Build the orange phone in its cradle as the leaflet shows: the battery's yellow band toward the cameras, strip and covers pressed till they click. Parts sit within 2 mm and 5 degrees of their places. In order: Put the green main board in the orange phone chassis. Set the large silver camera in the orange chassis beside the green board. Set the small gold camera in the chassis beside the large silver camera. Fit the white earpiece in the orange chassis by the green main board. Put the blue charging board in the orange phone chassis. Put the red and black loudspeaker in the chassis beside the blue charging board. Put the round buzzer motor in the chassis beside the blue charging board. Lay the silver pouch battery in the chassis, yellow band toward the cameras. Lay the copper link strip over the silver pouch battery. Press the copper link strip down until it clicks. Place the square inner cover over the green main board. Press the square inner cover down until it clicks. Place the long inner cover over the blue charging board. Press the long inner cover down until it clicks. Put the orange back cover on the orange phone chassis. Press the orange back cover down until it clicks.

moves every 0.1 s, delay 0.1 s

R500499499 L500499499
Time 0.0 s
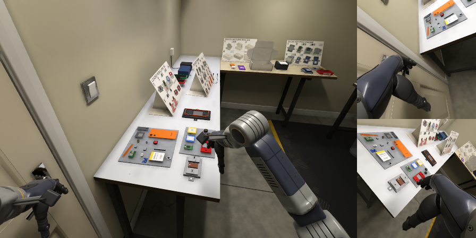C535 R535616356500600500484500599096t515488623i521606624m504606625r487607622l472604602e585615292 L419619311500600500516500401096t515512623i521394624m504394625r487393622l472396602e392617233 E490534

Rm500498500
Ri498500500m500481499r500489501l500498501
R501500499i496500500m500456485r500458494l502476507 L501500499
Ri495500500m502445462r502437467l506446496
Rm502459456r503450448l507439468
Ri498500500m502483469l505462455
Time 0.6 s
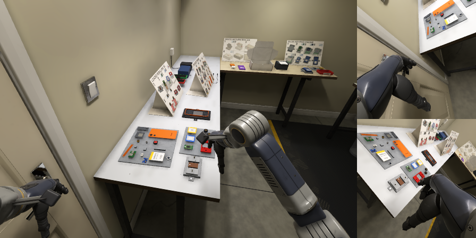C535 R535616356500600500484500599076t515488623i517605624m505552599r488550602l476562605e585615292 L419619311500600500516500401096t515512623i521394624m504394625r487393622l472396602e392617233 E490534

Rl501489465
Rm500499494l500500486
Rt500501500i500499500m500500496r500501495l500501494
R494500495500495500500t500509501i500491501
R485500489500487500500t500513501i500489501
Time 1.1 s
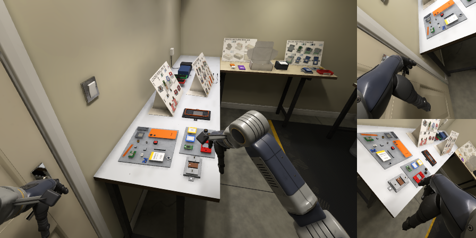C535 R534616356500600500483500598070t515489623i515604624m506543575r490540568l478538561e585615292 L419619311500600500516500401096t515512623i521394624m504394625r487393622l472396602e392617233 E490534

R480501487500482500500t500514499i500485495r500500499
R481501487501480500500t500512493i500486489
R483501488500480500500t500513486i500486483
R484501488500480501500t501511485i501489488
R484501489500480501500t501510489i500497494
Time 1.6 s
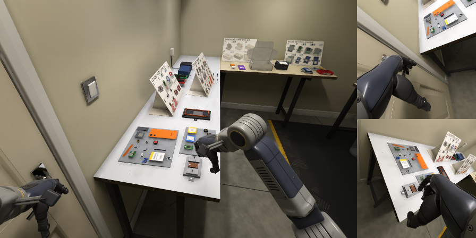C535 R524617350501600500450500586034t516512614i516579611m506544575r490540566l478539560e584616292 L419619311500600500516500401096t515512623i521394624m504394625r487393622l472396602e392617233 E490534

R485501490500480500500t500505495i500497499
R485500490500480500500e501496504
R485500489500479501500t500502499i500498499
R485501489500479501500t501506498i501495498m500500498r500500498l500501498
R484501489500480500500t500501500i500499500m500500499r500499500l501500500
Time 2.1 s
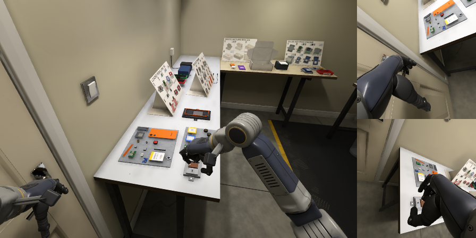C535 R516617345500600500423500564026t516519607i516575608m506544575r490540566l478539560e584615293 L419619311500600500516500401096t515512623i521394624m504394625r487393622l472396602e392617233 E490534

R483501489500480500500i500501500r500499500
R483501488500480500500i500502501m500500501r500500501l500500501
R482501487500481500500
R481501486500483500500
R486500490500488501500
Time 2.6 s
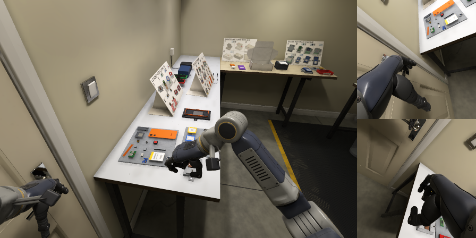C535 R505618338500600500404500527024t516520607i517574608m506544574r490540566l479539560e580613296 L419619311500600500516500401096t515512623i521394624m504394625r487393622l472396602e392617233 E490534

R494500495
R500500498500499500500
hold
R501499500
hold
hold
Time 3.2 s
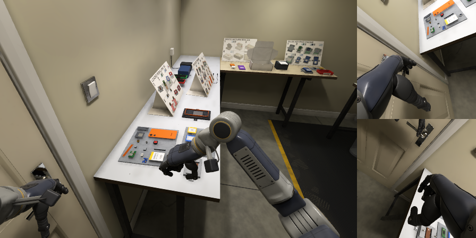C535 R503618337500600500402500519024t516520607i517574608m506544574r490540566l478539560e578613298 L419619311500600500516500401096t515512623i521394624m504394625r487393622l472396602e392617233 E490534

hold
hold
hold
R501499498
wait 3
B501498501
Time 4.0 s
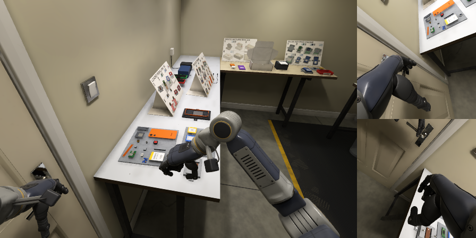C535 R503618337500600500402500519024t516520607i517574608m506544574r490540566l478539560e578613298 L419619311500600500516500401096t515512623i521394624m504394625r487393622l472396602e392617233 E490534

B502494505
B504489510
B506483515
B508477519
B510472524
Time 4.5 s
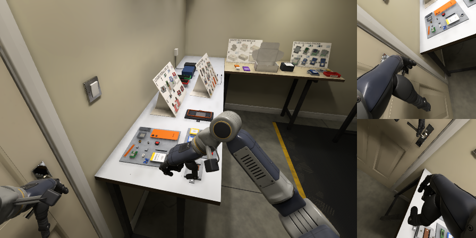C535 R503618337500600500402500519024t516520607i517574608m506544574r490540566l478539560e579613297 L419619312500600500516500401096t515512623i521394624m504394625r487393622l472396602e391617234 E490534

B512467528
B514463532
R501500499 B515458536
B517454540
B519450544
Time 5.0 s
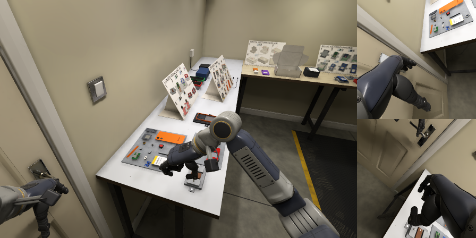C535 R503618337500600500402500519024t516520607i517574608m506544574r490540566l478539560e578613296 L419619312500600500516500401096t515512623i521394624m504394625r487393622l472396602e390617234 E490534

B521446547
B522443550
B523441552
B524438554
B525436555
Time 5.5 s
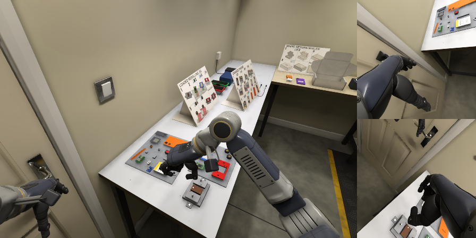C535 R503618337500600500402500519024t516520607i517574608m506544574r490540566l478539560e578613298 L419619312500600500516500401096t515512623i521394624m504394625r487393622l472396602e392617233 E490534

B526435557
B526434558
B527433559
B527433558
B526434558
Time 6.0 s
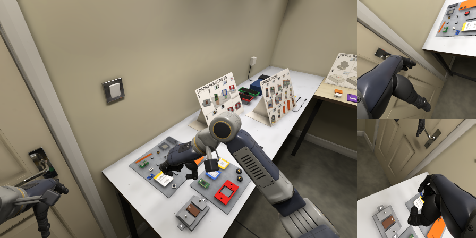C535 R503618337500600500402500519024t516520607i517574608m506544574r490540566l478539560e576613295 L419619312500600500516500401096t515512623i521394624m504394625r487393622l472396602e388617234 E490534

B526434558
B526435557
B525437555
B523440553
B522442551
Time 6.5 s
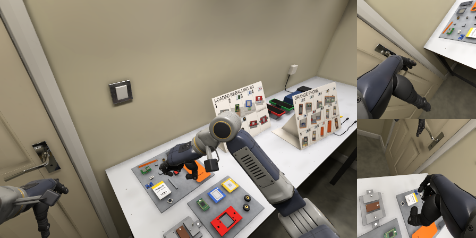C535 R503618337500600500402500519024t516520607i517574608m506544574r490540566l478539560e576613295 L418619312500600500516500401096t515512623i521394624m504394625r487393622l472396602e388617234 E490534

B521445548
B520448545
B519452542
B517455538
B515460534
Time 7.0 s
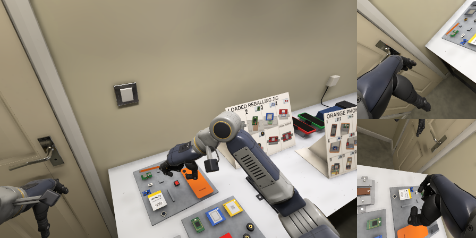C535 R503618337500600500402500519024t516520607i517574608m506544574r490540566l478539560e577613296 L418619311500600500516500401096t515512623i521394624m504394625r487393622l472396602e389617233 E490534

B513465531
B511470527
B509475522
B507480517
B505485512
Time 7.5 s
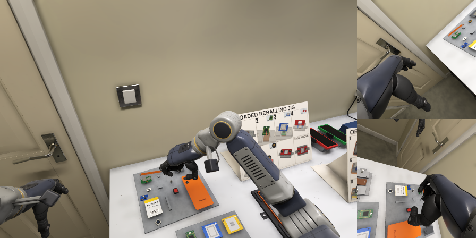C535 R503618336500600500402500519024t516520607i517574608m506544574r490540566l478539560e578613298 L419619311500600500516500401096t515512623i521394624m504394625r487393622l472396602e391617233 E490534

B503491508
hold
hold
hold
hold
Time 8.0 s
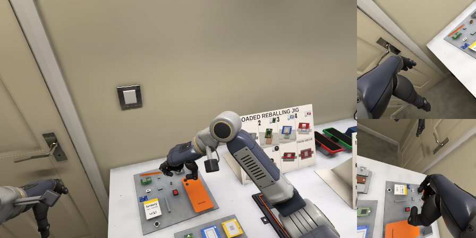C535 R503618336500600500402500519024t516520607i517574608m506544574r490540566l478539560e578613298 L419619311500600500516500401096t515512623i521394624m504394625r487393622l472396602e392617233 E490534

hold
hold
L500499498
L496500494e504504496
L489502487e511512489
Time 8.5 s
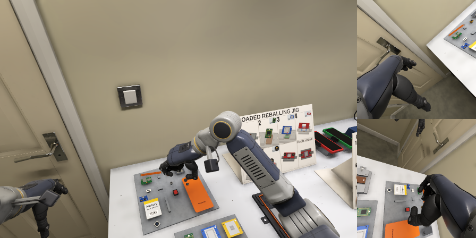C535 R503618336500600500402500519024t516520607i517574608m506544574r490540566l478539560e578613298 L418619311500600500516500401096t515512623i521394624m504394625r487393622l472396602e391617233 E490534

L482504479499500500500e517518483
L478505472e524523479
L476507466499501500500e532526478
L475509460e538526480
L478509458e541524484
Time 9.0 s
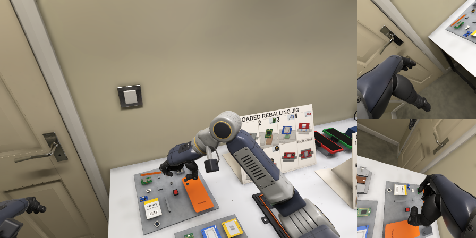C535 R503618336500600500402500519024t516520607i517574608m506544574r490540566l478539560e578613298 L407622297500600499516499401096t515512623i521394624m504394625r487393622l472396602e403627223 E490534

L483509460500500500500e541520489
L488509464e538516494
L492508470500500501500e531512498
L496505479
L499503488500500500500
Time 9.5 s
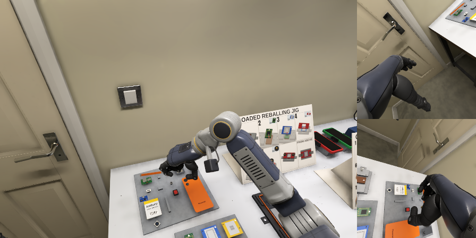C535 R503618337500600500402500519024t516520607i517574608m506544574r490540566l478539560e578613298 L399627279500600500516500401096t515512623i521394624m504394625r487393622l472396602e425638218 E490534

L500501495500500500500
hold
hold
hold
hold
L500499498
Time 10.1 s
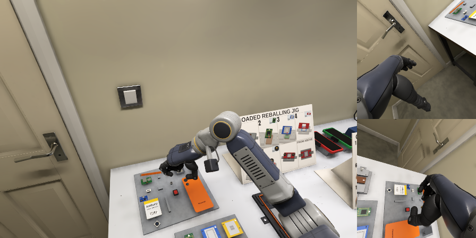C535 R503618337500600500402500519024t516520607i517574608m506544574r490540566l478539560e578613298 L399628276500600500516500401096t515512623i521394624m504394625r487393622l472396602e428639217 E490534

hold
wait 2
R501502499e500503500 L501502499e501503501
R501509499e500510500 L501509499e501510501
R500516499e500516501 L501516499e500517500
R500519499e500519501 L500518499e498520500
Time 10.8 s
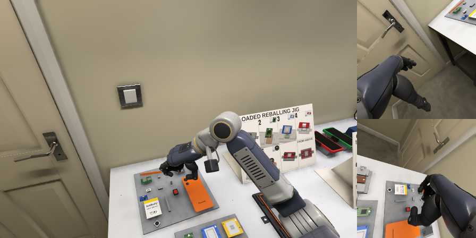C535 R503619337500600500402500519024t516520607i517574608m506544574r490540566l478539560e578613298 L399628276500600500516500401096t515512623i521394624m504394625r487393622l472396602e429639218 E490534

R500515499e500516501 L500515499e497517500
R501507499e500509501 L500508499e498509499
L501502499e500502499
Le501500500
hold
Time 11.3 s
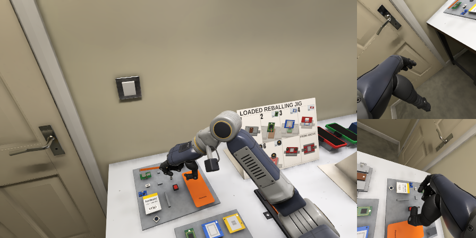C535 R503618337500600500402500519024t516520607i517574608m506544574r490540566l478539560e578613298 L399628276500600500516500401096t515512623i521394624m504394625r487393622l472396602e428639217 E490534

R500501499
hold
E488509
E464529
E437550
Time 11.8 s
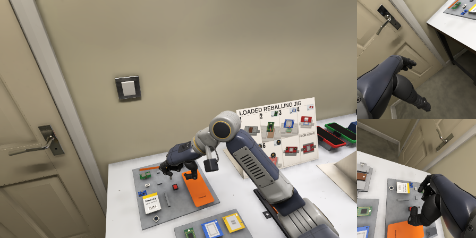C535 R502618337500600500402500518024t516520607i517574608m506544574r490540566l478539560e577613299 L399628275500600500517500401096t515512623i521394624m504394625r487393622l472396602e428639217 E490534

E425560
E434552
E459533
hold
hold
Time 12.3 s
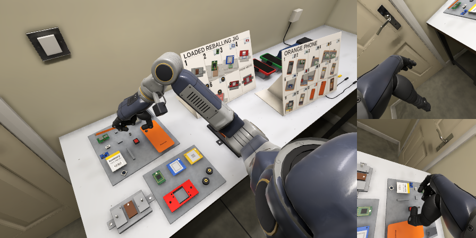C550 R466612333500600500401500486024t516520607i517574608m506544574r490540566l478539560e550606321 L388621242500600500547500412096t515512623i521394624m504394625r487393622l472396602e434633196 E471549

hold
hold
hold
hold
R495499509
R488499520
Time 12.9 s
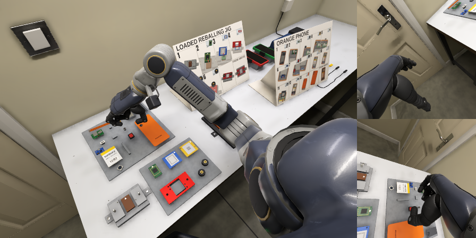C551 R463611333500600500401500484024t516520607i517574608m506544574r490540566l478539560e548606323 L387621240500600500549500413096t515512623i521394624m504394625r487393622l472396602e435632195 E470550

R483500529500499500500
R480501534
R480500533500499501500
R482500530
R486499524501499500500
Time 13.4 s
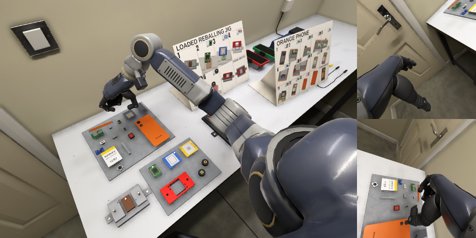C551 R453612350500600499402500482024t516520607i517574608m506544574r490540566l478539560e540599328 L387621240500600500549500413096t515512623i521394624m504394625r487393622l472396602e435632195 E470550

R490499517
R495499508
hold
hold
hold
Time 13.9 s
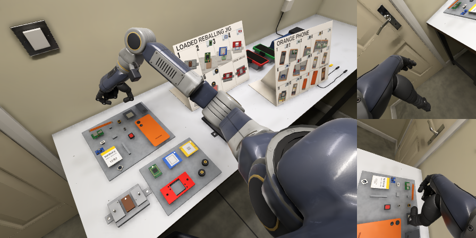C551 R449612356500600500402500481024t516520607i517574608m506544574r490540566l478539560e534594330 L388621240500600500549500413096t515512623i521394624m504394625r487393622l472396602e435632195 E470550

R501500500
R501500500
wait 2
R492510498500507500500t501502499i500498499
R482522497500515500500t501505499i500496499m500500498r500500498l501500498e497510494
R477527496500522500500t501502500i500498500m501500500r500500499l500500499
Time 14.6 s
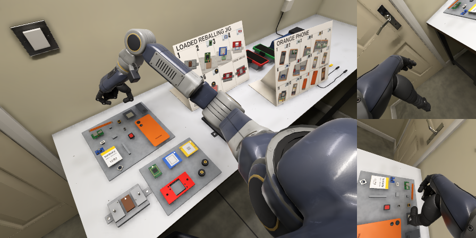C551 R448614356500600500401500486024t516520606i517574607m506544574r490540566l478539560e534595330 L387621240500600500549500413096t515512623i521394624m504394625r487393622l472396602e435632195 E470550

R477526496500528501500t500499501i500500501m500500501r499500500
R478525496500531501500m500500501r500500501l500500501
R480523496501531500500t500499500i500501500
R481522497501531500500
R481522497500531500500
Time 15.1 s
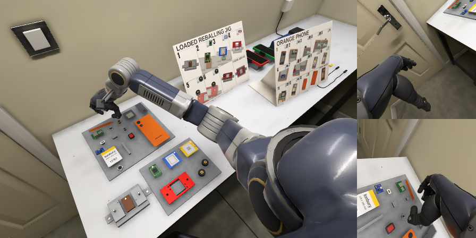C551 R435628355500600500407500536022t517521607i517572608m506544574r490540566l479539560e530603324 L387621240500600500549500413096t515512623i521394624m504394625r487393622l472396602e435632195 E470550

R481523497500532500500
R480524496500532500500e473501490
R479526496501531500500e468497490
R478525497501530500500
R480523497500523501500
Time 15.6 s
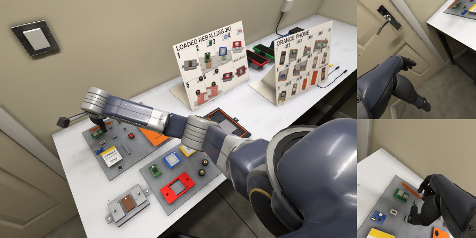C551 R424641354500600500443500582022t517521606i517573607m506544574r490540566l479539560e516604319 L387621240500600500549500413096t515512623i521394624m504394625r487393622l472396602e435632195 E470550

R484518498500515501500
R492510499500508500500
hold
hold
hold
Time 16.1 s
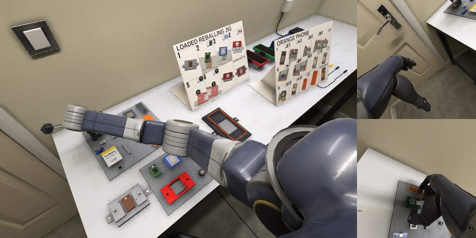C551 R417650353500600500466500594022t517521606i517573607m506544574r490540566l479539560e504602314 L388621240500600500549500413096t515512623i521394624m504394625r487393622l472396602e435632195 E470550

hold
hold
R502505499501501500500
R504510499
R503512499500501500500
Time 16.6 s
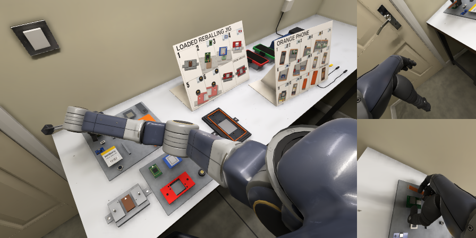C551 R417650353500600500467500594022t517521606i517573607m506544574r490540566l479539560e504602313 L388621240500600500549500413096t515512623i521394624m504394625r487393622l472396602e435632195 E470550

R502510499
R502505499
R502501500
hold
hold
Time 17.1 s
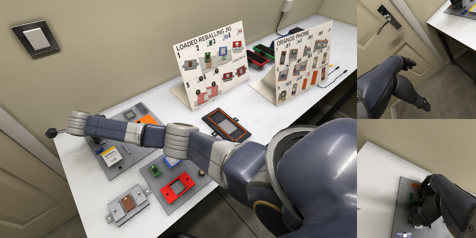C551 R417655353500600500468500595022t517521606i517573607m506544574r490540566l479539560e504603312 L388621240500600500549500413096t515512623i521394624m504394625r487393622l472396602e435632195 E470550

hold
Rt500505500i500495500
R501499499
Ri500495500
Rt500501500i500498500
Rt500499499i500498499m500500499r500500499l500500499
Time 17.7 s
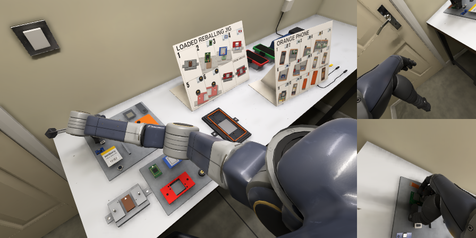C551 R417655353500600500468500595016t517525607i517569608m506544574r490540566l479539560e504603312 L388621240500600500549500413096t515512623i521394624m504394625r487393622l472396602e435632195 E470550

Rt500501499i500497499m500500497r500500497l500500497
Rl501500497
Rt501504499i501496499m500500497r500500497
R501499500m500500497r500500497l501501498
R501498500m500500497r500500497l500500498
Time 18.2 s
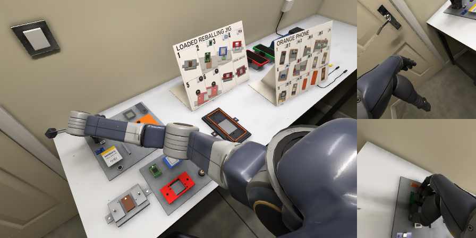C551 R417655353500600500468500595015t517526606i517567607m506544571r490540563l479539557e504603312 L388621240500600500549500413096t515512623i521394624m504394625r487393622l472396602e435632195 E470550

R501496500i500496499m500500497r500500497l500500498
R501493500t500503500m500500497l500500498
R502490500m500500497r500501498l500501498
R502489499
R501490499
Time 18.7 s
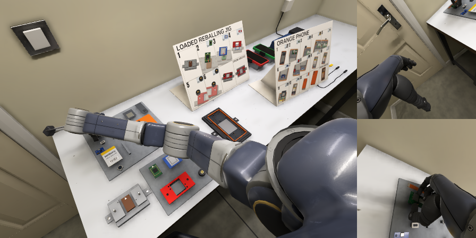C551 R417652353500600500468500595013t517527607i517565607m506544566r491540559l479540553e504603313 L388621240500600500549500413096t515512623i521394624m504394625r487393622l472396602e435632195 E470550

R501492499m500501499r499501499l500501499
R501495500
hold
hold
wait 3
R517496502
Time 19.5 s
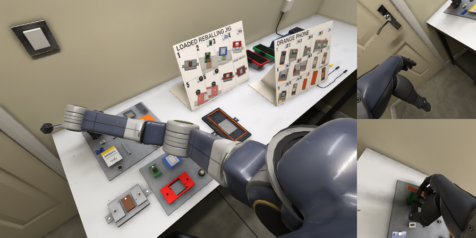C551 R417649353500600500468500595013t517527607i517566607m506545565r490541558l478541552e504602314 L388621240500600500549500413096t515512623i521394624m504394625r487393622l472396602e435632195 E470550

R535493505500499500500e532513510
R549492509
R557490510500498500500
R560490510501497499500
R561492511e549517495
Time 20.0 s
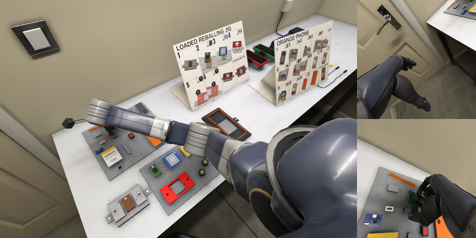C551 R436645356500600500466500594013t517527607i517566607m506545565r490541558l478541552e522610316 L388621240500600500549500413096t515512623i521394624m504394625r487393622l472396602e435632195 E470550

R561495511501498499500e548515491
R561497510501497499500e546516485
R561499510501497499500e542515480
R561500511501497499500
R561500511501497498500
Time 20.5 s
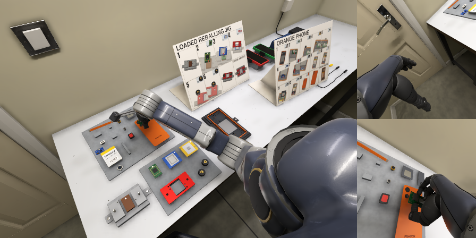C551 R470643362501600503461498592013t517527607i517566607m506545565r490541558l478541552e548620309 L387621240500600500549500413096t515512623i521394624m504394625r487393622l472396602e435632195 E470550

R561500511501497498500
R561500511500497499500e528507474
R561500511501497499500e525504475
R561500510501497499500e521503476
R560500510501497499500e518502478
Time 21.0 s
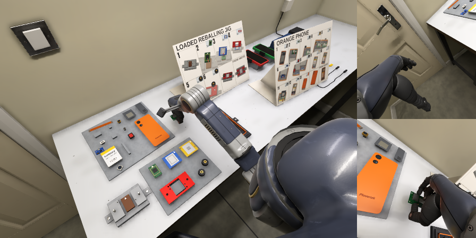C551 R503643368503600505456497590013t517527607i517566607m506545565r490541558l478541552e565625293 L387621240500600500549500413096t515512623i521394624m504394625r487393622l472396602e435632195 E470550

R561501511501498499500e516500482
R560503511501498499500e516498485
R557503510
R551503509500498499500
R540503506
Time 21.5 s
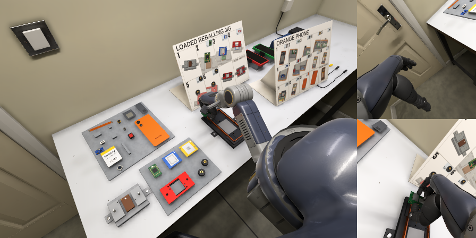C551 R533644374503600507452496588013t517527607i517566607m506545565r490541558l478541552e574625283 L387621240500600500549500413096t515512623i521394624m504394625r487393622l472396602e435632195 E470550

R529503504
R515501502501500500500
hold
hold
R500499499
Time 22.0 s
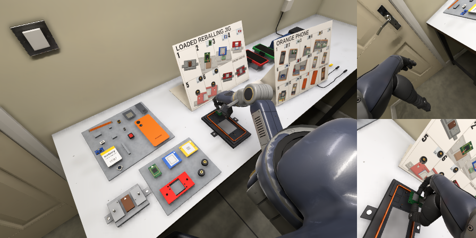C551 R549646377503600507450495587013t517527607i517566607m506545565r490541558l478541552e576624281 L387621240500600500549500413096t515512623i521394624m504394625r487393622l472396602e435632195 E470550

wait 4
R499499499
hold
hold
hold
R500507498
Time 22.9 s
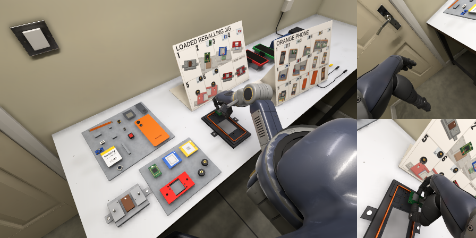C551 R549645377504600507451496587013t517527607i517566607m506545565r490541558l478541552e576624281 L387621240500600500549500413096t515512623i521394624m504394625r487393622l472396602e435632195 E470550

R500513498500501500500
R501514498
R501512498500501500500
R501507499
R500502499
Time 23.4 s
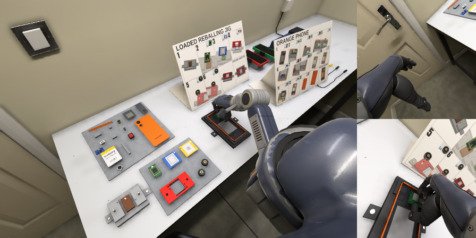C551 R549651376504600507452496587013t517527607i517566607m506545565r490541558l478541552e574626279 L387621240500600500549500413096t515512623i521394624m504394625r487393622l472396602e435632195 E470550

Rt500503498i500497500r500501499
hold
hold
R501501499
R501502499e503499499
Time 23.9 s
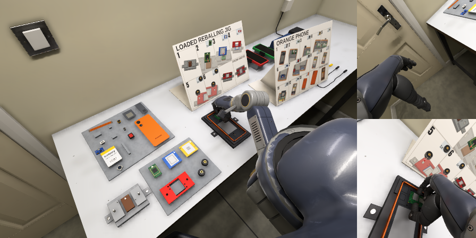C551 R549652376504600507452496588013t517528606i517566608m506545565r490542557l478541552e573626279 L387621240500600500549500413096t515512623i521394624m504394625r487393622l472396602e435632195 E470550

R500502499
hold
hold
hold
hold
Rt500501499i500498499
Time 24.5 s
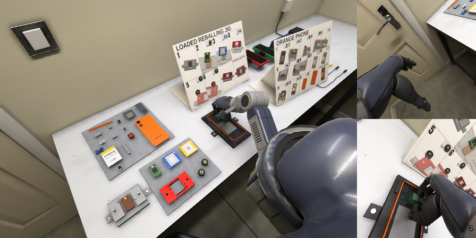C551 R549653376504600507452495588013t517528606i517566608m506545565r490542557l478541552e574626279 L387621240500600500549500413096t515512623i521394624m504394625r487393622l472396602e435632195 E470550

Rt500501500i500499500
Rt500498500i500502500
Rt500497500i500503500
Rt500496500i500504500
hold
Ri499504501
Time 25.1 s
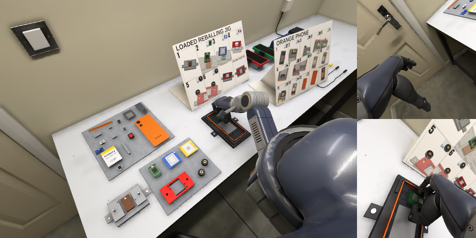C551 R549653376504600507452496588016t517525606i517568607m506545565r490542557l478541552e574626279 L387621240500600500549500413096t515512623i521394624m504394625r487393622l472396602e434632195 E470550

hold
Ri499503501
Ri499503501
R501499500
R501498500
R500496500i499503501
R500493499
R500490499i500501500m500500501r500500501l500500501
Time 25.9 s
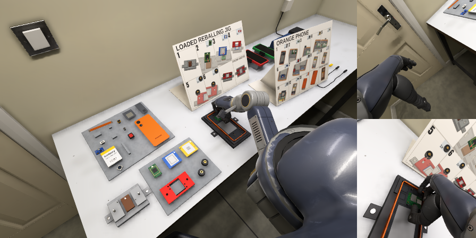C551 R549652376504600507452496587020t517523606i517572608m506545565r490542557l478541552e574626279 L387621240500600500549500413096t515512623i521394624m504394625r487393622l472396602e435632195 E470550

R501489499i500498499m500499504r500499504
R501490499m500500506l501497503
R500493499m500500506l501498504
R500495499i500499500m500499505r500500502l500499502
Rr500500502l500500502
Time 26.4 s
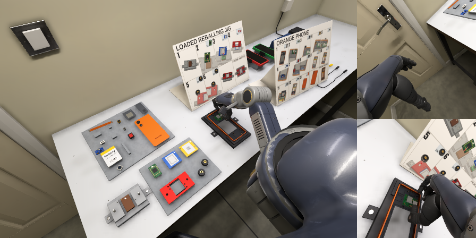C551 R549648376504600507452496588020t517523606i517571608m506544569r490541561l479540554e576625280 L387621240500600500549500413096t515512623i521394624m504394625r487393622l472396602e435632195 E470550

Rm500500502r500500502l500500502
Rm500500501r500500502
Rr500500502l500500502
Rr500500502
Rl501500502
Rr500499501
Rr500499501
R493498495500498500500t500501500i500499500
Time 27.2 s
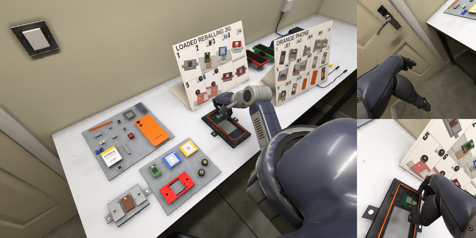C551 R549647376504600507452496588019t517523606i517571608m506543574r490541565l479539559e576624280 L387621240500600500549500413096t515512623i521394624m504394625r487393622l472396602e435632195 E470550

R481496488500494500500t500503500i500497499m500500499r500500499l500500499
R468494480500488500500i500496500m500500501r500500501l500500499
R458493473499480501500t500501500i500498500m500500501r500499500e498501498
R453493470499474501500t500503499i500497499m500500498r500500498l500500498e501498503
R452494470499471500500t501500500i500499500m500501500r500501500l500500501e502497508
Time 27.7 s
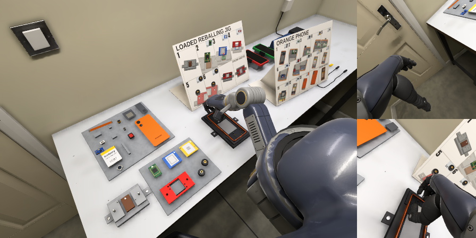C551 R536645368502600507436496577014t517526606i517567608m506543574r490540566l479539559e574626279 L387621240500600500549500413096t515512623i521394624m504394625r487393622l472396602e435632195 E470550

R453496471499469500500t500501499i500497499m500500499r500501500l501500500e502495514
R455497472498469500500t500501501i500500501m500500501r500500501l500500501e502493518
R456498472498469500500t500501500i500498500e501492522
R458499474499469500500i500500501m500500501e499491526
R459500474499469500500e496489529
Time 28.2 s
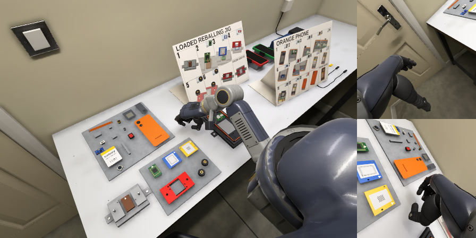C551 R510643353499600505404498530012t517528606i517566608m506543574r490540566l479539559e575623287 L387621240500600500549500413096t515512623i521394624m504394625r487393622l472396602e435632195 E470550

R459500474499469500500i500501500
R459499474499468500500
R458499474499469500500
R457499474499469500500
R456500473499469500500
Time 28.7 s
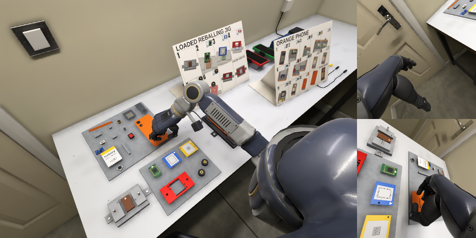C551 R489643340498600503403499475012t517528606i517566608m506543574r490540566l478539559e569616305 L387621240500600500549500413096t515512623i521394624m504394625r487393622l472396602e435632195 E470550

R455502472499469499500e461483534
R453505470500470499500e454482530
R454508471500473500500e450484522
R457510473500477500500
R465509477500482500500
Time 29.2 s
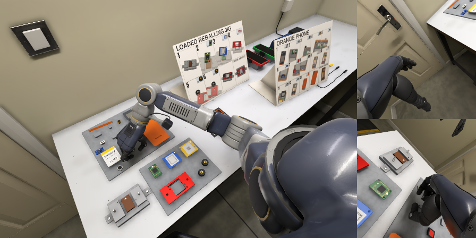C551 R464645325500600500433500425012t517528606i517566608m506543574r490540566l478539559e546607322 L387621240500600500549500413096t515512623i521394624m504394625r487393622l472396602e435632195 E470550

R474507482500488500500
R484505489500494501500
R494502495500498501500
hold
hold
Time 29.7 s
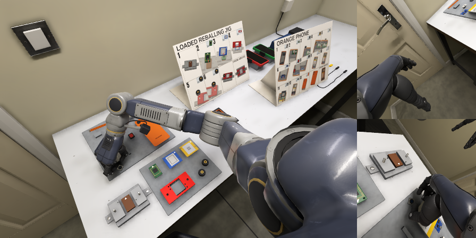C551 R448649316500600500454500411012t517528606i517566608m506543574r490540566l478539559e531604323 L388621240500600500549500413096t515512623i521394624m504394625r487393622l472396602e436632195 E470550

R501499500
hold
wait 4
R502500500
hold
hold
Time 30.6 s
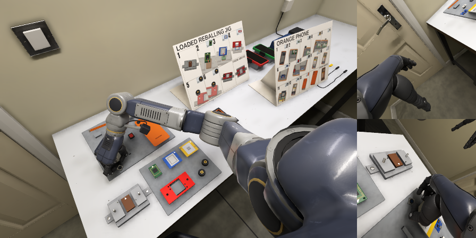C551 R449649316500600500454500411012t517528606i517566608m506543574r490540566l478539559e531604323 L387621240500600500549500413096t515512623i521394624m504394625r487393622l472396602e435632195 E470550

hold
R501504499
R501508499
R502510499
R502510499
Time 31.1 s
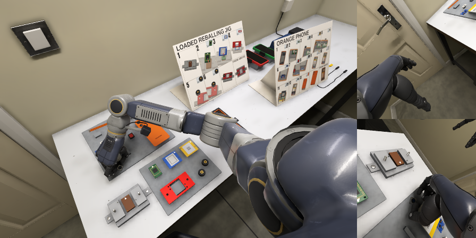C551 R449652316500600500454500411012t517528606i517566608m506543574r490540566l478539559e531605323 L387621240500600500549500413096t515512623i521394624m504394625r487393622l472396602e435632195 E470550

R501509499
R500508499
hold
hold
hold
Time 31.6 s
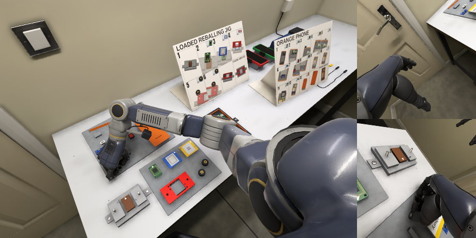C551 R449656315500600500454500411012t517528606i517566608m506543574r490540566l478539559e531607322 L387621240500600500549500413096t515512623i521394624m504394625r487393622l472396602e435632195 E470550

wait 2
Rt500505501i500495500
hold
Rt500504500i501495500
Ri501495500
Rt500498499i500498499
Rt500501499i500497498m500500498r500500498l501500499
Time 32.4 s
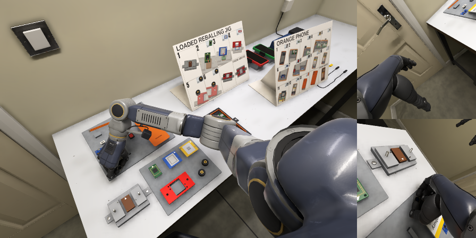C551 R449655315500600500454500411006t517532607i518562609m506543574r490540566l478539559e531607322 L387621240500600500549500413096t515512623i521394624m504394625r487393622l472396602e435632195 E470550

Rt500502498m500500497r500500497l501500497
Rt501504499i501496499m500500497
Ri501495498m500500497r500500497l501500497
R501498499t500503499m500500497r500500497
R501496499m500500497l500500498
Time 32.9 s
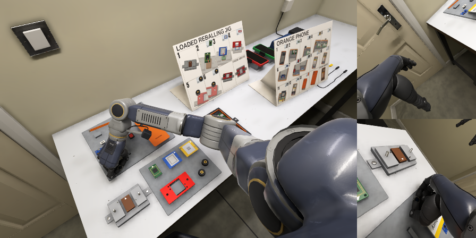C551 R449655316500600500454500411005t518532606i518560608m506543571r490540562l479539556e531607322 L387621240500600500549500413096t515512623i521394624m504394625r487393622l472396602e435632195 E470550

R501493500m500500497r500500497l500501498
R501490500e500494505
R501489499m500500497r500501498l500501498
R501491499
R501493500
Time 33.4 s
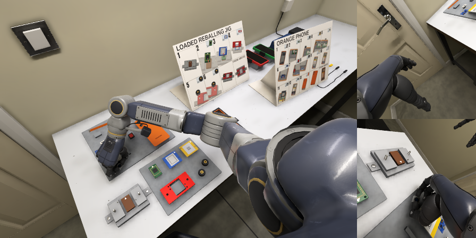C551 R449652316500600500454500411005t518532607i518560608m506544567r490540559l479540553e531605323 L387621240500600500549500413096t515512623i521394624m504394625r487393622l472396602e435632195 E470550

R501495500m500501499r499501499l500501500
hold
R501499499500499500500
hold
hold
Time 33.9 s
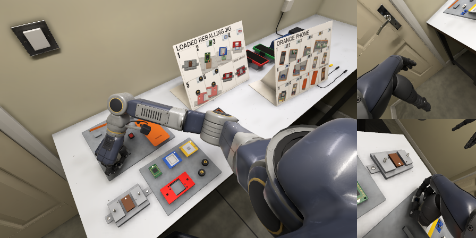C551 R449649315500600500454500411006t518532607i518560608m506544564r490542558l478541552e531604324 L387621240500600500549500413096t515512623i521394624m504394625r487393622l472396602e435632195 E470550

hold
R513496507500501500500
R527492516500503500500
R538489524500505501500
R545488528500506500500e537500501
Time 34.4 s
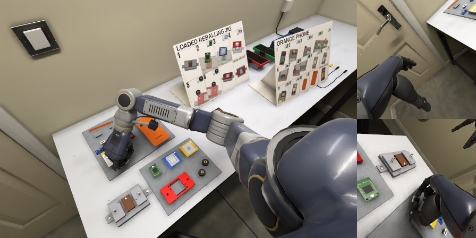C551 R456647320500600500452500412006t518532607i518560608m506545564r490542558l478541552e536605324 L388621240500600500549500413096t515512623i521394624m504394625r487393622l472396602e435632195 E470550

R548489530500507500500e538498499
R548491531500508500500e537499495
R549495531500509499500e534500493
R549498531500509499500e531500492
R549499531500509500500e529499491
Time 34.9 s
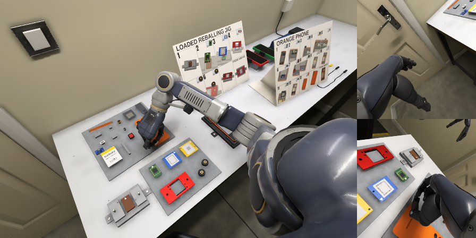C551 R480643336499600500440500420006t518532607i518560608m506545564r490542558l478541552e557606321 L387621240500600500549500413096t515512623i521394624m504394625r487393622l472396602e435632195 E470550

R549499531500510500500e526497492
R549499531500510499500e523496493
R548500531500509499500e520494495
R548501531500509499500e518492497
R548501531500509499500e516490498
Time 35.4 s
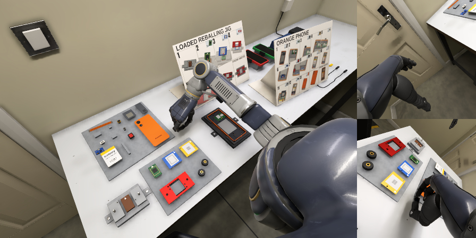C551 R507643353499600500427499432006t518532607i518560608m506545564r490542558l478541552e571604317 L387621240500600500549500413096t515512623i521394624m504394625r487393622l472396602e435632195 E470550

R548503530501508500500e513489500
R546507529501507500500
R541509526500506499500
R534510521500504499500
R522511514501502499500
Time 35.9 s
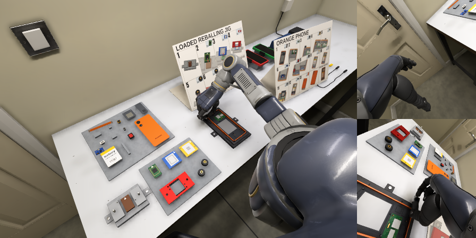C551 R532646370499600499417499444006t518532607i518560608m506545564r490542558l478541552e577599317 L387621240500600500549500413096t515512623i521394624m504394625r487393622l472396602e435632195 E470550

R511511507
R504506502
hold
hold
hold
hold
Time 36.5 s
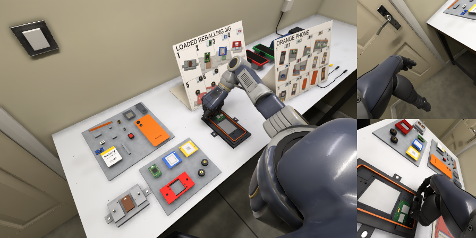C551 R539650374500600500416500445006t518532607i518560608m506545564r490542558l478541552e576597319 L387621240500600500549500413096t515512623i521394624m504394625r487393622l472396602e435632195 E470550

hold
hold
R499499498
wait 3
R500502499500501501500
R500504499t499504497i500496499r500501500
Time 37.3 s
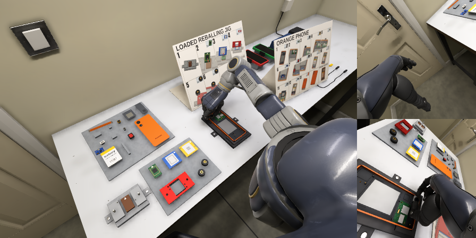C551 R539650374500600500416500445006t518532607i518560608m506545564r490542558l478541552e576597318 L387621240500600500549500413096t515512623i521394624m504394625r487393622l472396602e435632195 E470550

R500503499
hold
hold
hold
hold
R500500499500503499500
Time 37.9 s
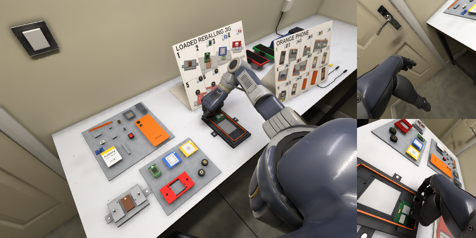C551 R539652374499600500416499446005t517532607i518561609m506545564r490542558l478541552e576598318 L387621240500600500549500413096t515512623i521394624m504394625r487393622l472396602e435632195 E470550

R500500499500506500500
hold
hold
R499500499
hold
hold
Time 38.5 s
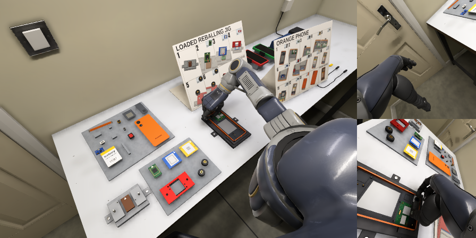C551 R538652374499600500413499451005t517532606i518561609m506545564r490542558l478541552e577599317 L387621240500600500549500413096t515512623i521394624m504394625r487393622l472396602e435632195 E470550

hold
Rt500501499i500498499
Rt500501500i500499500
Rt500498500i500502500
Rt500497500i500503500
Rt500496500i500504500
Rt500499500
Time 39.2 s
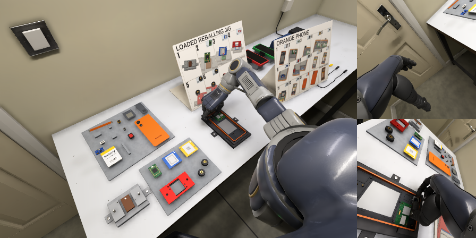C551 R538652374499600500413499450007t517531607i518561608m506545564r490542558l478541552e577599317 L387621240500600500549500413096t515512623i521394624m504394625r487393622l472396602e435632195 E470550

Ri499503501
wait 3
R500499499
R500497499
R501495499i500501500m500500501r500500501l500500501
R501492499i500500499m500499505r500499504l500499504
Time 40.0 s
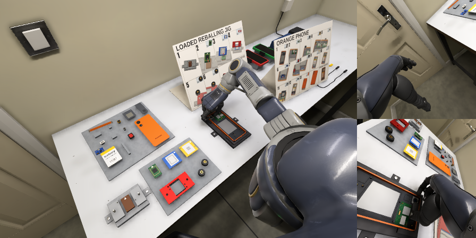C551 R538652374499600500413499450011t517529606i517565609m506545564r490542558l478541552e577599317 L387621240500600500549500413096t515512623i521394624m504394625r487393622l472396602e435632195 E470550

R500490499m500500506r500499504l500499503
R500490499i500499499m500500506r500501503l500500503e504494501
R500491499m500500505r500500502l500500502
R500492499r500500502
R500494499r500500502
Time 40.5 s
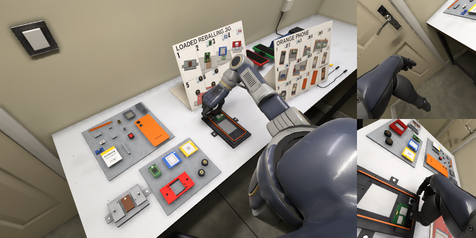C551 R538647374500600500413500450010t517529606i517565608m506544572r490542562l478541557e578597317 L387621240500600500549500413096t515512623i521394624m504394625r487393622l472396602e435632195 E470550

Rm500500501r500500502l501500501
Rm500500501
Rr500499501
Rl500499501
Rr500499501
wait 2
R484498498500503499500t500501499i500498499
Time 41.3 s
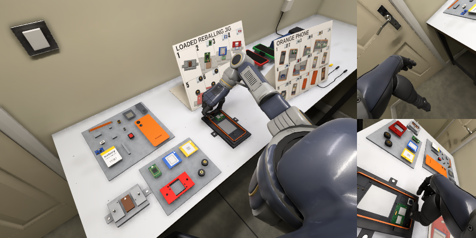C551 R538646374499600500413499450010t517529606i517565608m506544574r490541566l478539559e579596317 L387621240500600500549500413096t515512623i521394624m504394625r487393622l472396602e435632195 E470550

R467496497500508499500t501504499i501496499m500500498r500500498l501500499
R454494496500513500500t500501500i500499500m499500500r500499500l501500500
R446493496500518500500t500503499i500498499m500500499r500500499l501500499
R443494496500522500500t500499500i500499500m500500501r500500501l500500501e490512497
R442495496501525500500t500499501i500500501m500500501
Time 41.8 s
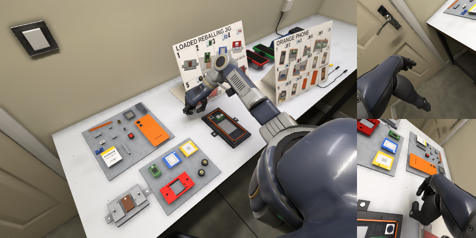C551 R520644373500600499405500468006t517532606i518563607m506543573r490540565l479539559e574601317 L387621240500600500549500413096t515512623i521394624m504394625r487393622l472396602e435632195 E470550

R441497496501526501500
R441499496500528501500
R441500496500529500500
R441499496501529500500e478504506
R442499496501528501500
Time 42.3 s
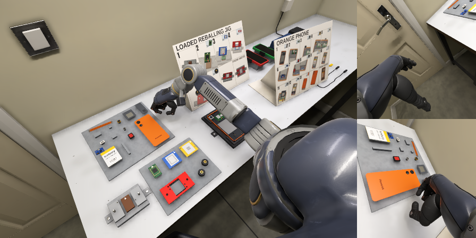C551 R487643371501600499402501518007t517531607i518563608m506543574r490540566l478539559e565608316 L387621240500600500549500413096t515512623i521394624m504394625r487393622l472396602e435632195 E470550

R442500496501527501500
R441503496500526500500
R442505497500525500500
R446507497501522500500
R453508497501518500500e455490507
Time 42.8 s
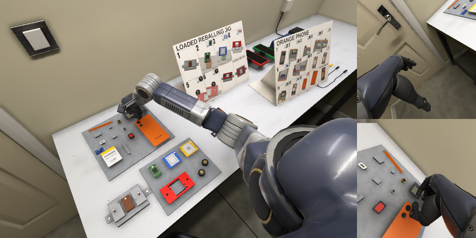C551 R452644369500600499425500566007t517531607i518563608m506543574r490540566l478539559e545607322 L387621240500600500549500413096t515512623i521394624m504394625r487393622l472396602e435632195 E470550

R464508498501512500500
R474506499501507500500
R487503499501504500500
hold
R502499500
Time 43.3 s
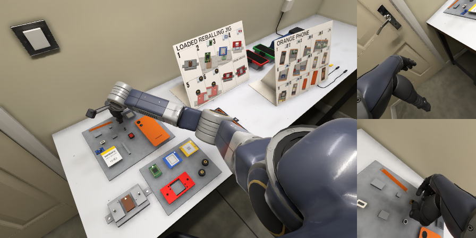C551 R436647369500600500437500578007t517531607i518563608m506543574r490540566l478539559e528603324 L388621240500600500549500413096t515512623i521394624m504394625r487393622l472396602e435632195 E470550

hold
hold
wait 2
R502500500
hold
R502499500
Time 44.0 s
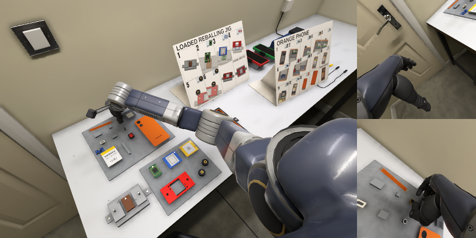C551 R437647369500600500437500578007t517531607i518563608m506543574r490540566l478539559e528603324 L388621240500600500549500413096t515512623i521394624m504394625r487393622l472396602e435632195 E470550

hold
R501499500
hold
R501503500
R501509499
R501513499
R500513499
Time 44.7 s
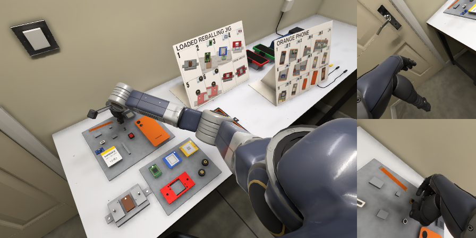C551 R437649369500600500437500578007t517531607i518563608m506543574r490540566l478539559e528604323 L387621240500600500549500413096t515512623i521394624m504394625r487393622l472396602e435632195 E470550

R501509499
hold
R501500499500500500500
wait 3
Rt500505500i500495500
hold
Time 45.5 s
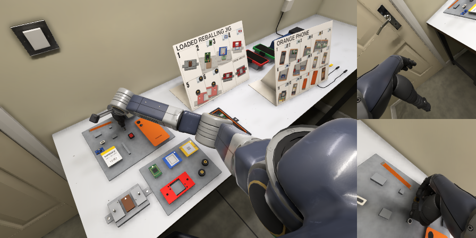C551 R437653369500600500437500578007t517531607i518563608m506543574r490540566l478539559e528605322 L388621240500600500549500413096t515512623i521394624m504394625r487393622l472396602e435632195 E470550

R501499500i501494500
Rt500501500
Rt500499498i500498498
Rt501501497i501496497m500500497r500500497l501500497
hold
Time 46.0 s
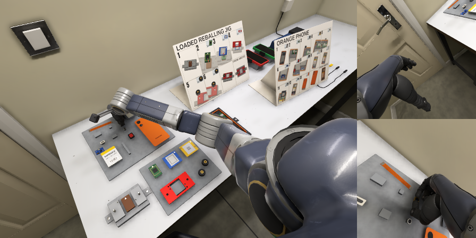C551 R437653369500600500437500578001t517534607i518558609m506543574r490540566l478539559e528605322 L387621240500600500549500413096t515512623i521394624m504394625r487393622l472396602e435632195 E470550

Rt501504499m500500497r500500497
R501498499m500500497r500500497l500500498
R501497499m500500497l500500498
R500495500t500504498m500500497r500500497l500500498
R500492500i500496499m500500497r500501497l501501498
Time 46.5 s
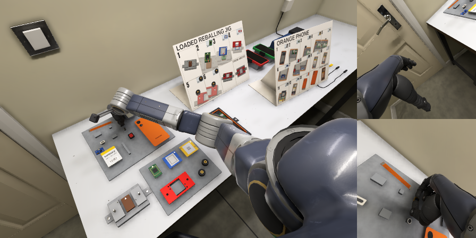C551 R437653369500600500437500578002t518534606i519558608m506543569r490540562l479539556e528605322 L387621240500600500549500413096t515512623i521394624m504394625r487393622l472396602e435632195 E470550

R501490499
R502490499m500501498l500501498
R501491500
R501492500i501496498m500501499r500501499
R501495499
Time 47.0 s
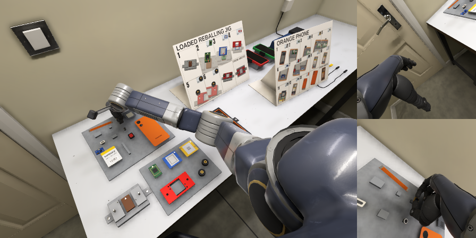C551 R437648369500600500437500578002t518534606i518558608m506544565r490541558l479541552e528604323 L387621240500600500549500413096t515512623i521394624m504394625r487393622l472396602e435632195 E470550

hold
hold
hold
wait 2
R515496500
R531494500e527506500
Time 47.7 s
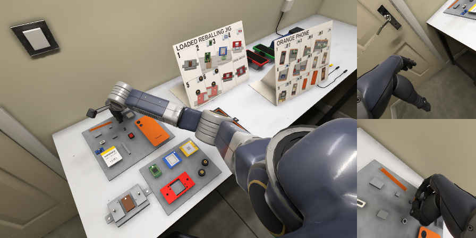C551 R437647369500600500437500578002t518534606i519558608m506545565r490542558l478541552e528604323 L388621240500600500549500413096t515512623i521394624m504394625r487393622l472396602e435632195 E470550

R545492500
R553491500
R557492500
R557494499e543511484
R557497500
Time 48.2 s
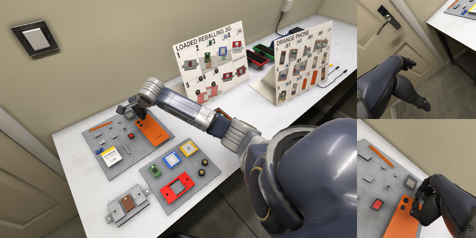C551 R464643369499600500437499578002t518534606i519558608m506545565r490542558l479541552e548610319 L387621240500600500549500413096t515512623i521394624m504394625r487393622l472396602e435632195 E470550

R558499500
R558500500
R558499500e532507474
R557499500e530505474
R557500500e526505473
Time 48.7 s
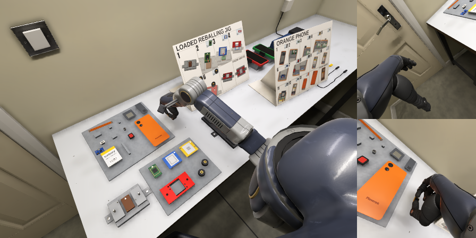C551 R495643370500600500437499578002t518534606i519558608m506545565r490542558l478541552e569616305 L387621240500600500549500413096t515512623i521394624m504394625r487393622l472396602e435632195 E470550

R557501500e523504472
R557502500
R556505500
R555507500
R548510500
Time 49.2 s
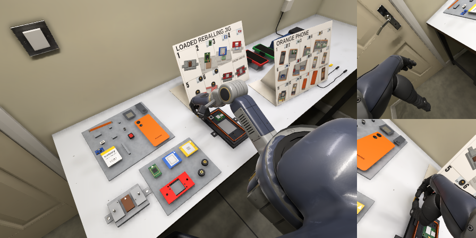C551 R523644370500600500437500578002t518534606i519558608m506545565r490542558l479541552e580619289 L387621240500600500549500413096t515512623i521394624m504394625r487393622l472396602e435632195 E470550

R539511500e509499485
R526511500
R514511499
R505508499
hold
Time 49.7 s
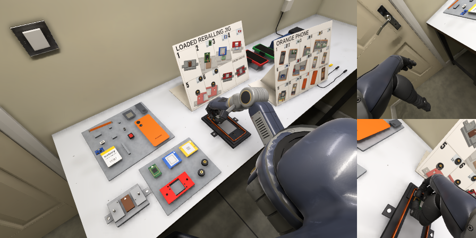C551 R542651370500600500437500578002t518534606i519558608m506545565r490542558l479541552e583620281 L387621240500600500549500413096t515512623i521394624m504394625r487393622l472396602e435632195 E470550

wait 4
R500499499
R499499499
hold
hold
hold
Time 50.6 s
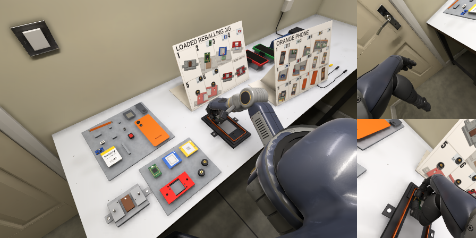C551 R542651370500600500437500578002t518534606i519558608m506545565r490542558l478541552e583620281 L387621240500600500549500413096t515512623i521394624m504394625r487393622l472396602e435632195 E470550

R500501498
R501503498500501500500
R501503499
hold
hold
hold
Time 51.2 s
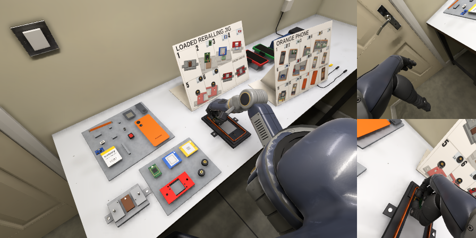C551 R542652370500600500438500578002t518534606i519558608m506545565r490542558l478541552e582621280 L387621240500600500549500413096t515512623i521394624m504394625r487393622l472396602e435632195 E470550

hold
R500499499
Rt500502499i500497498
Rt500501500i500499500
Rt500499500i500501500
Rt500497500i500503500
Rt500496500i500504500
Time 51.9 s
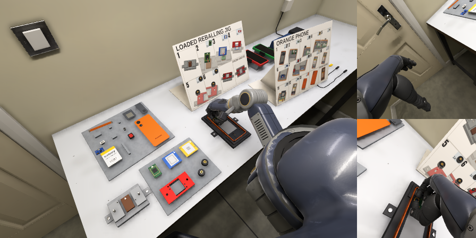C551 R542652370500600500438500578003t518534607i519558608m506545565r490542558l478541552e582621280 L387621240500600500549500413096t515512623i521394624m504394625r487393622l472396602e435632195 E470550

Rt500498500i500504500m500499503r500500502l500499502
Rm500499504r500499502
Rt500501500i499502500
Rr500500502l500500502
hold
R500499499r500500501
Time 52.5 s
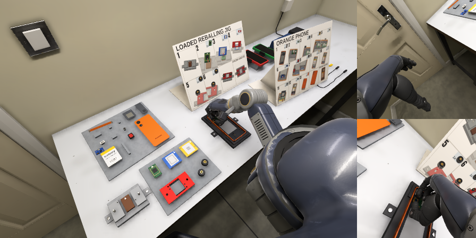C551 R542652370500600500438500578007t518531606i518563608m506544569r490541561l478540555e582621280 L387621240500600500549500413096t515512623i521394624m504394625r487393622l472396602e435632195 E470550

R500498499
R500496499m500500501r500499501
R500493499m500500502r500500502l500500502
R500491499m500499503l501499503
R500490499m500499503r500500502
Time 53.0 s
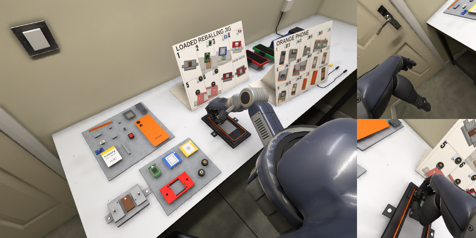C551 R542650370500600500438500578007t518531606i518563608m506544570r490541563l478540557e583620280 L387621240500600500549500413096t515512623i521394624m504394625r487393622l472396602e435632195 E470550

R500490499m500500502r500500502
R501492499m500501502l500500501
R501494499r500500502l500500501
hold
Rm500500501
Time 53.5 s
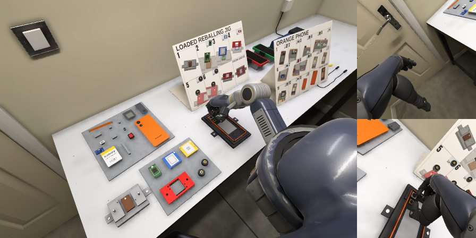C551 R542646370500600500438500578007t518531606i518563608m506543573r491541565l479539559e584619282 L387621240500600500549500413096t515512623i521394624m504394625r487393622l472396602e435632195 E470550

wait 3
R484497496i500498499
R467495492t500503498i501496498m500500499r499500499l500500499
R453494488t500501499i500498499m500501500r499500500l501500500e490504509
R445494486t500503499i500497499m500500498r500500498l500500499e488503513
R441495485t500499501i500501501m500500501r500500501l500500501e485503517
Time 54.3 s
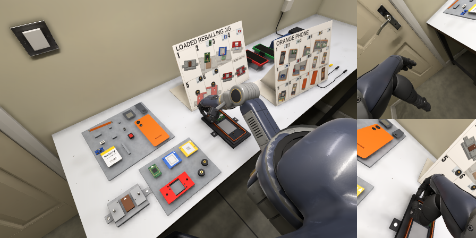C551 R529644367500600500438500578004t518533605i518561607m506543573r490541565l479539559e581620284 L387621240500600500549500413096t515512623i521394624m504394625r487393622l472396602e435632195 E470550

R440496484e482503520
R441497485e480502523
R441498485e477500525
R442499485e474498527
R442499485e471496528
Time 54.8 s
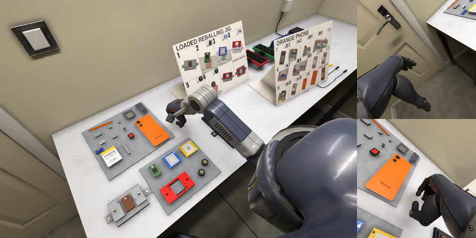C551 R496643359500600500438500578005t518532606i518562608m506543574r490541566l478539560e571621296 L387621240500600500549500413096t515512623i521394624m504394625r487393622l472396602e435632195 E470550

R441499485e467493528
R441499485e463491527
R441500485500499501500e460490525
R441501485e457489522
R441502485e454488518
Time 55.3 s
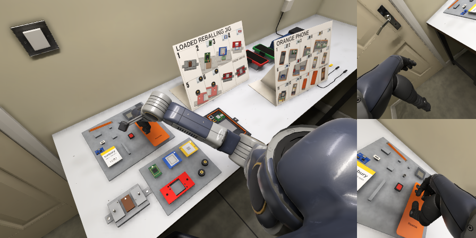C551 R463643351500600499438501578005t518532606i518562608m506543574r490541566l478539560e552617312 L387621240500600500549500413096t515512623i521394624m504394625r487393622l472396602e435632195 E470550

R442504484e453487513
R446507485e455487508
R452509487
R463507490
R474505493
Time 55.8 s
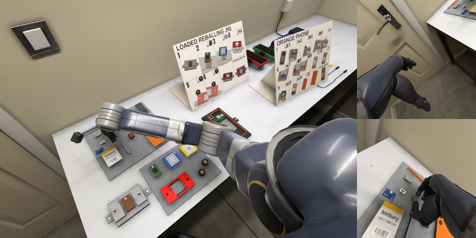C551 R433646344500600500437501578005t518532606i518562608m506543574r490541566l478539560e527610318 L388621240500600500549500413096t515512623i521394624m504394625r487393622l472396602e435632195 E470550

R487502496
hold
R502500500
hold
hold
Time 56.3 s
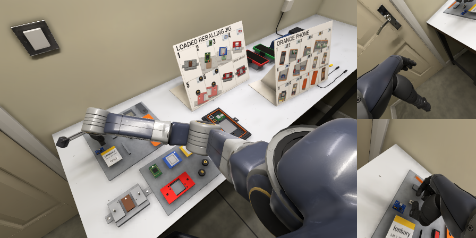C551 R425647342500600500437500578005t518532606i518562608m506543574r490541566l478539560e520608318 L388621240500600500549500413096t515512623i521394624m504394625r487393622l472396602e435632195 E470550

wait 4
R502499500
hold
hold
R501500500
hold
R501503500
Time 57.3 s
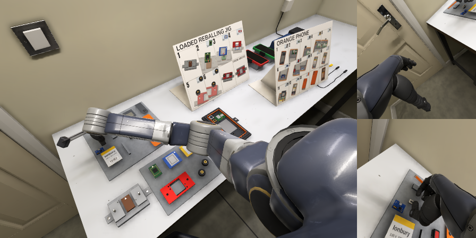C551 R426648343500600500437500578005t518532606i518562608m506543574r490541566l478539560e521608318 L388621240500600500549500413096t515512623i521394624m504394625r487393622l472396602e435632195 E470550

R501509499
R502512499
R502512500
R501509500
hold
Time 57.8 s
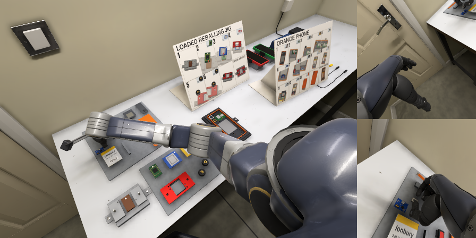C551 R426652343500600500437500578005t518532606i518562608m506543574r490541566l478539560e521610316 L388621240500600500549500413096t515512623i521394624m504394625r487393622l472396602e435632195 E470550

hold
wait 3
Rt500505500i500495500
hold
Ri501495500
Ri501495500
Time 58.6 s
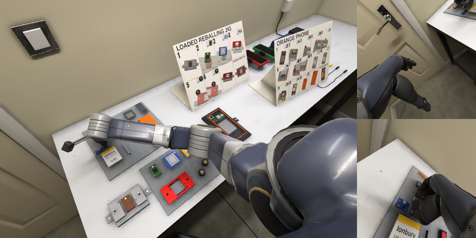C551 R426654342500600500437500578000t518535606i518558608m506543574r490541566l478539560e521610316 L388621240500600500549500413096t515512623i521394624m504394625r487393622l472396602e435632195 E470550

Rt500497499i500499499
Rt500500498i500497498m500500498r500500498l501500498
Rt500502498m500500497r500500497l501500497
Rt500504499i500496499m500500497
Rm500500497r500500497l501500497
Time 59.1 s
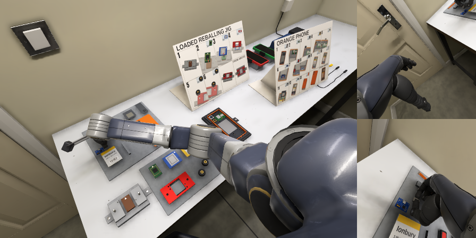C551 R426653343500600500437500578000t518535606i519556607m506543572r490541565l479539558e521610316 L388621240500600500549500413096t515512623i521394624m504394625r487393622l472396602e435632195 E470550

R501498499i501496498m500500497r500500497
R501495499m500500497l500500498
R501492500m500500497r500500497l500500498
R501490500
R501490500t501504498m500500497r500501498l500501498
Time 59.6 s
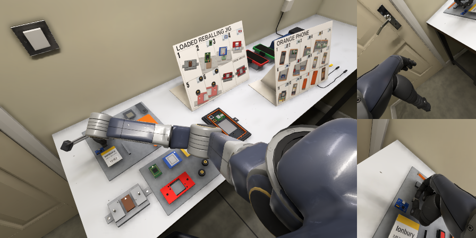C551 R426652342500600500437500578000t517535606i519555608m507543568r490540561l479539555e521610316 L388621240500600500549500413096t515512623i521394624m504394625r487393622l472396602e435632195 E470550

R501491499
R501492499e499495504
R501495500m500501499r500501499l500501499
hold
hold
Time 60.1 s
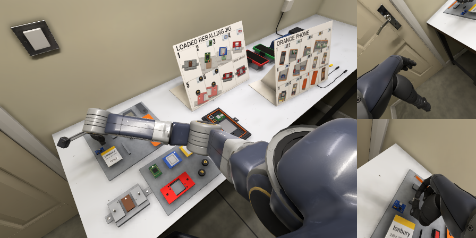C551 R425648342500600500437500578000t518535606i519555608m507544565r490541558l478540553e521608318 L388621240500600500549500413096t515512623i521394624m504394625r487393622l472396602e435632195 E470550

hold
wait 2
R516496504
R533493510
R546492514500501500500
R554492516e543510498
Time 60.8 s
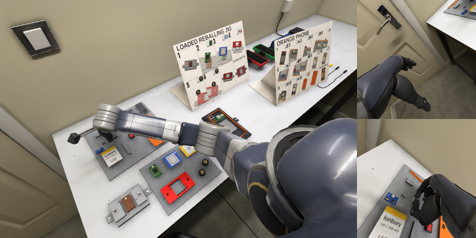C551 R435646345500600500438500578000t518535606i519555608m507544564r490542558l478541552e527610318 L388621240500600500549500413096t515512623i521394624m504394625r487393622l472396602e436632195 E470550

R557492518500501500500e545509495
R558493518e544510490
R557495517500501499500e541510485
R557497518500502499500e538508482
R558499518e536507480
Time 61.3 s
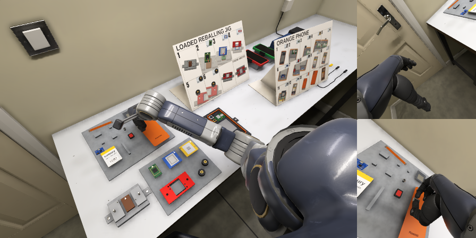C551 R463643354500600500439499579000t518535606i519555608m507544564r490542558l478541552e551616313 L387621240500600500549500413096t515512623i521394624m504394625r487393622l472396602e435632195 E470550

R558500518500501500500e533506479
R557500518500502500500e530505479
R557499518e526502480
R558499518500502499500e524500481
R558500518e522498483
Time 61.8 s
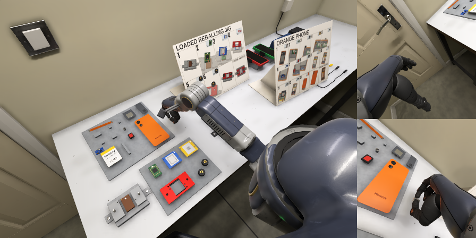C551 R497643365499600500442500581000t518535606i519555608m507544564r490542558l478541552e569620300 L387621240500600500549500413096t515512623i521394624m504394625r487393622l472396602e435632195 E470550

R557501518500501500500e520497485
R557502519500502500500
R557505518
R556507517
R550508515500501500500e513494494
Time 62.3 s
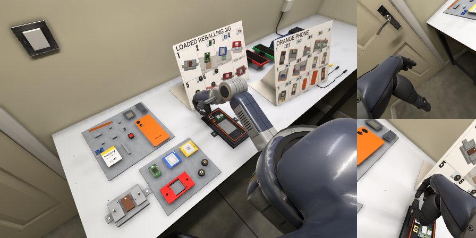C551 R529645376500600500444500583000t518535606i519555608m507544564r490542558l478541552e579619291 L387621240500600500549500413096t515512623i521394624m504394625r487393622l472396602e435632195 E470550

R541509512e511494496
R527511508
R515511504
R505507501
hold
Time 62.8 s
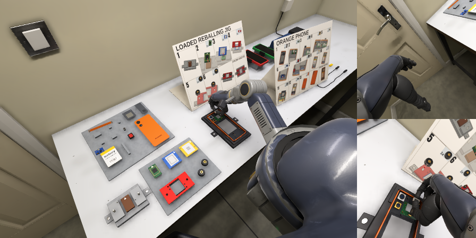C551 R545650381499600500445500583000t518535606i519555608m507544564r490542558l478541552e583617289 L387621240500600500549500413096t515512623i521394624m504394625r487393622l472396602e435632195 E470550

R500499499
hold
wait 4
R498499498
hold
hold
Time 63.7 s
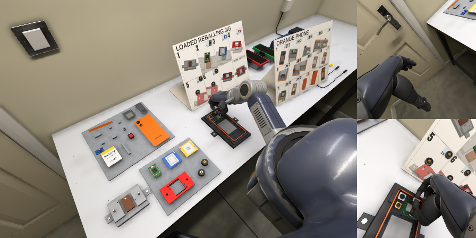C551 R545650381500600500445500583000t518535606i519555608m507544564r490542558l478541552e583617288 L387621240500600500549500413096t515512623i521394624m504394625r487393622l472396602e435632195 E470550

hold
R500502499
R501504499500501500500
hold
R500500499
hold
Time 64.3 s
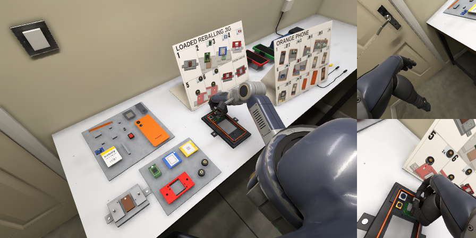C551 R545652381500600500445500584000t518535606i519555608m507544564r490542558l478541552e583618288 L387621240500600500549500413096t515512623i521394624m504394625r487393622l472396602e435632195 E470550

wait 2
Rt500503499i500498500
Rt501500500i500499500
Rt500498500i500502500
Rt500497500i500503499
Rt500497500i500506500m500500501r500500501l500500501
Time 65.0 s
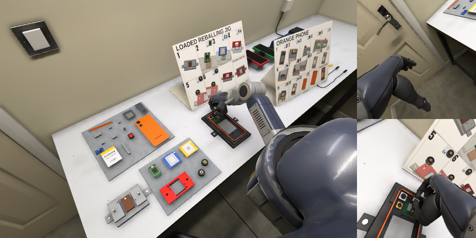C551 R545652381500600500445500584002t518534606i519556608m507544564r490542558l478541552e583618288 L387621240500600500549500413096t515512623i521394624m504394625r487393622l472396602e435632195 E470550

Rt499499500i499504500m500499505r500500502l500499504
Ri499503500m500499507l500499503
Rm500499507r500497504
Rm500500505r500498504l500500502
Rm500500502
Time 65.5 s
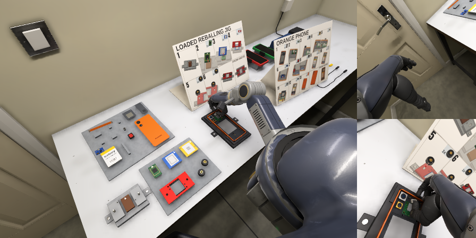C551 R545652381500600500445500584005t517532606i518561608m507543571r490541561l478540555e583618288 L387621240500600500549500413096t515512623i521394624m504394625r487393622l472396602e435632195 E470550

Rm500501502r500500502
R500497499r500500502l501500502
R500495499
R500492499l501499502
R500490499r500501501
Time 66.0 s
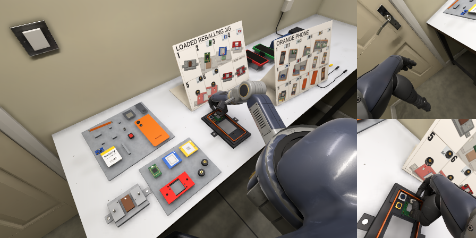C551 R545650380500600500445500584006t517532606i518562608m507544574r490540565l479540558e583617288 L387621240500600500549500413096t515512623i521394624m504394625r487393622l472396602e435632195 E470550

R500490500
R501491500
R500492499
R500495499
R500497499
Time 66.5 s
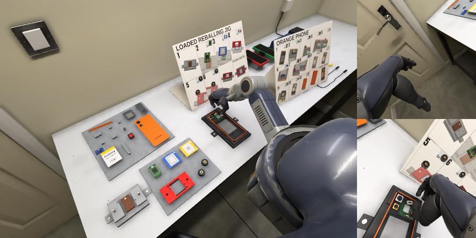C551 R545646381500600500445500584006t517532606i518562608m507544574r490540566l479539559e584616290 L387621240500600500549500413096t515512623i521394624m504394625r487393622l472396602e435632195 E470550

hold
hold
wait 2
R499498502500490500500
R497498505501479500500
R498498504501473500500
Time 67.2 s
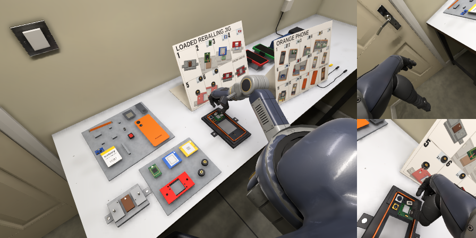C551 R545645381500600500440500580006t517532606i518562608m507544574r490540566l479539559e584615291 L387621240500600500549500413096t515512623i521394624m504394625r487393622l472396602e435632195 E470550

R499498502500469500500
R500498501500467500500e503479525
R499499501500468500500
R499498502501471500500
R498497503501475500500
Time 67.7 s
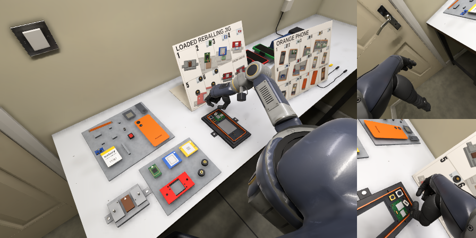C551 R544645383500600500406500535006t517532606i518562608m507544574r490540566l479539559e586605303 L387621240500600500549500413096t515512623i521394624m504394625r487393622l472396602e435632195 E470550

R498498502500486500500
R499499500500496500500
hold
hold
hold
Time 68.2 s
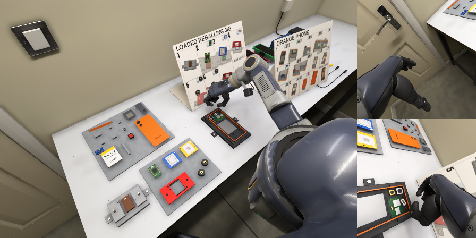C551 R543644384500600500401500512006t517532606i518562608m507544574r490540566l479539559e584601310 L387621240500600500549500413096t515512623i521394624m504394625r487393622l472396602e435632195 E470550

hold
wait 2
Rt504502501i499503502m500500501
Rt524513502i498517509m499502517r500499505l500500502
Rt541530495i501552507m497527545r498509534l500500514
Rt542545482i503568493m496579544r494551554l492521540
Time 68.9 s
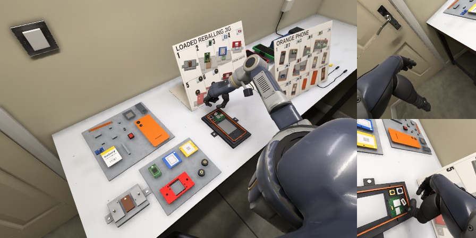C551 R543644384500600500401500512005t532539609i516573615m506544586r490539570l479539561e584601310 L387621240500600500549500413096t515512623i521394624m504394625r487393622l472396602e435632195 E470550

Rt522552470i509558481m499599513r493595531l482564537
Rt500544471i509531481m501580481r495588500l481578512
Rt487529481i506511491l488560485
Rt489511493i501499502m501510491l497524485
Rt496495505i494476520m500482513r500494504
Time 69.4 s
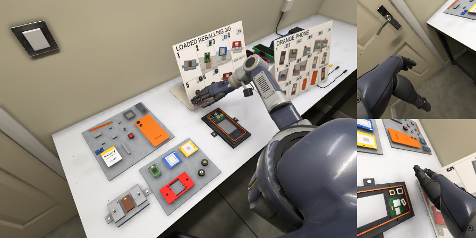C551 R543644384500600500401500512029t559603574i526643598m504651604r483637605l460617591e584601310 L387621240500600500549500413096t515512623i521394624m504394625r487393622l472396602e435632195 E470550

Rt496479512i491444529m499433520r502455516l502480512
Rt487465512i492420521m501401489r505414496l511439511
Rt474457503i497436507m502420459r506417459l517424481
Rt472462495m504461452r505452451l514445461
Rt480477496l509480463
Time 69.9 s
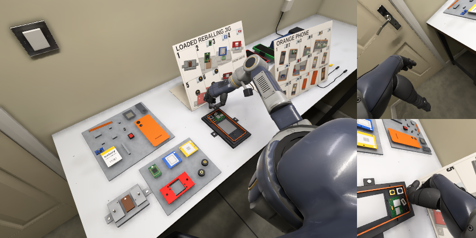C551 R543644384500600500401500512000t538563586i516559627m506547590r489544588l471546587e584601310 L387621240500600500549500413096t515512623i521394624m504394625r487393622l472396602e435632195 E470550

Rt491490497i500495499m500498491
Rt496495499i500497499r500500494l501500494
R502500496501500506500t497496498i501495499
R507501492502500517500
R510502489503500526500
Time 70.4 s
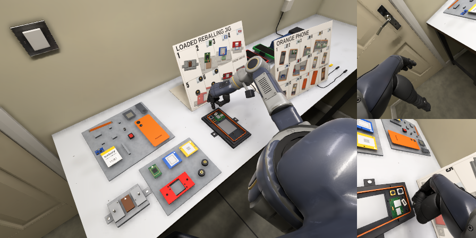C551 R544645383493600501401492512000t522545581i517550625m506543574r490540567l478539560e584602309 L387621240500600500549500413096t515512623i521394624m504394625r487393622l472396602e435632195 E470550

R510504489503500529500
R508507492503500523500
R504510495502500514500
R501509497501500507500
hold
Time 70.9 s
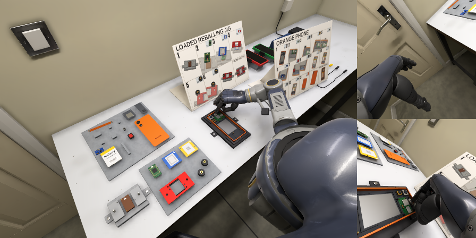C551 R546648380455589506411455511000t521544580i518548625m506543574r490540566l478539560e581609303 L387621240500600500549500413096t515512623i521394624m504394625r487393622l472396602e435632195 E470550

R500500499
Ri500499500
hold
hold
hold
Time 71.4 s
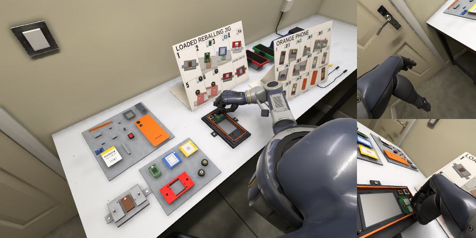C551 R546649380453588506412453511000t521544580i518547624m506543574r490540566l478539560e581610303 L387621240500600500549500413096t515512623i521394624m504394625r487393622l472396602e435632195 E470550

R500500499i499501500
R500500499500499500500
hold
hold
hold
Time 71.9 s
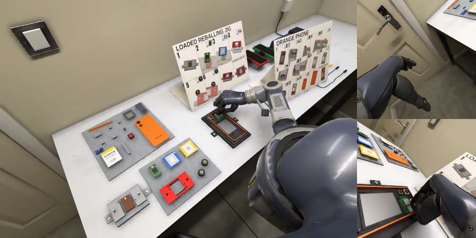C551 R546649380453588506412453510000t521544580i518546624m506543574r490540566l478539560e581609304 L387621240500600500549500413096t515512623i521394624m504394625r487393622l472396602e435632195 E470550

hold
Ri499503501
R500500499500502500500
R500500499500507500500i499504501e504507487
R501500500500513500500
R501500500500516500500
R501500500500517500500i499504501
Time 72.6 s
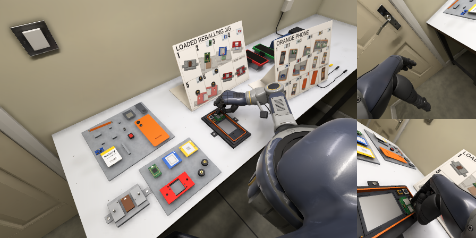C551 R546649380454588510414453519000t521544580i517547624m506543574r490540566l478539560e582612298 L387621240500600500549500413096t515512623i521394624m504394625r487393622l472396602e435632195 E470550

R500500500500517500500
R500499500501515500500
R500499499501509500500i499505501
R500499499
R500498500
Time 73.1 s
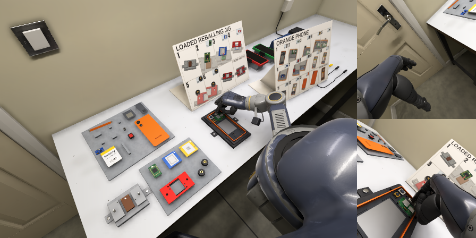C551 R547649381459588522422453542000t521544580i517548624m506543574r490540566l478539560e579621286 L387621240500600500549500413096t515512623i521394624m504394625r487393622l472396602e435632195 E470550

R500496500499499499500
R499491500496493492500
R497487501494487485500i499502501e519474527
R495489504493484481500i500501501
R493493505493483480500i500499500
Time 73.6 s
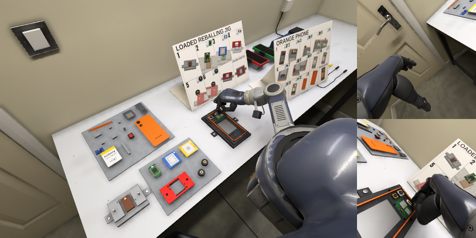C551 R546646381468594514413465536000t521544580i517548625m506543574r490540566l478539560e583615292 L387621240500600500549500413096t515512623i521394624m504394625r487393622l472396602e435632195 E470550

R490496506494483479500
R489498507496485481500
R493499504499491488500
hold
R500499499
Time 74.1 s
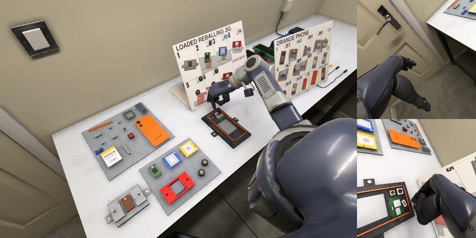C551 R543644384499600500401499512000t521544580i517547624m506543574r490540566l478539560e584601310 L387621240500600500549500413096t515512623i521394624m504394625r487393622l472396602e435632195 E470550

hold
hold
hold
R504499499500510500500
R508499498500520500500
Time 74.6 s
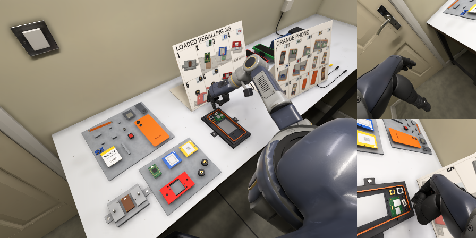C551 R543644384500600500401500512000t521544580i517547624m506543574r490540566l478539560e584601310 L387621240500600500549500413096t515512623i521394624m504394625r487393622l472396602e435632195 E470550

R507499498500527500500
R503499498500531500500e507515475
R502499499500533500500
R501499499500533501500
R501499499500533501500
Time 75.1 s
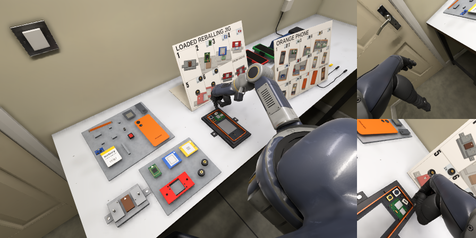C551 R546644384500600500419500559000t521544580i517547624m506543574r490540566l478539560e587608298 L387621240500600500549500413096t515512623i521394624m504394625r487393622l472396602e435632195 E470550

R502499499500533500500
R503499498500530500500
R504500498500525500500e495508492
R504500499500515500500
hold
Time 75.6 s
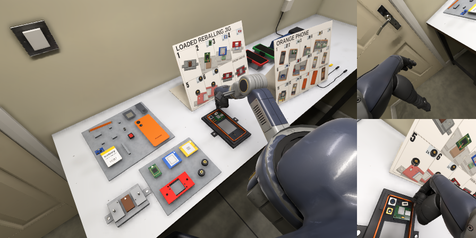C551 R547644384500600500464500593000t521544580i517547624m506543574r490540566l478539560e584616290 L387621240500600500549500413096t515512623i521394624m504394625r487393622l472396602e435632195 E470550

hold
hold
hold
R499501492511500503500
R499503486522500507500
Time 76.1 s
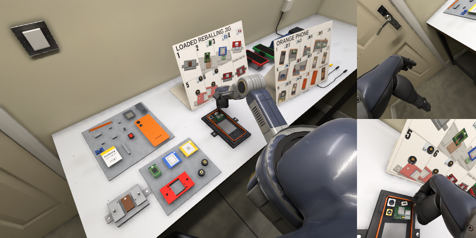C551 R548644384500600500469500595000t521544580i517547624m506543574r490540566l478539560e584616290 L387621240500600500549500413096t515512623i521394624m504394625r487393622l472396602e435632195 E470550

R499501486523500508500
R499501489519500506500
R498502492516500505500e454521467
R499506494513500505500e446518477
R500510496509500503500e452512486
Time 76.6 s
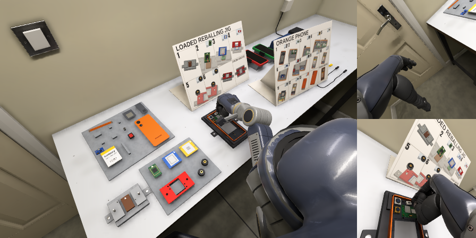C551 R546646379487591539471459587000t521544580i517547624m506543574r490540566l478539560e565631265 L387621240500600500549500413096t515512623i521394624m504394625r487393622l472396602e435632195 E470550

R501509497505500501500e471505494
hold
hold
hold
hold
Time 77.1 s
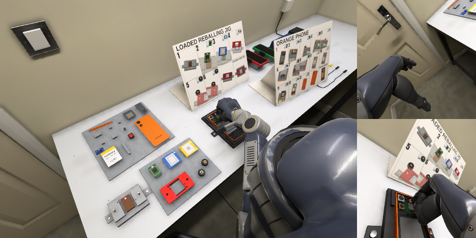C551 R547648379485588545472453584000t521544580i517547624m506543574r490540566l478539560e551635261 L387621240500600500549500413096t515512623i521394624m504394625r487393622l472396602e435632195 E470550

hold
hold
R500500499
hold
hold
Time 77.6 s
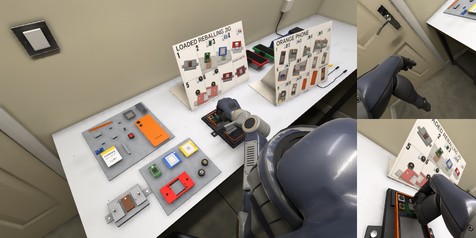C551 R546649379485588545472453584000t521544580i517547624m506543574r490540566l478539560e551635261 L387621240500600500549500413096t515512623i521394624m504394625r487393622l472396602e435632195 E470550

hold
hold
hold
hold
Ri500501500e495501501
R500501499
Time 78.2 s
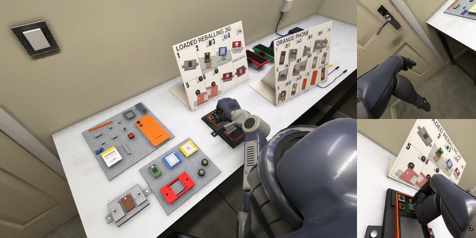C551 R546649379485588545472453584000t521544580i517548624m506543574r490540566l478539560e551635261 L387621240500600500549500413096t515512623i521394624m504394625r487393622l472396602e435632195 E470550

hold
R501500499i499503501
Ri499503501
hold
hold
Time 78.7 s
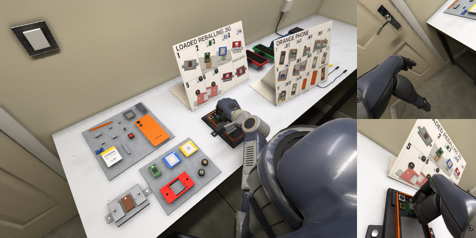C551 R546649379485588544472453584000t521544580i517550625m506543574r490540566l478539560e550635262 L387621240500600500549500413096t515512623i521394624m504394625r487393622l472396602e435632195 E470550

Ri500501500
hold
R501500500
Ri501495498
hold
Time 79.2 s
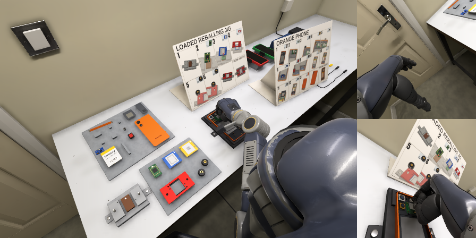C551 R546649379485588545472453584000t521544580i517551625m506543574r490540566l478539560e550635262 L387621240500600500549500413096t515512623i521394624m504394625r487393622l472396602e435632195 E470550

Ri501495498
R501500499i501495498
Ri500499500
Ri501494498
Ri500497499
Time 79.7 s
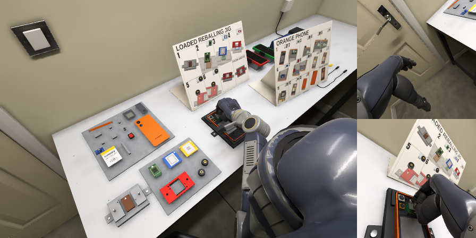C551 R547649379485588545472453584000t521544580i518547624m506543574r490540566l478539560e550635262 L387621240500600500549500413096t515512623i521394624m504394625r487393622l472396602e435632195 E470550

Ri501495498
R500501500500505500500i501494497
R499501500500513500500
R498501500500517500500i501494497
R498501500500518500500i501494498
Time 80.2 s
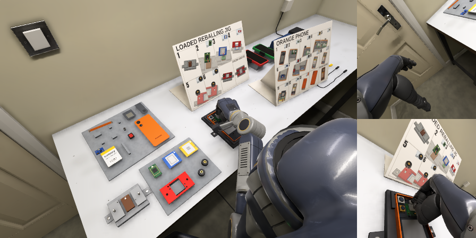C551 R546649379490588546480453586000t521544580i518545623m506543574r490540566l478539560e546635261 L387621240500600500549500413096t515512623i521394624m504394625r487393622l472396602e435632195 E470550

R498501500500513500500i501494498
R499501499i501493497
R500500499i501493497
R501499499i501494497
R500495501493496500500e520500512
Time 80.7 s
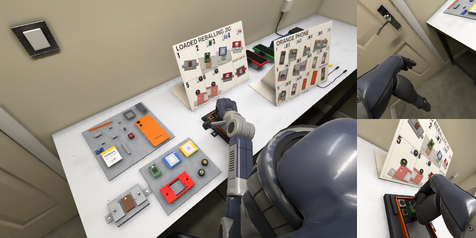C551 R546648379498588547496453588000t521544580i520540622m506543574r490540566l478539560e539635259 L387621240500600500549500413096t515512623i521394624m504394625r487393622l472396602e435632195 E470550

R500489502485491499500i500495497e544498529
R501487506480488498500i499497499
R505491509478489497500i499504502
R504495511479489496500i499506503
R504497512480488495500
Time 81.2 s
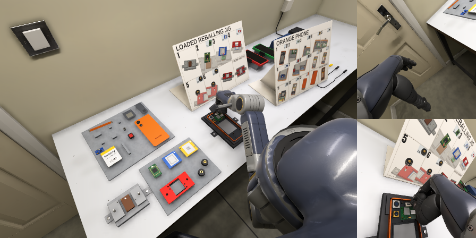C551 R547645381496599517478483596000t521543580i519540621m506543574r490540566l478539560e561632275 L387621240500600500549500413096t515512623i521394624m504394625r487393622l472396602e435632195 E470550

R503498508486492496500i499505502
R502498503495497498500i499504501
hold
hold
hold
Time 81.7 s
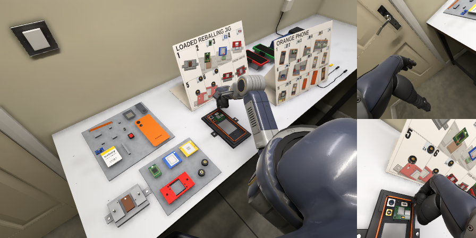C551 R548644384500600500469500595000t521544580i518545623m506543574r490540566l478539560e572623290 L387621240500600500549500413096t515512623i521394624m504394625r487393622l472396602e435632195 E470550

Ri500502501
hold
hold
Ri499502501
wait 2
R499499499
hold
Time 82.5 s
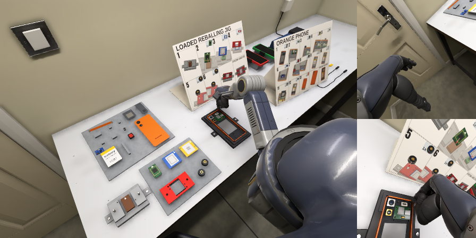C551 R548645384500600500469500595000t521544580i517547624m506543574r490540566l478539560e572623290 L387621240500600500549500413096t515512623i521394624m504394625r487393622l472396602e435632195 E470550

R500499498
hold
hold
R502499495500509500500
R503500492500520500500
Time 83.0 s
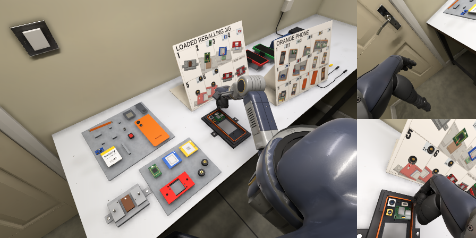C551 R548644383500600500469500595000t521544580i517547624m506543574r490540566l478539560e572623290 L387621240500600500549500413096t515512623i521394624m504394625r487393622l472396602e435632195 E470550

R502499493500527500500
R501499496500531500500
R501499498500533500500e490502504
R500500498500533500500
R501499498500533500500
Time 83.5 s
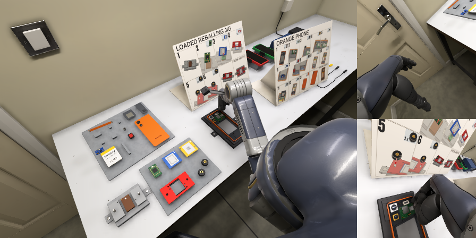C551 R549644381500600500513500599000t521544580i517547624m506543574r490540566l478539560e566627288 L387621240500600500549500413096t515512623i521394624m504394625r487393622l472396602e435632195 E470550

R501500497500533500500
R501499496500530499500
R502499495500526500500
R502499496500515500500e499497509
hold
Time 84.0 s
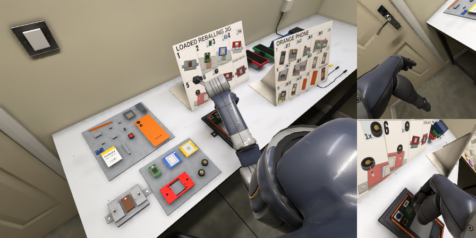C551 R549644379500600500570500571000t521544580i517547624m506543574r490540566l478539560e560626294 L387621240500600500549500413096t515512623i521394624m504394625r487393622l472396602e435632195 E470550

hold
hold
R500500499500500500500
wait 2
R499503496
R498506493
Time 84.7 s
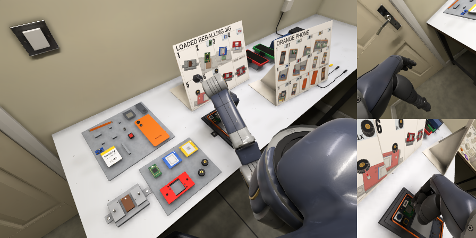C551 R550644379500600500573500568000t521544580i517547624m506543574r490540566l478539560e561625295 L387621240500600500549500413096t515512623i521394624m504394625r487393622l472396602e435632195 E470550

R499507495
R500506498
R500505499
R500504500
hold
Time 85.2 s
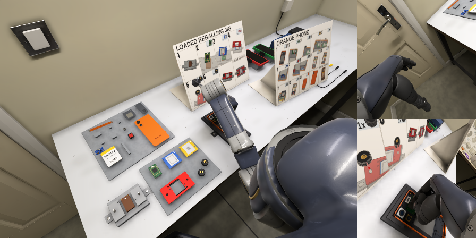C551 R549648377500600500573500569000t521544580i517547624m506543574r490540566l478539560e560627293 L387621240500600500549500413096t515512623i521394624m504394625r487393622l472396602e435632195 E470550

R500500500
R500500500
R499500501
R499500501
R499500501
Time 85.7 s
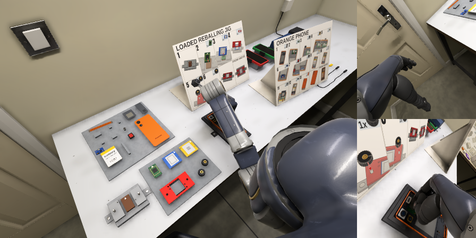C551 R549649378500600500573500569000t521544580i517547624m506543574r490540566l478539560e560627293 L387621240500600500549500413096t515512623i521394624m504394625r487393622l472396602e435632195 E470550

R499500501
R499500501
hold
hold
R500499499
R500497499i500502501
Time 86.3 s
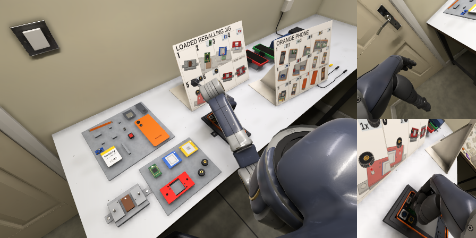C551 R548649379500600500573500568000t521544580i517547624m506543574r490540566l478539560e560626294 L387621240500600500549500413096t515512623i521394624m504394625r487393622l472396602e435632195 E470550

R501495499
R501493499
R503490499
R505489500
R505493500i500499500
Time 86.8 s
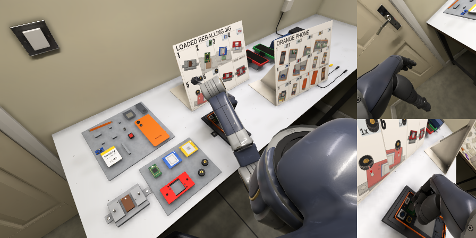C551 R548647379500600500573500569000t521544580i517548625m506543574r490540566l478539560e560626294 L387621240500600500549500413096t515512623i521394624m504394625r487393622l472396602e435632195 E470550

hold
hold
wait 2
Rt500501502i499504501
Rt500500515i498518504
Rt497484537i497539504
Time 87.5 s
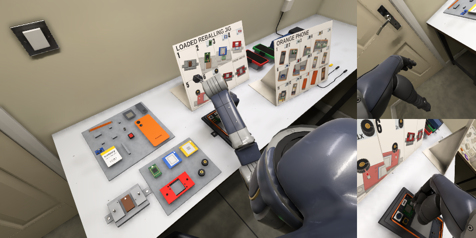C551 R550644379500600500573500569000t521544581i517547624m506543574r490540566l478539560e561626295 L387621240500600500549500413096t515512623i521394624m504394625r487393622l472396602e435632195 E470550

Rt495455541i497546501
Rt495446525i499543495l501500500
R500499500t497461507
Rt499482498
Ri501506498
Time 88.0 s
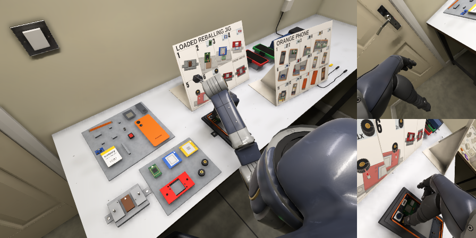C551 R550644379500600500573500569063t515494624i515599626m506543574r490540566l479539560e561625295 L387621240500600500549500413096t515512623i521394624m504394625r487393622l472396602e435632195 E470550

Rt500498499
hold
R493499496500497500500t500509501i500492500
R479498491500492500500t500515501i499489500
R464498485500485500500t500516497i500489499e496504493
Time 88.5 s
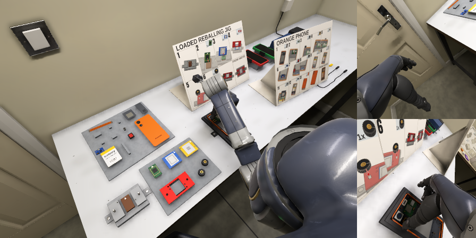C551 R548644379500600500572500570066t515490623i515600625m506543574r490540566l479539560e560626295 L387621240500600500549500413096t515512623i521394624m504394625r487393622l472396602e435632195 E470550

R453497482500477500500t500513491i500489489e497505490
R450497480500471500500t501513483i501488482e496506489
R452497481500469500500i501490485
R455497482500468501500t500510491i501492492
R457498483500468501500t499502499i500499500m500500499r500500499l500501499
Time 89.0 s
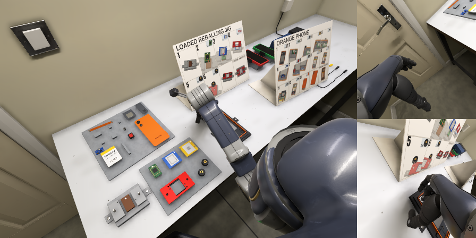C551 R524643370501600500534499594031t516515609i516578609m506543574r490540566l479539560e558629290 L387621240500600500549500413096t515512623i521394624m504394625r487393622l472396602e435632195 E470550

R459499484500469500500t500501499i500497500m501500500r500501500
R461499485500469500500t500500499i500499499r500501500e503498501
R462499485500468501500t501504498i501495498m500500498r500500499l500500499e505496505
R463500485499468501500t500501500i500499500m499500500r500499500l501500500
R463500485499468501500t500502500i500497500m500500499r500500499l501500499
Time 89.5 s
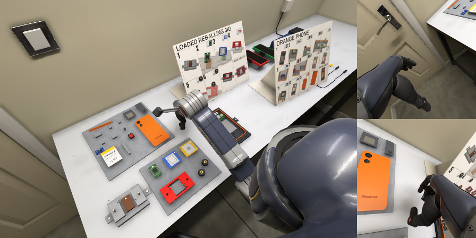C551 R501643361501600501474500597024t516519606i517573607m507543574r490541566l478539559e558629289 L387621240500600500549500413096t515512623i521394624m504394625r487393622l472396602e435632195 E470550

R463499486500469501500i500501500m500500501r500500501l500500501
R464499486500469501500i500498500
R464499486500468500500i500501500
R463499486500468500500
R463500485500469501500e494484528
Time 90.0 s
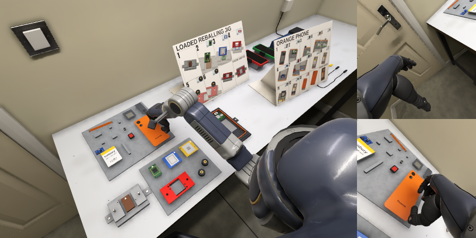C551 R480643354501600500423501564021t516521606i517571607m506543574r490540566l478539560e558624298 L387621240500600500549500413096t515512623i521394624m504394625r487393622l472396602e435632195 E470550

R463500485500469501500
R462499485500469501500
R460500485500468501500
R459501484500468501500
R457503483500469501500
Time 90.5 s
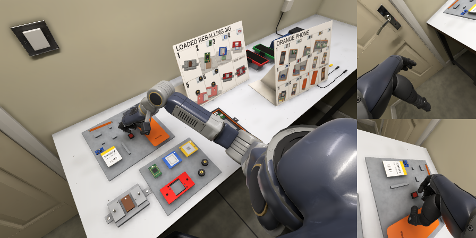C551 R459643345501600500400501508022t516521606i517572607m506543574r490540566l478539560e551615314 L387621240500600500549500413096t515512623i521394624m504394625r487393622l472396602e435632195 E470550

R455506482500469500500
R454507482500470500500
R455508483500473501500
R462509485500479501500
R471507487501486501500
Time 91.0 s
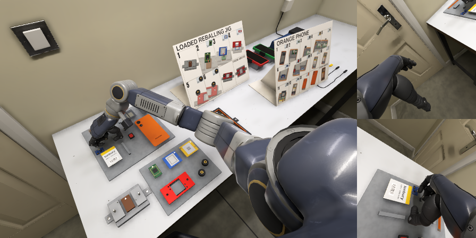C551 R434646336501600500412500452022t516521606i517572607m506543574r490540566l478539560e525603323 L388621240500600500549500413096t515512623i521394624m504394625r487393622l472396602e435632195 E470550

R483504492501492501500
R494501497
hold
hold
hold
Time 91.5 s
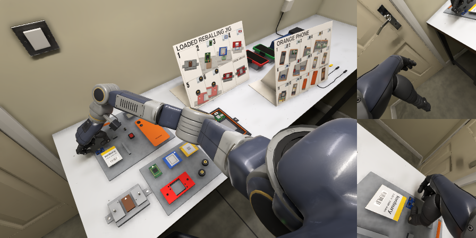C551 R424649333500600500420500440022t516521606i517572607m506543574r490540566l478539560e514599322 L388621240500600500549500413096t515512623i521394624m504394625r487393622l472396602e435632195 E470550

hold
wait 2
R502500500
R503500501
hold
hold
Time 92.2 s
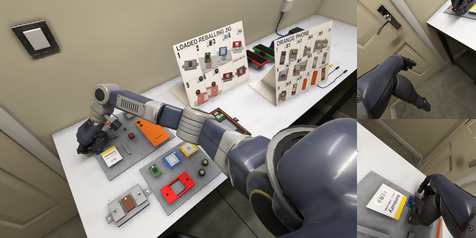C551 R425649333500600500420500440022t516521606i517572607m506543574r490540566l478539560e514599322 L388621240500600500549500413096t515512623i521394624m504394625r487393622l472396602e435632195 E470550

hold
R501505499e500499501
R501510499499500501500
R501512499
R501512499
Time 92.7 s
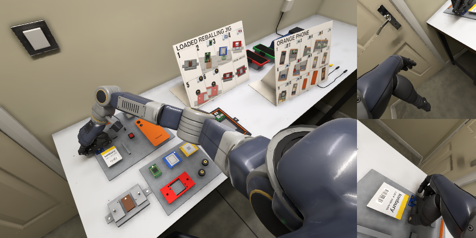C551 R425652333499600499420499440022t516521606i517572607m506543574r490540566l478539560e515599322 L388621240500600500549500413096t515512623i521394624m504394625r487393622l472396602e435632195 E470550

R501510499500500501500
R501509499
R501505499
hold
hold
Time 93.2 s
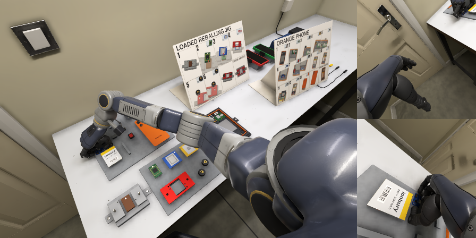C551 R425656333498600499420498441022t516521606i517572607m506543574r490540566l478539560e514601320 L387621240500600500549500413096t515512623i521394624m504394625r487393622l472396602e435632195 E470550

Rt501500501i500500501
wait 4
Rt501501501
Rt501505500i500495500
hold
Ri501495500
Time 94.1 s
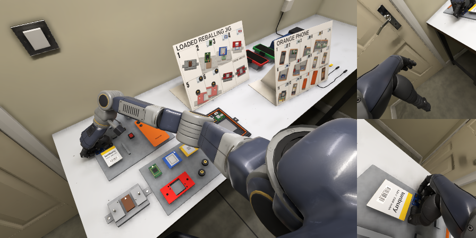C551 R425656333498600499420498440021t517522607i517571608m506543574r490540566l478539560e514601320 L387621240500600500549500413096t515512623i521394624m504394625r487393622l472396602e435632195 E470550

Ri500495500
Ri500495500
Rt500499500i500499500
Rt500502499i501498499m500500499r500500498l501500499
Rt500503499i501497499m500500497r500500497l501500497
Rt500504499i501496499
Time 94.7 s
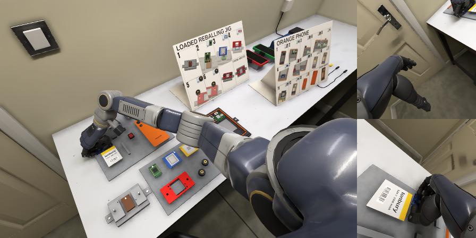C551 R425656333498600499420498441016t517524606i517567608m506543574r490540566l479539559e514601321 L387621240500600500549500413096t515512623i521394624m504394625r487393622l472396602e435632195 E470550

Rm500500497r500500497l501500497
Rm500500497r500500497
R502501499m500500497r500500497l500500498
R502498499
R502495499i500495498m500500497r500501497l500500498
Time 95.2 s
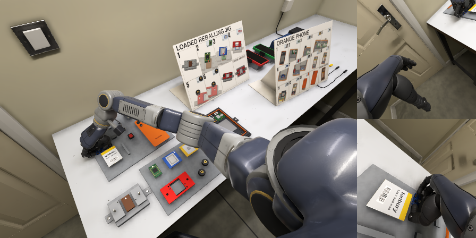C551 R425656333498600499420498441015t517525607i518567608m506544569r490540561l479539555e514601321 L387621240500600500549500413096t515512623i521394624m504394625r487393622l472396602e435632195 E470550

R501491500t500503499i500496499m500500497l500501498
R501489500t500503500i500497500
R501491499t500504501i500497502m500500508r500500507l500499506
Rt500504501i500497501
R501498500t500504501i500496501
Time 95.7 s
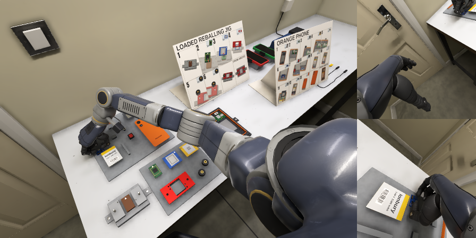C551 R425652333499600499420498440007t517530606i518560607m506543567r490541560l479540554e515600321 L388621240500600500549500413096t515512623i521394624m504394625r487393622l472396602e435632195 E470550

Rt500504500i500495500
R501499499t500503500i500495500
Rt501503500i501495500
Rt500503500i500495500
R501498500t500496500i499509500
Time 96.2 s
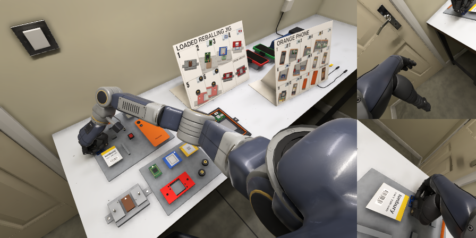C551 R425652333499600499420498440000t517535607i519554608m506543574r490541566l479539559e515600321 L388621240500600500549500413096t515512623i521394624m504394625r487393622l472396602e435632195 E470550

R501493500501500499500t499487500i498518499
R501489500t499486500i498518499
R501491500
Rt500496500
Rt500498500
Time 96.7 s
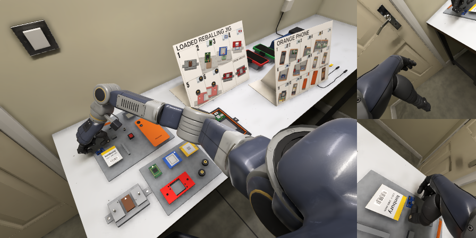C551 R425648333500600500420500440019t517523607i517571607m506544574r490541566l479539559e515599322 L388621240500600500549500413096t515512623i521394624m504394625r487393622l472396602e435632195 E470550

hold
hold
R502505498500496500500
R503511498499493501500
R502513499499491501500
R502512499500491501500
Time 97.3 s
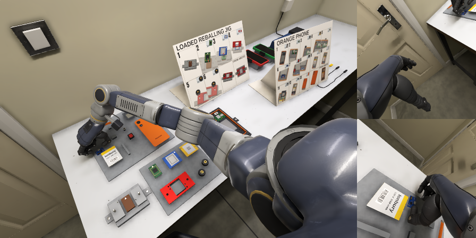C551 R425651333499600499423499436021t517521607i517572607m506544574r490541566l479539559e513599321 L388621240500600500549500413096t515512623i521394624m504394625r487393622l472396602e435632195 E470550

R502510499500495500500
R502510499500498500500
hold
hold
hold
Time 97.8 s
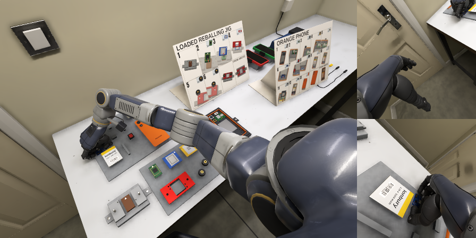C551 R425656333499600499429498430021t517521606i517572607m506544574r490541566l479539559e510599320 L388621240500600500549500413096t515512623i521394624m504394625r487393622l472396602e435632195 E470550

Ri500501500
hold
Ri500501501
hold
hold
Rt500505500i500495500
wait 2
R502502499i501495500
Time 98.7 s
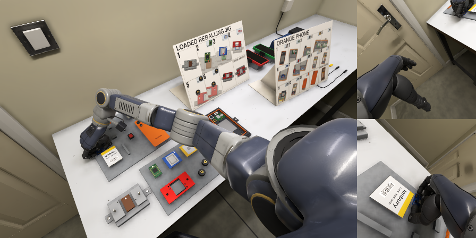C551 R425656333499600499429498430017t517524606i517569607m506544574r490541566l479539559e510599320 L387621240500600500549500413096t515512623i521394624m504394625r487393622l472396602e435632195 E470550

hold
Rt500498500i500500501
Rt500501499i500498499m500500499r500500499l500500499
Rt500503499i500497499m500500497r500500497l501500497
Rt500504499
Rm500500497r500500497l501501497
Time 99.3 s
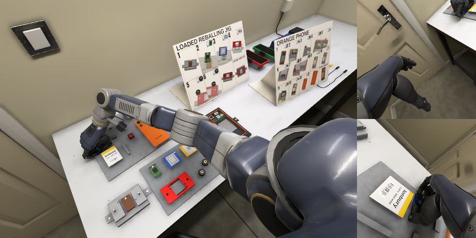C551 R425656333498600499429498430016t517525606i517567607m506544572r490541564l479539558e510599320 L387621240500600500549500413096t515512623i521394624m504394625r487393622l472396602e435632195 E470550

Ri501496499m500500497r499500497l501500497
R501500499m500500497l500500498
R501497499m500500497r500500497l500500498
R501494499t500503499i500496499m500500497
R501491500m500500497r500501498l500501499
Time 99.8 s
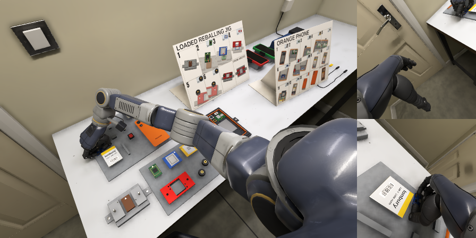C551 R425655333499600499429498430014t517526606i518566607m506544568r490540560l479539554e510598320 L388621240500600500549500413096t515512623i521394624m504394625r487393622l472396602e435632195 E470550

R502489500m500501498l500501499
R502490500t501502499l500501499
R501492500r500501499l500501499
R501495499
hold
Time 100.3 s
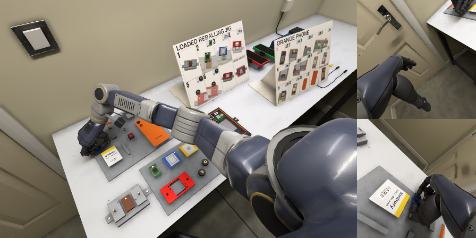C551 R425651333499600499429498430014t517527606i517566608m506545565r490542558l478541552e511598321 L388621240500600500549500413096t515512623i521394624m504394625r487393622l472396602e435632195 E470550

hold
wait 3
R517496502500506500500
R534492505500512500500e545518507
R546489507500520500500e559523503
R550488506500526500500
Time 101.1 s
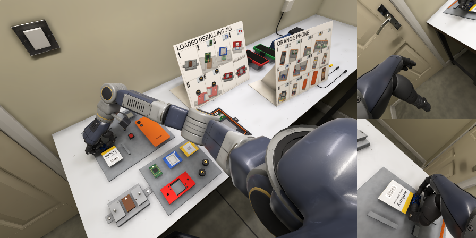C551 R430650333499600499425499434014t517527606i517566608m506545565r490542557l478541552e522602323 L388621240500600500549500413096t515512623i521394624m504394625r487393622l472396602e436632195 E470550

R551488505500530500500
R549489505499532500500
R547491505499532499500
R545493505500532499500
R544496505500532499500e528521463
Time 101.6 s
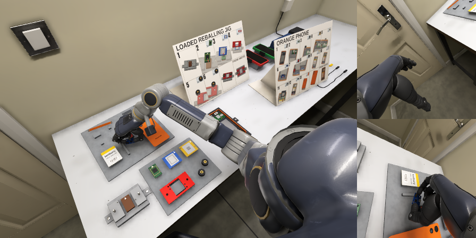C551 R456644337498600500402498482014t517527606i517566608m506545565r490542557l478541552e551617312 L387621240500600500549500413096t515512623i521394624m504394625r487393622l472396602e435632195 E470550

R543498506500533499500e520520460
R542499506500533499500e511520457
R541500505500532499500t499502499
R541501505499532499500
R541501504499533498500
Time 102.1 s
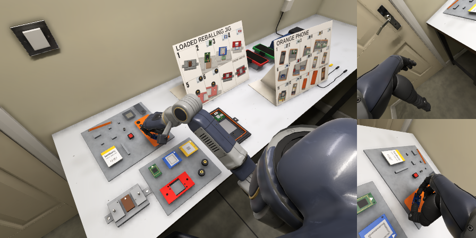C551 R480642340498600501410498544014t517527606i517566608m506545565r490542557l478541552e560629287 L387621240500600500549500413096t515512623i521394624m504394625r487393622l472396602e435632195 E470550

R541501504500533498500
R540501505500532499500
R540501505499532499500
R541501505499532498500
R542502505499532498500
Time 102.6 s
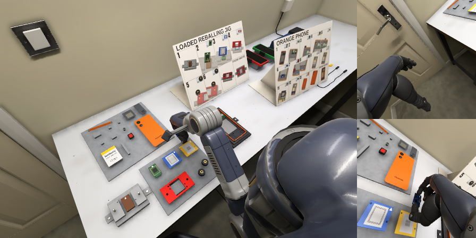C551 R502642343498600501453498588014t516527607i517566608m506545565r490542557l478541552e548635265 L387621240500600500549500413096t515512623i521394624m504394625r487393622l472396602e435632195 E470550

R542502505500533499500
R543502505500533499500
R544502505499532499500
R546502506499532499500
R548504506499533499500
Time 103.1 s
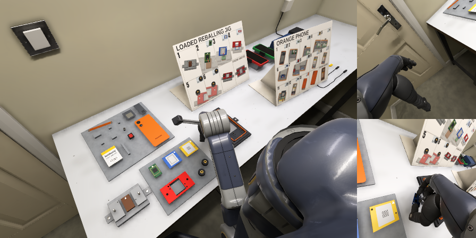C551 R528642347499600501520499598014t516527607i517566608m506545565r490542557l478541552e543635259 L387621240500600500549500413096t515512623i521394624m504394625r487393622l472396602e435632195 E470550

R551506507499533499500t500501499i501496499e516499514
R553508507500532500500m500500501r500500501l501500501e518499515
R551509506500528500500e516499512
R545510505500523500500m500499502r500500502l500499502
R532511504500514499500i500497499
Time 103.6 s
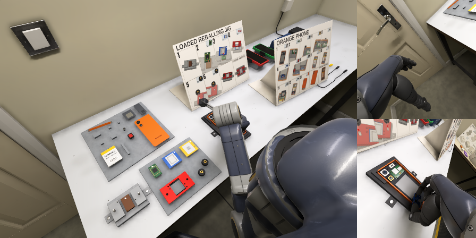C551 R555646350499600500572500569014t516526607i518566608m506545566r490542558l479541553e550635266 L387621240500600500549500413096t515512623i521394624m504394625r487393622l472396602e434632195 E470550

R518512502500505499500
R508508500
R503502499500500500500
R500500499
hold
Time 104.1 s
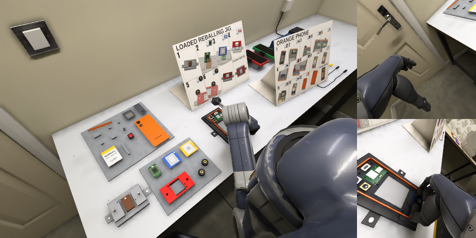C551 R565651352500600500581500559013t516526607i517566608m506544567r490542560l478540554e551635266 L387621240500600500549500413096t515512623i521394624m504394625r487393622l472396602e435632195 E470550

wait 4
R500499499
hold
hold
R500502499500506500500
R500505500500511500500
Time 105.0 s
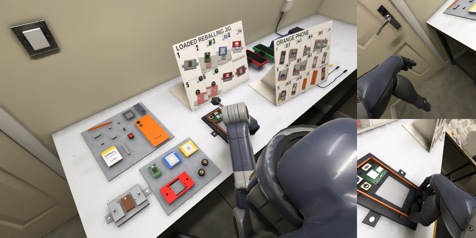C551 R564651352500600500581500558013t516526607i517566608m506544567r490542560l478540554e551635266 L387621240500600500549500413096t515512623i521394624m504394625r487393622l472396602e435632195 E470550

R501503500500508500500
hold
R500500499
hold
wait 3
R501499500
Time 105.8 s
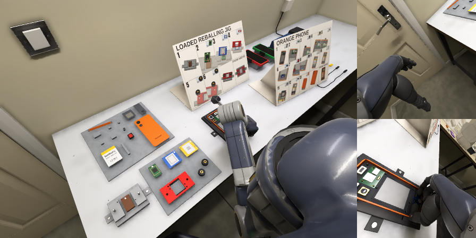C551 R564652352500600500586500550013t516526607i517566608m506544567r490542560l478540554e552634268 L387621240500600500549500413096t515512623i521394624m504394625r487393622l472396602e435632195 E470550

hold
hold
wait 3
Rt500500499i500498499
Rt499500500i500499500
Rt500498500i500502500
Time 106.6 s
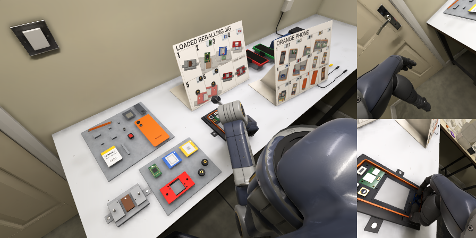C551 R564652352500600500586500550013t516526607i517566608m506544567r490542560l478540554e553634268 L387621240500600500549500413096t515512623i521394624m504394625r487393622l472396602e435632195 E470550

Rt500497500i500503500
Rt500496500i499505500m500500501r500500501l500500501
Rt500498500m500500504r500499503l500500502
Rt501499500m500500505r500498503
Rm500500505r500498503l500500502
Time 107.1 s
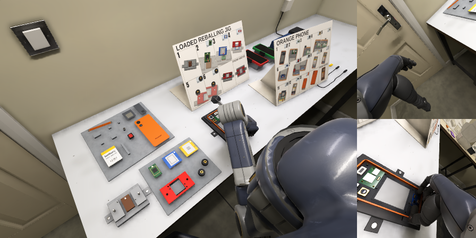C551 R564652352500600500586500550019t516522606i517570608m506544568r490542561l478540555e553634268 L387621240500600500549500413096t515512623i521394624m504394625r487393622l472396602e435632195 E470550

Rr500499503
Rm500500502l500500502
Rr500501502l501499503
R501498499l501499502
R501495499
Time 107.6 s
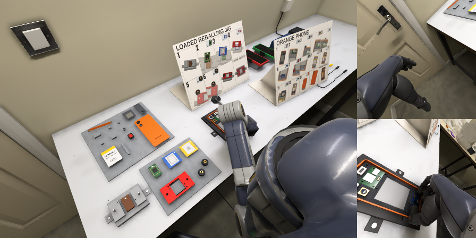C551 R564652352500600500586500550020t517522606i517571608m506543574r490540565l478540558e553634268 L387621240500600500549500413096t515512623i521394624m504394625r487393622l472396602e435632195 E470550

R500492499
R500491500
R500491500
R501491499
R501492499
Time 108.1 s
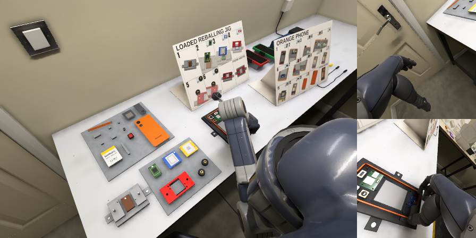C551 R564648352500600500586500550020t517522606i517571608m506543574r490540566l479539559e555634270 L387621240500600500549500413096t515512623i521394624m504394625r487393622l472396602e435632195 E470550

R501495499
hold
hold
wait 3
R499498502500491500500
R498497505501481500500
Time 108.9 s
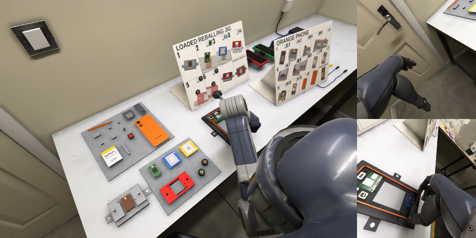C551 R565646352500600500586500550020t517522606i517571608m506543574r490540566l479539559e556634272 L387621240500600500549500413096t515512623i521394624m504394625r487393622l472396602e435632195 E470550

R499497503501474500500
R500498501500471500500e490502484
R501499500500469500500
R501499500501468500500
R500499500501469500500e489502496
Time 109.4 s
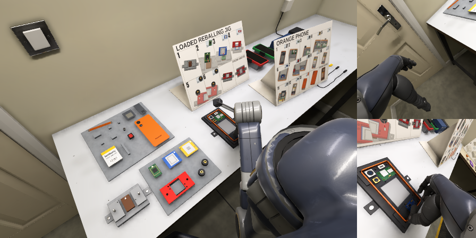C551 R564645354500600499553500585020t517522606i517571608m506543574r490540566l479539559e551635265 L387621240500600500549500413096t515512623i521394624m504394625r487393622l472396602e435632195 E470550

R500500500500469500500
R500500500500468500500e503500505
R502499499500469500500
R500499499500469500500
R501499499500469500500
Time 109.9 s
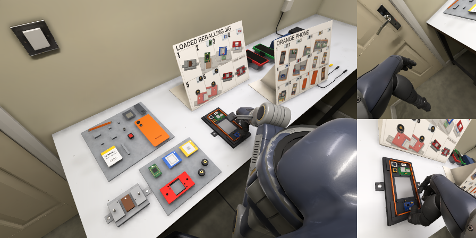C551 R564645354500600500502500600020t517522606i517571608m506543574r490540566l479539559e551635266 L387621240500600500549500413096t515512623i521394624m504394625r487393622l472396602e434632195 E470550

R501499500500468500500e517496514
R501499500501468500500
R499499500500468501500
R500500500500469500500
R500499500500469500500
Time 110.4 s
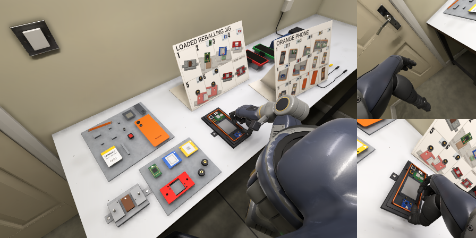C551 R564645354500600500439500580020t517522606i517571608m506543574r490540566l479539559e562632273 L387621240500600500549500413096t515512623i521394624m504394625r487393622l472396602e435632195 E470550

R500499500500469500500e528486516
R500498501500472500500
R500498502500478501500
R499498501500487501500
hold
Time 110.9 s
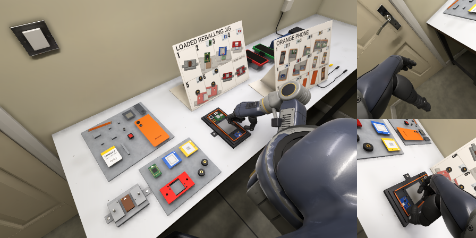C551 R563644355500600500407500537020t517522606i517571608m506543574r490541566l479539559e574625282 L387621240500600500549500413096t515512623i521394624m504394625r487393622l472396602e434632195 E470550

hold
hold
hold
R486499499500498500500t500501500i500499499
R469498498500495500500t500503499i500496498m500500499r500500499l500500499
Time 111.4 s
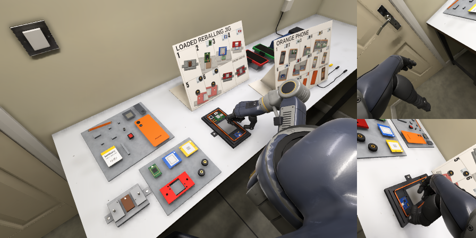C551 R563644355500600500406500534020t517522606i517571608m506543574r490541566l479539559e575624283 L387621240500600500549500413096t515512623i521394624m504394625r487393622l472396602e435632195 E470550

R455497497500492500500t500503500i500496500m500500501r499500500l500500501
R448496496501489500500t500501500i500499500m500500501l501500500e492502506
R444496495501486500500t500503499i500498499m500500498r500500498l500500498
R444497495500485500500t501500500i500499500m500501500r500500501l501500500
R444498496500484500500t500501500i500497500m500500499r500500499l500500499
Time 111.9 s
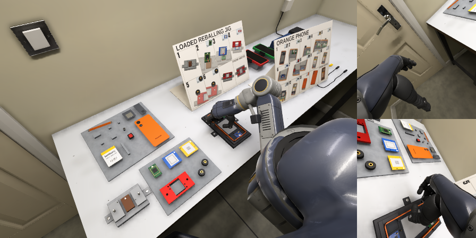C551 R539643354500600500401500517015t517525606i517568607m506543574r490540565l479539559e570626286 L387621240500600500549500413096t515512623i521394624m504394625r487393622l472396602e435632195 E470550

R444499496500483500500t500501501i500500501m500500501r500500501l500500501
R444499496500482501500t500502500i500499500
R444499496500481501500t500501500i500501500m500500501r500500501
R444500496500481501500
R444500496501482501500e482485532
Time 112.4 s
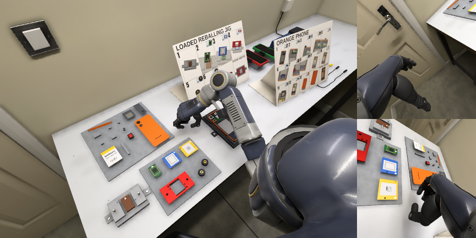C551 R508642352500600500402500483012t517527606i517566607m506544574r490540566l478539559e564622299 L387621240500600500549500413096t515512623i521394624m504394625r487393622l472396602e435632195 E470550

R444499496501483501500
R444500496500483500500
R444503496500484500500
R446505496501485501500
R450506496501487501500
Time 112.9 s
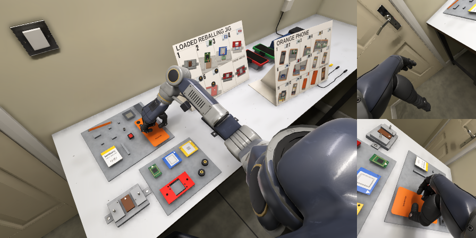C551 R476643351501600500413501451013t517527606i517567607m506544574r490540566l478539559e549613316 L387621240500600500549500413096t515512623i521394624m504394625r487393622l472396602e435632195 E470550

R456507497500490501500
R465506498500493501500
R475504498501496501500
R488502498
hold
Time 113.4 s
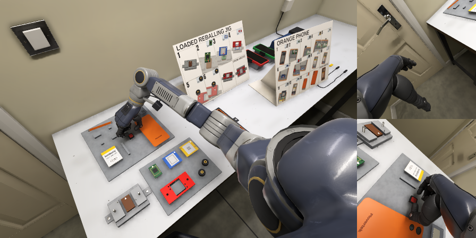C551 R454647350500600500423500436013t517527606i517567607m506544574r490540566l478539559e532605323 L388621240500600500549500413096t515512623i521394624m504394625r487393622l472396602e435632195 E470550

hold
hold
hold
hold
R500506499500499500500
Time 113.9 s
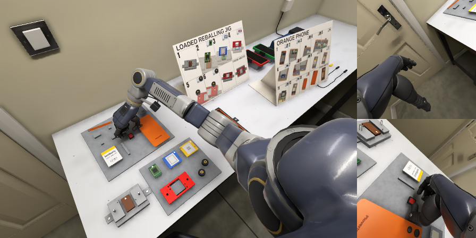C551 R453647350500600500423500437013t517527606i517567607m506544574r490540566l478539559e531605323 L387621240500600500549500413096t515512623i521394624m504394625r487393622l472396602e435632195 E470550

R500512498
R500513498
R501512499
hold
R501501499
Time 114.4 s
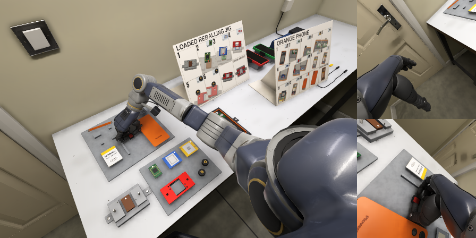C551 R453653349500600500423500436013t517527606i517567607m506544574r490540566l478539559e530606322 L387621240500600500549500413096t515512623i521394624m504394625r487393622l472396602e435632195 E470550

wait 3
Rt500505500i500496500
hold
Ri500496500
Ri500495500
hold
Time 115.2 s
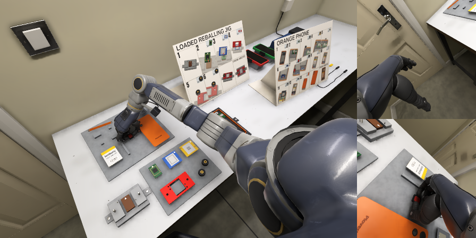C551 R453653349500600500423500436007t517531606i518564607m506544574r490540566l478539559e530607321 L387621240500600500549500413096t515512623i521394624m504394625r487393622l472396602e435632195 E470550

Rt500498499i500499499
Rt501500498i501498498m500500497r500500497l500500498
Ri500499499l501500497
Rt500503499i500497499m500500497r500500497
Rt500503500m500500497r500500497l501501498
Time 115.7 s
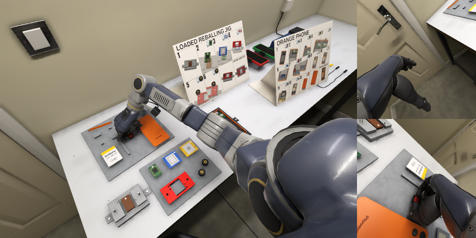C551 R453653349500600500423500436007t518530605i518562607m506544572r490540564l478539558e530607321 L387621240500600500549500413096t515512623i521394624m504394625r487393622l472396602e435632195 E470550

Rm500500497r500500497l500501498
R501498499m500500497
R501495500m500500497r500501498l500501498e501495504
R501492500
R501490500
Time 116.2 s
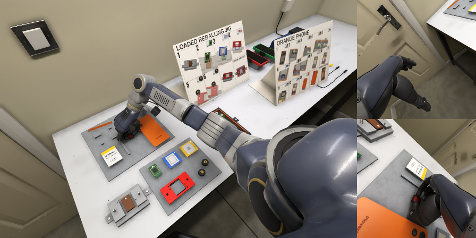C551 R453652349500600500423500436007t518531607i518562607m506544567r490540560l479540554e531606322 L388621240500600500549500413096t515512623i521394624m504394625r487393622l472396602e435632195 E470550

R501490499
R500491499
R500493499
R501495499
R501497499
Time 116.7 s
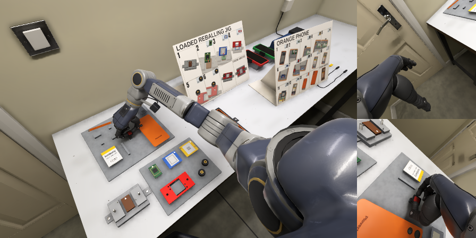C551 R453648349500600500423500436007t518531607i518562607m506544566r490541559l479541554e531605323 L387621240500600500549500413096t515512623i521394624m504394625r487393622l472396602e435632195 E470550

hold
hold
hold
hold
R515497499
R532494499
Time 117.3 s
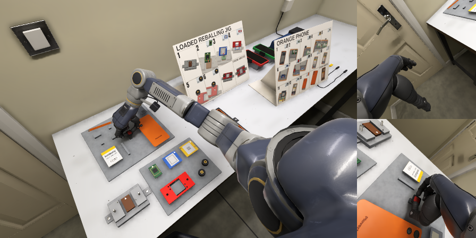C551 R454647349500600500423500436007t518531607i518562607m506544566r490541559l479541554e531605323 L388621240500600500549500413096t515512623i521394624m504394625r487393622l472396602e435632195 E470550

R545492499
R553491499
R556492499499501500500
R557494498e536510487
R557497498
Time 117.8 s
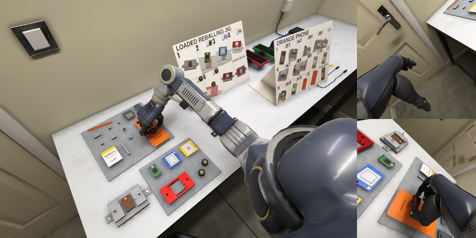C551 R480643349499600500422500437007t518531607i518562607m506544566r490541559l479541554e548612318 L387621240500600500549500413096t515512623i521394624m504394625r487393622l472396602e435632195 E470550

R558498499
R558499499500501499500e539498486
R558500499e549487489
R558499499e552479490
R557500499499501500500e549477488
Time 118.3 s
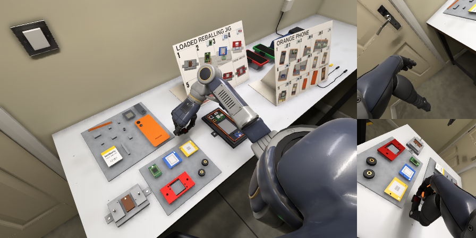C551 R512643348500600501422500438007t518531607i518562607m506544566r490541559l479541554e570612309 L387621240500600500549500413096t515512623i521394624m504394625r487393622l472396602e435632195 E470550

R557501499e544476485
R557502498e536480483
R556504498e530482482
R554507498500501500500e524486482
R548509499e516492484
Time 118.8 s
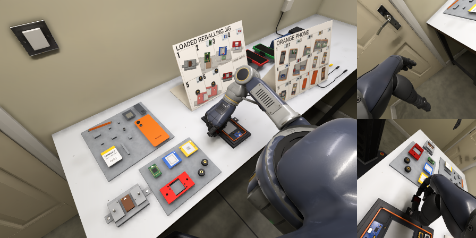C551 R543644347500600500421500439007t518531607i518562607m506544566r490541559l479541554e592601300 L387621240500600500549500413096t515512623i521394624m504394625r487393622l472396602e434632195 E470550

R540510499t499503498r500501499
R526511499500500499500
R513512499
R504507499
hold
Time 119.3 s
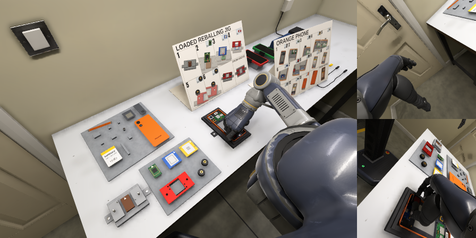C551 R558650347500600500421500439007t517531606i518562608m506544566r490542559l479541553e597600294 L387621240500600500549500413096t515512623i521394624m504394625r487393622l472396602e434632195 E470550

R500499499
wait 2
R500501499
R500503499
hold
R499501499
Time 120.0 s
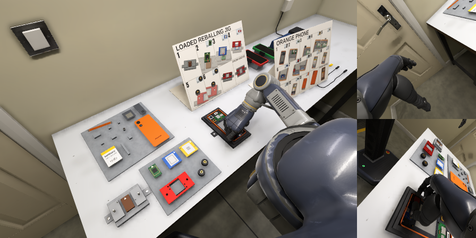C551 R558651347500600500421500439007t517531606i518562608m506544566r490542559l479541553e597600294 L387621240500600500549500413096t515512623i521394624m504394625r487393622l472396602e435632195 E470550

hold
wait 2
Rt500501499i500498499
Rt500499500i500499500
Rt500498500i500502500
Rt500497500i500503500
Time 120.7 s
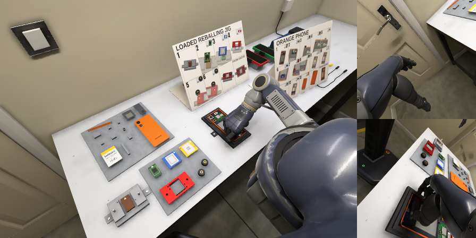C551 R558652347500600500421500439007t517531606i518562608m506544566r490542559l479541553e597600294 L387621240500600500549500413096t515512623i521394624m504394625r487393622l472396602e434632195 E470550

Rt500497500i500504500m500500502r500499501l500499501
Rm500500505r500499504
Rr500499505l500500502
Rm500500504l500500502
Rm500500503
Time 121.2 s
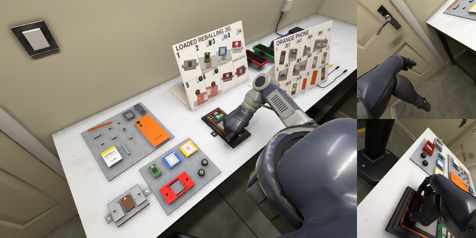C551 R558652347500600500421500439012t517528606i518566608m506544570r490541562l478540555e597600294 L387621240500600500549500413096t515512623i521394624m504394625r487393622l472396602e435632195 E470550

Rr500500502l500500502
R500498499m500500502
R500497499r500500502l500500502
R500495499
R500492499
R500490499l501499502e504494501
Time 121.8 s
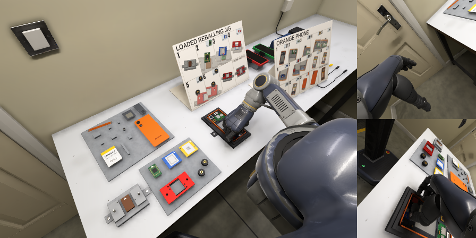C551 R558651347500600500421500439012t517528606i518566608m506543574r490541566l478540558e597600294 L387621240500600500549500413096t515512623i521394624m504394625r487393622l472396602e435632195 E470550

R500490499e505491502
R500491499l501499501e505491502
R501493499e505491501
R500495499e504493501
hold
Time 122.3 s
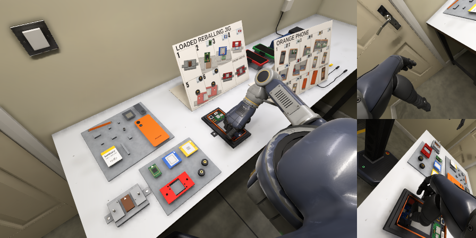C551 R558646347500600500421500439012t517528606i518566608m506543574r490541566l479539560e599596295 L387621240500600500549500413096t515512623i521394624m504394625r487393622l472396602e434632195 E470550

hold
hold
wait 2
R485498500500501500500t501501500i500499500
R468496502500502500500t501503499i500497499m500500498r500500498l500500498
R454494504500504500500t500501500i499499500m499500500r499500500l499500500
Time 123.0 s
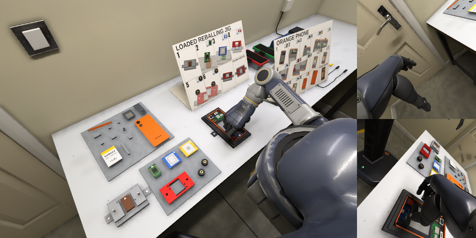C551 R558645347500600500420500440012t517528606i518566608m506543574r490541566l479539560e599595295 L387620240500600500549500413096t515512623i521394624m504394625r487393622l472396602e434632195 E470550

R446494505500505500500t500503499i500498499m500500499r500500499l500500499e485504518
R442494505500506500500t500502501i500498501m500500501r500500501l500500501e483503520
R442495504500507500500t500501500i500499500e481504520
R442497504501508501500t500502499i500497499m500500498r500500498l500501498e479505520
R442499505501509501500t500499500i500499500m500500501r500500501l501500500e476504521
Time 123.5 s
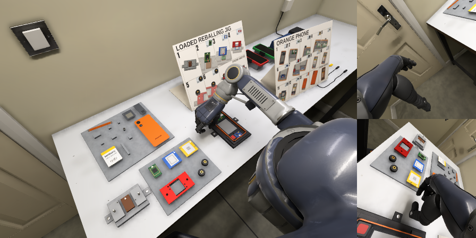C551 R527643350501600499415500448007t518531606i518563608m506543574r490540566l479539559e590598306 L387621240500600500549500413096t515512623i521394624m504394625r487393622l472396602e435632195 E470550

R442499505500509500500t500502499i500497499m500500499r500500499l500500499e473503522
R442499505500509500500t500500501i500500501m500500502r500500501l500500501e471502522
R442499505501509501500t500503499i500498499m500500499r500500499l500500499e470500522
R442499506501509501500t500500501i500501501m500500501r500500501l500500501e467498521
R442500506501508501500e464497520
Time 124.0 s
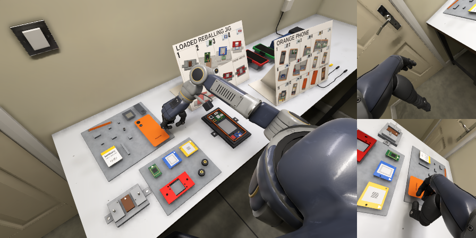C551 R494642353501600499407500463005t518532606i518561607m506543573r490540565l479539559e575599318 L387621240500600500549500413096t515512623i521394624m504394625r487393622l472396602e435632195 E470550

R442501506501508501500e461496519
R442503505501508500500e459495517
R443505505501507500500e456494514
R448507506501506501500e457495510
R454508505501505501500e459495507
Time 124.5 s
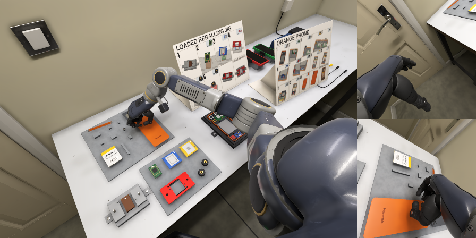C551 R462644357501600499403501477005t518532606i518562608m506543574r490540566l478539559e553596328 L387621240500600500549500413096t515512623i521394624m504394625r487393622l472396602e435632195 E470550

R464508504501504500500
R474505503501503500500
R488502502
R497500501
hold
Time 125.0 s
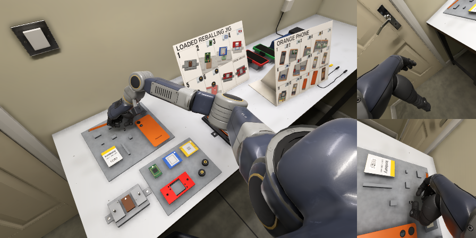C551 R444648359501600500401501483005t518532606i518562608m506543574r490540566l478539559e537594330 L388621240500600500549500413096t515512623i521394624m504394625r487393622l472396602e435632195 E470550

hold
hold
R502506499
R502512498500501500500
R501514498
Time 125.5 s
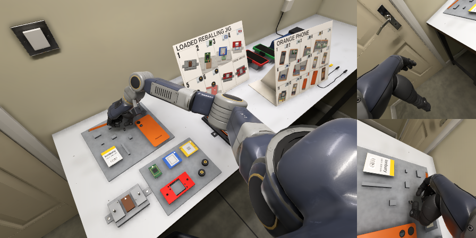C551 R444649359500600500401500483005t518532606i518562608m506543574r490540566l478539559e537595330 L388621240500600500549500413096t515512623i521394624m504394625r487393622l472396602e435632195 E470550

R501512499
R501506499
hold
hold
hold
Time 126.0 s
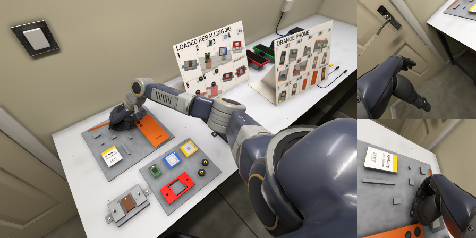C551 R444654359500600500401500484005t518532606i518562608m506543574r490540566l478539559e537597329 L387621240500600500549500413096t515512623i521394624m504394625r487393622l472396602e435632195 E470550

hold
Rt500505500i500495500
hold
Ri501494500
Ri501494500
Rt500498499i500498498
Rt500501498i500497497m500500498r500500498l501500498
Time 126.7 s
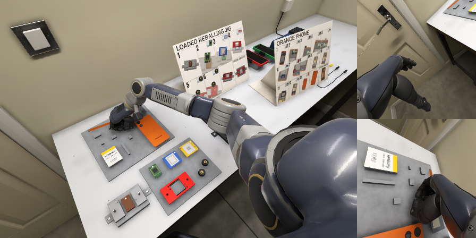C551 R444654359500600500401500484000t517536607i519557609m506543574r490540566l478539559e537597329 L387621240500600500549500413096t515512623i521394624m504394625r487393622l472396602e435632195 E470550

Rt501502497m500500497r500500497
Rt501504498i501497499m500500497l501500497
Rm500500497r500500497
R501497499m500500497r500500497l500500498
R500495500i500496498m500500497r500500497l500500498
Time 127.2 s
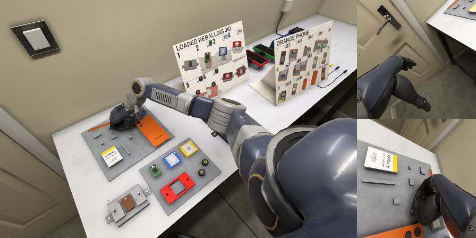C551 R444654359500600500401500484000t518535606i519557608m506543570r490540563l479539556e537597329 L387621240500600500549500413096t515512623i521394624m504394625r487393622l472396602e435632195 E470550

R500492500m500500497r500500497l500500498
R501490499
R501490499m500501498r500501498l500501498
R501491499
R501493500
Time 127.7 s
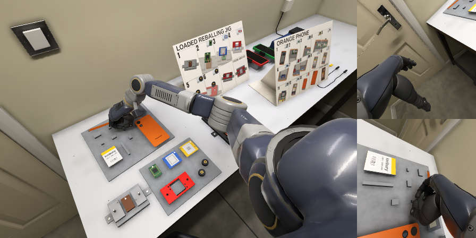C551 R444650358500600500401500484000t518535606i518557608m507544566r491540559l479540554e537596329 L387621240500600500549500413096t515512623i521394624m504394625r487393622l472396602e435632195 E470550

R501495500m500500499r499501499l500501499
hold
hold
hold
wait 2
R516497499e516499501
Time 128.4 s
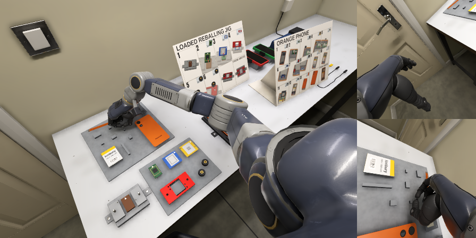C551 R444648359500600500401500484000t518535606i518557608m507544565r490542557l478541552e537595330 L387621240500600500549500413096t515512623i521394624m504394625r487393622l472396602e435632195 E470550

R534494498500501500500
R548491498500503501500
R556490498500503501500
R560491498499504500500e550506485
R560494498499504499500e547504481
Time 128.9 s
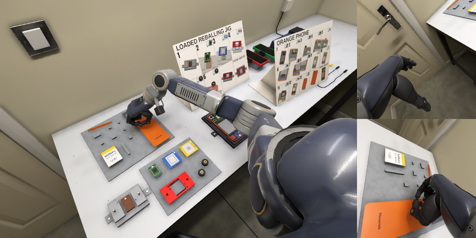C551 R466644358499600501401499488000t518535606i518557608m507544565r490542557l478541552e556598327 L387621240500600500549500413096t515512623i521394624m504394625r487393622l472396602e435632195 E470550

R559496498500504499500e544506476
R560498498500504500500e541506473
R561499497499505500500e539506470
R560499498499505499500e534504469
R560500498500505499500e530503468
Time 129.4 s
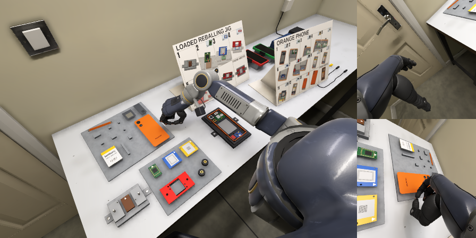C551 R496642357499600500400499496000t518535606i518557608m507544565r490542557l478541552e581601312 L387621240500600500549500413096t515512623i521394624m504394625r487393622l472396602e435632195 E470550

R560500498500505499500e527502467
R560500498500505500500e524501468
R560499498500505500500e521499469
R560500497499504499500e517498471
R560502498499504499500e514497474
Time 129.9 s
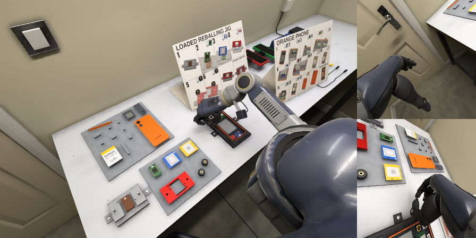C551 R529642356499600501400499506000t518535606i518557608m507544565r490542557l478541552e595602293 L387620240500600500549500413096t515512623i521394624m504394625r487393622l472396602e434632195 E470550

R559506498500504500500e512497477
R557508498500504500500
R551509498500503499500
R543510498500502499500
R528511498
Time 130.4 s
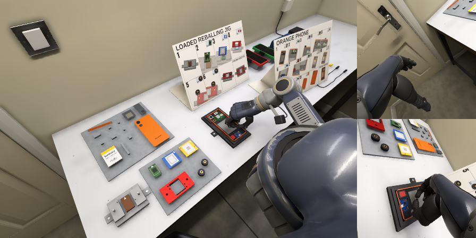C551 R561646355499600500401499514000t518535606i518557608m507544565r490542557l478541552e601602281 L387621240500600500549500413096t515512623i521394624m504394625r487393622l472396602e434632195 E470550

R515511499
R506507499
hold
R499499499
hold
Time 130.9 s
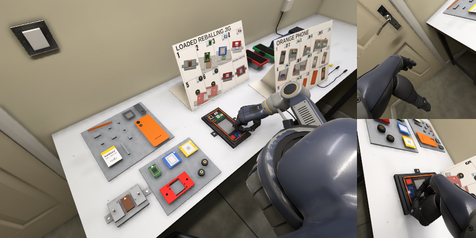C551 R569651355500600500401500514000t518535606i518557608m507544565r490542557l478541552e601602279 L387621240500600500549500413096t515512623i521394624m504394625r487393622l472396602e434632195 E470550

hold
R500501499
R499503499
hold
hold
hold
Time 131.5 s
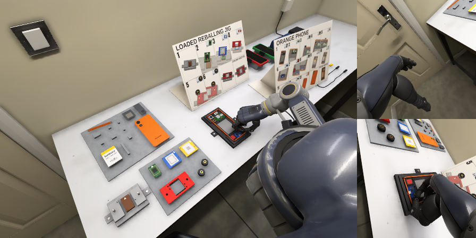C551 R569651355500600500401500514000t518535606i518557608m507544565r490542557l478541552e601603279 L387621240500600500549500413096t515512623i521394624m504394625r487393622l472396602e434632195 E470550

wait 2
Rt500502499i501498499
Rt500501500i500499500
Rt500498500i500502500
Rt500496501i499503500
Rt500496500i499505500
Rt500499500m500499505r500498503l500499502
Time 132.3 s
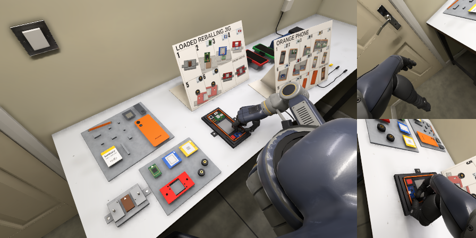C551 R569651355500600500401500514003t518533606i518558608m507544565r490542557l478541552e601603279 L387621240500600500549500413096t515512623i521394624m504394625r487393622l472396602e434632195 E470550

Rm500500506r501497504l501497503
Rm500500506r500499506l501498505
Rm500500505
Rm500500502r500501503l500500503
R500498499m500500502r500500502
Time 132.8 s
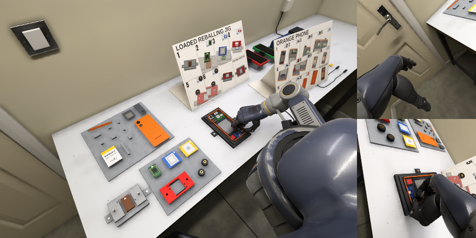C551 R569651355500600500401500514005t518532606i518562608m507543572r490540563l479539557e601603279 L387621240500600500549500413096t515512623i521394624m504394625r487393622l472396602e434632195 E470550

R500496499r500500502l500500502
R500493499e504494500
R500489499
R500487499
R500487499
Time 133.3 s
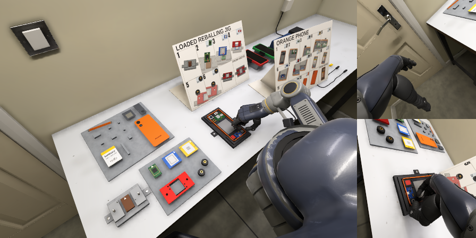C551 R569649355500600500401500514005t518532606i518562608m507543574r490540566l479539559e602601279 L387621240500600500549500413096t515512623i521394624m504394625r487393622l472396602e434632195 E470550

R500487499
R500489499
R500493499
hold
hold
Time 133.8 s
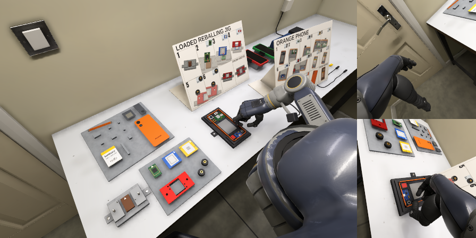C551 R569643355500600500401500514005t518532606i518562608m507543574r490540566l479539559e603599280 L387621240500600500549500413096t515512623i521394624m504394625r487393622l472396602e434632195 E470550

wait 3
Rt500499502i500501502
Rt500493508i498510510
Rt500479517i497526517
Rt501465516i498535513
Rt500467508i500529504
Rt497477500i501517498
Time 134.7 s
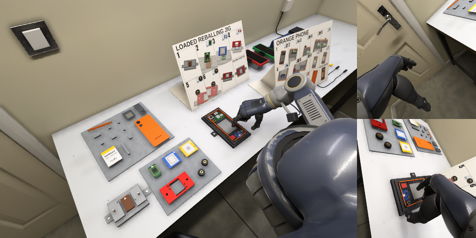C551 R569643355500600500401500514050t518504625i515595626m507543574r490540566l479539559e603599280 L387621240500600500549500413096t515512623i521394624m504394625r487393622l472396602e434632195 E470550

hold
Rt498495499i500503499
hold
R491498497500501500500t500508501i500492502
R476496493500502500500t500503501i500497501
R461494490500504500500t500509502i500492502m500500498r500501498l500501498e497507494
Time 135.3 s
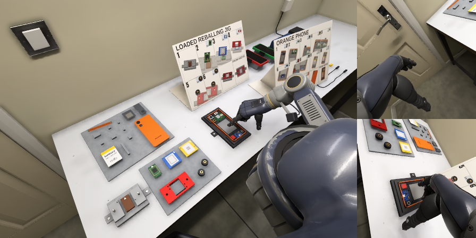C551 R567643355500600500401500515068t516490624i515602625m507543574r490540566l479539559e603599279 L387621240500600500549500413096t515512623i521394624m504394625r487393622l472396602e434632195 E470550

R449493488500507500500t500505500i500499499m500500501r500501500l501500500e495509495
R442492487500508500500t500504500i500500499r500500501l500500501e493511498
R440493486500509500500t499501499e491511502
R441495486500510501500e490512505
R441497486500511501500e488512510
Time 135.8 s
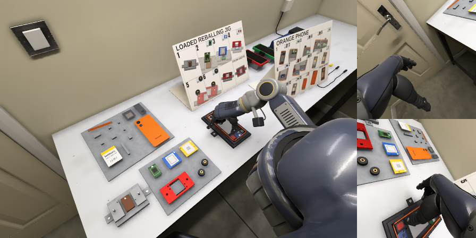C551 R540640349501600500404501527055t515498625i515593627m507543575r490540566l478539560e600605279 L387621240500600500549500413096t515512623i521394624m504394625r487393622l472396602e435632195 E470550

R440498486500511500500i499505498
R440499486500512500500t500505501i499504499m500500499r500500499l501500499
R441499486500512501500t501500500i500506498l501500500
R441499486500512501500t500499500i500504498
R441499486500512500500i500503499
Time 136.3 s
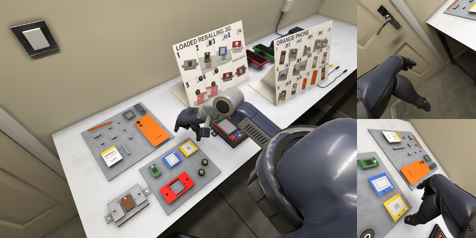C551 R510639343501600500411501545054t515500625i515594627m507543574r490540566l479539559e590611289 L387621240500600500549500413096t515512623i521394624m504394625r487393622l472396602e434632195 E470550

R441500486501512500500t500499500m500500501
R441500486501512501500
R441500486500512501500e449505531
R441503486500511500500t500502500i500506498e446499530
R441505486501510500500t500507501i500502500m500500498r500500499l500500498e443497525
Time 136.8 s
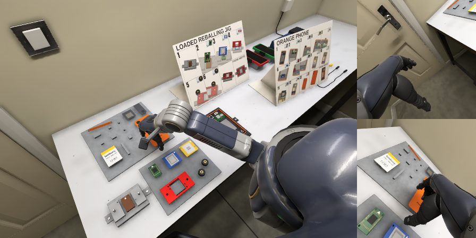C551 R474639335500600499425501566055t515498624i515593627m507543575r490540566l479539560e565617306 L387621240500600500549500413096t515512623i521394624m504394625r487393622l472396602e435632195 E470550

R443507486501509501500t500508501i500501500m500500497r500500497l500500497e445495518
R447509487500507501500i500499500m500500497
R456508489500505501500m500500497r500500497l501500497
R467507492500504501500i500499500m500500497r500500497
R480504495t500492499i500502498m500500503r500500504l500500503
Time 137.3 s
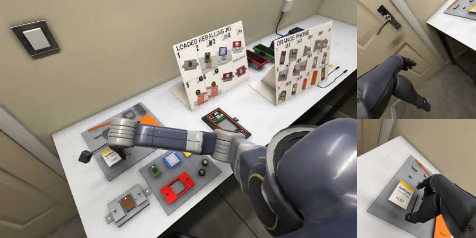C551 R444643328500600500435500576047t515506625i515593627m507543571r490540563l479539557e537615315 L388621240500600500549500413096t515512623i521394624m504394625r487393622l472396602e435632195 E470550

Rt500497500i500502500m500500503r500500504
R500499499t500494499i500503499m500500504
Rt500501500i500499500m500500501
Rt500505500i500493500m500500498r500501498l500501498
R501500500i500497500m500500497r500500497l501500497
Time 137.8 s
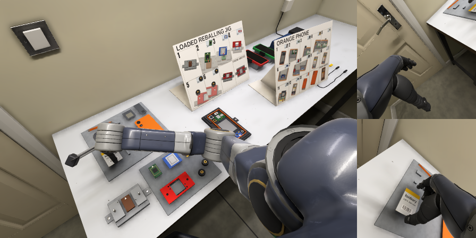C551 R439644327500600500437500578053t515501625i515593627m507543574r490540565l479539559e532614315 L387621240500600500549500413096t515512623i521394624m504394625r487393622l472396602e435632195 E470550

Ri500500499m500500497r500500497l501500497
Rm500500497r500500497l501500498
Ri500504498m500500497r500500497l500500498
Ri500504498m500500497r500500497l500500498
Ri500504498m500500497l500500498
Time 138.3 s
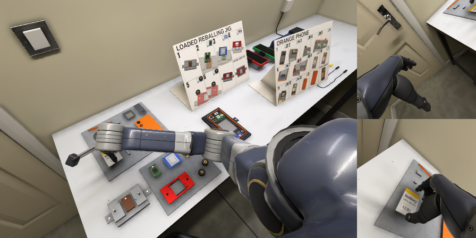C551 R439644327500600500437500578043t515506625i515585628m507543569r490540561l479539555e532614315 L387621240500600500549500413096t515512623i521394624m504394625r487393622l472396602e435632195 E470550

R502500500i500504498m500500497r500501498l500501498
Ri500505498m500501498
Ri500505498m500501498l500501499
Ri500505498r499501499l500501499
Ri500504498
R501500500i500504498r499501499
R501505500i500504498
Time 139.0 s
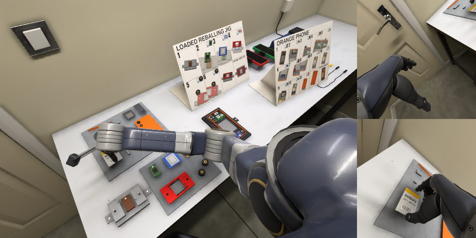C551 R439645327500600500437500577043t515506625i515585628m507544564r490542558l478541552e532614315 L387621240500600500549500413096t515512623i521394624m504394625r487393622l472396602e435632195 E470550

R501511499i500505498
R501513499i500505498r500501500
R501511499i500505498e502501499
R502507499t500501500
R502504500i500503499
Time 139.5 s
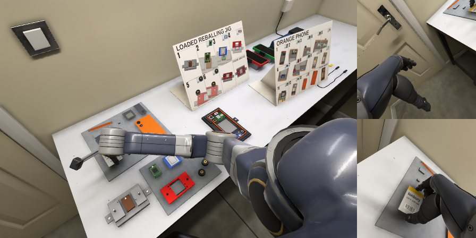C551 R439650327500600500437500577047t515504625i515588628m507544564r490542557l478541552e533615314 L387621240500600500549500413096t515512623i521394624m504394625r487393622l472396602e435632195 E470550

Ri500502499
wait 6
R501500500
R501498500
R501496500
R501493500
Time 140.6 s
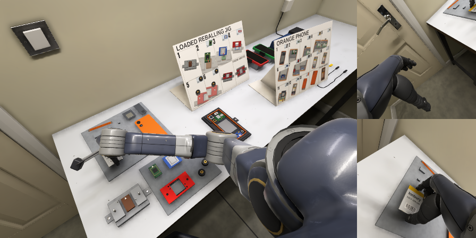C551 R439650327500600500437500577048t515504625i515588628m507544564r490543557l478541552e533615314 L387621240500600500549500413096t515512623i521394624m504394625r487393622l472396602e435632195 E470550

R501490500
R501489499i500502499
R501490499
R501492499
R501495500
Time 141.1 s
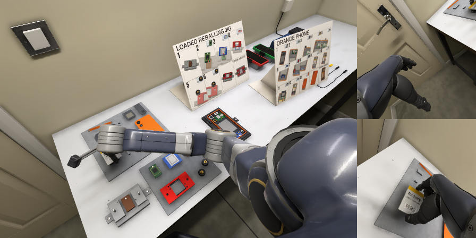C551 R439646327500600500437500578047t515504625i515588628m507544564r490543557l478541552e533614315 L387621240500600500549500413096t515512623i521394624m504394625r487393622l472396602e435632195 E470550

hold
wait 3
R501499499
hold
hold
R515497504
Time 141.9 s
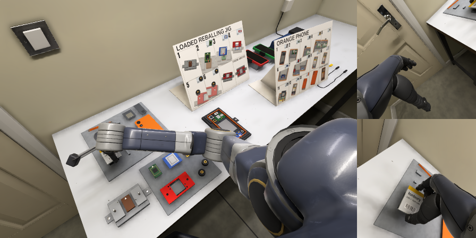C551 R439644327500600500437500578047t515504625i515588628m507544564r490543557l478541552e532614316 L387621240500600500549500413096t515512623i521394624m504394625r487393622l472396602e435632195 E470550

R531494509
R545491513e538507495
R552490515500501500500e544506492
R556491516e546507485
R556492517e545506480
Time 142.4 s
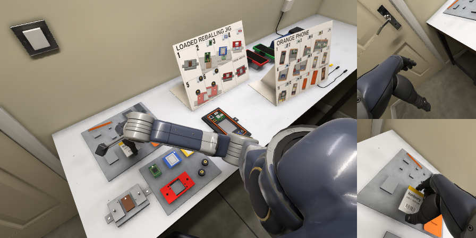C551 R460641334499600500438500578047t515504625i515588628m507544564r490543557l478541552e548617312 L387621240500600500549500413096t515512623i521394624m504394625r487393622l472396602e435632195 E470550

R556495517e543505476
R557497516500501499500e541503473
R557499517e539501471
R557500517e536499470
R557500517500501500500e533496470
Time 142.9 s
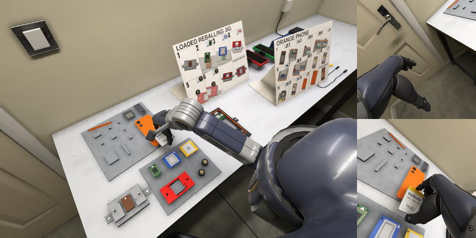C551 R490639343500600500438500579047t515504625i515588628m507544564r490543557l478541552e572620298 L387621240500600500549500413096t515512623i521394624m504394625r487393622l472396602e435632195 E470550

R557499517
R557499517500501499500
R557500517
R556501517500501500500
R556502516t501504500e519489480
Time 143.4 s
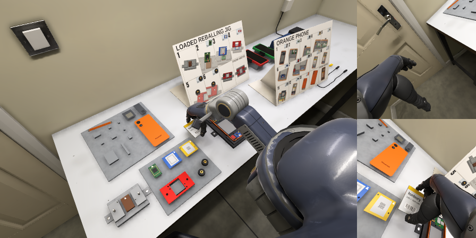C551 R521639352500600500439500579047t515504625i515588628m507544564r490543557l478541552e587617282 L387621240500600500549500413096t515512623i521394624m504394625r487393622l472396602e434632195 E470550

R556505516500501499500e516489484
R554508516500501499500e512491487
R547509514500501500500i500501499e508493490
R539510511i500501499e506495493
R526511507i500501499
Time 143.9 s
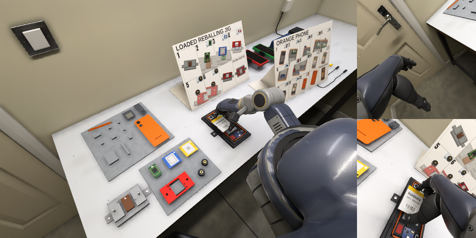C551 R550643361500600500441500580047t516504625i515588628m507544564r490543557l478541552e595612273 L387621240500600500549500413096t515512623i521394624m504394625r487393622l472396602e434632195 E470550

R514511503t500503501i500501499
R505507501i500502499
Ri500502499
Ri500502499
Ri500502499
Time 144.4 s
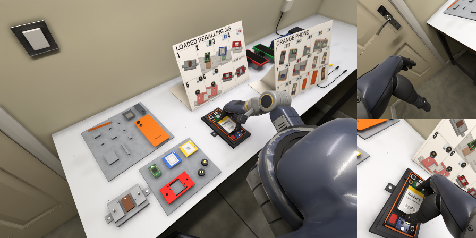C551 R555647363500600500441500580047t515504625i515588628m507544564r490543557l478541552e595612271 L387621240500600500549500413096t515512623i521394624m504394625r487393622l472396602e434632195 E470550

Ri500503499
Ri500504499
Rt500497499i500511497m499499510r500498509l501498508
Rt499498499
Rm500500508
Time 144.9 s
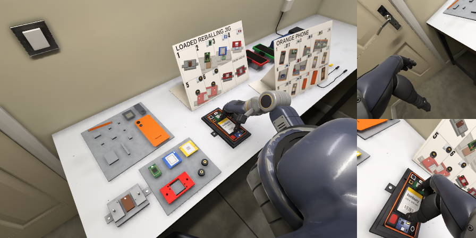C551 R555647363500600500441500580044t516506626i515587628m506544566r490542559l479540554e595612271 L387621240500600500549500413096t515512623i521394624m504394625r487393622l472396602e434632195 E470550

Rt500502500i500506498
Rt500503500i500505498
Ri500508498
Rt500502500i500509498
R502494503t500502500
R505485510
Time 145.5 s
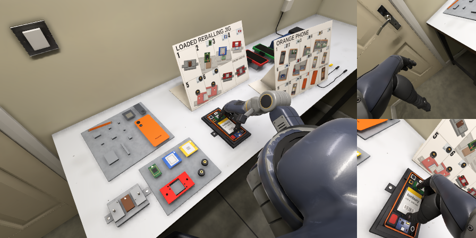C551 R555647363500600500441500580048t515508625i515597626m506544574r490541566l479539560e595612271 L387621240500600500549500413096t515512623i521394624m504394625r487393622l472396602e434632195 E470550

R506479514t500502499
R506479514t500502500
R504485510t500503500
R502493504t500504500
Rt500503500
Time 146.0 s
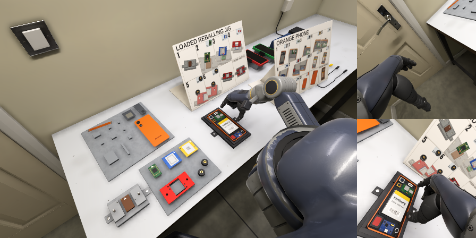C551 R558639369500600500441500580047t515510624i515602625m506544574r490541566l479539560e598606279 L387621240500600500549500413096t515512623i521394624m504394625r487393622l472396602e434632195 E470550

Rt500502500
Rt500502500
Rt500502500
hold
Rt500502500
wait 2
Rt500501500
R500499498t500501500
hold
R500499498t500497500
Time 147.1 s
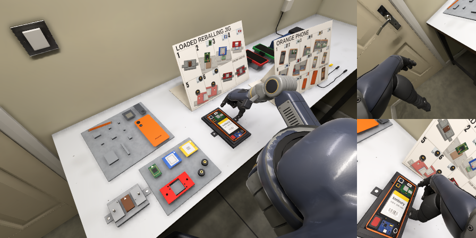C551 R558638369500600500441500580041t515517625i515602625m506544574r490541566l479539560e598606279 L387621240500600500549500413096t515512623i521394624m504394625r487393622l472396602e434632195 E470550

Rt500501499i500495501m500500499r500500499l500500499
Rt500499500i500497500m499500500
Rt500502500i500496500
Ri500497499
Ri500495500r500500501
Rt500501500i500495500m501500500
Rt500501500i500494500
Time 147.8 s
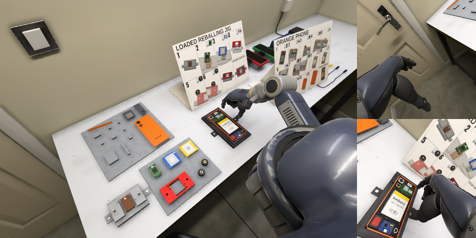C551 R558638369500600500441500580036t515517624i516593625m506544574r490541566l479539559e598606279 L387621240500600500549500413096t515512623i521394624m504394625r487393622l472396602e434632195 E470550

hold
Rt500501500i500495500
Rt500496500i499495500
Rt511502501i500505499m500500505
Rt539523495i502520496m498508528r500499513l500499504
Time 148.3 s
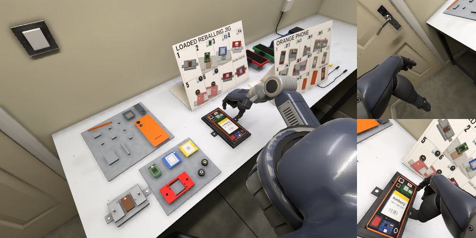C551 R558638369500600500441500580033t516517624i515585625m506544574r490541566l479539559e598606279 L387621240500600500549500413096t515512623i521394624m504394625r487393622l472396602e434632195 E470550

Rt552547479i507547482m497548550r497522546l498505526
Rt540564462i508547476m498593532r492573549l489537544
Rt503566454i509530480m500594501r493603514l485575527
Rt487544469i506513487m502558480r496575489l484574501
Rt487521484i503505494l488543485
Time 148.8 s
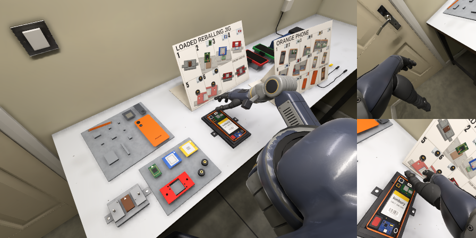C551 R558638369500600500441500580032t568591583i525639602m504639615r482626614l467593604e598606279 L387621240500600500549500413096t515512623i521394624m504394625r487393622l472396602e434632195 E470550

Rt494503499i498494506m500499501r501503497
Rt498488508i491464525m499463518r501480512l499496502
Rt492474513i490433529m500415505r503435513l505463514
Rt481461509i494422516m502407468r506409480l513429497
Rt468456497i500440501m502440450r506430453l515433471
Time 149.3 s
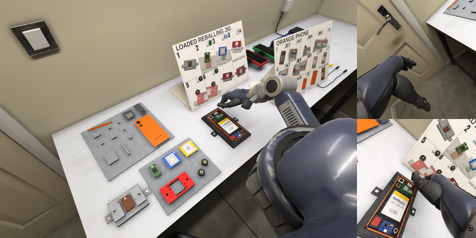C551 R558638369500600500441500580000t552585587i516592627m504582622r485591620l466594602e598606279 L387621240500600500549500413096t515512623i521394624m504394625r487393622l472396602e434632195 E470550

Rt475468494i502470496r503469452l504460459
Rt484481494i501491498r501495476l504491473
Rt494494498i500496499m500499496r501499492l503499492
R500500498501499501500t497498499i500495499l502500496
R499504494506491505500t498498499i500499500r500500499
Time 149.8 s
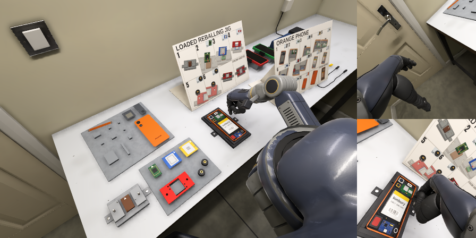C551 R558638369500600500440500580000t523546581i517548625m506544575r490540567l477539563e598606279 L387621240500600500549500413096t515512623i521394624m504394625r487393622l472396602e434632195 E470550

R499508489511482510500
R500510487513477513500
R501510489512476515500e484518491
R502510490511476516500e478519505
R501511491510476516500e477517515
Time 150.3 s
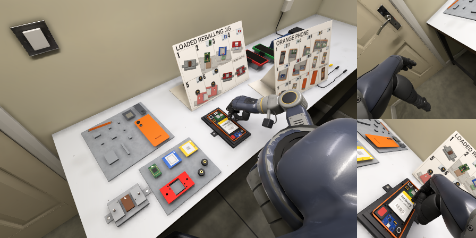C551 R557643365475596515419471552000t521544580i517548625m506543575r490540566l478539560e592615271 L387621240500600500549500413096t515512623i521394624m504394625r487393622l472396602e434632195 E470550

R500513493507482513500e483511517
R499514496504489508500e491504513
R500509498501495503500e497500507
R500502498500498501500
hold
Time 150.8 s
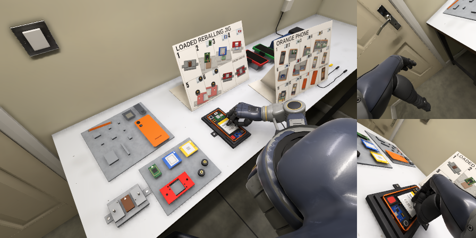C551 R556649362455588515417453528000t521544580i517548625m506543575r490540566l478539560e584620277 L387621240500600500549500413096t515512623i521394624m504394625r487393622l472396602e435632195 E470550

hold
hold
R501500499
hold
R500500499
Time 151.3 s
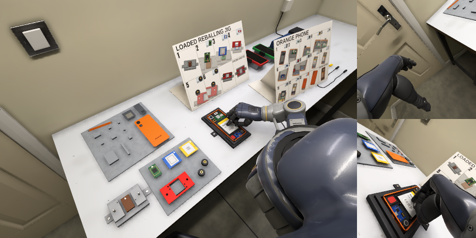C551 R556649362455588515417453528000t521544580i517549625m506543575r490540566l478539560e585620278 L387621240500600500549500413096t515512623i521394624m504394625r487393622l472396602e435632195 E470550

Ri500499500
hold
hold
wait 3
R500500499
R499500499500499500500
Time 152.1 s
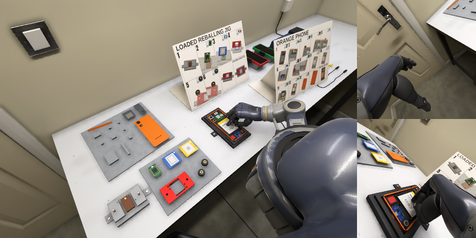C551 R556649362455588515416453528000t521544580i517548624m506543575r490540566l478539560e584620278 L387621240500600500549500413096t515512623i521394624m504394625r487393622l472396602e435632195 E470550

hold
R498500499500499500500
R498500499
R498500499500499500500
hold
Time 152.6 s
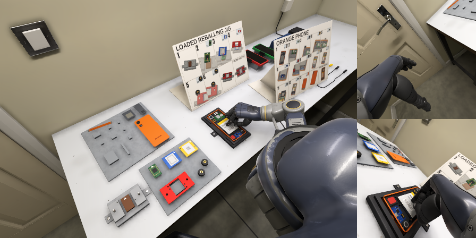C551 R555649362455588514416453527000t521544580i517547624m506543575r490540566l478539560e584620278 L387621240500600500549500413096t515512623i521394624m504394625r487393622l472396602e435632195 E470550

Ri500502500
R500498499
R500496499500500498500
R499491499498500491500i499503501
R497488500495501484500i499502501
R496489503494501480500
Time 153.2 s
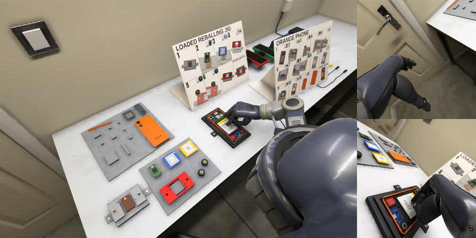C551 R555647362460591512413458527000t521544580i518546624m506543575r490540566l478539560e585619278 L387621240500600500549500413096t515512623i521394624m504394625r487393622l472396602e434632195 E470550

R495491505494501479500
R494495508494501480500
R494499509494501482500e510482521
R496500505496501489500
hold
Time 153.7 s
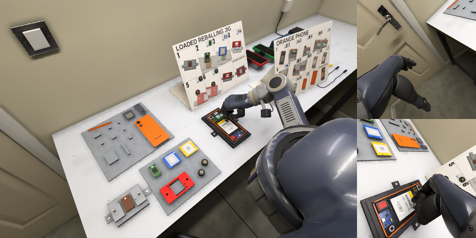C551 R554644366497600501405497532000t521544580i517548625m506543575r490540566l478539560e592611287 L387621240500600500549500413096t515512623i521394624m504394625r487393622l472396602e435632195 E470550

hold
R500499499
hold
hold
R500499499
hold
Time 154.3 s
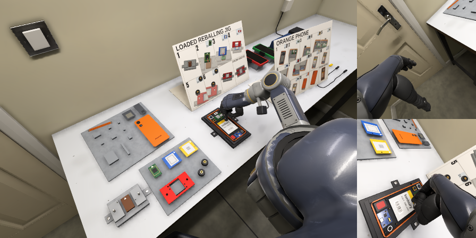C551 R554644366500600500405500532000t521544580i517548625m506543575r490540566l478539560e592610288 L387621240500600500549500413096t515512623i521394624m504394625r487393622l472396602e435632195 E470550

R500499499501500502500
R500501499504500511500
R500503500507500521500
R501504500509500526500
R502506499509500526500
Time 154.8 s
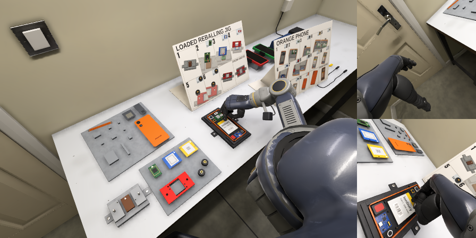C551 R553645367478597507408477531000t521544580i517548625m506543575r490540566l478539560e589614284 L387621240500600500549500413096t515512623i521394624m504394625r487393622l472396602e435632195 E470550

R502509499506500519500
R501510499504500510500
R500506499
hold
R500499499500500500500
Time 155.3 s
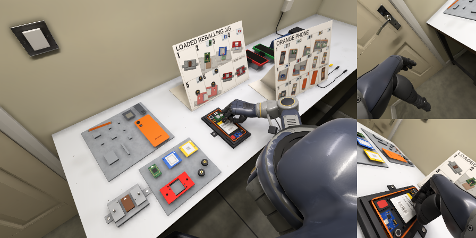C551 R552649367455588515416453528000t521544580i517548625m506543575r490540566l478539560e584619281 L387621240500600500549500413096t515512623i521394624m504394625r487393622l472396602e435632195 E470550

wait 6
R500500499
hold
hold
hold
hold
R500499499500499500500
R499499499500498500500
R498500499500497500500
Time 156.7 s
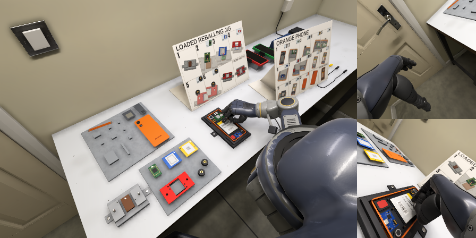C551 R552649367455588515416453528000t521544580i517548625m506543575r490540566l478539560e584619281 L387621240500600500549500413096t515512623i521394624m504394625r487393622l472396602e435632195 E470550

hold
R499499498500499500500
R500499498
R500498499
R500496499500500499500
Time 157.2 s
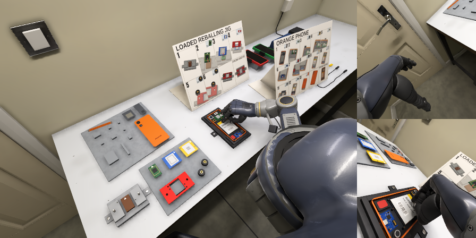C551 R552649367455588513415453525000t521544580i517548625m506543575r490540566l478539560e584619283 L387621240500600500549500413096t515512623i521394624m504394625r487393622l472396602e435632195 E470550

R499493499498501491500e508495499
R498490500495501483500
R497489500494501480500
R498491499494502480500
R501494498494502480500
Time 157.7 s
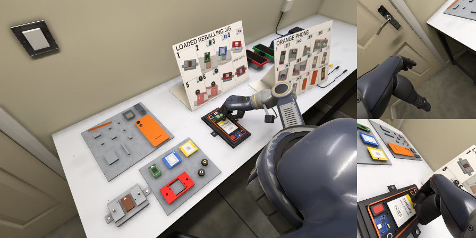C551 R552645367475596508408473528000t521544580i517548625m506543575r490540566l478539560e588615284 L387621240500600500549500413096t515512623i521394624m504394625r487393622l472396602e434632195 E470550

R504497498494501482500
R503499498496501489500
hold
hold
hold
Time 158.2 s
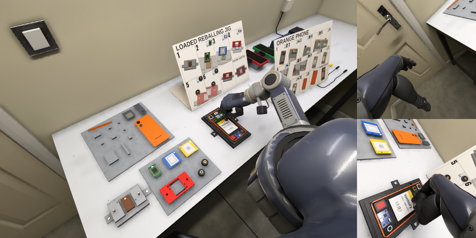C551 R554644366500600500405500532000t521544580i517548625m506543575r490540566l478539560e592610288 L387621240500600500549500413096t515512623i521394624m504394625r487393622l472396602e434632195 E470550

hold
R501501500504500511500
R502503501508500523500
R503505501509500527500
R503506500509500525500
R502509499506500518500
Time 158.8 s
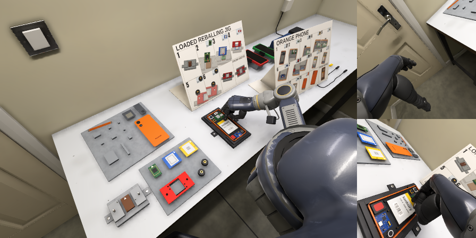C551 R553646367468594510411466530000t521544580i517548625m506543575r490540566l478539560e588616283 L387621240500600500549500413096t515512623i521394624m504394625r487393622l472396602e434632195 E470550

R501510499503500510500e496504498
R500506499502500504500
hold
R500500499500500500500
R500500499
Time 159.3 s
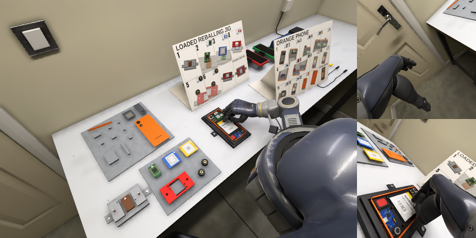C551 R553649367455588515416453528000t521544580i517548625m506543575r490540566l478539560e585619281 L387621240500600500549500413096t515512623i521394624m504394625r487393622l472396602e434632195 E470550

hold
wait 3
R499500499500499500500
R498500498
R498500498500499500500
R498500498500498500500
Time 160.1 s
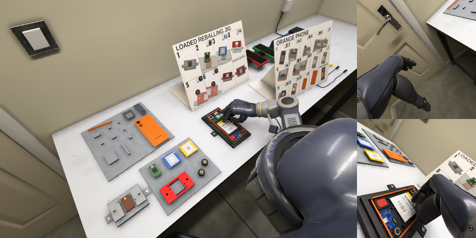C551 R553649367455588515416453527000t521544580i517548625m506543575r490540566l478539560e585618282 L387621240500600500549500413096t515512623i521394624m504394625r487393622l472396602e434632195 E470550

R497499498500498500500
hold
R498499498500499500500
hold
R500498499
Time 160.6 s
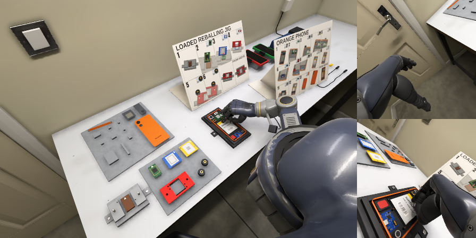C551 R551649367455588513415453525000t521544580i517548625m506543575r490540566l478539560e585618282 L387621240500600500549500413096t515512623i521394624m504394625r487393622l472396602e434632195 E470550

R501496500500500499500
R499492500498501492500
R498490500495501484500
R498489499494501480500
R498490499494502479500
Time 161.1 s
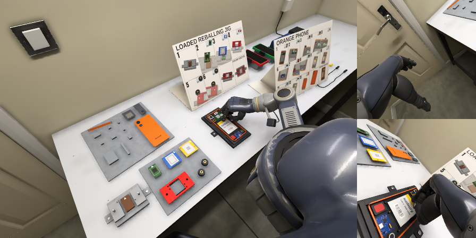C551 R552646367470595509409469528000t521544580i517548625m506543575r490540566l478539560e587616283 L387621240500600500549500413096t515512623i521394624m504394625r487393622l472396602e434632195 E470550

R501494498494502479500
R504498498494501481500e512483511
R503499498497501489500
hold
R501499499500500500500
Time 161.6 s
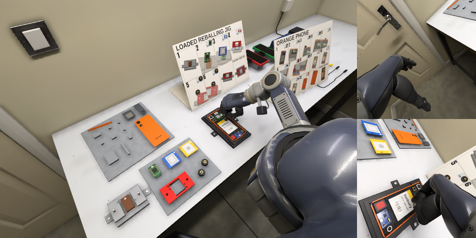C551 R553644366500600500405500532000t521544580i517548625m506543575r490540566l478539560e592609287 L387621240500600500549500413096t515512623i521394624m504394625r487393622l472396602e434632195 E470550

R500499499
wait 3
Rt500501502i499503501
Rt499499516i498517504
Rt497482537i498532504
Rt495454540i499548499
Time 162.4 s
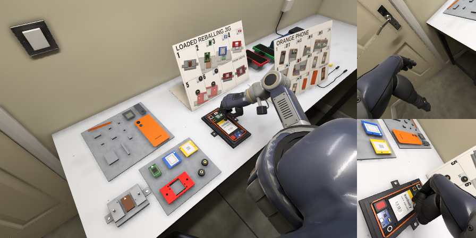C551 R553644366500600500405500532000t521545585i516553626m506543575r490540566l478539560e592609288 L387621240500600500549500413096t515512623i521394624m504394625r487393622l472396602e434632195 E470550

Rt496450526l501500500
Rt498464507
Rt499483498i500513496
Rt500493498
Ri500506498
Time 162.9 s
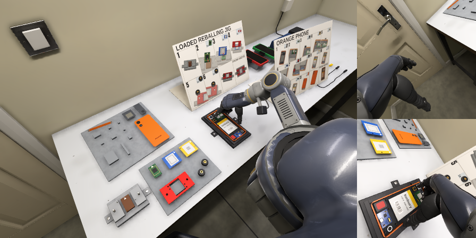C551 R553644366500600500405500532064t516492624i515600626m506543575r490540566l478539560e592609288 L387621240500600500549500413096t515512623i521394624m504394625r487393622l472396602e434632195 E470550

hold
Rt500503501i500499500
R489499499500501500500t500515502i500489501
R474498499500502500500t500516499i500488500
R459497498500504500500t500513497
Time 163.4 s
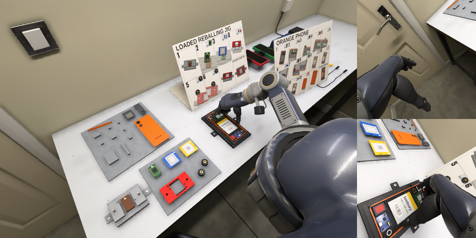C551 R550644366500600500406500533057t516497625i515595626m506543575r490540566l479539560e592610288 L387621240500600500549500413096t515512623i521394624m504394625r487393622l472396602e434632195 E470550

R449497498500506500500t500509491i500492489e489506508
R445496499500507500500t500511484i500488482
R445496499500508500500t500510486i501490484
R445497498500509500500t500511491i501490492
R444498498501510500500t501510497i502490499
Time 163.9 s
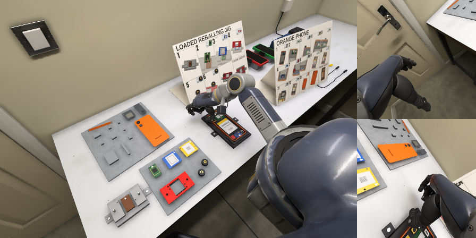C551 R522643366500600499410501545029t516516608i516577608m506543575r490540566l479539560e585613293 L387621240500600500549500413096t515512623i521394624m504394625r487393622l472396602e435632195 E470550

R444499499501511501500t502511499i502488500e480502520
R445499499500511501500t501509500i500495500
R445499499500511500500i500495500
R445499499500511500500t500503500i500496500
R445499499501511501500t500496498i501495498m500500499r500500499l500500499
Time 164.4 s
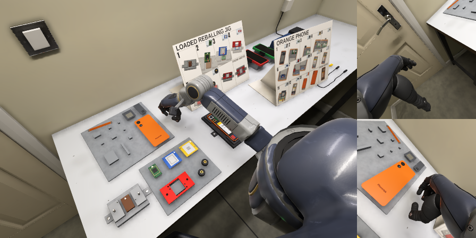C551 R491642366501600499421501562009t517530607i517565608m506543574r490540566l479539560e573614305 L387621240500600500549500413096t515512623i521394624m504394625r487393622l472396602e435632195 E470550

R445499498501511501500t500495499i500499499m500501500r500500499
R446499498500511500500t500501499i500498499e461491524
R446500498500511500500t501510497i502491496m500500498r500500499l501501499e458488523
R445500499501510501500t502518493i504483491m500500497r500500497l501501497e454488519
R445501499501510501500t500501501i499502501m500500501r500500501l500500501e451487514
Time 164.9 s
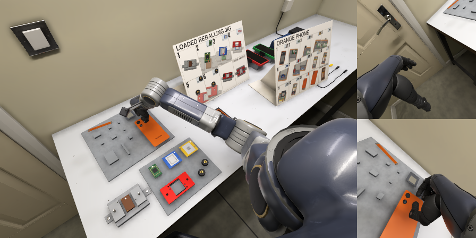C551 R463642366501600499434501575006t518531605i518560606m506544574r490540565l478539559e552610319 L387621240500600500549500413096t515512623i521394624m504394625r487393622l472396602e435632195 E470550

R446504498500510500500i498509505e448486510
R446507498500509500500r500500502l500500502e447485505
R449509499501507501500e448484501
R453509499501506501500
R463508499500505501500
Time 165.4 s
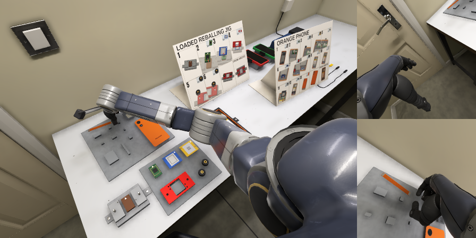C551 R431646366500600500449500586006t518532606i518563608m506544574r490540566l478539560e524602323 L388621240500600500549500413096t515512623i521394624m504394625r487393622l472396602e435632195 E470550

R474505499500503501500
R487503500
R497501500500501500500
hold
hold
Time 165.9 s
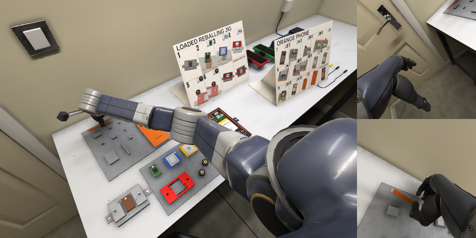C551 R420648366500600500453500588006t518532606i518563608m506544574r490540566l478539560e509597321 L388621240500600500549500413096t515512623i521394624m504394625r487393622l472396602e435632195 E470550

hold
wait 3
R502500501
hold
hold
hold
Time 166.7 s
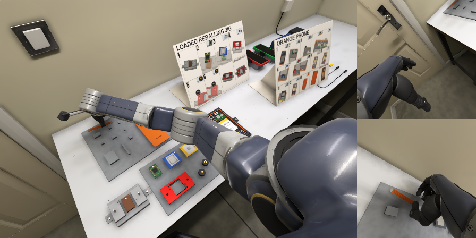C551 R420648366500600500453500588006t518532606i518563608m506544574r490540566l478539560e510597321 L388621240500600500549500413096t515512623i521394624m504394625r487393622l472396602e435632195 E470550

R502504500
R502509500
R502511500500501500500
R502511500
R502510500
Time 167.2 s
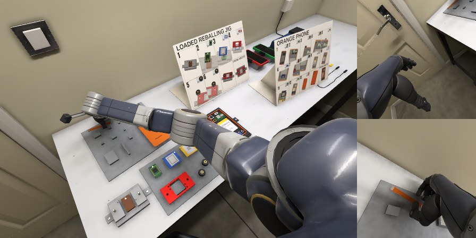C551 R421652366500600500453500588006t518532606i518563608m506544574r490540566l478539560e509598320 L388621240500600500549500413096t515512623i521394624m504394625r487393622l472396602e435632195 E470550

R502508499
R502505499
R501501500
hold
hold
hold
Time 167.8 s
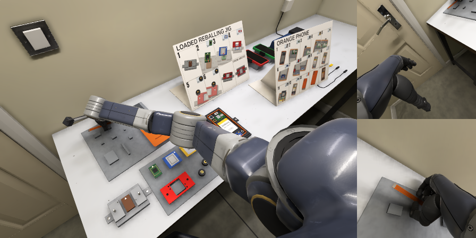C551 R421656366500600500453500588006t518532606i518563608m506544574r490540566l478539560e509599319 L388621240500600500549500413096t515512623i521394624m504394625r487393622l472396602e435632195 E470550

Rt500505500i501495500
hold
Ri501495500
Ri500495500
Rt500499500i499500500
Rt500498499i500499499m500500499r500500499l500500499
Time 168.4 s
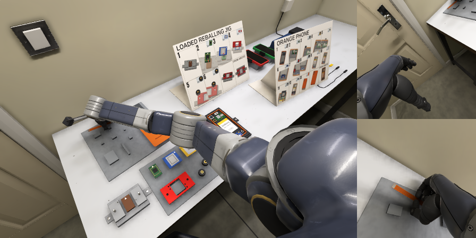C551 R421656366500600500453500588000t517536606i519557608m506544574r490540566l478539560e509599319 L388621240500600500549500413096t515512623i521394624m504394625r487393622l472396602e435632195 E470550

Rm500500497r500501498l500500498
Rt500501499i500497499r500500497l501500497
Rm500500497r500500497
R501497499m500500498r500500498
R501494499m500500498l500500499
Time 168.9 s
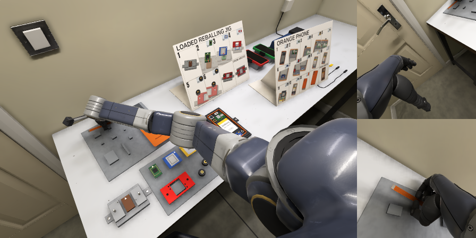C551 R421656366500600500453500588000t517535606i519556608m506544571r490540563l479539557e509599319 L388621240500600500549500413096t515512623i521394624m504394625r487393622l472396602e435632195 E470550

R501492500i500498499r500501499
R502491500
R502490500
R501490499
R501492499
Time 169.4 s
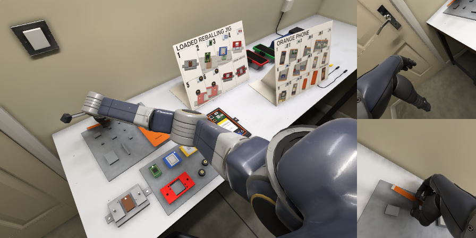C551 R421651366500600500453500588000t517535606i519556608m506544569r490541562l479539556e510598320 L388621240500600500549500413096t515512623i521394624m504394625r487393622l472396602e435632195 E470550

R501495500
hold
R501499499
hold
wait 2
R516496499501498500500
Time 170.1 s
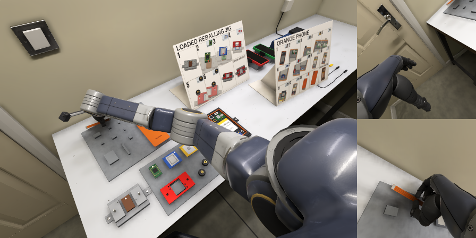C551 R421650366500600500453500588000t517535606i519556608m506544569r490541562l479539556e510598320 L388621240500600500549500413096t515512623i521394624m504394625r487393622l472396602e435632195 E470550

R533492500500494500500e537511510
R547490501500489500500e551514510
R555489501500484499500e557515505
R558489500499481499500e558514500
R558490500499480499500e556511496
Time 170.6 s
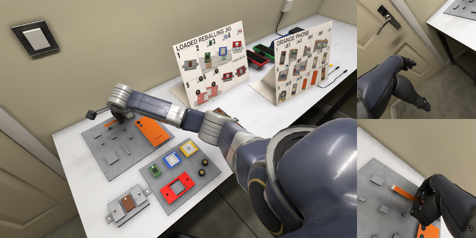C551 R442645366501600501437500578000t517535606i519556608m506544569r490541562l479539556e530604323 L388621240500600500549500413096t515512623i521394624m504394625r487393622l472396602e435632195 E470550

R559492500500478499500e553508492
R559495500500476498500e550505489
R559498500500475498500e545503487
R559499500500475498500e541501486
R560499500500474499500e536498487
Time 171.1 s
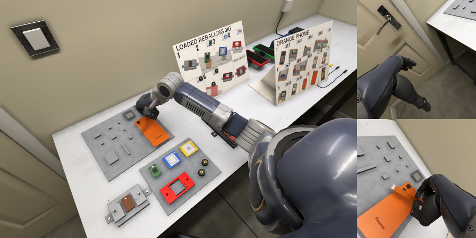C551 R474643367503600502410502544000t517535606i519556608m506544569r490541562l479539556e559609318 L387621240500600500549500413096t515512623i521394624m504394625r487393622l472396602e435632195 E470550

R560500500500474499500
R560500501500474498500
R559500501500474498500
R560500500500474499500
R560500500500475499500e520487496
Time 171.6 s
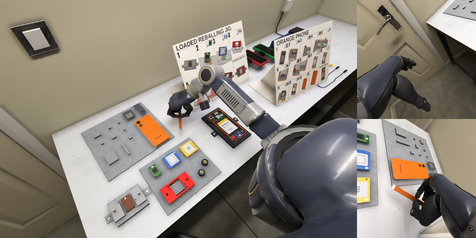C551 R506643367504600505400504497000t517535606i519555608m506544569r490541562l479539556e576607310 L387621240500600500549500413096t515512623i521394624m504394625r487393622l472396602e435632195 E470550

R560501500501477499500e519485498
R560503500501478499500
R559505500500479499500
R557507500500481499500
R550509500500485499500
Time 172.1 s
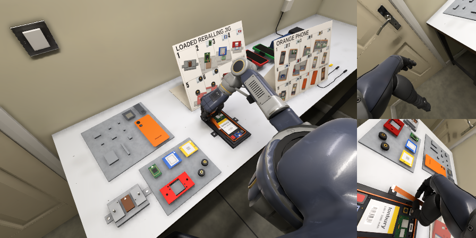C551 R536644367502600508409505459000t517535606i519555608m506544569r490541562l479539556e585602308 L387621240500600500549500413096t515512623i521394624m504394625r487393622l472396602e435632195 E470550

R541509500501489499500
R527510499501494499500e506494500
R514510499
R506506499
R501502499
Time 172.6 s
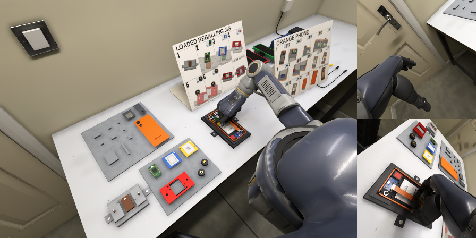C551 R555650367501600509417506444000t517535606i519555608m506544569r490541562l479539556e589598307 L387621240500600500549500413096t515512623i521394624m504394625r487393622l472396602e434632195 E470550

hold
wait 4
R499499499
R498499498
hold
R500499499
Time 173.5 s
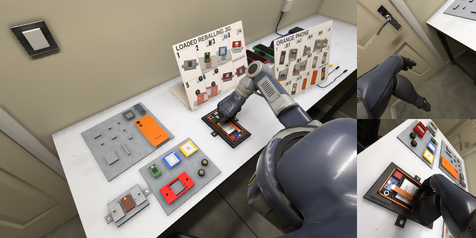C551 R555650367502600509417506444000t517535606i519555608m506544569r490541562l479539556e589598307 L387621240500600500549500413096t515512623i521394624m504394625r487393622l472396602e435632195 E470550

hold
hold
R500503499
R501506500499499501500
hold
R500500499500500500500
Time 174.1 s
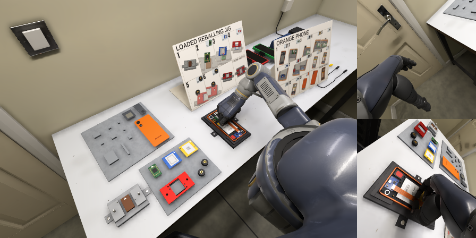C551 R555652367501600508418505444000t517535606i519555608m506544569r490541562l479539556e588599307 L387621240500600500549500413096t515512623i521394624m504394625r487393622l472396602e435632195 E470550

hold
hold
hold
Rt500501500i500499500
Rt500498501i499504500m500500502r500500502l500500501
Rt500495501i499508500m500499503l500500502
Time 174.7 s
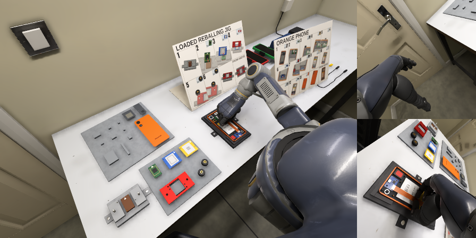C551 R555652367501600508418505444000t517535606i519555608m506544569r490541562l479539556e588599307 L387621240500600500549500413096t515512623i521394624m504394625r487393622l472396602e435632195 E470550

Rt500494502i499509500m500499504l500500503
Rt500496500m500500502r500500502
Rm500501502
Rr500500502
Rr500499501
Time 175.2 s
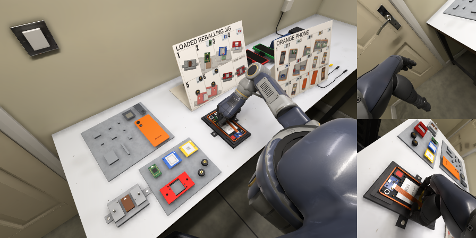C551 R555652367501600508418505444010t517529607i518565608m506543574r490541565l478539559e588599307 L387621240500600500549500413096t515512623i521394624m504394625r487393622l472396602e435632195 E470550

Rr500499501
hold
hold
R500497499
R500495499
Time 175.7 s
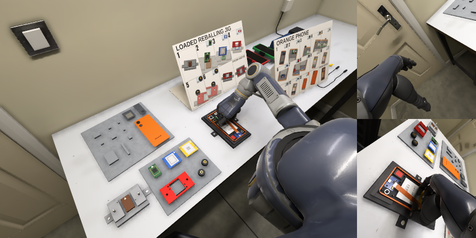C551 R555652367501600508418505444010t517529607i518565608m506544574r490540566l478539559e588599307 L387621240500600500549500413096t515512623i521394624m504394625r487393622l472396602e435632195 E470550

R500493499
R500491499
R500491499
R500492499
R500493499
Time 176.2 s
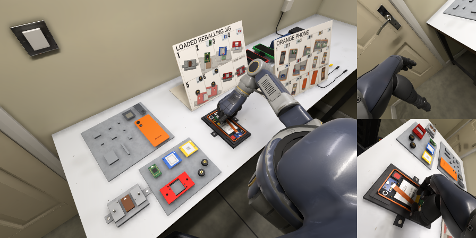C551 R555649367501600508417506444010t517529607i518565608m506544574r490540566l478539559e589598307 L387621240500600500549500413096t515512623i521394624m504394625r487393622l472396602e435632195 E470550

R500495499
hold
hold
hold
hold
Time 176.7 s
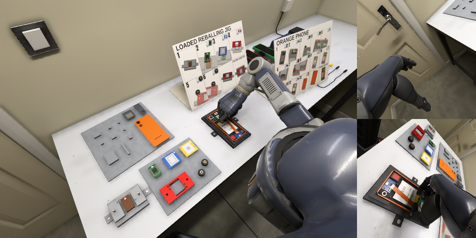C551 R555647367501600508418505444010t517529607i518565608m506544574r490540566l478539559e589597307 L387621240500600500549500413096t515512623i521394624m504394625r487393622l472396602e435632195 E470550

hold
hold
R500494499
R500490499
R500492499
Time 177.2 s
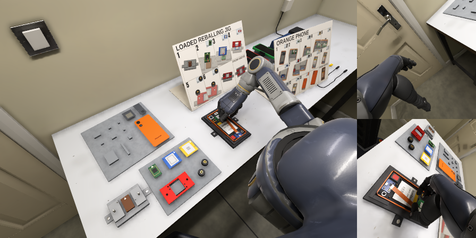C551 R555645367501600508418505444010t517529607i518565608m506544574r490540566l478539559e589597307 L387621240500600500549500413096t515512623i521394624m504394625r487393622l472396602e435632195 E470550

hold
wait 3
Rt504501501i500503501m500500501
Rt525514502i498520509m499502517r500499505l500500501
Rt542532495i499548507m498527545r498509535l500500517
Rt543548482i504563494m497579544r494552554l492522541
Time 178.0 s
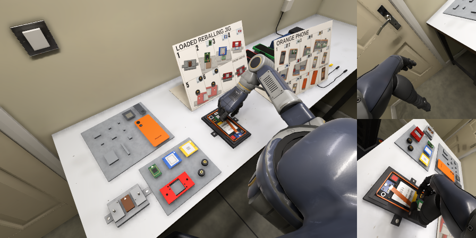C551 R555644367501600508418505444011t520530607i518567609m506543575r490540566l478539559e589597308 L387621240500600500549500413096t515512623i521394624m504394625r487393622l472396602e435632195 E470550

Rt522555470i510555480m499599514r492596530l483565536
Rt496547469i508526487m500580481r495588500l479576511
Rt487528481i506509492m501537477r499549482l487556488
Rt493510493i501498502m501511490l497521487
Rt497494506i495478517m500483512r500495503l500504496
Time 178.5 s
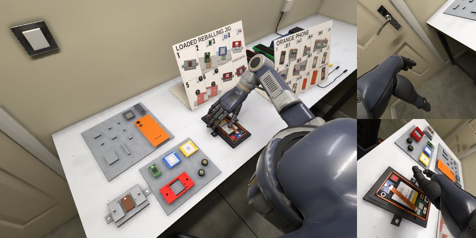C551 R555644367501600508418505444029t561601575i525640601m504650606r483636607l459613594e589597308 L387621240500600500549500413096t515512623i521394624m504394625r487393622l472396602e435632195 E470550

Rt494479513i491446527m499428519r502455516l503481511
Rt483465512i492421520m501399486r505414496l512440508
Rt472456502i497436507m502419456r506416459l517426479
Rt473462494i501463498m503465455r505451451l513446461
Rt481477494i501488498l509482464
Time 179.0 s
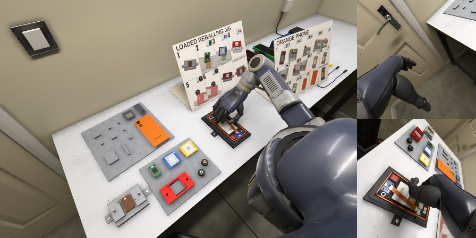C551 R555644367501600508418505444000t542570587i516564628m505550597r488552601l469557597e589597308 L387621240500600500549500413096t515512623i521394624m504394625r487393622l472396602e435632195 E470550

Rm500499493l503498483
Rt495497498i500497499r500500494
R503500495498504504500i500497499r500501495
R509500490492511511500t498498499i501496499
R513500486489515516500
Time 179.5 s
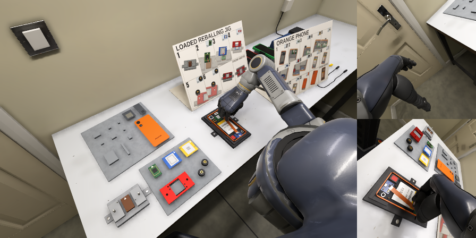C551 R555644366499600507416503446000t522546581i517550625m506543575r490540567l477538560e590597307 L387621240500600500549500413096t515512623i521394624m504394625r487393622l472396602e435632195 E470550

R514501486489517518500e504510485
R513502486489518520500i500499500e504512483
R513502485491518521500e502516480
R511505487493515517500e499515482
R507510491496509511500e497509490
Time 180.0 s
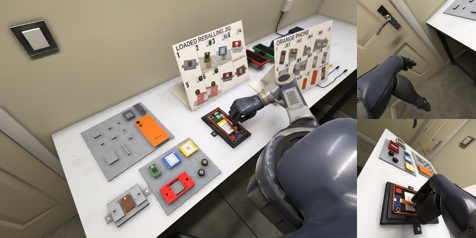C551 R561645358464593493410463478000t521545580i518548624m506543575r490540566l478538560e591604298 L387620240500600500549500413096t515512623i521394624m504394625r487393622l472396602e434632195 E470550

R502510495499504505500
hold
R500500499500500500500
hold
hold
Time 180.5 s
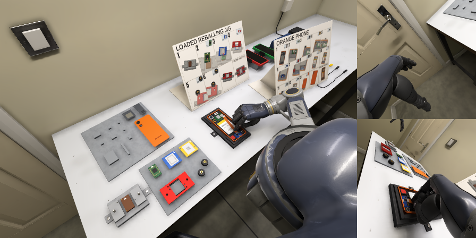C551 R562648356453588493413453487000t521545580i517548625m506543575r490540566l478538560e590607295 L387621240500600500549500413096t515512623i521394624m504394625r487393622l472396602e435632195 E470550

hold
hold
R500500499
hold
hold
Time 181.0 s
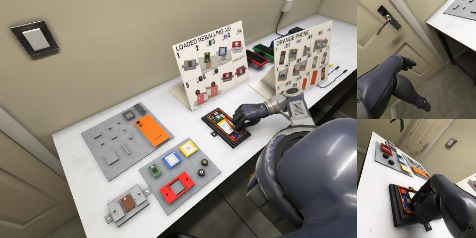C551 R562648356453588493413453487000t521545580i517548625m506543575r490540566l478538560e590607295 L387621240500600500549500413096t515512623i521394624m504394625r487393622l472396602e435632195 E470550

hold
hold
hold
hold
hold
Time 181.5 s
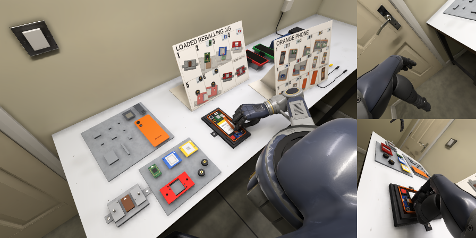C551 R562649356453588493413453487000t521545580i517548625m506543575r490540566l478538560e590607295 L387621240500600500549500413096t515512623i521394624m504394625r487393622l472396602e435632195 E470550

hold
hold
hold
hold
hold
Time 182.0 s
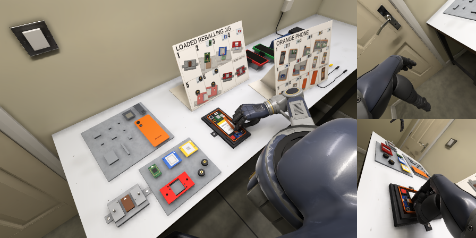C551 R562649356453588493413453487000t521545580i517548625m506543575r490540566l478538560e590607295 L387621240500600500549500413096t515512623i521394624m504394625r487393622l472396602e435632195 E470550

hold
hold
R500500499
hold
hold
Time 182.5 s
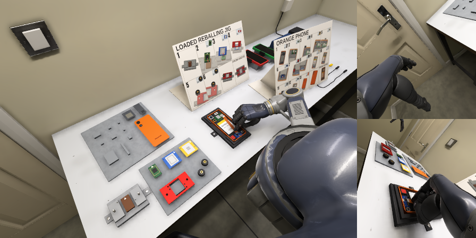C551 R562649356453588493413453487000t521545580i517548625m506543575r490540566l478538560e590607295 L387621240500600500549500413096t515512623i521394624m504394625r487393622l472396602e435632195 E470550

hold
hold
hold
hold
R500500499
Ri499499500
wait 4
Ri499501500
hold
hold
Ri499502501
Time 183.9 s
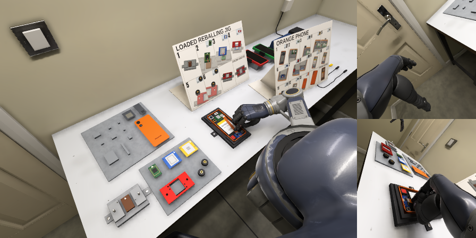C551 R563649356453588493413453487000t521544580i517547624m506543575r490540566l478538560e590607295 L387621240500600500549500413096t515512623i521394624m504394625r487393622l472396602e435632195 E470550

hold
R501500500500497500500
R501500501500493500500
R501500502500491500500
R501500501500491500500i500499500
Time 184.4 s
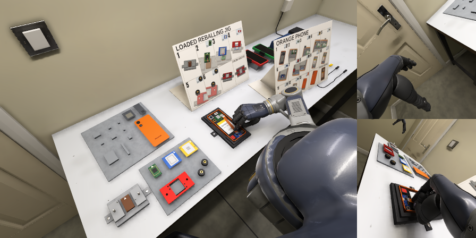C551 R563649357454588491414453483000t521544580i517549625m506543575r490540566l478538560e590605298 L387621240500600500549500413096t515512623i521394624m504394625r487393622l472396602e435632195 E470550

R501500501500492500500e498487516
R502499501501493500500
R502499500501495499500i500498499e501489510
hold
R500498499500500500500
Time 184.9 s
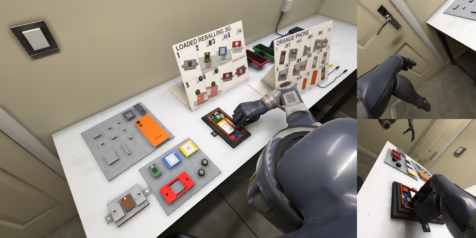C551 R564649357456588485417453471000t521544580i517548625m506543575r490540566l478538560e589599306 L387621240500600500549500413096t515512623i521394624m504394625r487393622l472396602e434632195 E470550

R499496499500501500500
R498491502502502495500
R495486505503504490500
R489488510504506486500
R485493516505508482500
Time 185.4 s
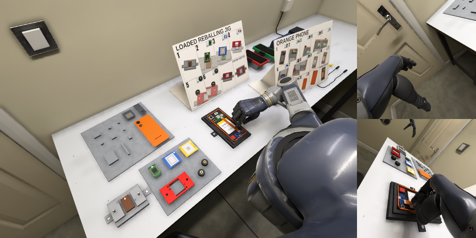C551 R563645359462592488412460472000t521544580i518546624m506543575r490540566l478538560e592599303 L387621240500600500549500413096t515512623i521394624m504394625r487393622l472396602e434632195 E470550

R483497519506508480500
R483498520505508481500e503492504
R485499517504507485500
R488499514503505489500
R494499507501502494500
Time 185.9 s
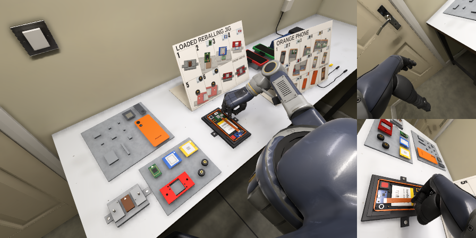C551 R556644369495600499402494484000t521544580i518546624m506543575r490540566l478538560e594596303 L387621240500600500549500413096t515512623i521394624m504394625r487393622l472396602e435632195 E470550

hold
R500500499
hold
hold
hold
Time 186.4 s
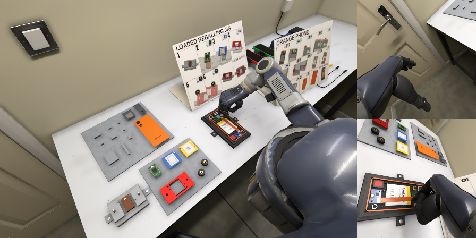C551 R554644372500600500401500485000t521544580i518546624m506543575r490540566l478538560e593595305 L387621240500600500549500413096t515512623i521394624m504394625r487393622l472396602e434632195 E470550

R504501492
R508503486
R509504483
R509503484
R505504490
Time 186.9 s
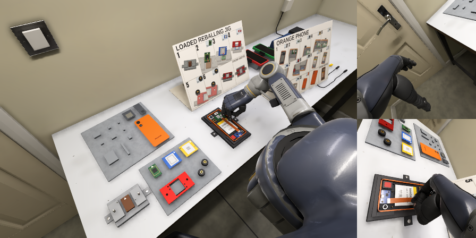C551 R558646366500600500401500485000t521544580i518546624m506543575r490540566l478538560e595598300 L387621240500600500549500413096t515512623i521394624m504394625r487393622l472396602e434632195 E470550

R501505496
R500506499
R500506500
R500506499
R501509499i499505502
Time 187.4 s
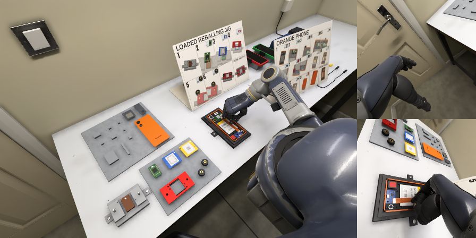C551 R558648365500600500401500485000t521544580i518545623m506543575r490540566l478538560e595599298 L387621240500600500549500413096t515512623i521394624m504394625r487393622l472396602e435632195 E470550

R501511499
R501513499i499506502e500501499
R502514500i499504501
Ri499505502
Ri499508503
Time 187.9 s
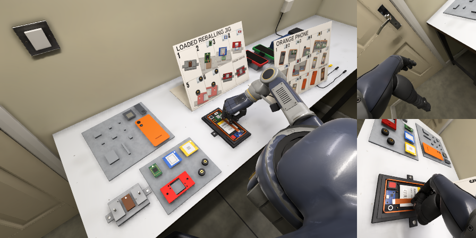C551 R558649366499600501401499485000t521543580i518543623m506543575r490540566l478538560e596599299 L387621240500600500549500413096t515512623i521394624m504394625r487393622l472396602e435632196 E470550

Ri498509503
Ri498510503
Ri498509503
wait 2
R503509499i498511503
R503505499i498512504
R502499500
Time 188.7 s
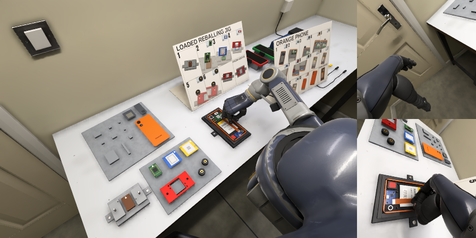C551 R558648366500600500401500485000t521544580i518544623m506543575r490540566l478538560e596599299 L387621240500600500549500413096t515512623i521394624m504394625r487393622l472396602e435632196 E470550

R501494499i498511503
R498491500i499509502
R497489501i500499500
R497491502i501496499
R497494502i501496499
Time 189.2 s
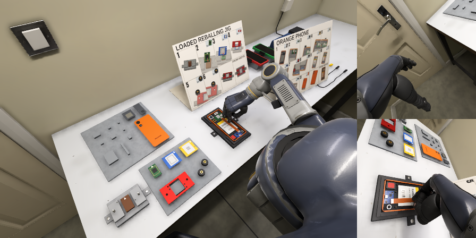C551 R558646365500600500401500485000t521544580i516553626m506543575r490540566l478538560e596598298 L387620240500600500549500413096t515512623i521394624m504394625r487393622l472396602e434632194 E470550

Ri500497499
Ri500498499
R500499499
hold
hold
Rt500500502i500503501
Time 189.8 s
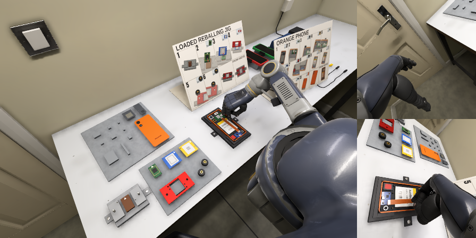C551 R557644366500600500401500485000t521544580i517548624m506543575r490540566l478538560e595597299 L387621240500600500549500413096t515512623i521394624m504394625r487393622l472396602e434632195 E470550

Rt499498518i498517504
Rt497481538i497538504
Rt495458540i498548499l501500500
Rt496448524i500540496l501501500
Ri501522495
Rt499482498
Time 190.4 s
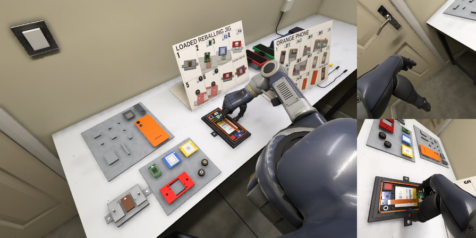C551 R557644366500600500401500485035t517517623i515590628m506543575r490540566l478538560e595597299 L387621240500600500549500413096t515512623i521394624m504394625r487393622l472396602e434632195 E470550

Rt499493498i500503499
hold
hold
R485498501500502500500t500501500i500496501
R469498503500505500500t500510501i499484501
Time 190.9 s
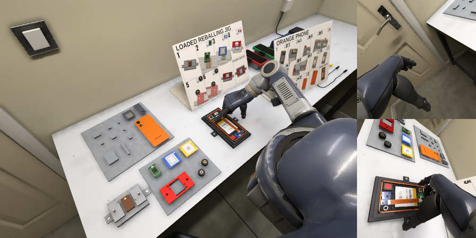C551 R557644366500600500401500486072t515488623i515605624m506543575r490540566l478539560e595597299 L387621240500600500549500413096t515512623i521394624m504394625r487393622l472396602e434632195 E470550

R455497504500508500500t500513501i499483497e492506506
R446497505500511500500t500514499i500486492e490506507
R443497505501514500500t500512494i501488484e488507508
R443498505501516500500t500513486i500496493
R443498505500517500500t501510485i501496493
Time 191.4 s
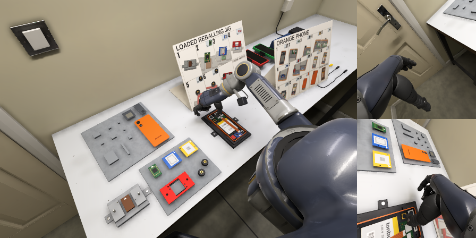C551 R529643370500600500400500506040t515507621i515580613m506543575r490540566l478539560e590600303 L387621240500600500549500413096t515512623i521394624m504394625r487393622l472396602e434632195 E470550

R442498505500517501500t501507496i501496497m500500499l500500499
R442499505501518501500t500510503i502487493m501500497r500500498l500500498
R443500506501519500500t500500497i500500498m501500500r499500500l501500500e478500519
R443500505500519500500m500500501r500500501e474497522
R443499505500519500500r500500501e469497523
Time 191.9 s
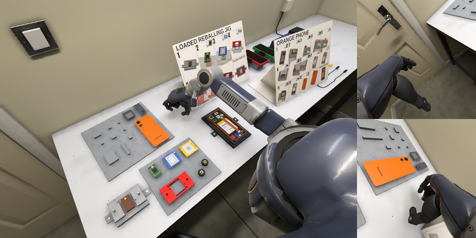C551 R501642373500600500407500536023t516519613i517572607m507543573r490540565l479539559e579603312 L387621240500600500549500413096t515512623i521394624m504394625r487393622l472396602e435632195 E470550

R443499506501518500500e463497523
R443501507501517500500e458496522
R443503506501517501500e454495520
R444505506501516500500
R449507506501514500500
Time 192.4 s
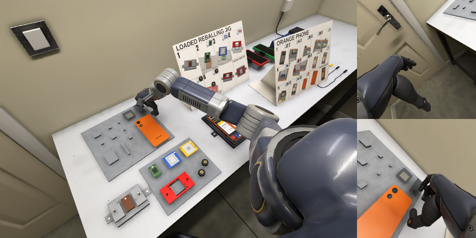C551 R466644377500600500425500567031t516515607i516578608m506543574r490540566l479539560e558600324 L387621240500600500549500413096t515512623i521394624m504394625r487393622l472396602e435632195 E470550

R455509505500511500500
R465508504500508500500
R476506503501505500500
R488503502
hold
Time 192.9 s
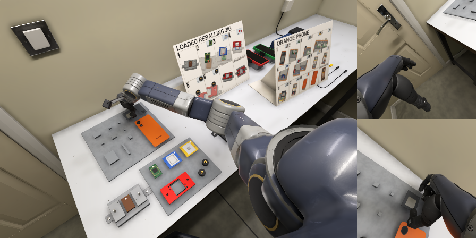C551 R446648379500600500437500577031t516515607i516578608m506543574r490540566l479539560e536598328 L388621240500600500549500413096t515512623i521394624m504394625r487393622l472396602e435632195 E470550

hold
hold
hold
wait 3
R502500500
hold
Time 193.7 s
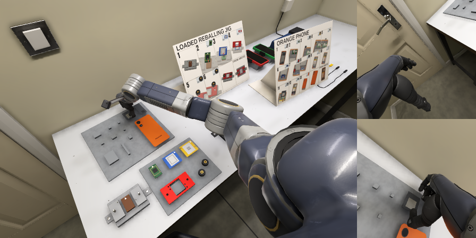C551 R445648379500600500437500577031t516515607i516578608m506543574r490540566l479539560e535598328 L387621240500600500549500413096t515512623i521394624m504394625r487393622l472396602e435632195 E470550

hold
hold
R501505499
R502512498
R501514498e499502499
R501511499
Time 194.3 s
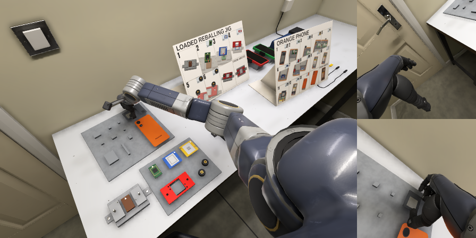C551 R446651379500600500437500577031t516515607i516578608m506543574r490540566l479539560e535599328 L387621240500600500549500413096t515512623i521394624m504394625r487393622l472396602e435632195 E470550

R501505500
hold
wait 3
Rt501505499i501495500
hold
Rt500505499i500495500
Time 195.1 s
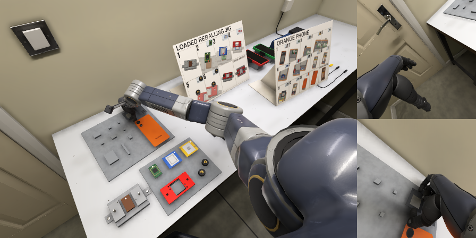C551 R446654379500600500437500577029t516516607i516577608m506543574r490540566l479539560e535599327 L387621240500600500549500413096t515512623i521394624m504394625r487393622l472396602e435632195 E470550

Rt499501500i500498500
Rt499502500i500497499m500500498r500500498l500500498
Rm500500497r500500497
R501500499t501503499i501496499m500500497r500500497l500500497
Rm500500497r500500497
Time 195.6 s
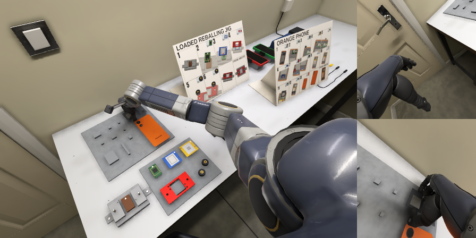C551 R446654379500600500437500577027t516517607i516576608m506543573r490540564l479539558e535599327 L387621240500600500549500413096t515512623i521394624m504394625r487393622l472396602e435632195 E470550

R501499499t500503499m500500497r500500497l500500498
R500498499
R500495499m500500498r500501498l500501498
R501492500
R501490500
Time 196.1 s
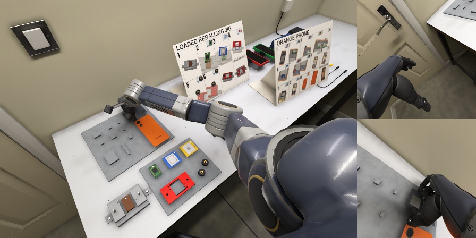C551 R446653379500600500437500577027t517517607i517576608m506543569r490540561l479539556e535599327 L387621240500600500549500413096t515512623i521394624m504394625r487393622l472396602e435632195 E470550

R501489499
R501490499
R501493499
R500495499
hold
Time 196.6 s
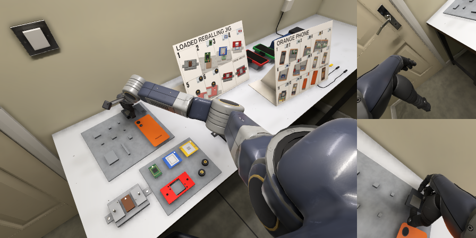C551 R446648379500600500437500577027t516517607i517576608m506543568r490541560l478540554e536597328 L387621240500600500549500413096t515512623i521394624m504394625r487393622l472396602e435632195 E470550

hold
hold
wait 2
R517495497
R535491494
R549489492500501500500e545509493
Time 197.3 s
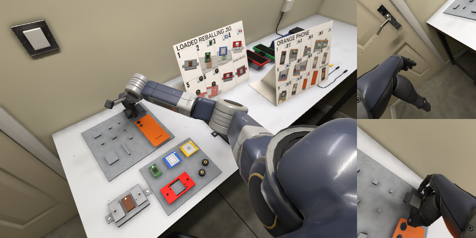C551 R451646378500600500437500577027t516517607i517576608m506543568r490541560l478540554e539598328 L388621240500600500549500413096t515512623i521394624m504394625r487393622l472396602e435632195 E470550

R557489491e550508489
R562492493e551509483
R563496496499501500500e548510478
R563498499e545508475
R563500499500501499500e541506472
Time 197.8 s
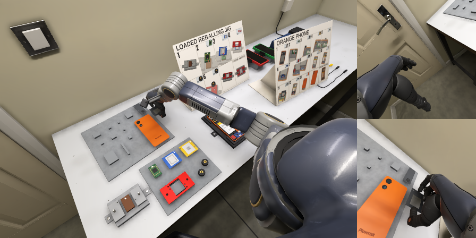C551 R482642375499600500438499579027t516517607i517576608m506543568r490541560l478540554e565604320 L387621240500600500549500413096t515512623i521394624m504394625r487393622l472396602e435632195 E470550

R563500500500502499500e538505470
R562500500e534503470
R562501500499501500500e531501469
R562503500e528500468
R562505501500501500500e523500469
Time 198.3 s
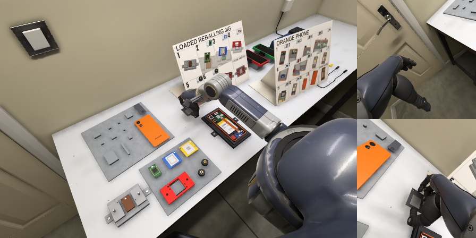C551 R513643375500600500440500580027t516517607i517576608m506543568r490541560l478540554e585607302 L387621240500600500549500413096t515512623i521394624m504394625r487393622l472396602e435632195 E470550

R561507502e519500472
R555508502500501500500e514499476
R547509501e510499482
R531511500500501499500
R517511500
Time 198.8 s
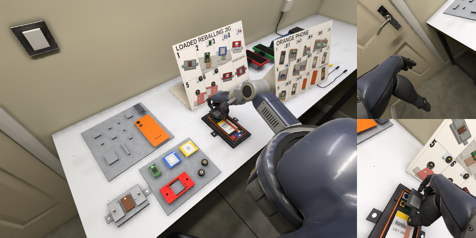C551 R546648376499600500441499581027t516517607i517576608m506543568r490541560l478540554e595606287 L387621240500600500549500413096t515512623i521394624m504394625r487393622l472396602e434632195 E470550

R506507500
hold
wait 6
R499499499
hold
hold
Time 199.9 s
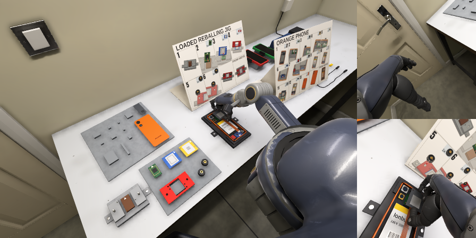C551 R548650377500600500442500581027t516517607i517576608m506543568r490541560l478540554e595607286 L387621240500600500549500413096t515512623i521394624m504394625r487393622l472396602e434632195 E470550

hold
R500501498500499500500
R500503498
hold
hold
hold
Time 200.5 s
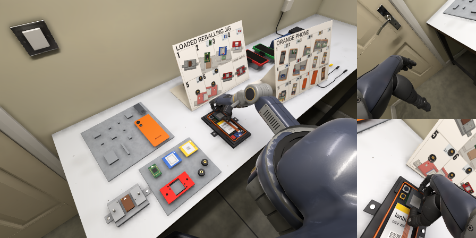C551 R548651376500600500441500581027t516517607i517576608m506543568r490541560l478540554e595608285 L387621240500600500549500413096t515512623i521394624m504394625r487393622l472396602e434632195 E470550

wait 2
Rt500502499i500498499
Rt500500501i500499500
Rt500498500i500502500
Rt500497501i500503500
Rm500500501r500500501l500500501
Rt499499500i499502500m500500504r500500502l500499502
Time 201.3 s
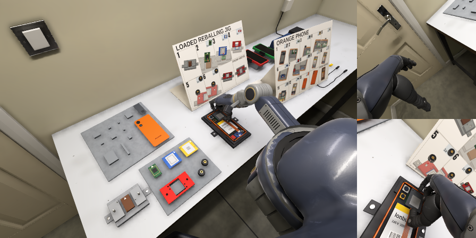C551 R548651376500600500441500581029t516516607i517577608m506543568r490541560l478540554e595608285 L387621240500600500549500413096t515512623i521394624m504394625r487393622l472396602e434632195 E470550

Rm500500505l501498503
Rm500500504r500500502l501499503
Rr500500502
R500498499m500500501r500500502l500500502
R500495499m500500501r500500502
R500492499r500500502
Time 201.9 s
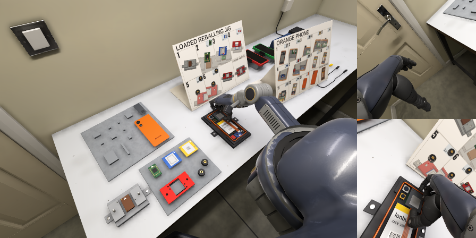C551 R548651376500600500441500581031t516515607i516579608m506543573r490541564l479539558e595608285 L387621240500600500549500413096t515512623i521394624m504394625r487393622l472396602e434632195 E470550

R500491499
R500491499
R500491499
R500493499
R500495499
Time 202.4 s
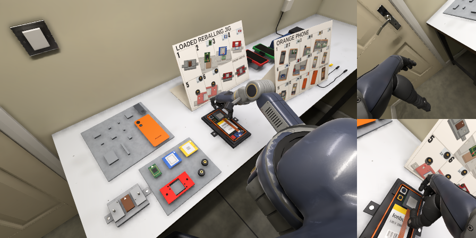C551 R548647376500600500441500581031t516515607i516579608m506543574r490541565l479539559e596606286 L387621240500600500549500413096t515512623i521394624m504394625r487393622l472396602e434632195 E470550

hold
hold
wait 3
R500501500t501505499i501495500
R500502500
R500502499
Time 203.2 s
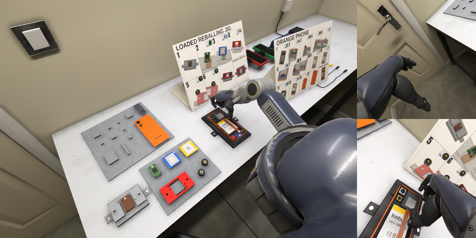C551 R548646376500600500441500581030t516516607i516578608m506543574r490541565l479539559e596606287 L387621240500600500549500413096t515512623i521394624m504394625r487393622l472396602e434632195 E470550

R501501499t501504500i501495500
R501501499i500494500
R500502499
R500502500t500502500i501494500
R500502500i501494500
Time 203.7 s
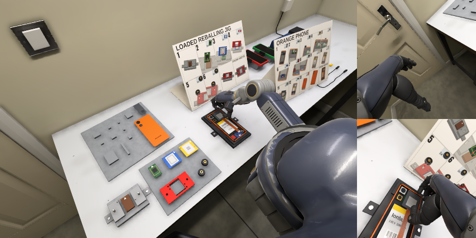C551 R548647377500600500441500581019t517522607i517569608m506543574r490541565l479539559e595606286 L387621240500600500549500413096t515512623i521394624m504394625r487393622l472396602e434632195 E470550

R500502499t500503500i501494500
R501502499t500504500i500494500
R501501499t500504500i500494500
R500501500t501504500i501494500
R500502500t501504499i501494499
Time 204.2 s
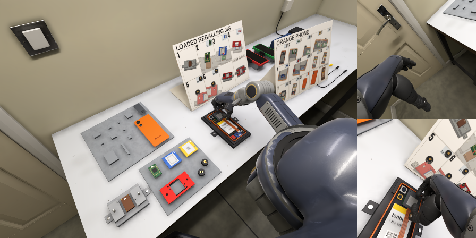C551 R548649377500600500441500581010t517527607i518561609m506543574r490541565l479539559e595607286 L387621240500600500549500413096t515512623i521394624m504394625r487393622l472396602e434632195 E470550

R500502499t501504499i501494499
R500502499t500504500i501495500
R501502500t499504500i500496500
R500503499t500504500
R500504499t500504500
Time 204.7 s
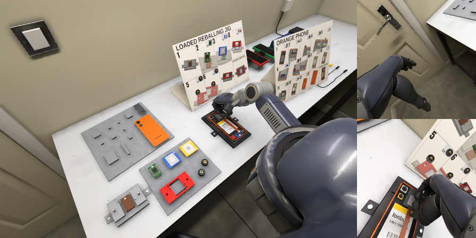C551 R549650377500600500441500581000t518533607i519552608m506543574r490541565l479539559e595608286 L387621240500600500549500413096t515512623i521394624m504394625r487393622l472396602e434632195 E470550

R500505499t500504500
R500505499t500504500
R500507498t500505500
R500510498e500500500
R500512498t500504500
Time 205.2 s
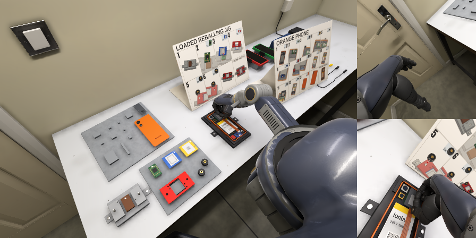C551 R549652378500600501441499581000t517539606i519551607m506543574r490541565l479539559e594609286 L387621240500600500549500413096t515512623i521394624m504394625r487393622l472396602e434632195 E470550

R500514499t500499500i500501501
R500514498t501507496i501493497m500500499r500500499l500500499
Rt503516490i503486491m500500497r500500497l501500498
Rt504521486i504481487l501500497
Rm500500497r500500497
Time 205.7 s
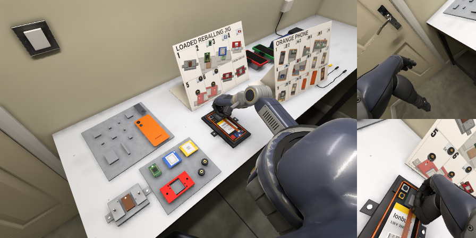C551 R549653378499600502441498581000t517540604i520551605m506543573r490541565l479539559e594608287 L387621240500600500549500413096t515512623i521394624m504394625r487393622l472396602e435632196 E470550

Rm500500497r500500497l501500497
Rm500500497
Rm500500497r499500497l500500498
Rm500500497l500500498
R500512497
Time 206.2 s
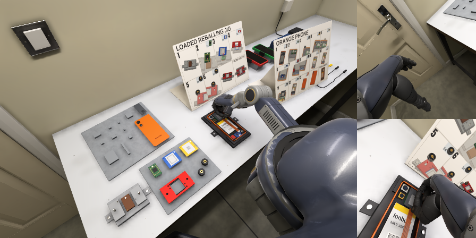C551 R549653378499600502441498581000t518541604i520551605m506543568r490541560l479539554e594608286 L387621240500600500549500413096t515512623i521394624m504394625r487393622l472396602e435632196 E470550

R500508497t502514491i502488492m500500501r500500501l500500501
R500504497498499499500t501502498i500500499m500499504r500500504
R500498498t500492502i498509502m500500507l500501504
R500492498i498510503l500500504
R500487498t500492503r500500502
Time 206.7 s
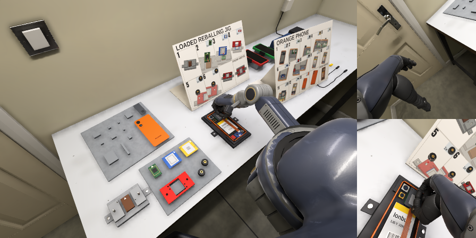C551 R549652377499600500441500581000t518540604i519553605m506543570r490540562l479539555e594608286 L387621240500600500549500413096t515512623i521394624m504394625r487393622l472396602e434632195 E470550

R500486498t500497501m500500502r500500502
R500488499m500500501r500500502l501500502
R500491500r500500502
hold
R500498499r500500501
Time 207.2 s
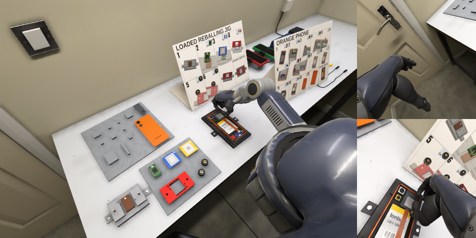C551 R549646377500600500441500581004t518533606i518561608m506543574r490540565l479539560e596606287 L387620240500600500549500413096t515512623i521394624m504394625r487393622l472396602e434632195 E470550

hold
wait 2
R499490495500492500500t499492501i499508500
R497481491500483500500t499490500i499511499
R496481488500476500500t499491500
R496486486500472500500e505487510
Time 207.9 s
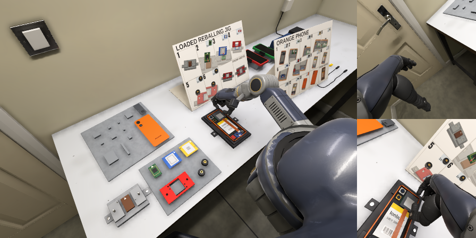C551 R548642375500600500431500573014t517526607i517568608m506543574r490540566l479539560e597603288 L387621240500600500549500413096t515512623i521394624m504394625r487393622l472396602e434632195 E470550

R495492485500470500500e503488511
R494496483500470500500i500500501e500492511
R493499481500473500500e499496508
R494500481500479500500e499498504
R496499488500488500500e500499502
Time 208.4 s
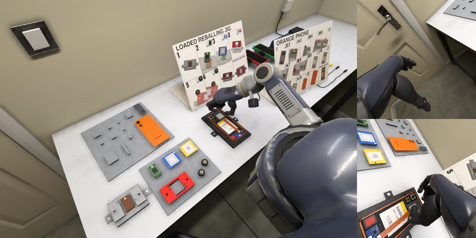C551 R545638367500600500404500527021t517522607i517572608m506543574r490540566l479539560e598599293 L387621240500600500549500413096t515512623i521394624m504394625r487393622l472396602e434632195 E470550

R499499495
hold
hold
hold
B500500503
B500500512
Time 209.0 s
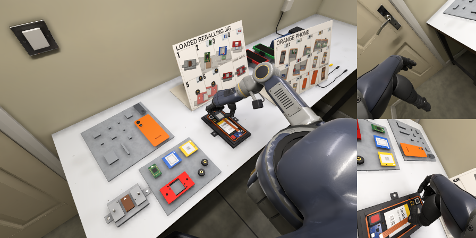C551 R544638364500600500401500516020t517522607i517572608m506543574r490540566l479539560e598598293 L387620240500600500549500413096t515512623i521394624m504394625r487393622l472396602e434632195 E470550

B500499524
B500499537
B500499548
B500499557
B499498564
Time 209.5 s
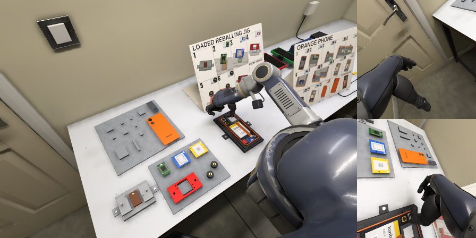C551 R544638364500600500401500516021t517522607i517572608m506543574r490540566l479539560e597598295 L387620240500600500549500413096t515512623i521394624m504394625r487393622l472396602e435632193 E470550

B499498570
B500498573
B500498574
B500498573
B500498570
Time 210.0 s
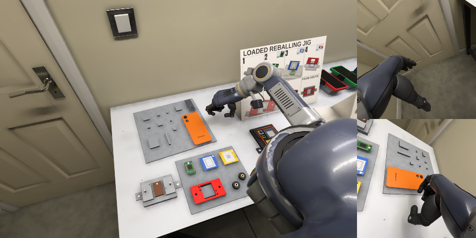C551 R544638364500600500401500516021t517522607i517572608m506543574r490540566l479539560e598598293 L387620240500600500549500413096t515512623i521394624m504394625r487393622l472396602e434632195 E470550

B500498565
B499498557
B499499547
B500499536
B500499524
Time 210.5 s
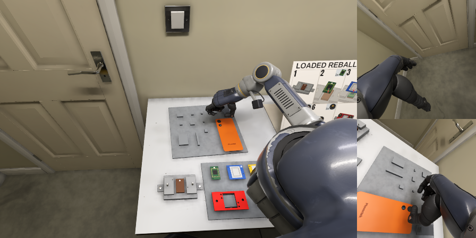C551 R544638364500600500401500516021t517522607i517572608m506543574r490540566l479539560e598598293 L387620240500600500549500413096t515512623i521394624m504394625r487393622l472396602e434632195 E470550

B500500511
hold
hold
hold
hold
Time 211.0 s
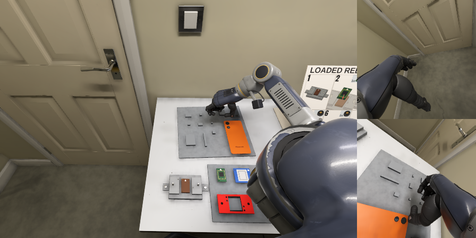C551 R544638364500600500401500516021t517522607i517572608m506543574r490540566l479539560e598598293 L387620240500600500549500413096t515512623i521394624m504394625r487393622l472396602e434632195 E470550

R509503507500499500500
R520507515500497500500
R529511522500493500500
R534514526500490500500
R534513526500490500500e490484529
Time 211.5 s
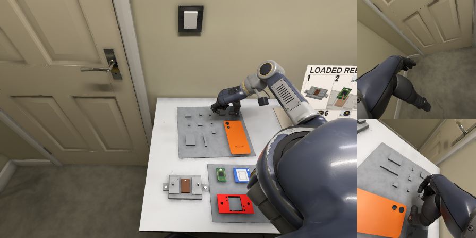C551 R552641370500600500401500511021t517522607i517572608m506543574r490540566l479539560e597597298 L387620240500600500549500413096t515512623i521394624m504394625r487393622l472396602e434632195 E470550

R530511523501491500500e489483528
R524509518501494499500
R518507512501497499500
R510504506
hold
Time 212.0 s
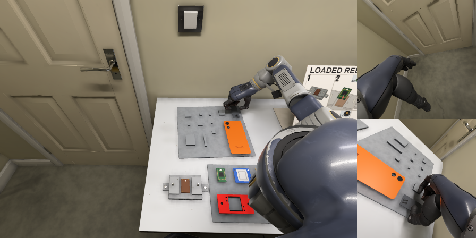C551 R567647382500600500400500497021t517522607i517572608m506543574r490540566l479539560e591590311 L387620240500600500549500413096t515512623i521394624m504394625r487393622l472396602e434632194 E470550

hold
R500499499500500500500
hold
hold
hold
R499505498
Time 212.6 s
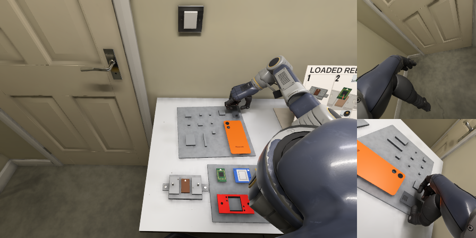C551 R567648382500600500400500497021t517522607i517572608m506543574r490540566l479539560e590589312 L387620240500600500549500413096t515512623i521394624m504394625r487393622l472396602e434632194 E470550

R499512498
R499514499
R500511499
R500506499
hold
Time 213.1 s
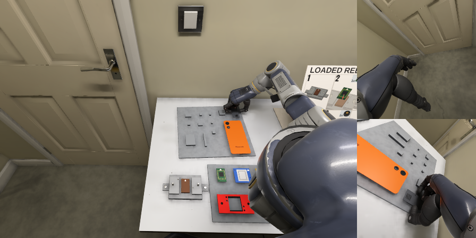C551 R567653382500600500400500497021t517522607i517572608m506543574r490540566l479539560e589591312 L387620240500600500549500413096t515512623i521394624m504394625r487393622l472396602e434632194 E470550

hold
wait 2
Rt501505500i501495500
hold
Ri500495500
Ri500495500
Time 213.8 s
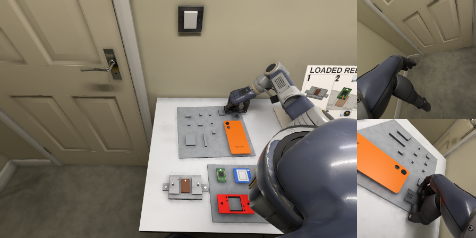C551 R567654382500600500400500497015t517526607i518568608m506543574r490540566l479539560e588592312 L387620240500600500549500413096t515512623i521394624m504394625r487393622l472396602e434632194 E470550

Rt500498499i500498499
Rt499499499m500500498r500500498l500500498
Rt500502499i501497499m500500497r500500497l500500497
Rt500503499m500500497
R500498499m500500497r500500497l500501498
R500497499t500502499i500497499m500500497r500501498l500501498
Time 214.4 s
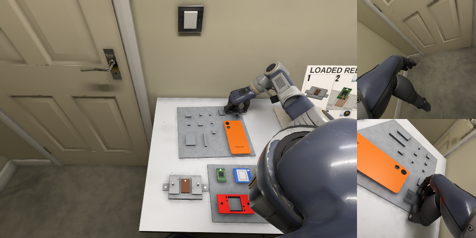C551 R567654382500600500400500497014t517525607i518566608m506543571r490540563l479539557e588592312 L387620240500600500549500413096t515512623i521394624m504394625r487393622l472396602e434632194 E470550

R499495499r500501498
R499492499
R500490499
R500489499
R500490499
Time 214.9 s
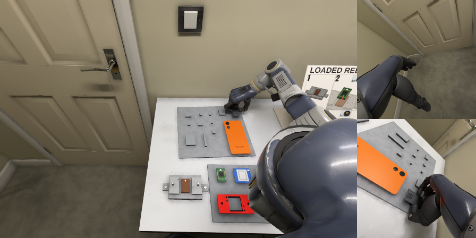C551 R567651382500600500400500497014t517526607i517567608m506543568r490541561l478540555e589591312 L387620240500600500549500413096t515512623i521394624m504394625r487393622l472396602e434632194 E470550

R500492499
R500495499
hold
hold
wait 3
R497489493500503500500
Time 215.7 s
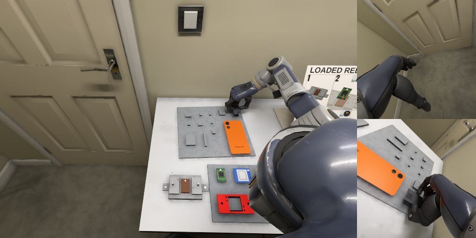C551 R567648382500600500400500497014t517526607i517567608m506543568r490541561l478540555e590590312 L387620240500600500549500413096t515512623i521394624m504394625r487393622l472396602e434632194 E470550

R494479486500506500500e518500480
R491477477500512500500
R488479469500518500500
R485487465500519500500
R484494466500517500500
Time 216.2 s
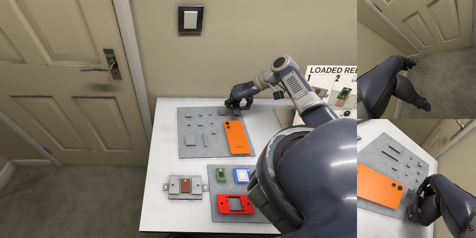C551 R563639374500600500401500515014t517526607i517567608m506543568r490541561l478540555e599593298 L387620240500600500549500413096t515512623i521394624m504394625r487393622l472396602e434632194 E470550

R486498472500513501500
R489499479499508501500e503508477
R494499488
R498499495
hold
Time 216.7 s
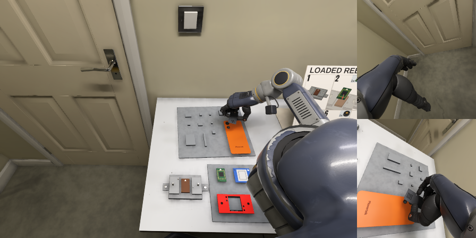C551 R557638361500600500406500535014t517526607i517567608m506543568r490541561l478540555e602600282 L387621240500600500549500413096t515512623i521394624m504394625r487393622l472396602e434632195 E470550

hold
hold
B500500498
B500500491
B500500481
R501500499 B500501470
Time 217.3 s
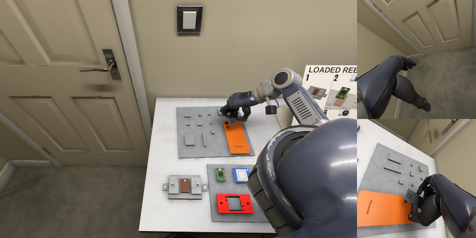C551 R557638361500600500406500535014t517526607i517567608m506543568r490541561l478540555e602600282 L387621240500600500549500413096t515512623i521394624m504394625r487393622l472396602e434632195 E470550

B500501460
B500501451
B500501443
B500501436
B500502431
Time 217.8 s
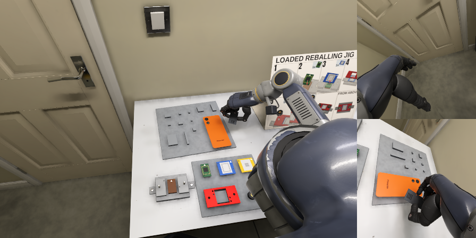C551 R557638361500600500406500535014t517526607i517567608m506543568r490541561l478540555e602600282 L387621240500600500549500413096t515512623i521394624m504394625r487393622l472396602e434632195 E470550

B501502427
B501502424
B500501422
R500499499 B500501423
B500502425
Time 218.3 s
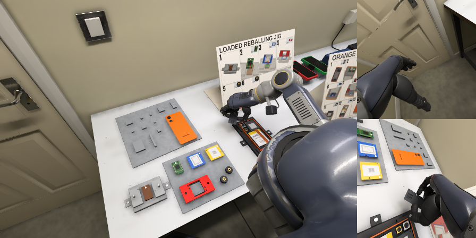C551 R557638361500600500406500535014t517526607i517567608m506543568r490541561l478540555e602600282 L387621240500600500549500413096t515512623i521394624m504394625r487393622l472396602e434632195 E470550

B500502428
B500501432
B501501438
B500501446
B500501454
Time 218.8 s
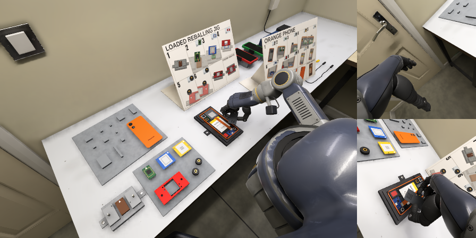C551 R557638361500600500406500535014t517526607i517567608m506543568r490541561l478540555e602600282 L387621240500600500549500413096t515512623i521394624m504394625r487393622l472396602e434632195 E470550

B500501464
B500501474
B500500484
hold
hold
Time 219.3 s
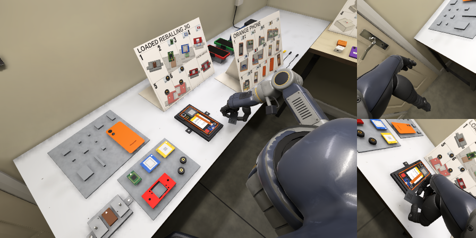C551 R557638361500600500406500535014t517526607i517567608m506543568r490541561l478540555e602600282 L387621240500600500549500413096t515512623i521394624m504394625r487393622l472396602e434632195 E470550

hold
hold
R498500498
R490505498500503500500
R480510498500508500500
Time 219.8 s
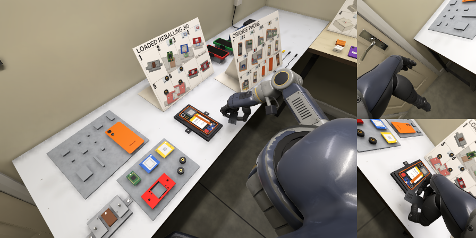C551 R557638360500600500406500535014t517526607i517567608m506543568r490541561l478540555e602600282 L387621240500600500549500413096t515512623i521394624m504394625r487393622l472396602e434632195 E470550

R470514497500516500500
R464515497501522500500
R464512497501520500500
R469510497501516500500e490512498
R480511497500509500500
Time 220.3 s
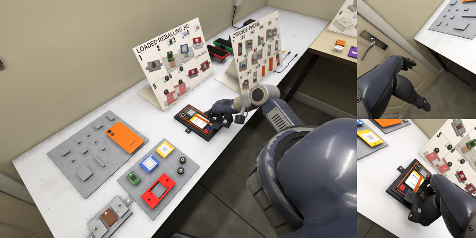C551 R543645360500600500418500558014t517526607i517567608m506543568r490541561l478540555e596609278 L387621240500600500549500413096t515512623i521394624m504394625r487393622l472396602e434632195 E470550

R491511498
R497507499
R500502499
hold
hold
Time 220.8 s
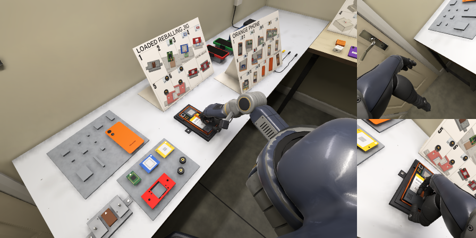C551 R535650359500600500425500566014t517526607i517567608m506543568r490541561l478540555e594611278 L387620240500600500549500413096t515512623i521394624m504394625r487393622l472396602e434632195 E470550

hold
R500502500
R500505500
hold
hold
hold
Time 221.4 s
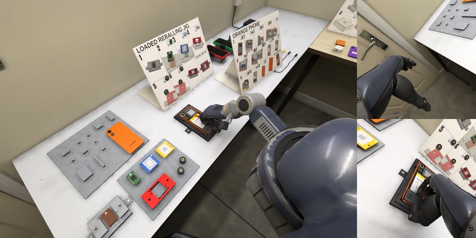C551 R535651360500600500425500566014t517526607i517567608m506543568r490541561l478540555e594612278 L387620240500600500549500413096t515512623i521394624m504394625r487393622l472396602e434632195 E470550

hold
hold
hold
R500500500
hold
R500499499
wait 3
Rt499500500i500498499
Rt500501500i500499500
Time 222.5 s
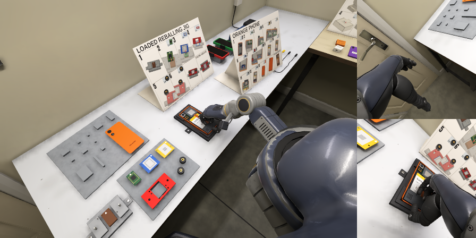C551 R535651360500600500425500566014t517526607i517567608m506543568r490541561l478540555e594612278 L387620240500600500549500413096t515512623i521394624m504394625r487393622l472396602e434632195 E470550

Rt500498500i500502500
Rt500497500i500503500
Rt500496500i500504500
Rt500499500m500500503r500500502l500500502
Rm500500504
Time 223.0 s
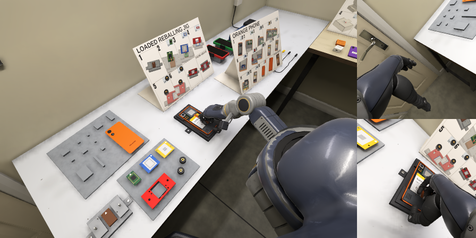C551 R535651360500600500425500566018t517523607i517569608m506543568r490541561l478540555e594612278 L387620240500600500549500413096t515512623i521394624m504394625r487393622l472396602e434632195 E470550

Ri500500499m500500504
Rm500500503r500500502l500500502
Rr500500502
R500499499r500500502
R500497499r500500502
R500495499r500499501l501499501
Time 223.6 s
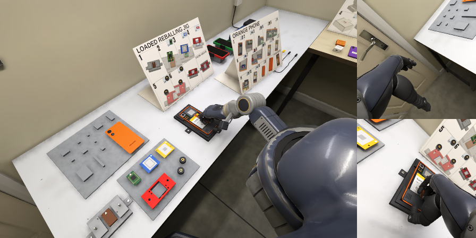C551 R535651360500600500425500566019t517523607i517570608m506543574r490541565l478540559e594612278 L387620240500600500549500413096t515512623i521394624m504394625r487393622l472396602e434632195 E470550

R500493499r500499501
R500492499
R500491499
R500491499
R500493499
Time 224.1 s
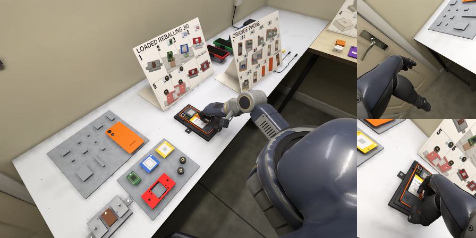C551 R535648360500600500425500566018t517523607i517570608m506543574r490540566l479539560e594611279 L387620240500600500549500413096t515512623i521394624m504394625r487393622l472396602e434632195 E470550

R500495500
hold
R501499499
hold
hold
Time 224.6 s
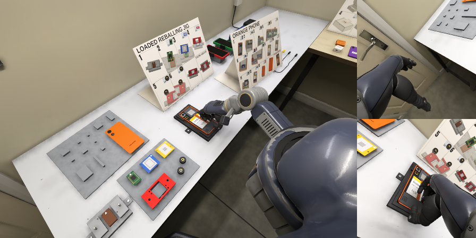C551 R535646360500600500425500566018t517523607i517570608m506543574r490540566l479539560e595610280 L387621240500600500549500413096t515512623i521394624m504394625r487393622l472396602e434632195 E470550

hold
R500501500t500505500i500495500
R500503500
R501504500i500495500
R501504501501500500500t500502500i500495500
R501503501i500495500
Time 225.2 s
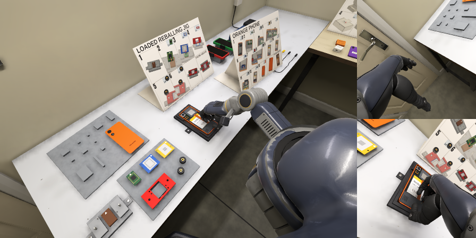C551 R535647360500600500425500566012t517528607i517566608m506543574r490540566l479539560e594610279 L387621240500600500549500413096t515512623i521394624m504394625r487393622l472396602e434632195 E470550

R501503500t500502500i500495500
R500503500t501503500i501495500
R500504500t501504500i501495500
R500504501t500504500i500495500
R501503501t500504499i501495500
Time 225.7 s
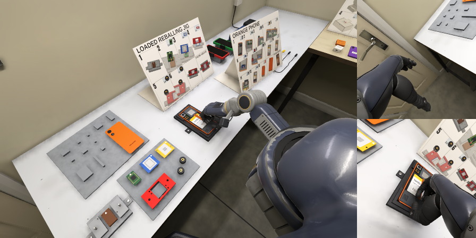C551 R535649361500600500425500566004t518531607i519558608m506543574r490540566l479539560e594611279 L387620240500600500549500413096t515512623i521394624m504394625r487393622l472396602e434632195 E470550

R500503500i501495500
R500505499t500503500i501496500
R500506499t500503500
R500506499t500503500
R501508498t500504500e501500499
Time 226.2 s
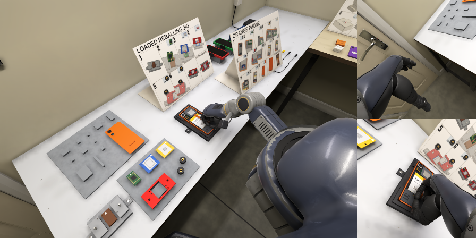C551 R535652362500600501425499566000t518536606i520551608m506543574r490540566l479539560e593612279 L387620240500600500549500413096t515512623i521394624m504394625r487393622l472396602e434632195 E470550

R501510498
R501512498t500503501
R501514498t500503500
Rt500503501
R501514498
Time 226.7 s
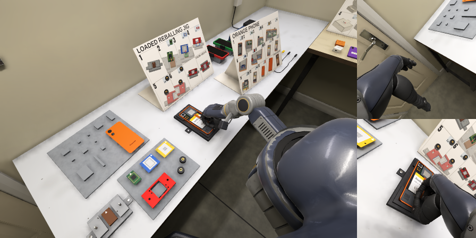C551 R535652363499600502425498567000t517540605i520551606m506543574r490540566l479539560e593612280 L387621240500600500549500413096t515512623i521394624m504394625r487393622l472396602e434632196 E470550

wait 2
R501514499
Rt501506497i500495498m500500499r500500499l500500499
Rt502514491i502488492m500500497r500500497l500500497
Rt504521485i504482487l501500497
Rt504520487m500500498
R501509498t502514492i502488493l501500500
R501504498t501502499i500501500m500500502r500500502l500500502
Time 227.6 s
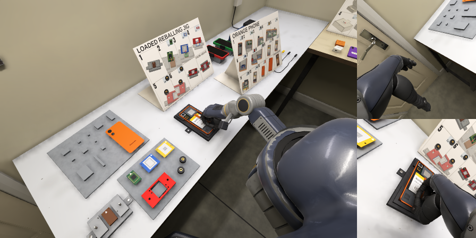C551 R535653363499600502425498566000t518541604i520551605m507543571r490540563l479539557e593612279 L387620240500600500549500413096t515512623i521394624m504394625r487393622l472396602e434632196 E470550

R501499499t500492503i498509503
R501493498t500491503i498511503m500500503
R500487499i498511504r500500501l500500501
R500486499i499504501
R500488499t500499500
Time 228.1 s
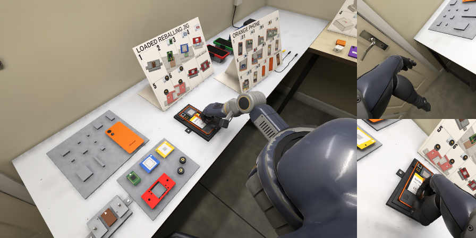C551 R535651361500600500425500566003t518534606i518560607m507543574r490540565l479539559e594611279 L387620240500600500549500413096t515512623i521394624m504394625r487393622l472396602e434632194 E470550

R500491499i500499500
hold
Ri500499500
hold
hold
R500499499
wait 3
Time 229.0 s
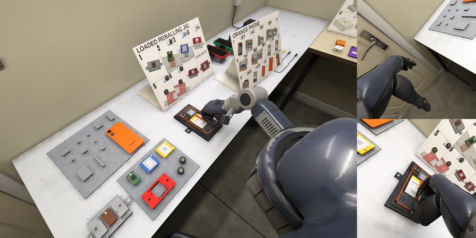C551 R535646361500600501425500566005t518532607i518562608m507543574r490540566l479539559e595610280 L387620240500600500549500413096t515512623i521394624m504394625r487393622l472396602e434632194 E470550

Rt500499501i500501502
Rt500492509i498509510
Rt501480517i497526517
Rt499464515i498535513
Rt500465507i500529504
Rt498477500i501517498
Rt498490498
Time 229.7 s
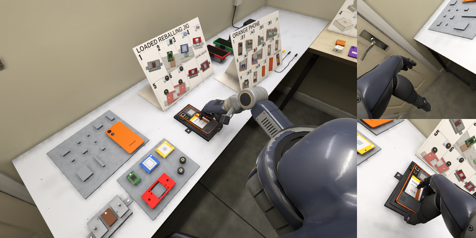C551 R535646361500600501425500566058t517498625i515598626m507543574r490540566l479539559e595610280 L387620240500600500549500413096t515512623i521394624m504394625r487393622l472396602e434632195 E470550

hold
hold
hold
R485494497500495500500t500507502i500493502
R467489495500489500500t500512503i500488503
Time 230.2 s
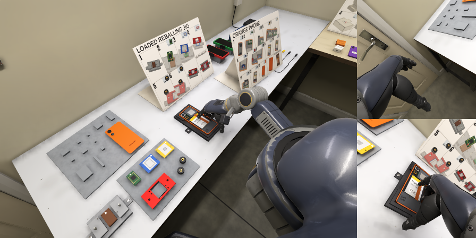C551 R535646361500600500425500566071t515488623i515605624m507543574r490540566l479539559e595610280 L387620240500600500549500413096t515512623i521394624m504394625r487393622l472396602e434632195 E470550

R452486493500481500500t500506501i500494501e494489534
R444485491500474500500t500509502i500492502m500500499r500501499e490485544
R442488491500469500500t500515501i500485501m500500497r500500497l500500498e482485548
R442493491500467500500t500498499i500502499m499500500r500500501l500500501e474487548
R444496491500467501500m500500501l500500501e467488546
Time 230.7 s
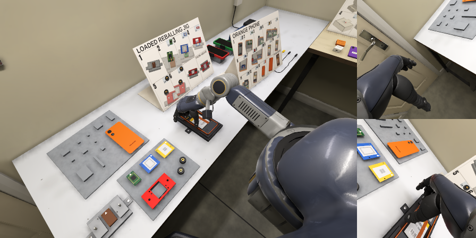C551 R510640358501600500405500532049t515503626i515590627m507543573r490540565l479539559e590604300 L387621240500600500549500413096t515512623i521394624m504394625r487393622l472396602e434632195 E470550

R445498491500467501500e461488544
R446499491500466500500e454487541
R445500492501466500500e446485538
R443502491501466501500e438484533
R442503490500467501500
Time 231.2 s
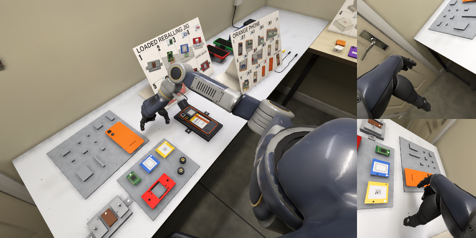C551 R476639354501600500408501462059t515496624i515597625m507543574r490540566l479539560e566596324 L387620240500600500549500413096t515512623i521394624m504394625r487393622l472396602e434632194 E470550

R444507491500471500500
R448511492501475500500
R459511493501482501500
R472508495500490501500
R486504497500496500500
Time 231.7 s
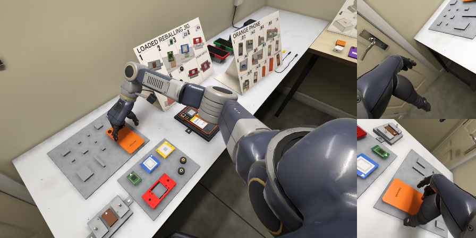C551 R449644350500600500435500424059t515496624i515597625m507543574r490540566l479539560e530589332 L388621240500600500549500413096t515512623i521394624m504394625r487393622l472396602e435632195 E470550

R497501499501499500500
hold
hold
R501500499
hold
hold
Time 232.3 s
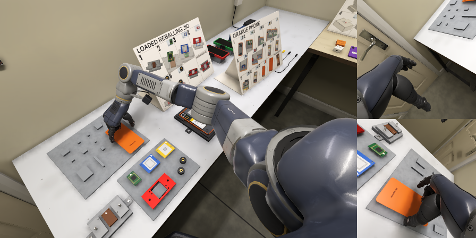C551 R446645349500600500436500423059t515496624i515597625m507543574r490540566l479539560e524588331 L388621240500600500549500413096t515512623i521394624m504394625r487393622l472396602e435632195 E470550

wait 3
R502499499
hold
R502500500
hold
hold
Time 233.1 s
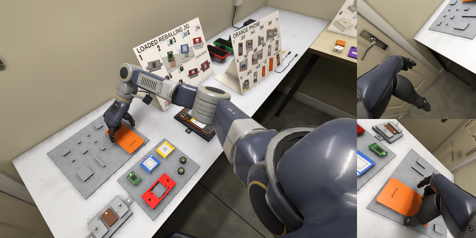C551 R447645350500600501436500423059t515496624i515597625m507543574r490540566l479539560e524588331 L388621240500600500549500413096t515512623i521394624m504394625r487393622l472396602e435632195 E470550

R501506499
R501512499500499500500
R501514500
R501513500e495501498
R501507499
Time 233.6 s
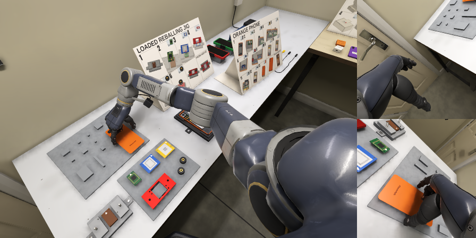C551 R447650350500600500437500422059t515496624i515597625m507543574r490540566l479539560e523590330 L388621240500600500549500413096t515512623i521394624m504394625r487393622l472396602e435632195 E470550

R501501499
hold
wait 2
Rt500506500i500494500
hold
Rt500506500i500494500
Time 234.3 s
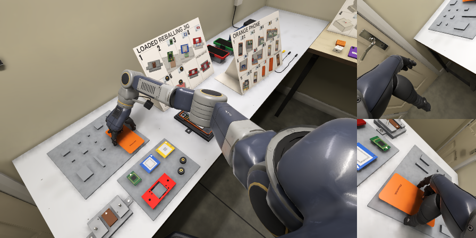C551 R447651350500600500437500423055t515499624i515594625m507543574r490540566l479539560e523590330 L388621240500600500549500413096t515512623i521394624m504394625r487393622l472396602e435632195 E470550

Rt500506500i500494500
Rt500502500i500498500
Rt500506501i500494501m500500499r500500499l500500499
Rt500508501i500491501m500500497r500500497l501500497
hold
Rt500508500m500500497r500500497l501501497
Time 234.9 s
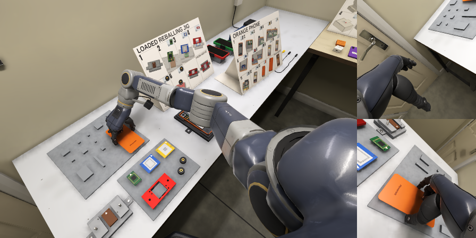C551 R447651350500600500437500423049t515503625i515591625m507543573r490540565l479539559e523590330 L388621240500600500549500413096t515512623i521394624m504394625r487393622l472396602e435632195 E470550

Rm500500497r500500497l501500497
Rm500500497
R501498500m500500497r500500497l500500498
R501495500
R501492499m500500497r499501498l500501499
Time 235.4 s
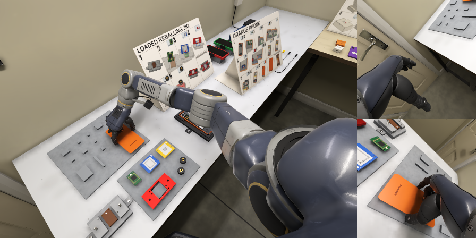C551 R447651350500600500437500422049t515503624i515591625m507543568r491540561l479539554e523590330 L388621240500600500549500413096t515512623i521394624m504394625r487393622l472396602e435632195 E470550

R501490499
R501490499
R500491499m500501499r500501499l500501499
R500492499
R501494499
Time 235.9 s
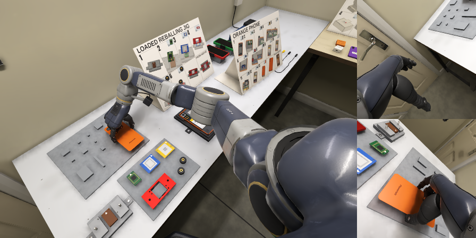C551 R447647350500600500437500423049t515503624i515591625m507544565r490541559l479540553e524588331 L388621240500600500549500413096t515512623i521394624m504394625r487393622l472396602e435632195 E470550

Rr500501499
hold
hold
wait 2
R515495503
R530491507
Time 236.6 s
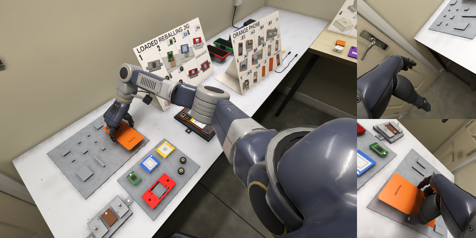C551 R447645350500600500437500423049t515503624i515591625m507544564r490542558l479541552e524588331 L388621240500600500549500413096t515512623i521394624m504394625r487393622l472396602e435632195 E470550

R542488511500501500500e537500506
R550487513e542498504
R554489514500501500500e542500501
R555494514500501500500e541502497
R556497514e538502495
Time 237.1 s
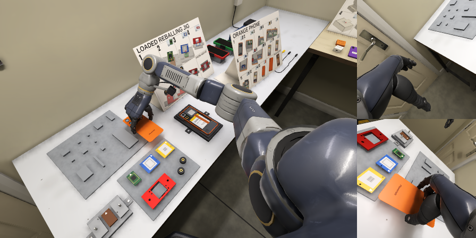C551 R466640355500600501436501423049t515503624i515591625m507544564r490542558l479541552e545588333 L387621240500600500549500413096t515512623i521394624m504394625r487393622l472396602e435632194 E470550

R556499514500501499500e534500494
R555500515501501499500e532499492
R555500514501501500500e529499492
R555502514e526498492
R554505514500501499500e521498493
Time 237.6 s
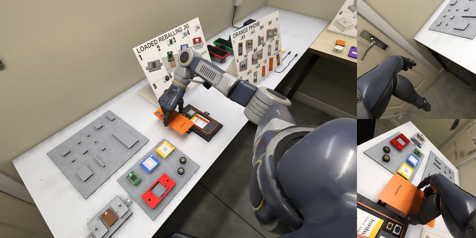C551 R500639364500600502434502425049t515503624i515591625m507544564r490542558l479541552e564589329 L387621240500600500549500413096t515512623i521394624m504394625r487393622l472396602e435632195 E470550

R547508512e516498494
R538510509e511499495
R525512506
R513512503
R505507501
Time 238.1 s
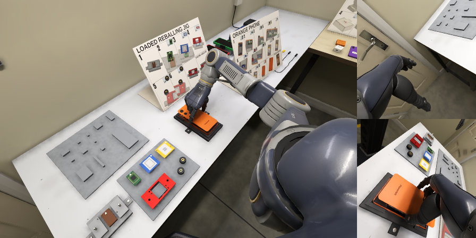C551 R523644370500600502433502425049t515503624i515591625m507544564r490542558l479541552e573589325 L387620240500600500549500413096t515512623i521394624m504394625r487393622l472396602e434632194 E470550

hold
hold
hold
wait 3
R499499498
hold
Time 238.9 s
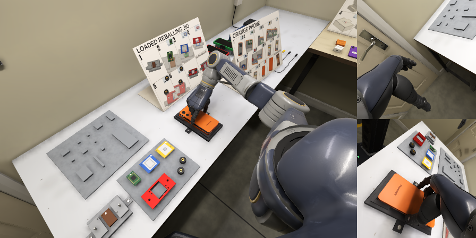C551 R524646371501600502434502425049t515503624i515591625m507544564r490542558l479541552e572589325 L387620240500600500549500413096t515512623i521394624m504394625r487393622l472396602e434632194 E470550

hold
hold
R500502499
R500504499
hold
hold
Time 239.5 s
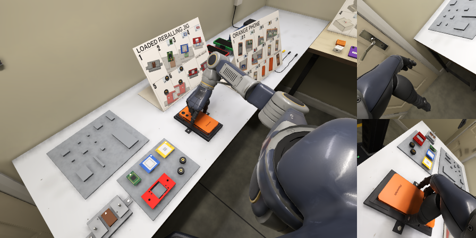C551 R524647370501600502434502425049t515503624i515591625m507544564r490542558l479541552e572590325 L387620240500600500549500413096t515512623i521394624m504394625r487393622l472396602e434632194 E470550

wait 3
Rt500504500i500496500
Rt500501500i500499500
Rt500499500i500502500
Rt500497500i500503500
Rt500496500i500504500
Rt500495500i500504500m500499502r500500502l500500502
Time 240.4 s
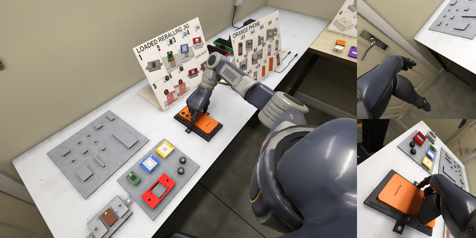C551 R524647370501600502434502425052t515501624i515593625m507544564r490542558l479541552e572590325 L387620240500600500549500413096t515512623i521394624m504394625r487393622l472396602e434632194 E470550

Rt500497500m500499506r500499504l500500503
Rm500499507l500499503
Rm500500506r500500504l500500503
Rm500500504l500500502
R500499499r500500502l500500502
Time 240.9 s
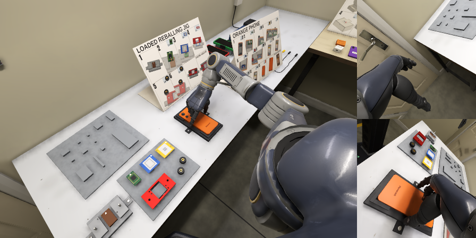C551 R524647370501600502434502425058t515497624i515597625m507543571r490541562l478540556e572590325 L387620240500600500549500413096t515512623i521394624m504394625r487393622l472396602e434632194 E470550

R500498499r500500502
R500495499m500500501
R500492499r500499502l500499501
R500490499
R500490499
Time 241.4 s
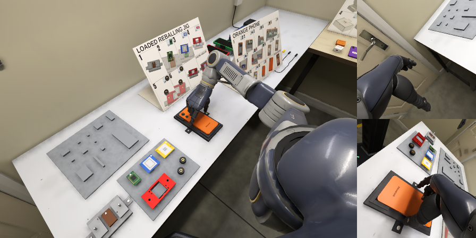C551 R524645371501600502434502425058t515497624i515597625m507543574r490541566l478540558e572589325 L387620240500600500549500413096t515512623i521394624m504394625r487393622l472396602e434632194 E470550

R500491499l501499501
R500492499
R500495499l501500501
hold
hold
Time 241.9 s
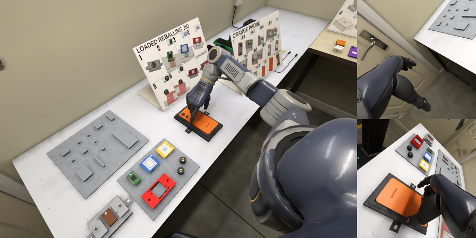C551 R524641371501600502434502425058t515497624i515597625m507543574r490540566l479539560e573588325 L387620240500600500549500413096t515512623i521394624m504394625r487393622l472396602e434632194 E470550

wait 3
Rt505503501i500502499m500500501
Rt533522500i502513496m499499515r500499505l500500501
Rt554549487i507532485m497528545r498509535l499500514
Rt550573468i509539477m497581544r494551553l493521540
Rt516580454i509528480m499601514r492596530l481564536
Rt486562460m501576486r495588500l481577512
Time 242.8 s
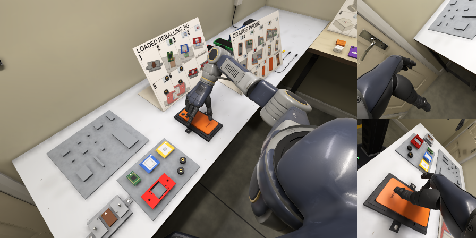C551 R524642371501600502434502425043t570542613i521628612m504572622r488550604l479540579e573588325 L387620240500600500549500413096t515512623i521394624m504394625r487393622l472396602e434632194 E470550

Rt481532479i503505494l486557489
Rt491508496i500499501m500507494l497518490
Rt498494505i494478518m499481511r500494504l499503497
Rt494480512i490445529m499433515r502457516l502482510
Rt482466511i493420521m501405483r505415497l511442506
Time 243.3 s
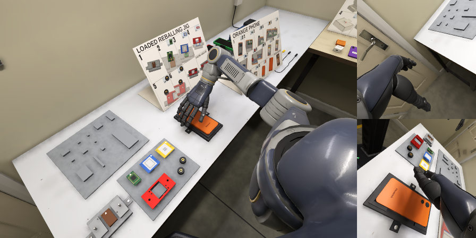C551 R524642371501600502434502425019t559597580i522628612m504634617r483632609l459615593e573588325 L387620240500600500549500413096t515512623i521394624m504394625r487393622l472396602e434632194 E470550

Rt470457501i497432507m503424457r506417460l517428481
Rt472464493i500463498m502465457r505450451l514447458
Ri500489498l510481463
Rt491489496m500498493
Rt496498498i500496499m500500495r500500494l501500495
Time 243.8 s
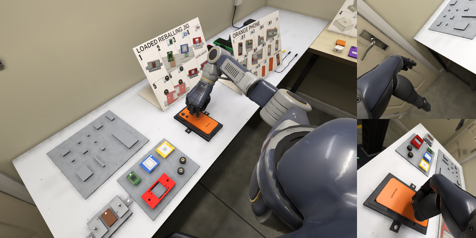C551 R524642371501600502434502425000t525547582i517553626m506543579r490540572l478538563e573588325 L387620240500600500549500413096t515512623i521394624m504394625r487393622l472396602e434632194 E470550

R500501499t497498499i500495499
R500504500499500501500r500501496
R499507501498500501500
R498508502
R499507501
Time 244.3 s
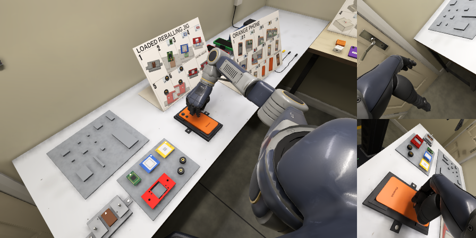C551 R524644371500600500434500425000t521545580i517548624m506544574r490540566l478539560e572589326 L387620240500600500549500413096t515512623i521394624m504394625r487393622l472396602e434632194 E470550

R500506499
R500506499
R500506499
R500507499i500499500
R501509500i500499500
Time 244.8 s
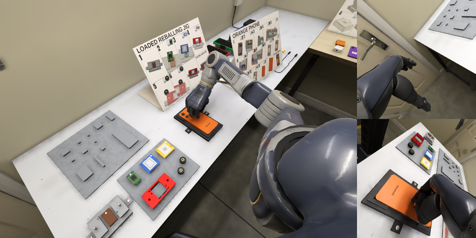C551 R523647372500600500434500425000t521544580i517547624m506544574r490540566l478539560e570590326 L387620240500600500549500413096t515512623i521394624m504394625r487393622l472396602e434632195 E470550

R502512500e498501501
R502514501i499504501
R503515502i499505502
Ri499507502
Ri499508503
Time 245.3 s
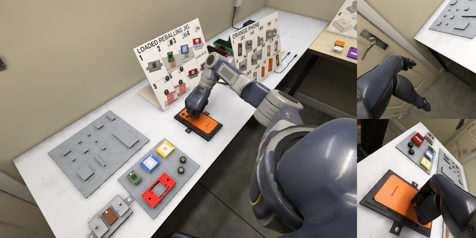C551 R523647372500600500434500425000t521543580i518543623m506544574r490540566l478539560e569589328 L387621241500600500549500413096t515512623i521394624m504394625r487393622l472396602e435632196 E470550

hold
Ri498509503
Ri498507502
Ri498509503
hold
R504515502
R504512502i498510503
R503508502i498511504
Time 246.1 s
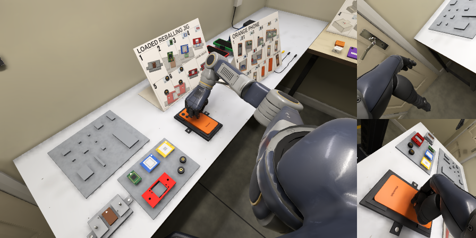C551 R523647372500600500434500425000t521544580i518543623m506544574r490540566l478539560e569589328 L387621241500600500549500413096t515512623i521394624m504394625r487393622l472396602e435632196 E470550

R503503501i498512504
R502498500i498512503
R500494500i498509503
R497490499i499506501
R496489498i500497499
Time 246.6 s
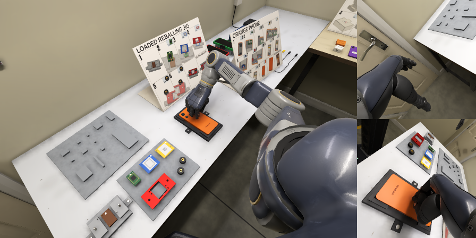C551 R523646372500600500434500425000t521544580i516553626m506544574r490540566l478539560e570589326 L387620240500600500549500413096t515512623i521394624m504394625r487393622l472396602e434632194 E470550

R496492499i501496499
R497496500i501493498
hold
R500499499
Ri500498499
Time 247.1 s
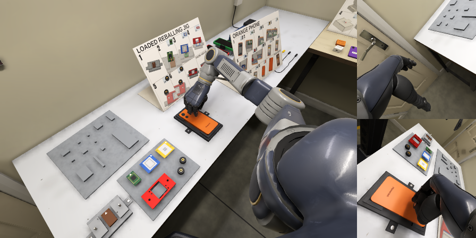C551 R521643372500600500434500425000t521544580i517548624m506544574r490540566l478539560e570588327 L387620240500600500549500413096t515512623i521394624m504394625r487393622l472396602e435632194 E470550

Ri500498500
Ri500498500
hold
Ri500501500
hold
R501492499500504500500i500502501
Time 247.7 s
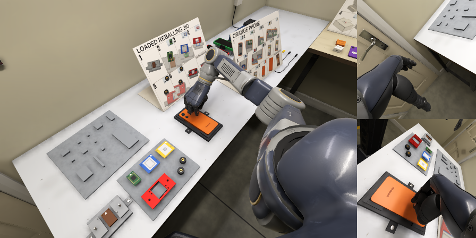C551 R522643372500600500434500425000t521544580i518546624m506544574r490540566l478539560e570588327 L387621240500600500549500413096t515512623i521394624m504394625r487393622l472396602e435632194 E470550

R501479499500512500500
R505469497500520500500e525496488
R512466494500527500500e534497481
R519468492500530501500e537502474
R523471491500531501500e535504471
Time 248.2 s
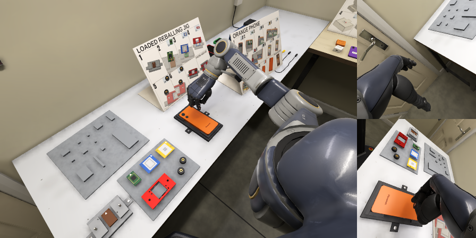C551 R524631371501600500415501447000t521544580i518547624m506544574r490540566l478539560e580587322 L387621240500600500549500413096t515512623i521394624m504394625r487393622l472396602e435632194 E470550

R525473491500532500500e532505468
R527474490499532500500e529503467
R526476490499527500500e525500470
R522479491500520500500
R515485494500513500500
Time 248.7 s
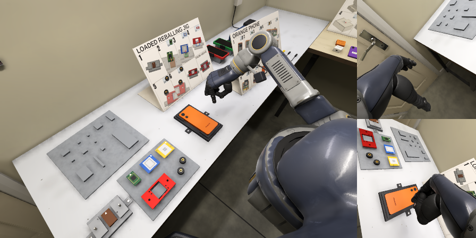C551 R538617366500600500400500502000t521544580i518547624m506544574r490540566l478539560e597588304 L387621240500600500549500413096t515512623i521394624m504394625r487393622l472396602e434632195 E470550

hold
hold
hold
R500499498500500500500
hold
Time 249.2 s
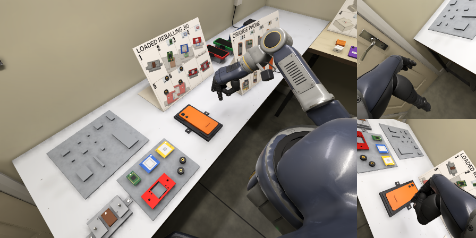C551 R541613365500600500401500514000t521544580i518547624m506544574r490540566l478539560e600588301 L387620240500600500549500413096t515512623i521394624m504394625r487393622l472396602e434632195 E470550

hold
R500500499
hold
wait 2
Rt500500508i499509503m500500504r500499501
Rt498492529i498528504m499501520r500498514l500498505
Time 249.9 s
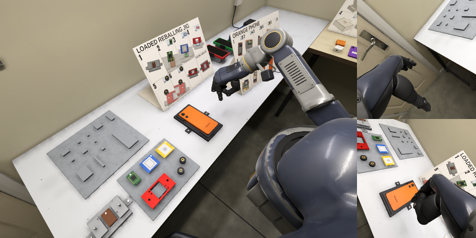C551 R541613365500600500401500514000t521544580i518547624m506544574r490540566l478539560e600588301 L387620240500600500549500413096t515512623i521394624m504394625r487393622l472396602e434632194 E470550

Rt496467543i500545503m498522542r499507537l500501526
Rt495449533i503544499m498555544r497544553l497525546
Rt497455514i502534495m499553528r498561540l493560537
Rt498473500i504519496m500536508r499551516l493560516
Rt499489498m500517500l498536498
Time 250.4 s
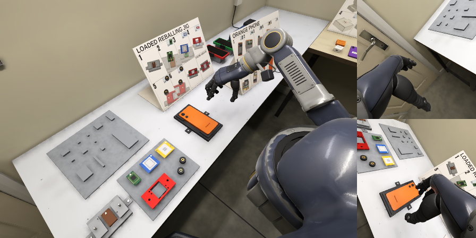C551 R541613365500600500401500514078t516499625i519596627m504589625r488576622l474563608e600588301 L387620240500600500549500413096t515512623i521394624m504394625r487393622l472396602e434632195 E470550

Rr500513498l501513495
Rl501507496
hold
Rm500501500
hold
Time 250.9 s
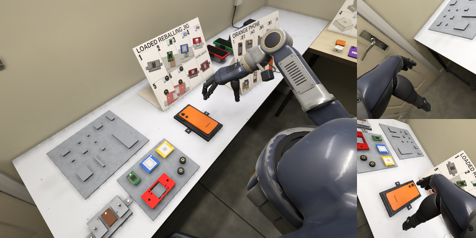C551 R541613365500600500401500514096t515488623i521604625m504606625r488606622l472601604e600588301 L387620240500600500549500413096t515512623i521394624m504394625r487393622l472396602e434632195 E470550

hold
hold
hold
hold
hold
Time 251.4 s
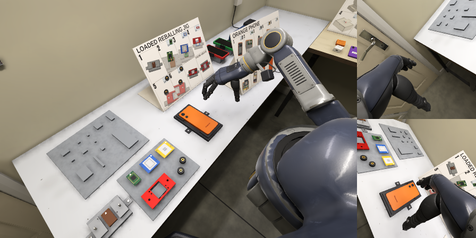C551 R541613365500600500401500514096t515488623i521604625m504606626r488606622l472602604e600588301 L387620240500600500549500413096t515512623i521394624m504394625r487393622l472396602e434632195 E470550

hold
hold
hold
hold
hold
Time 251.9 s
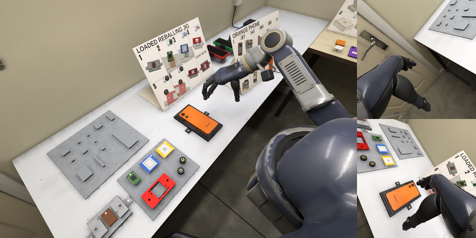C551 R541613365500600500401500514096t515488623i521604625m504606626r488606622l472602604e600588301 L387620240500600500549500413096t515512623i521394624m504394625r487393622l472396602e434632195 E470550

done
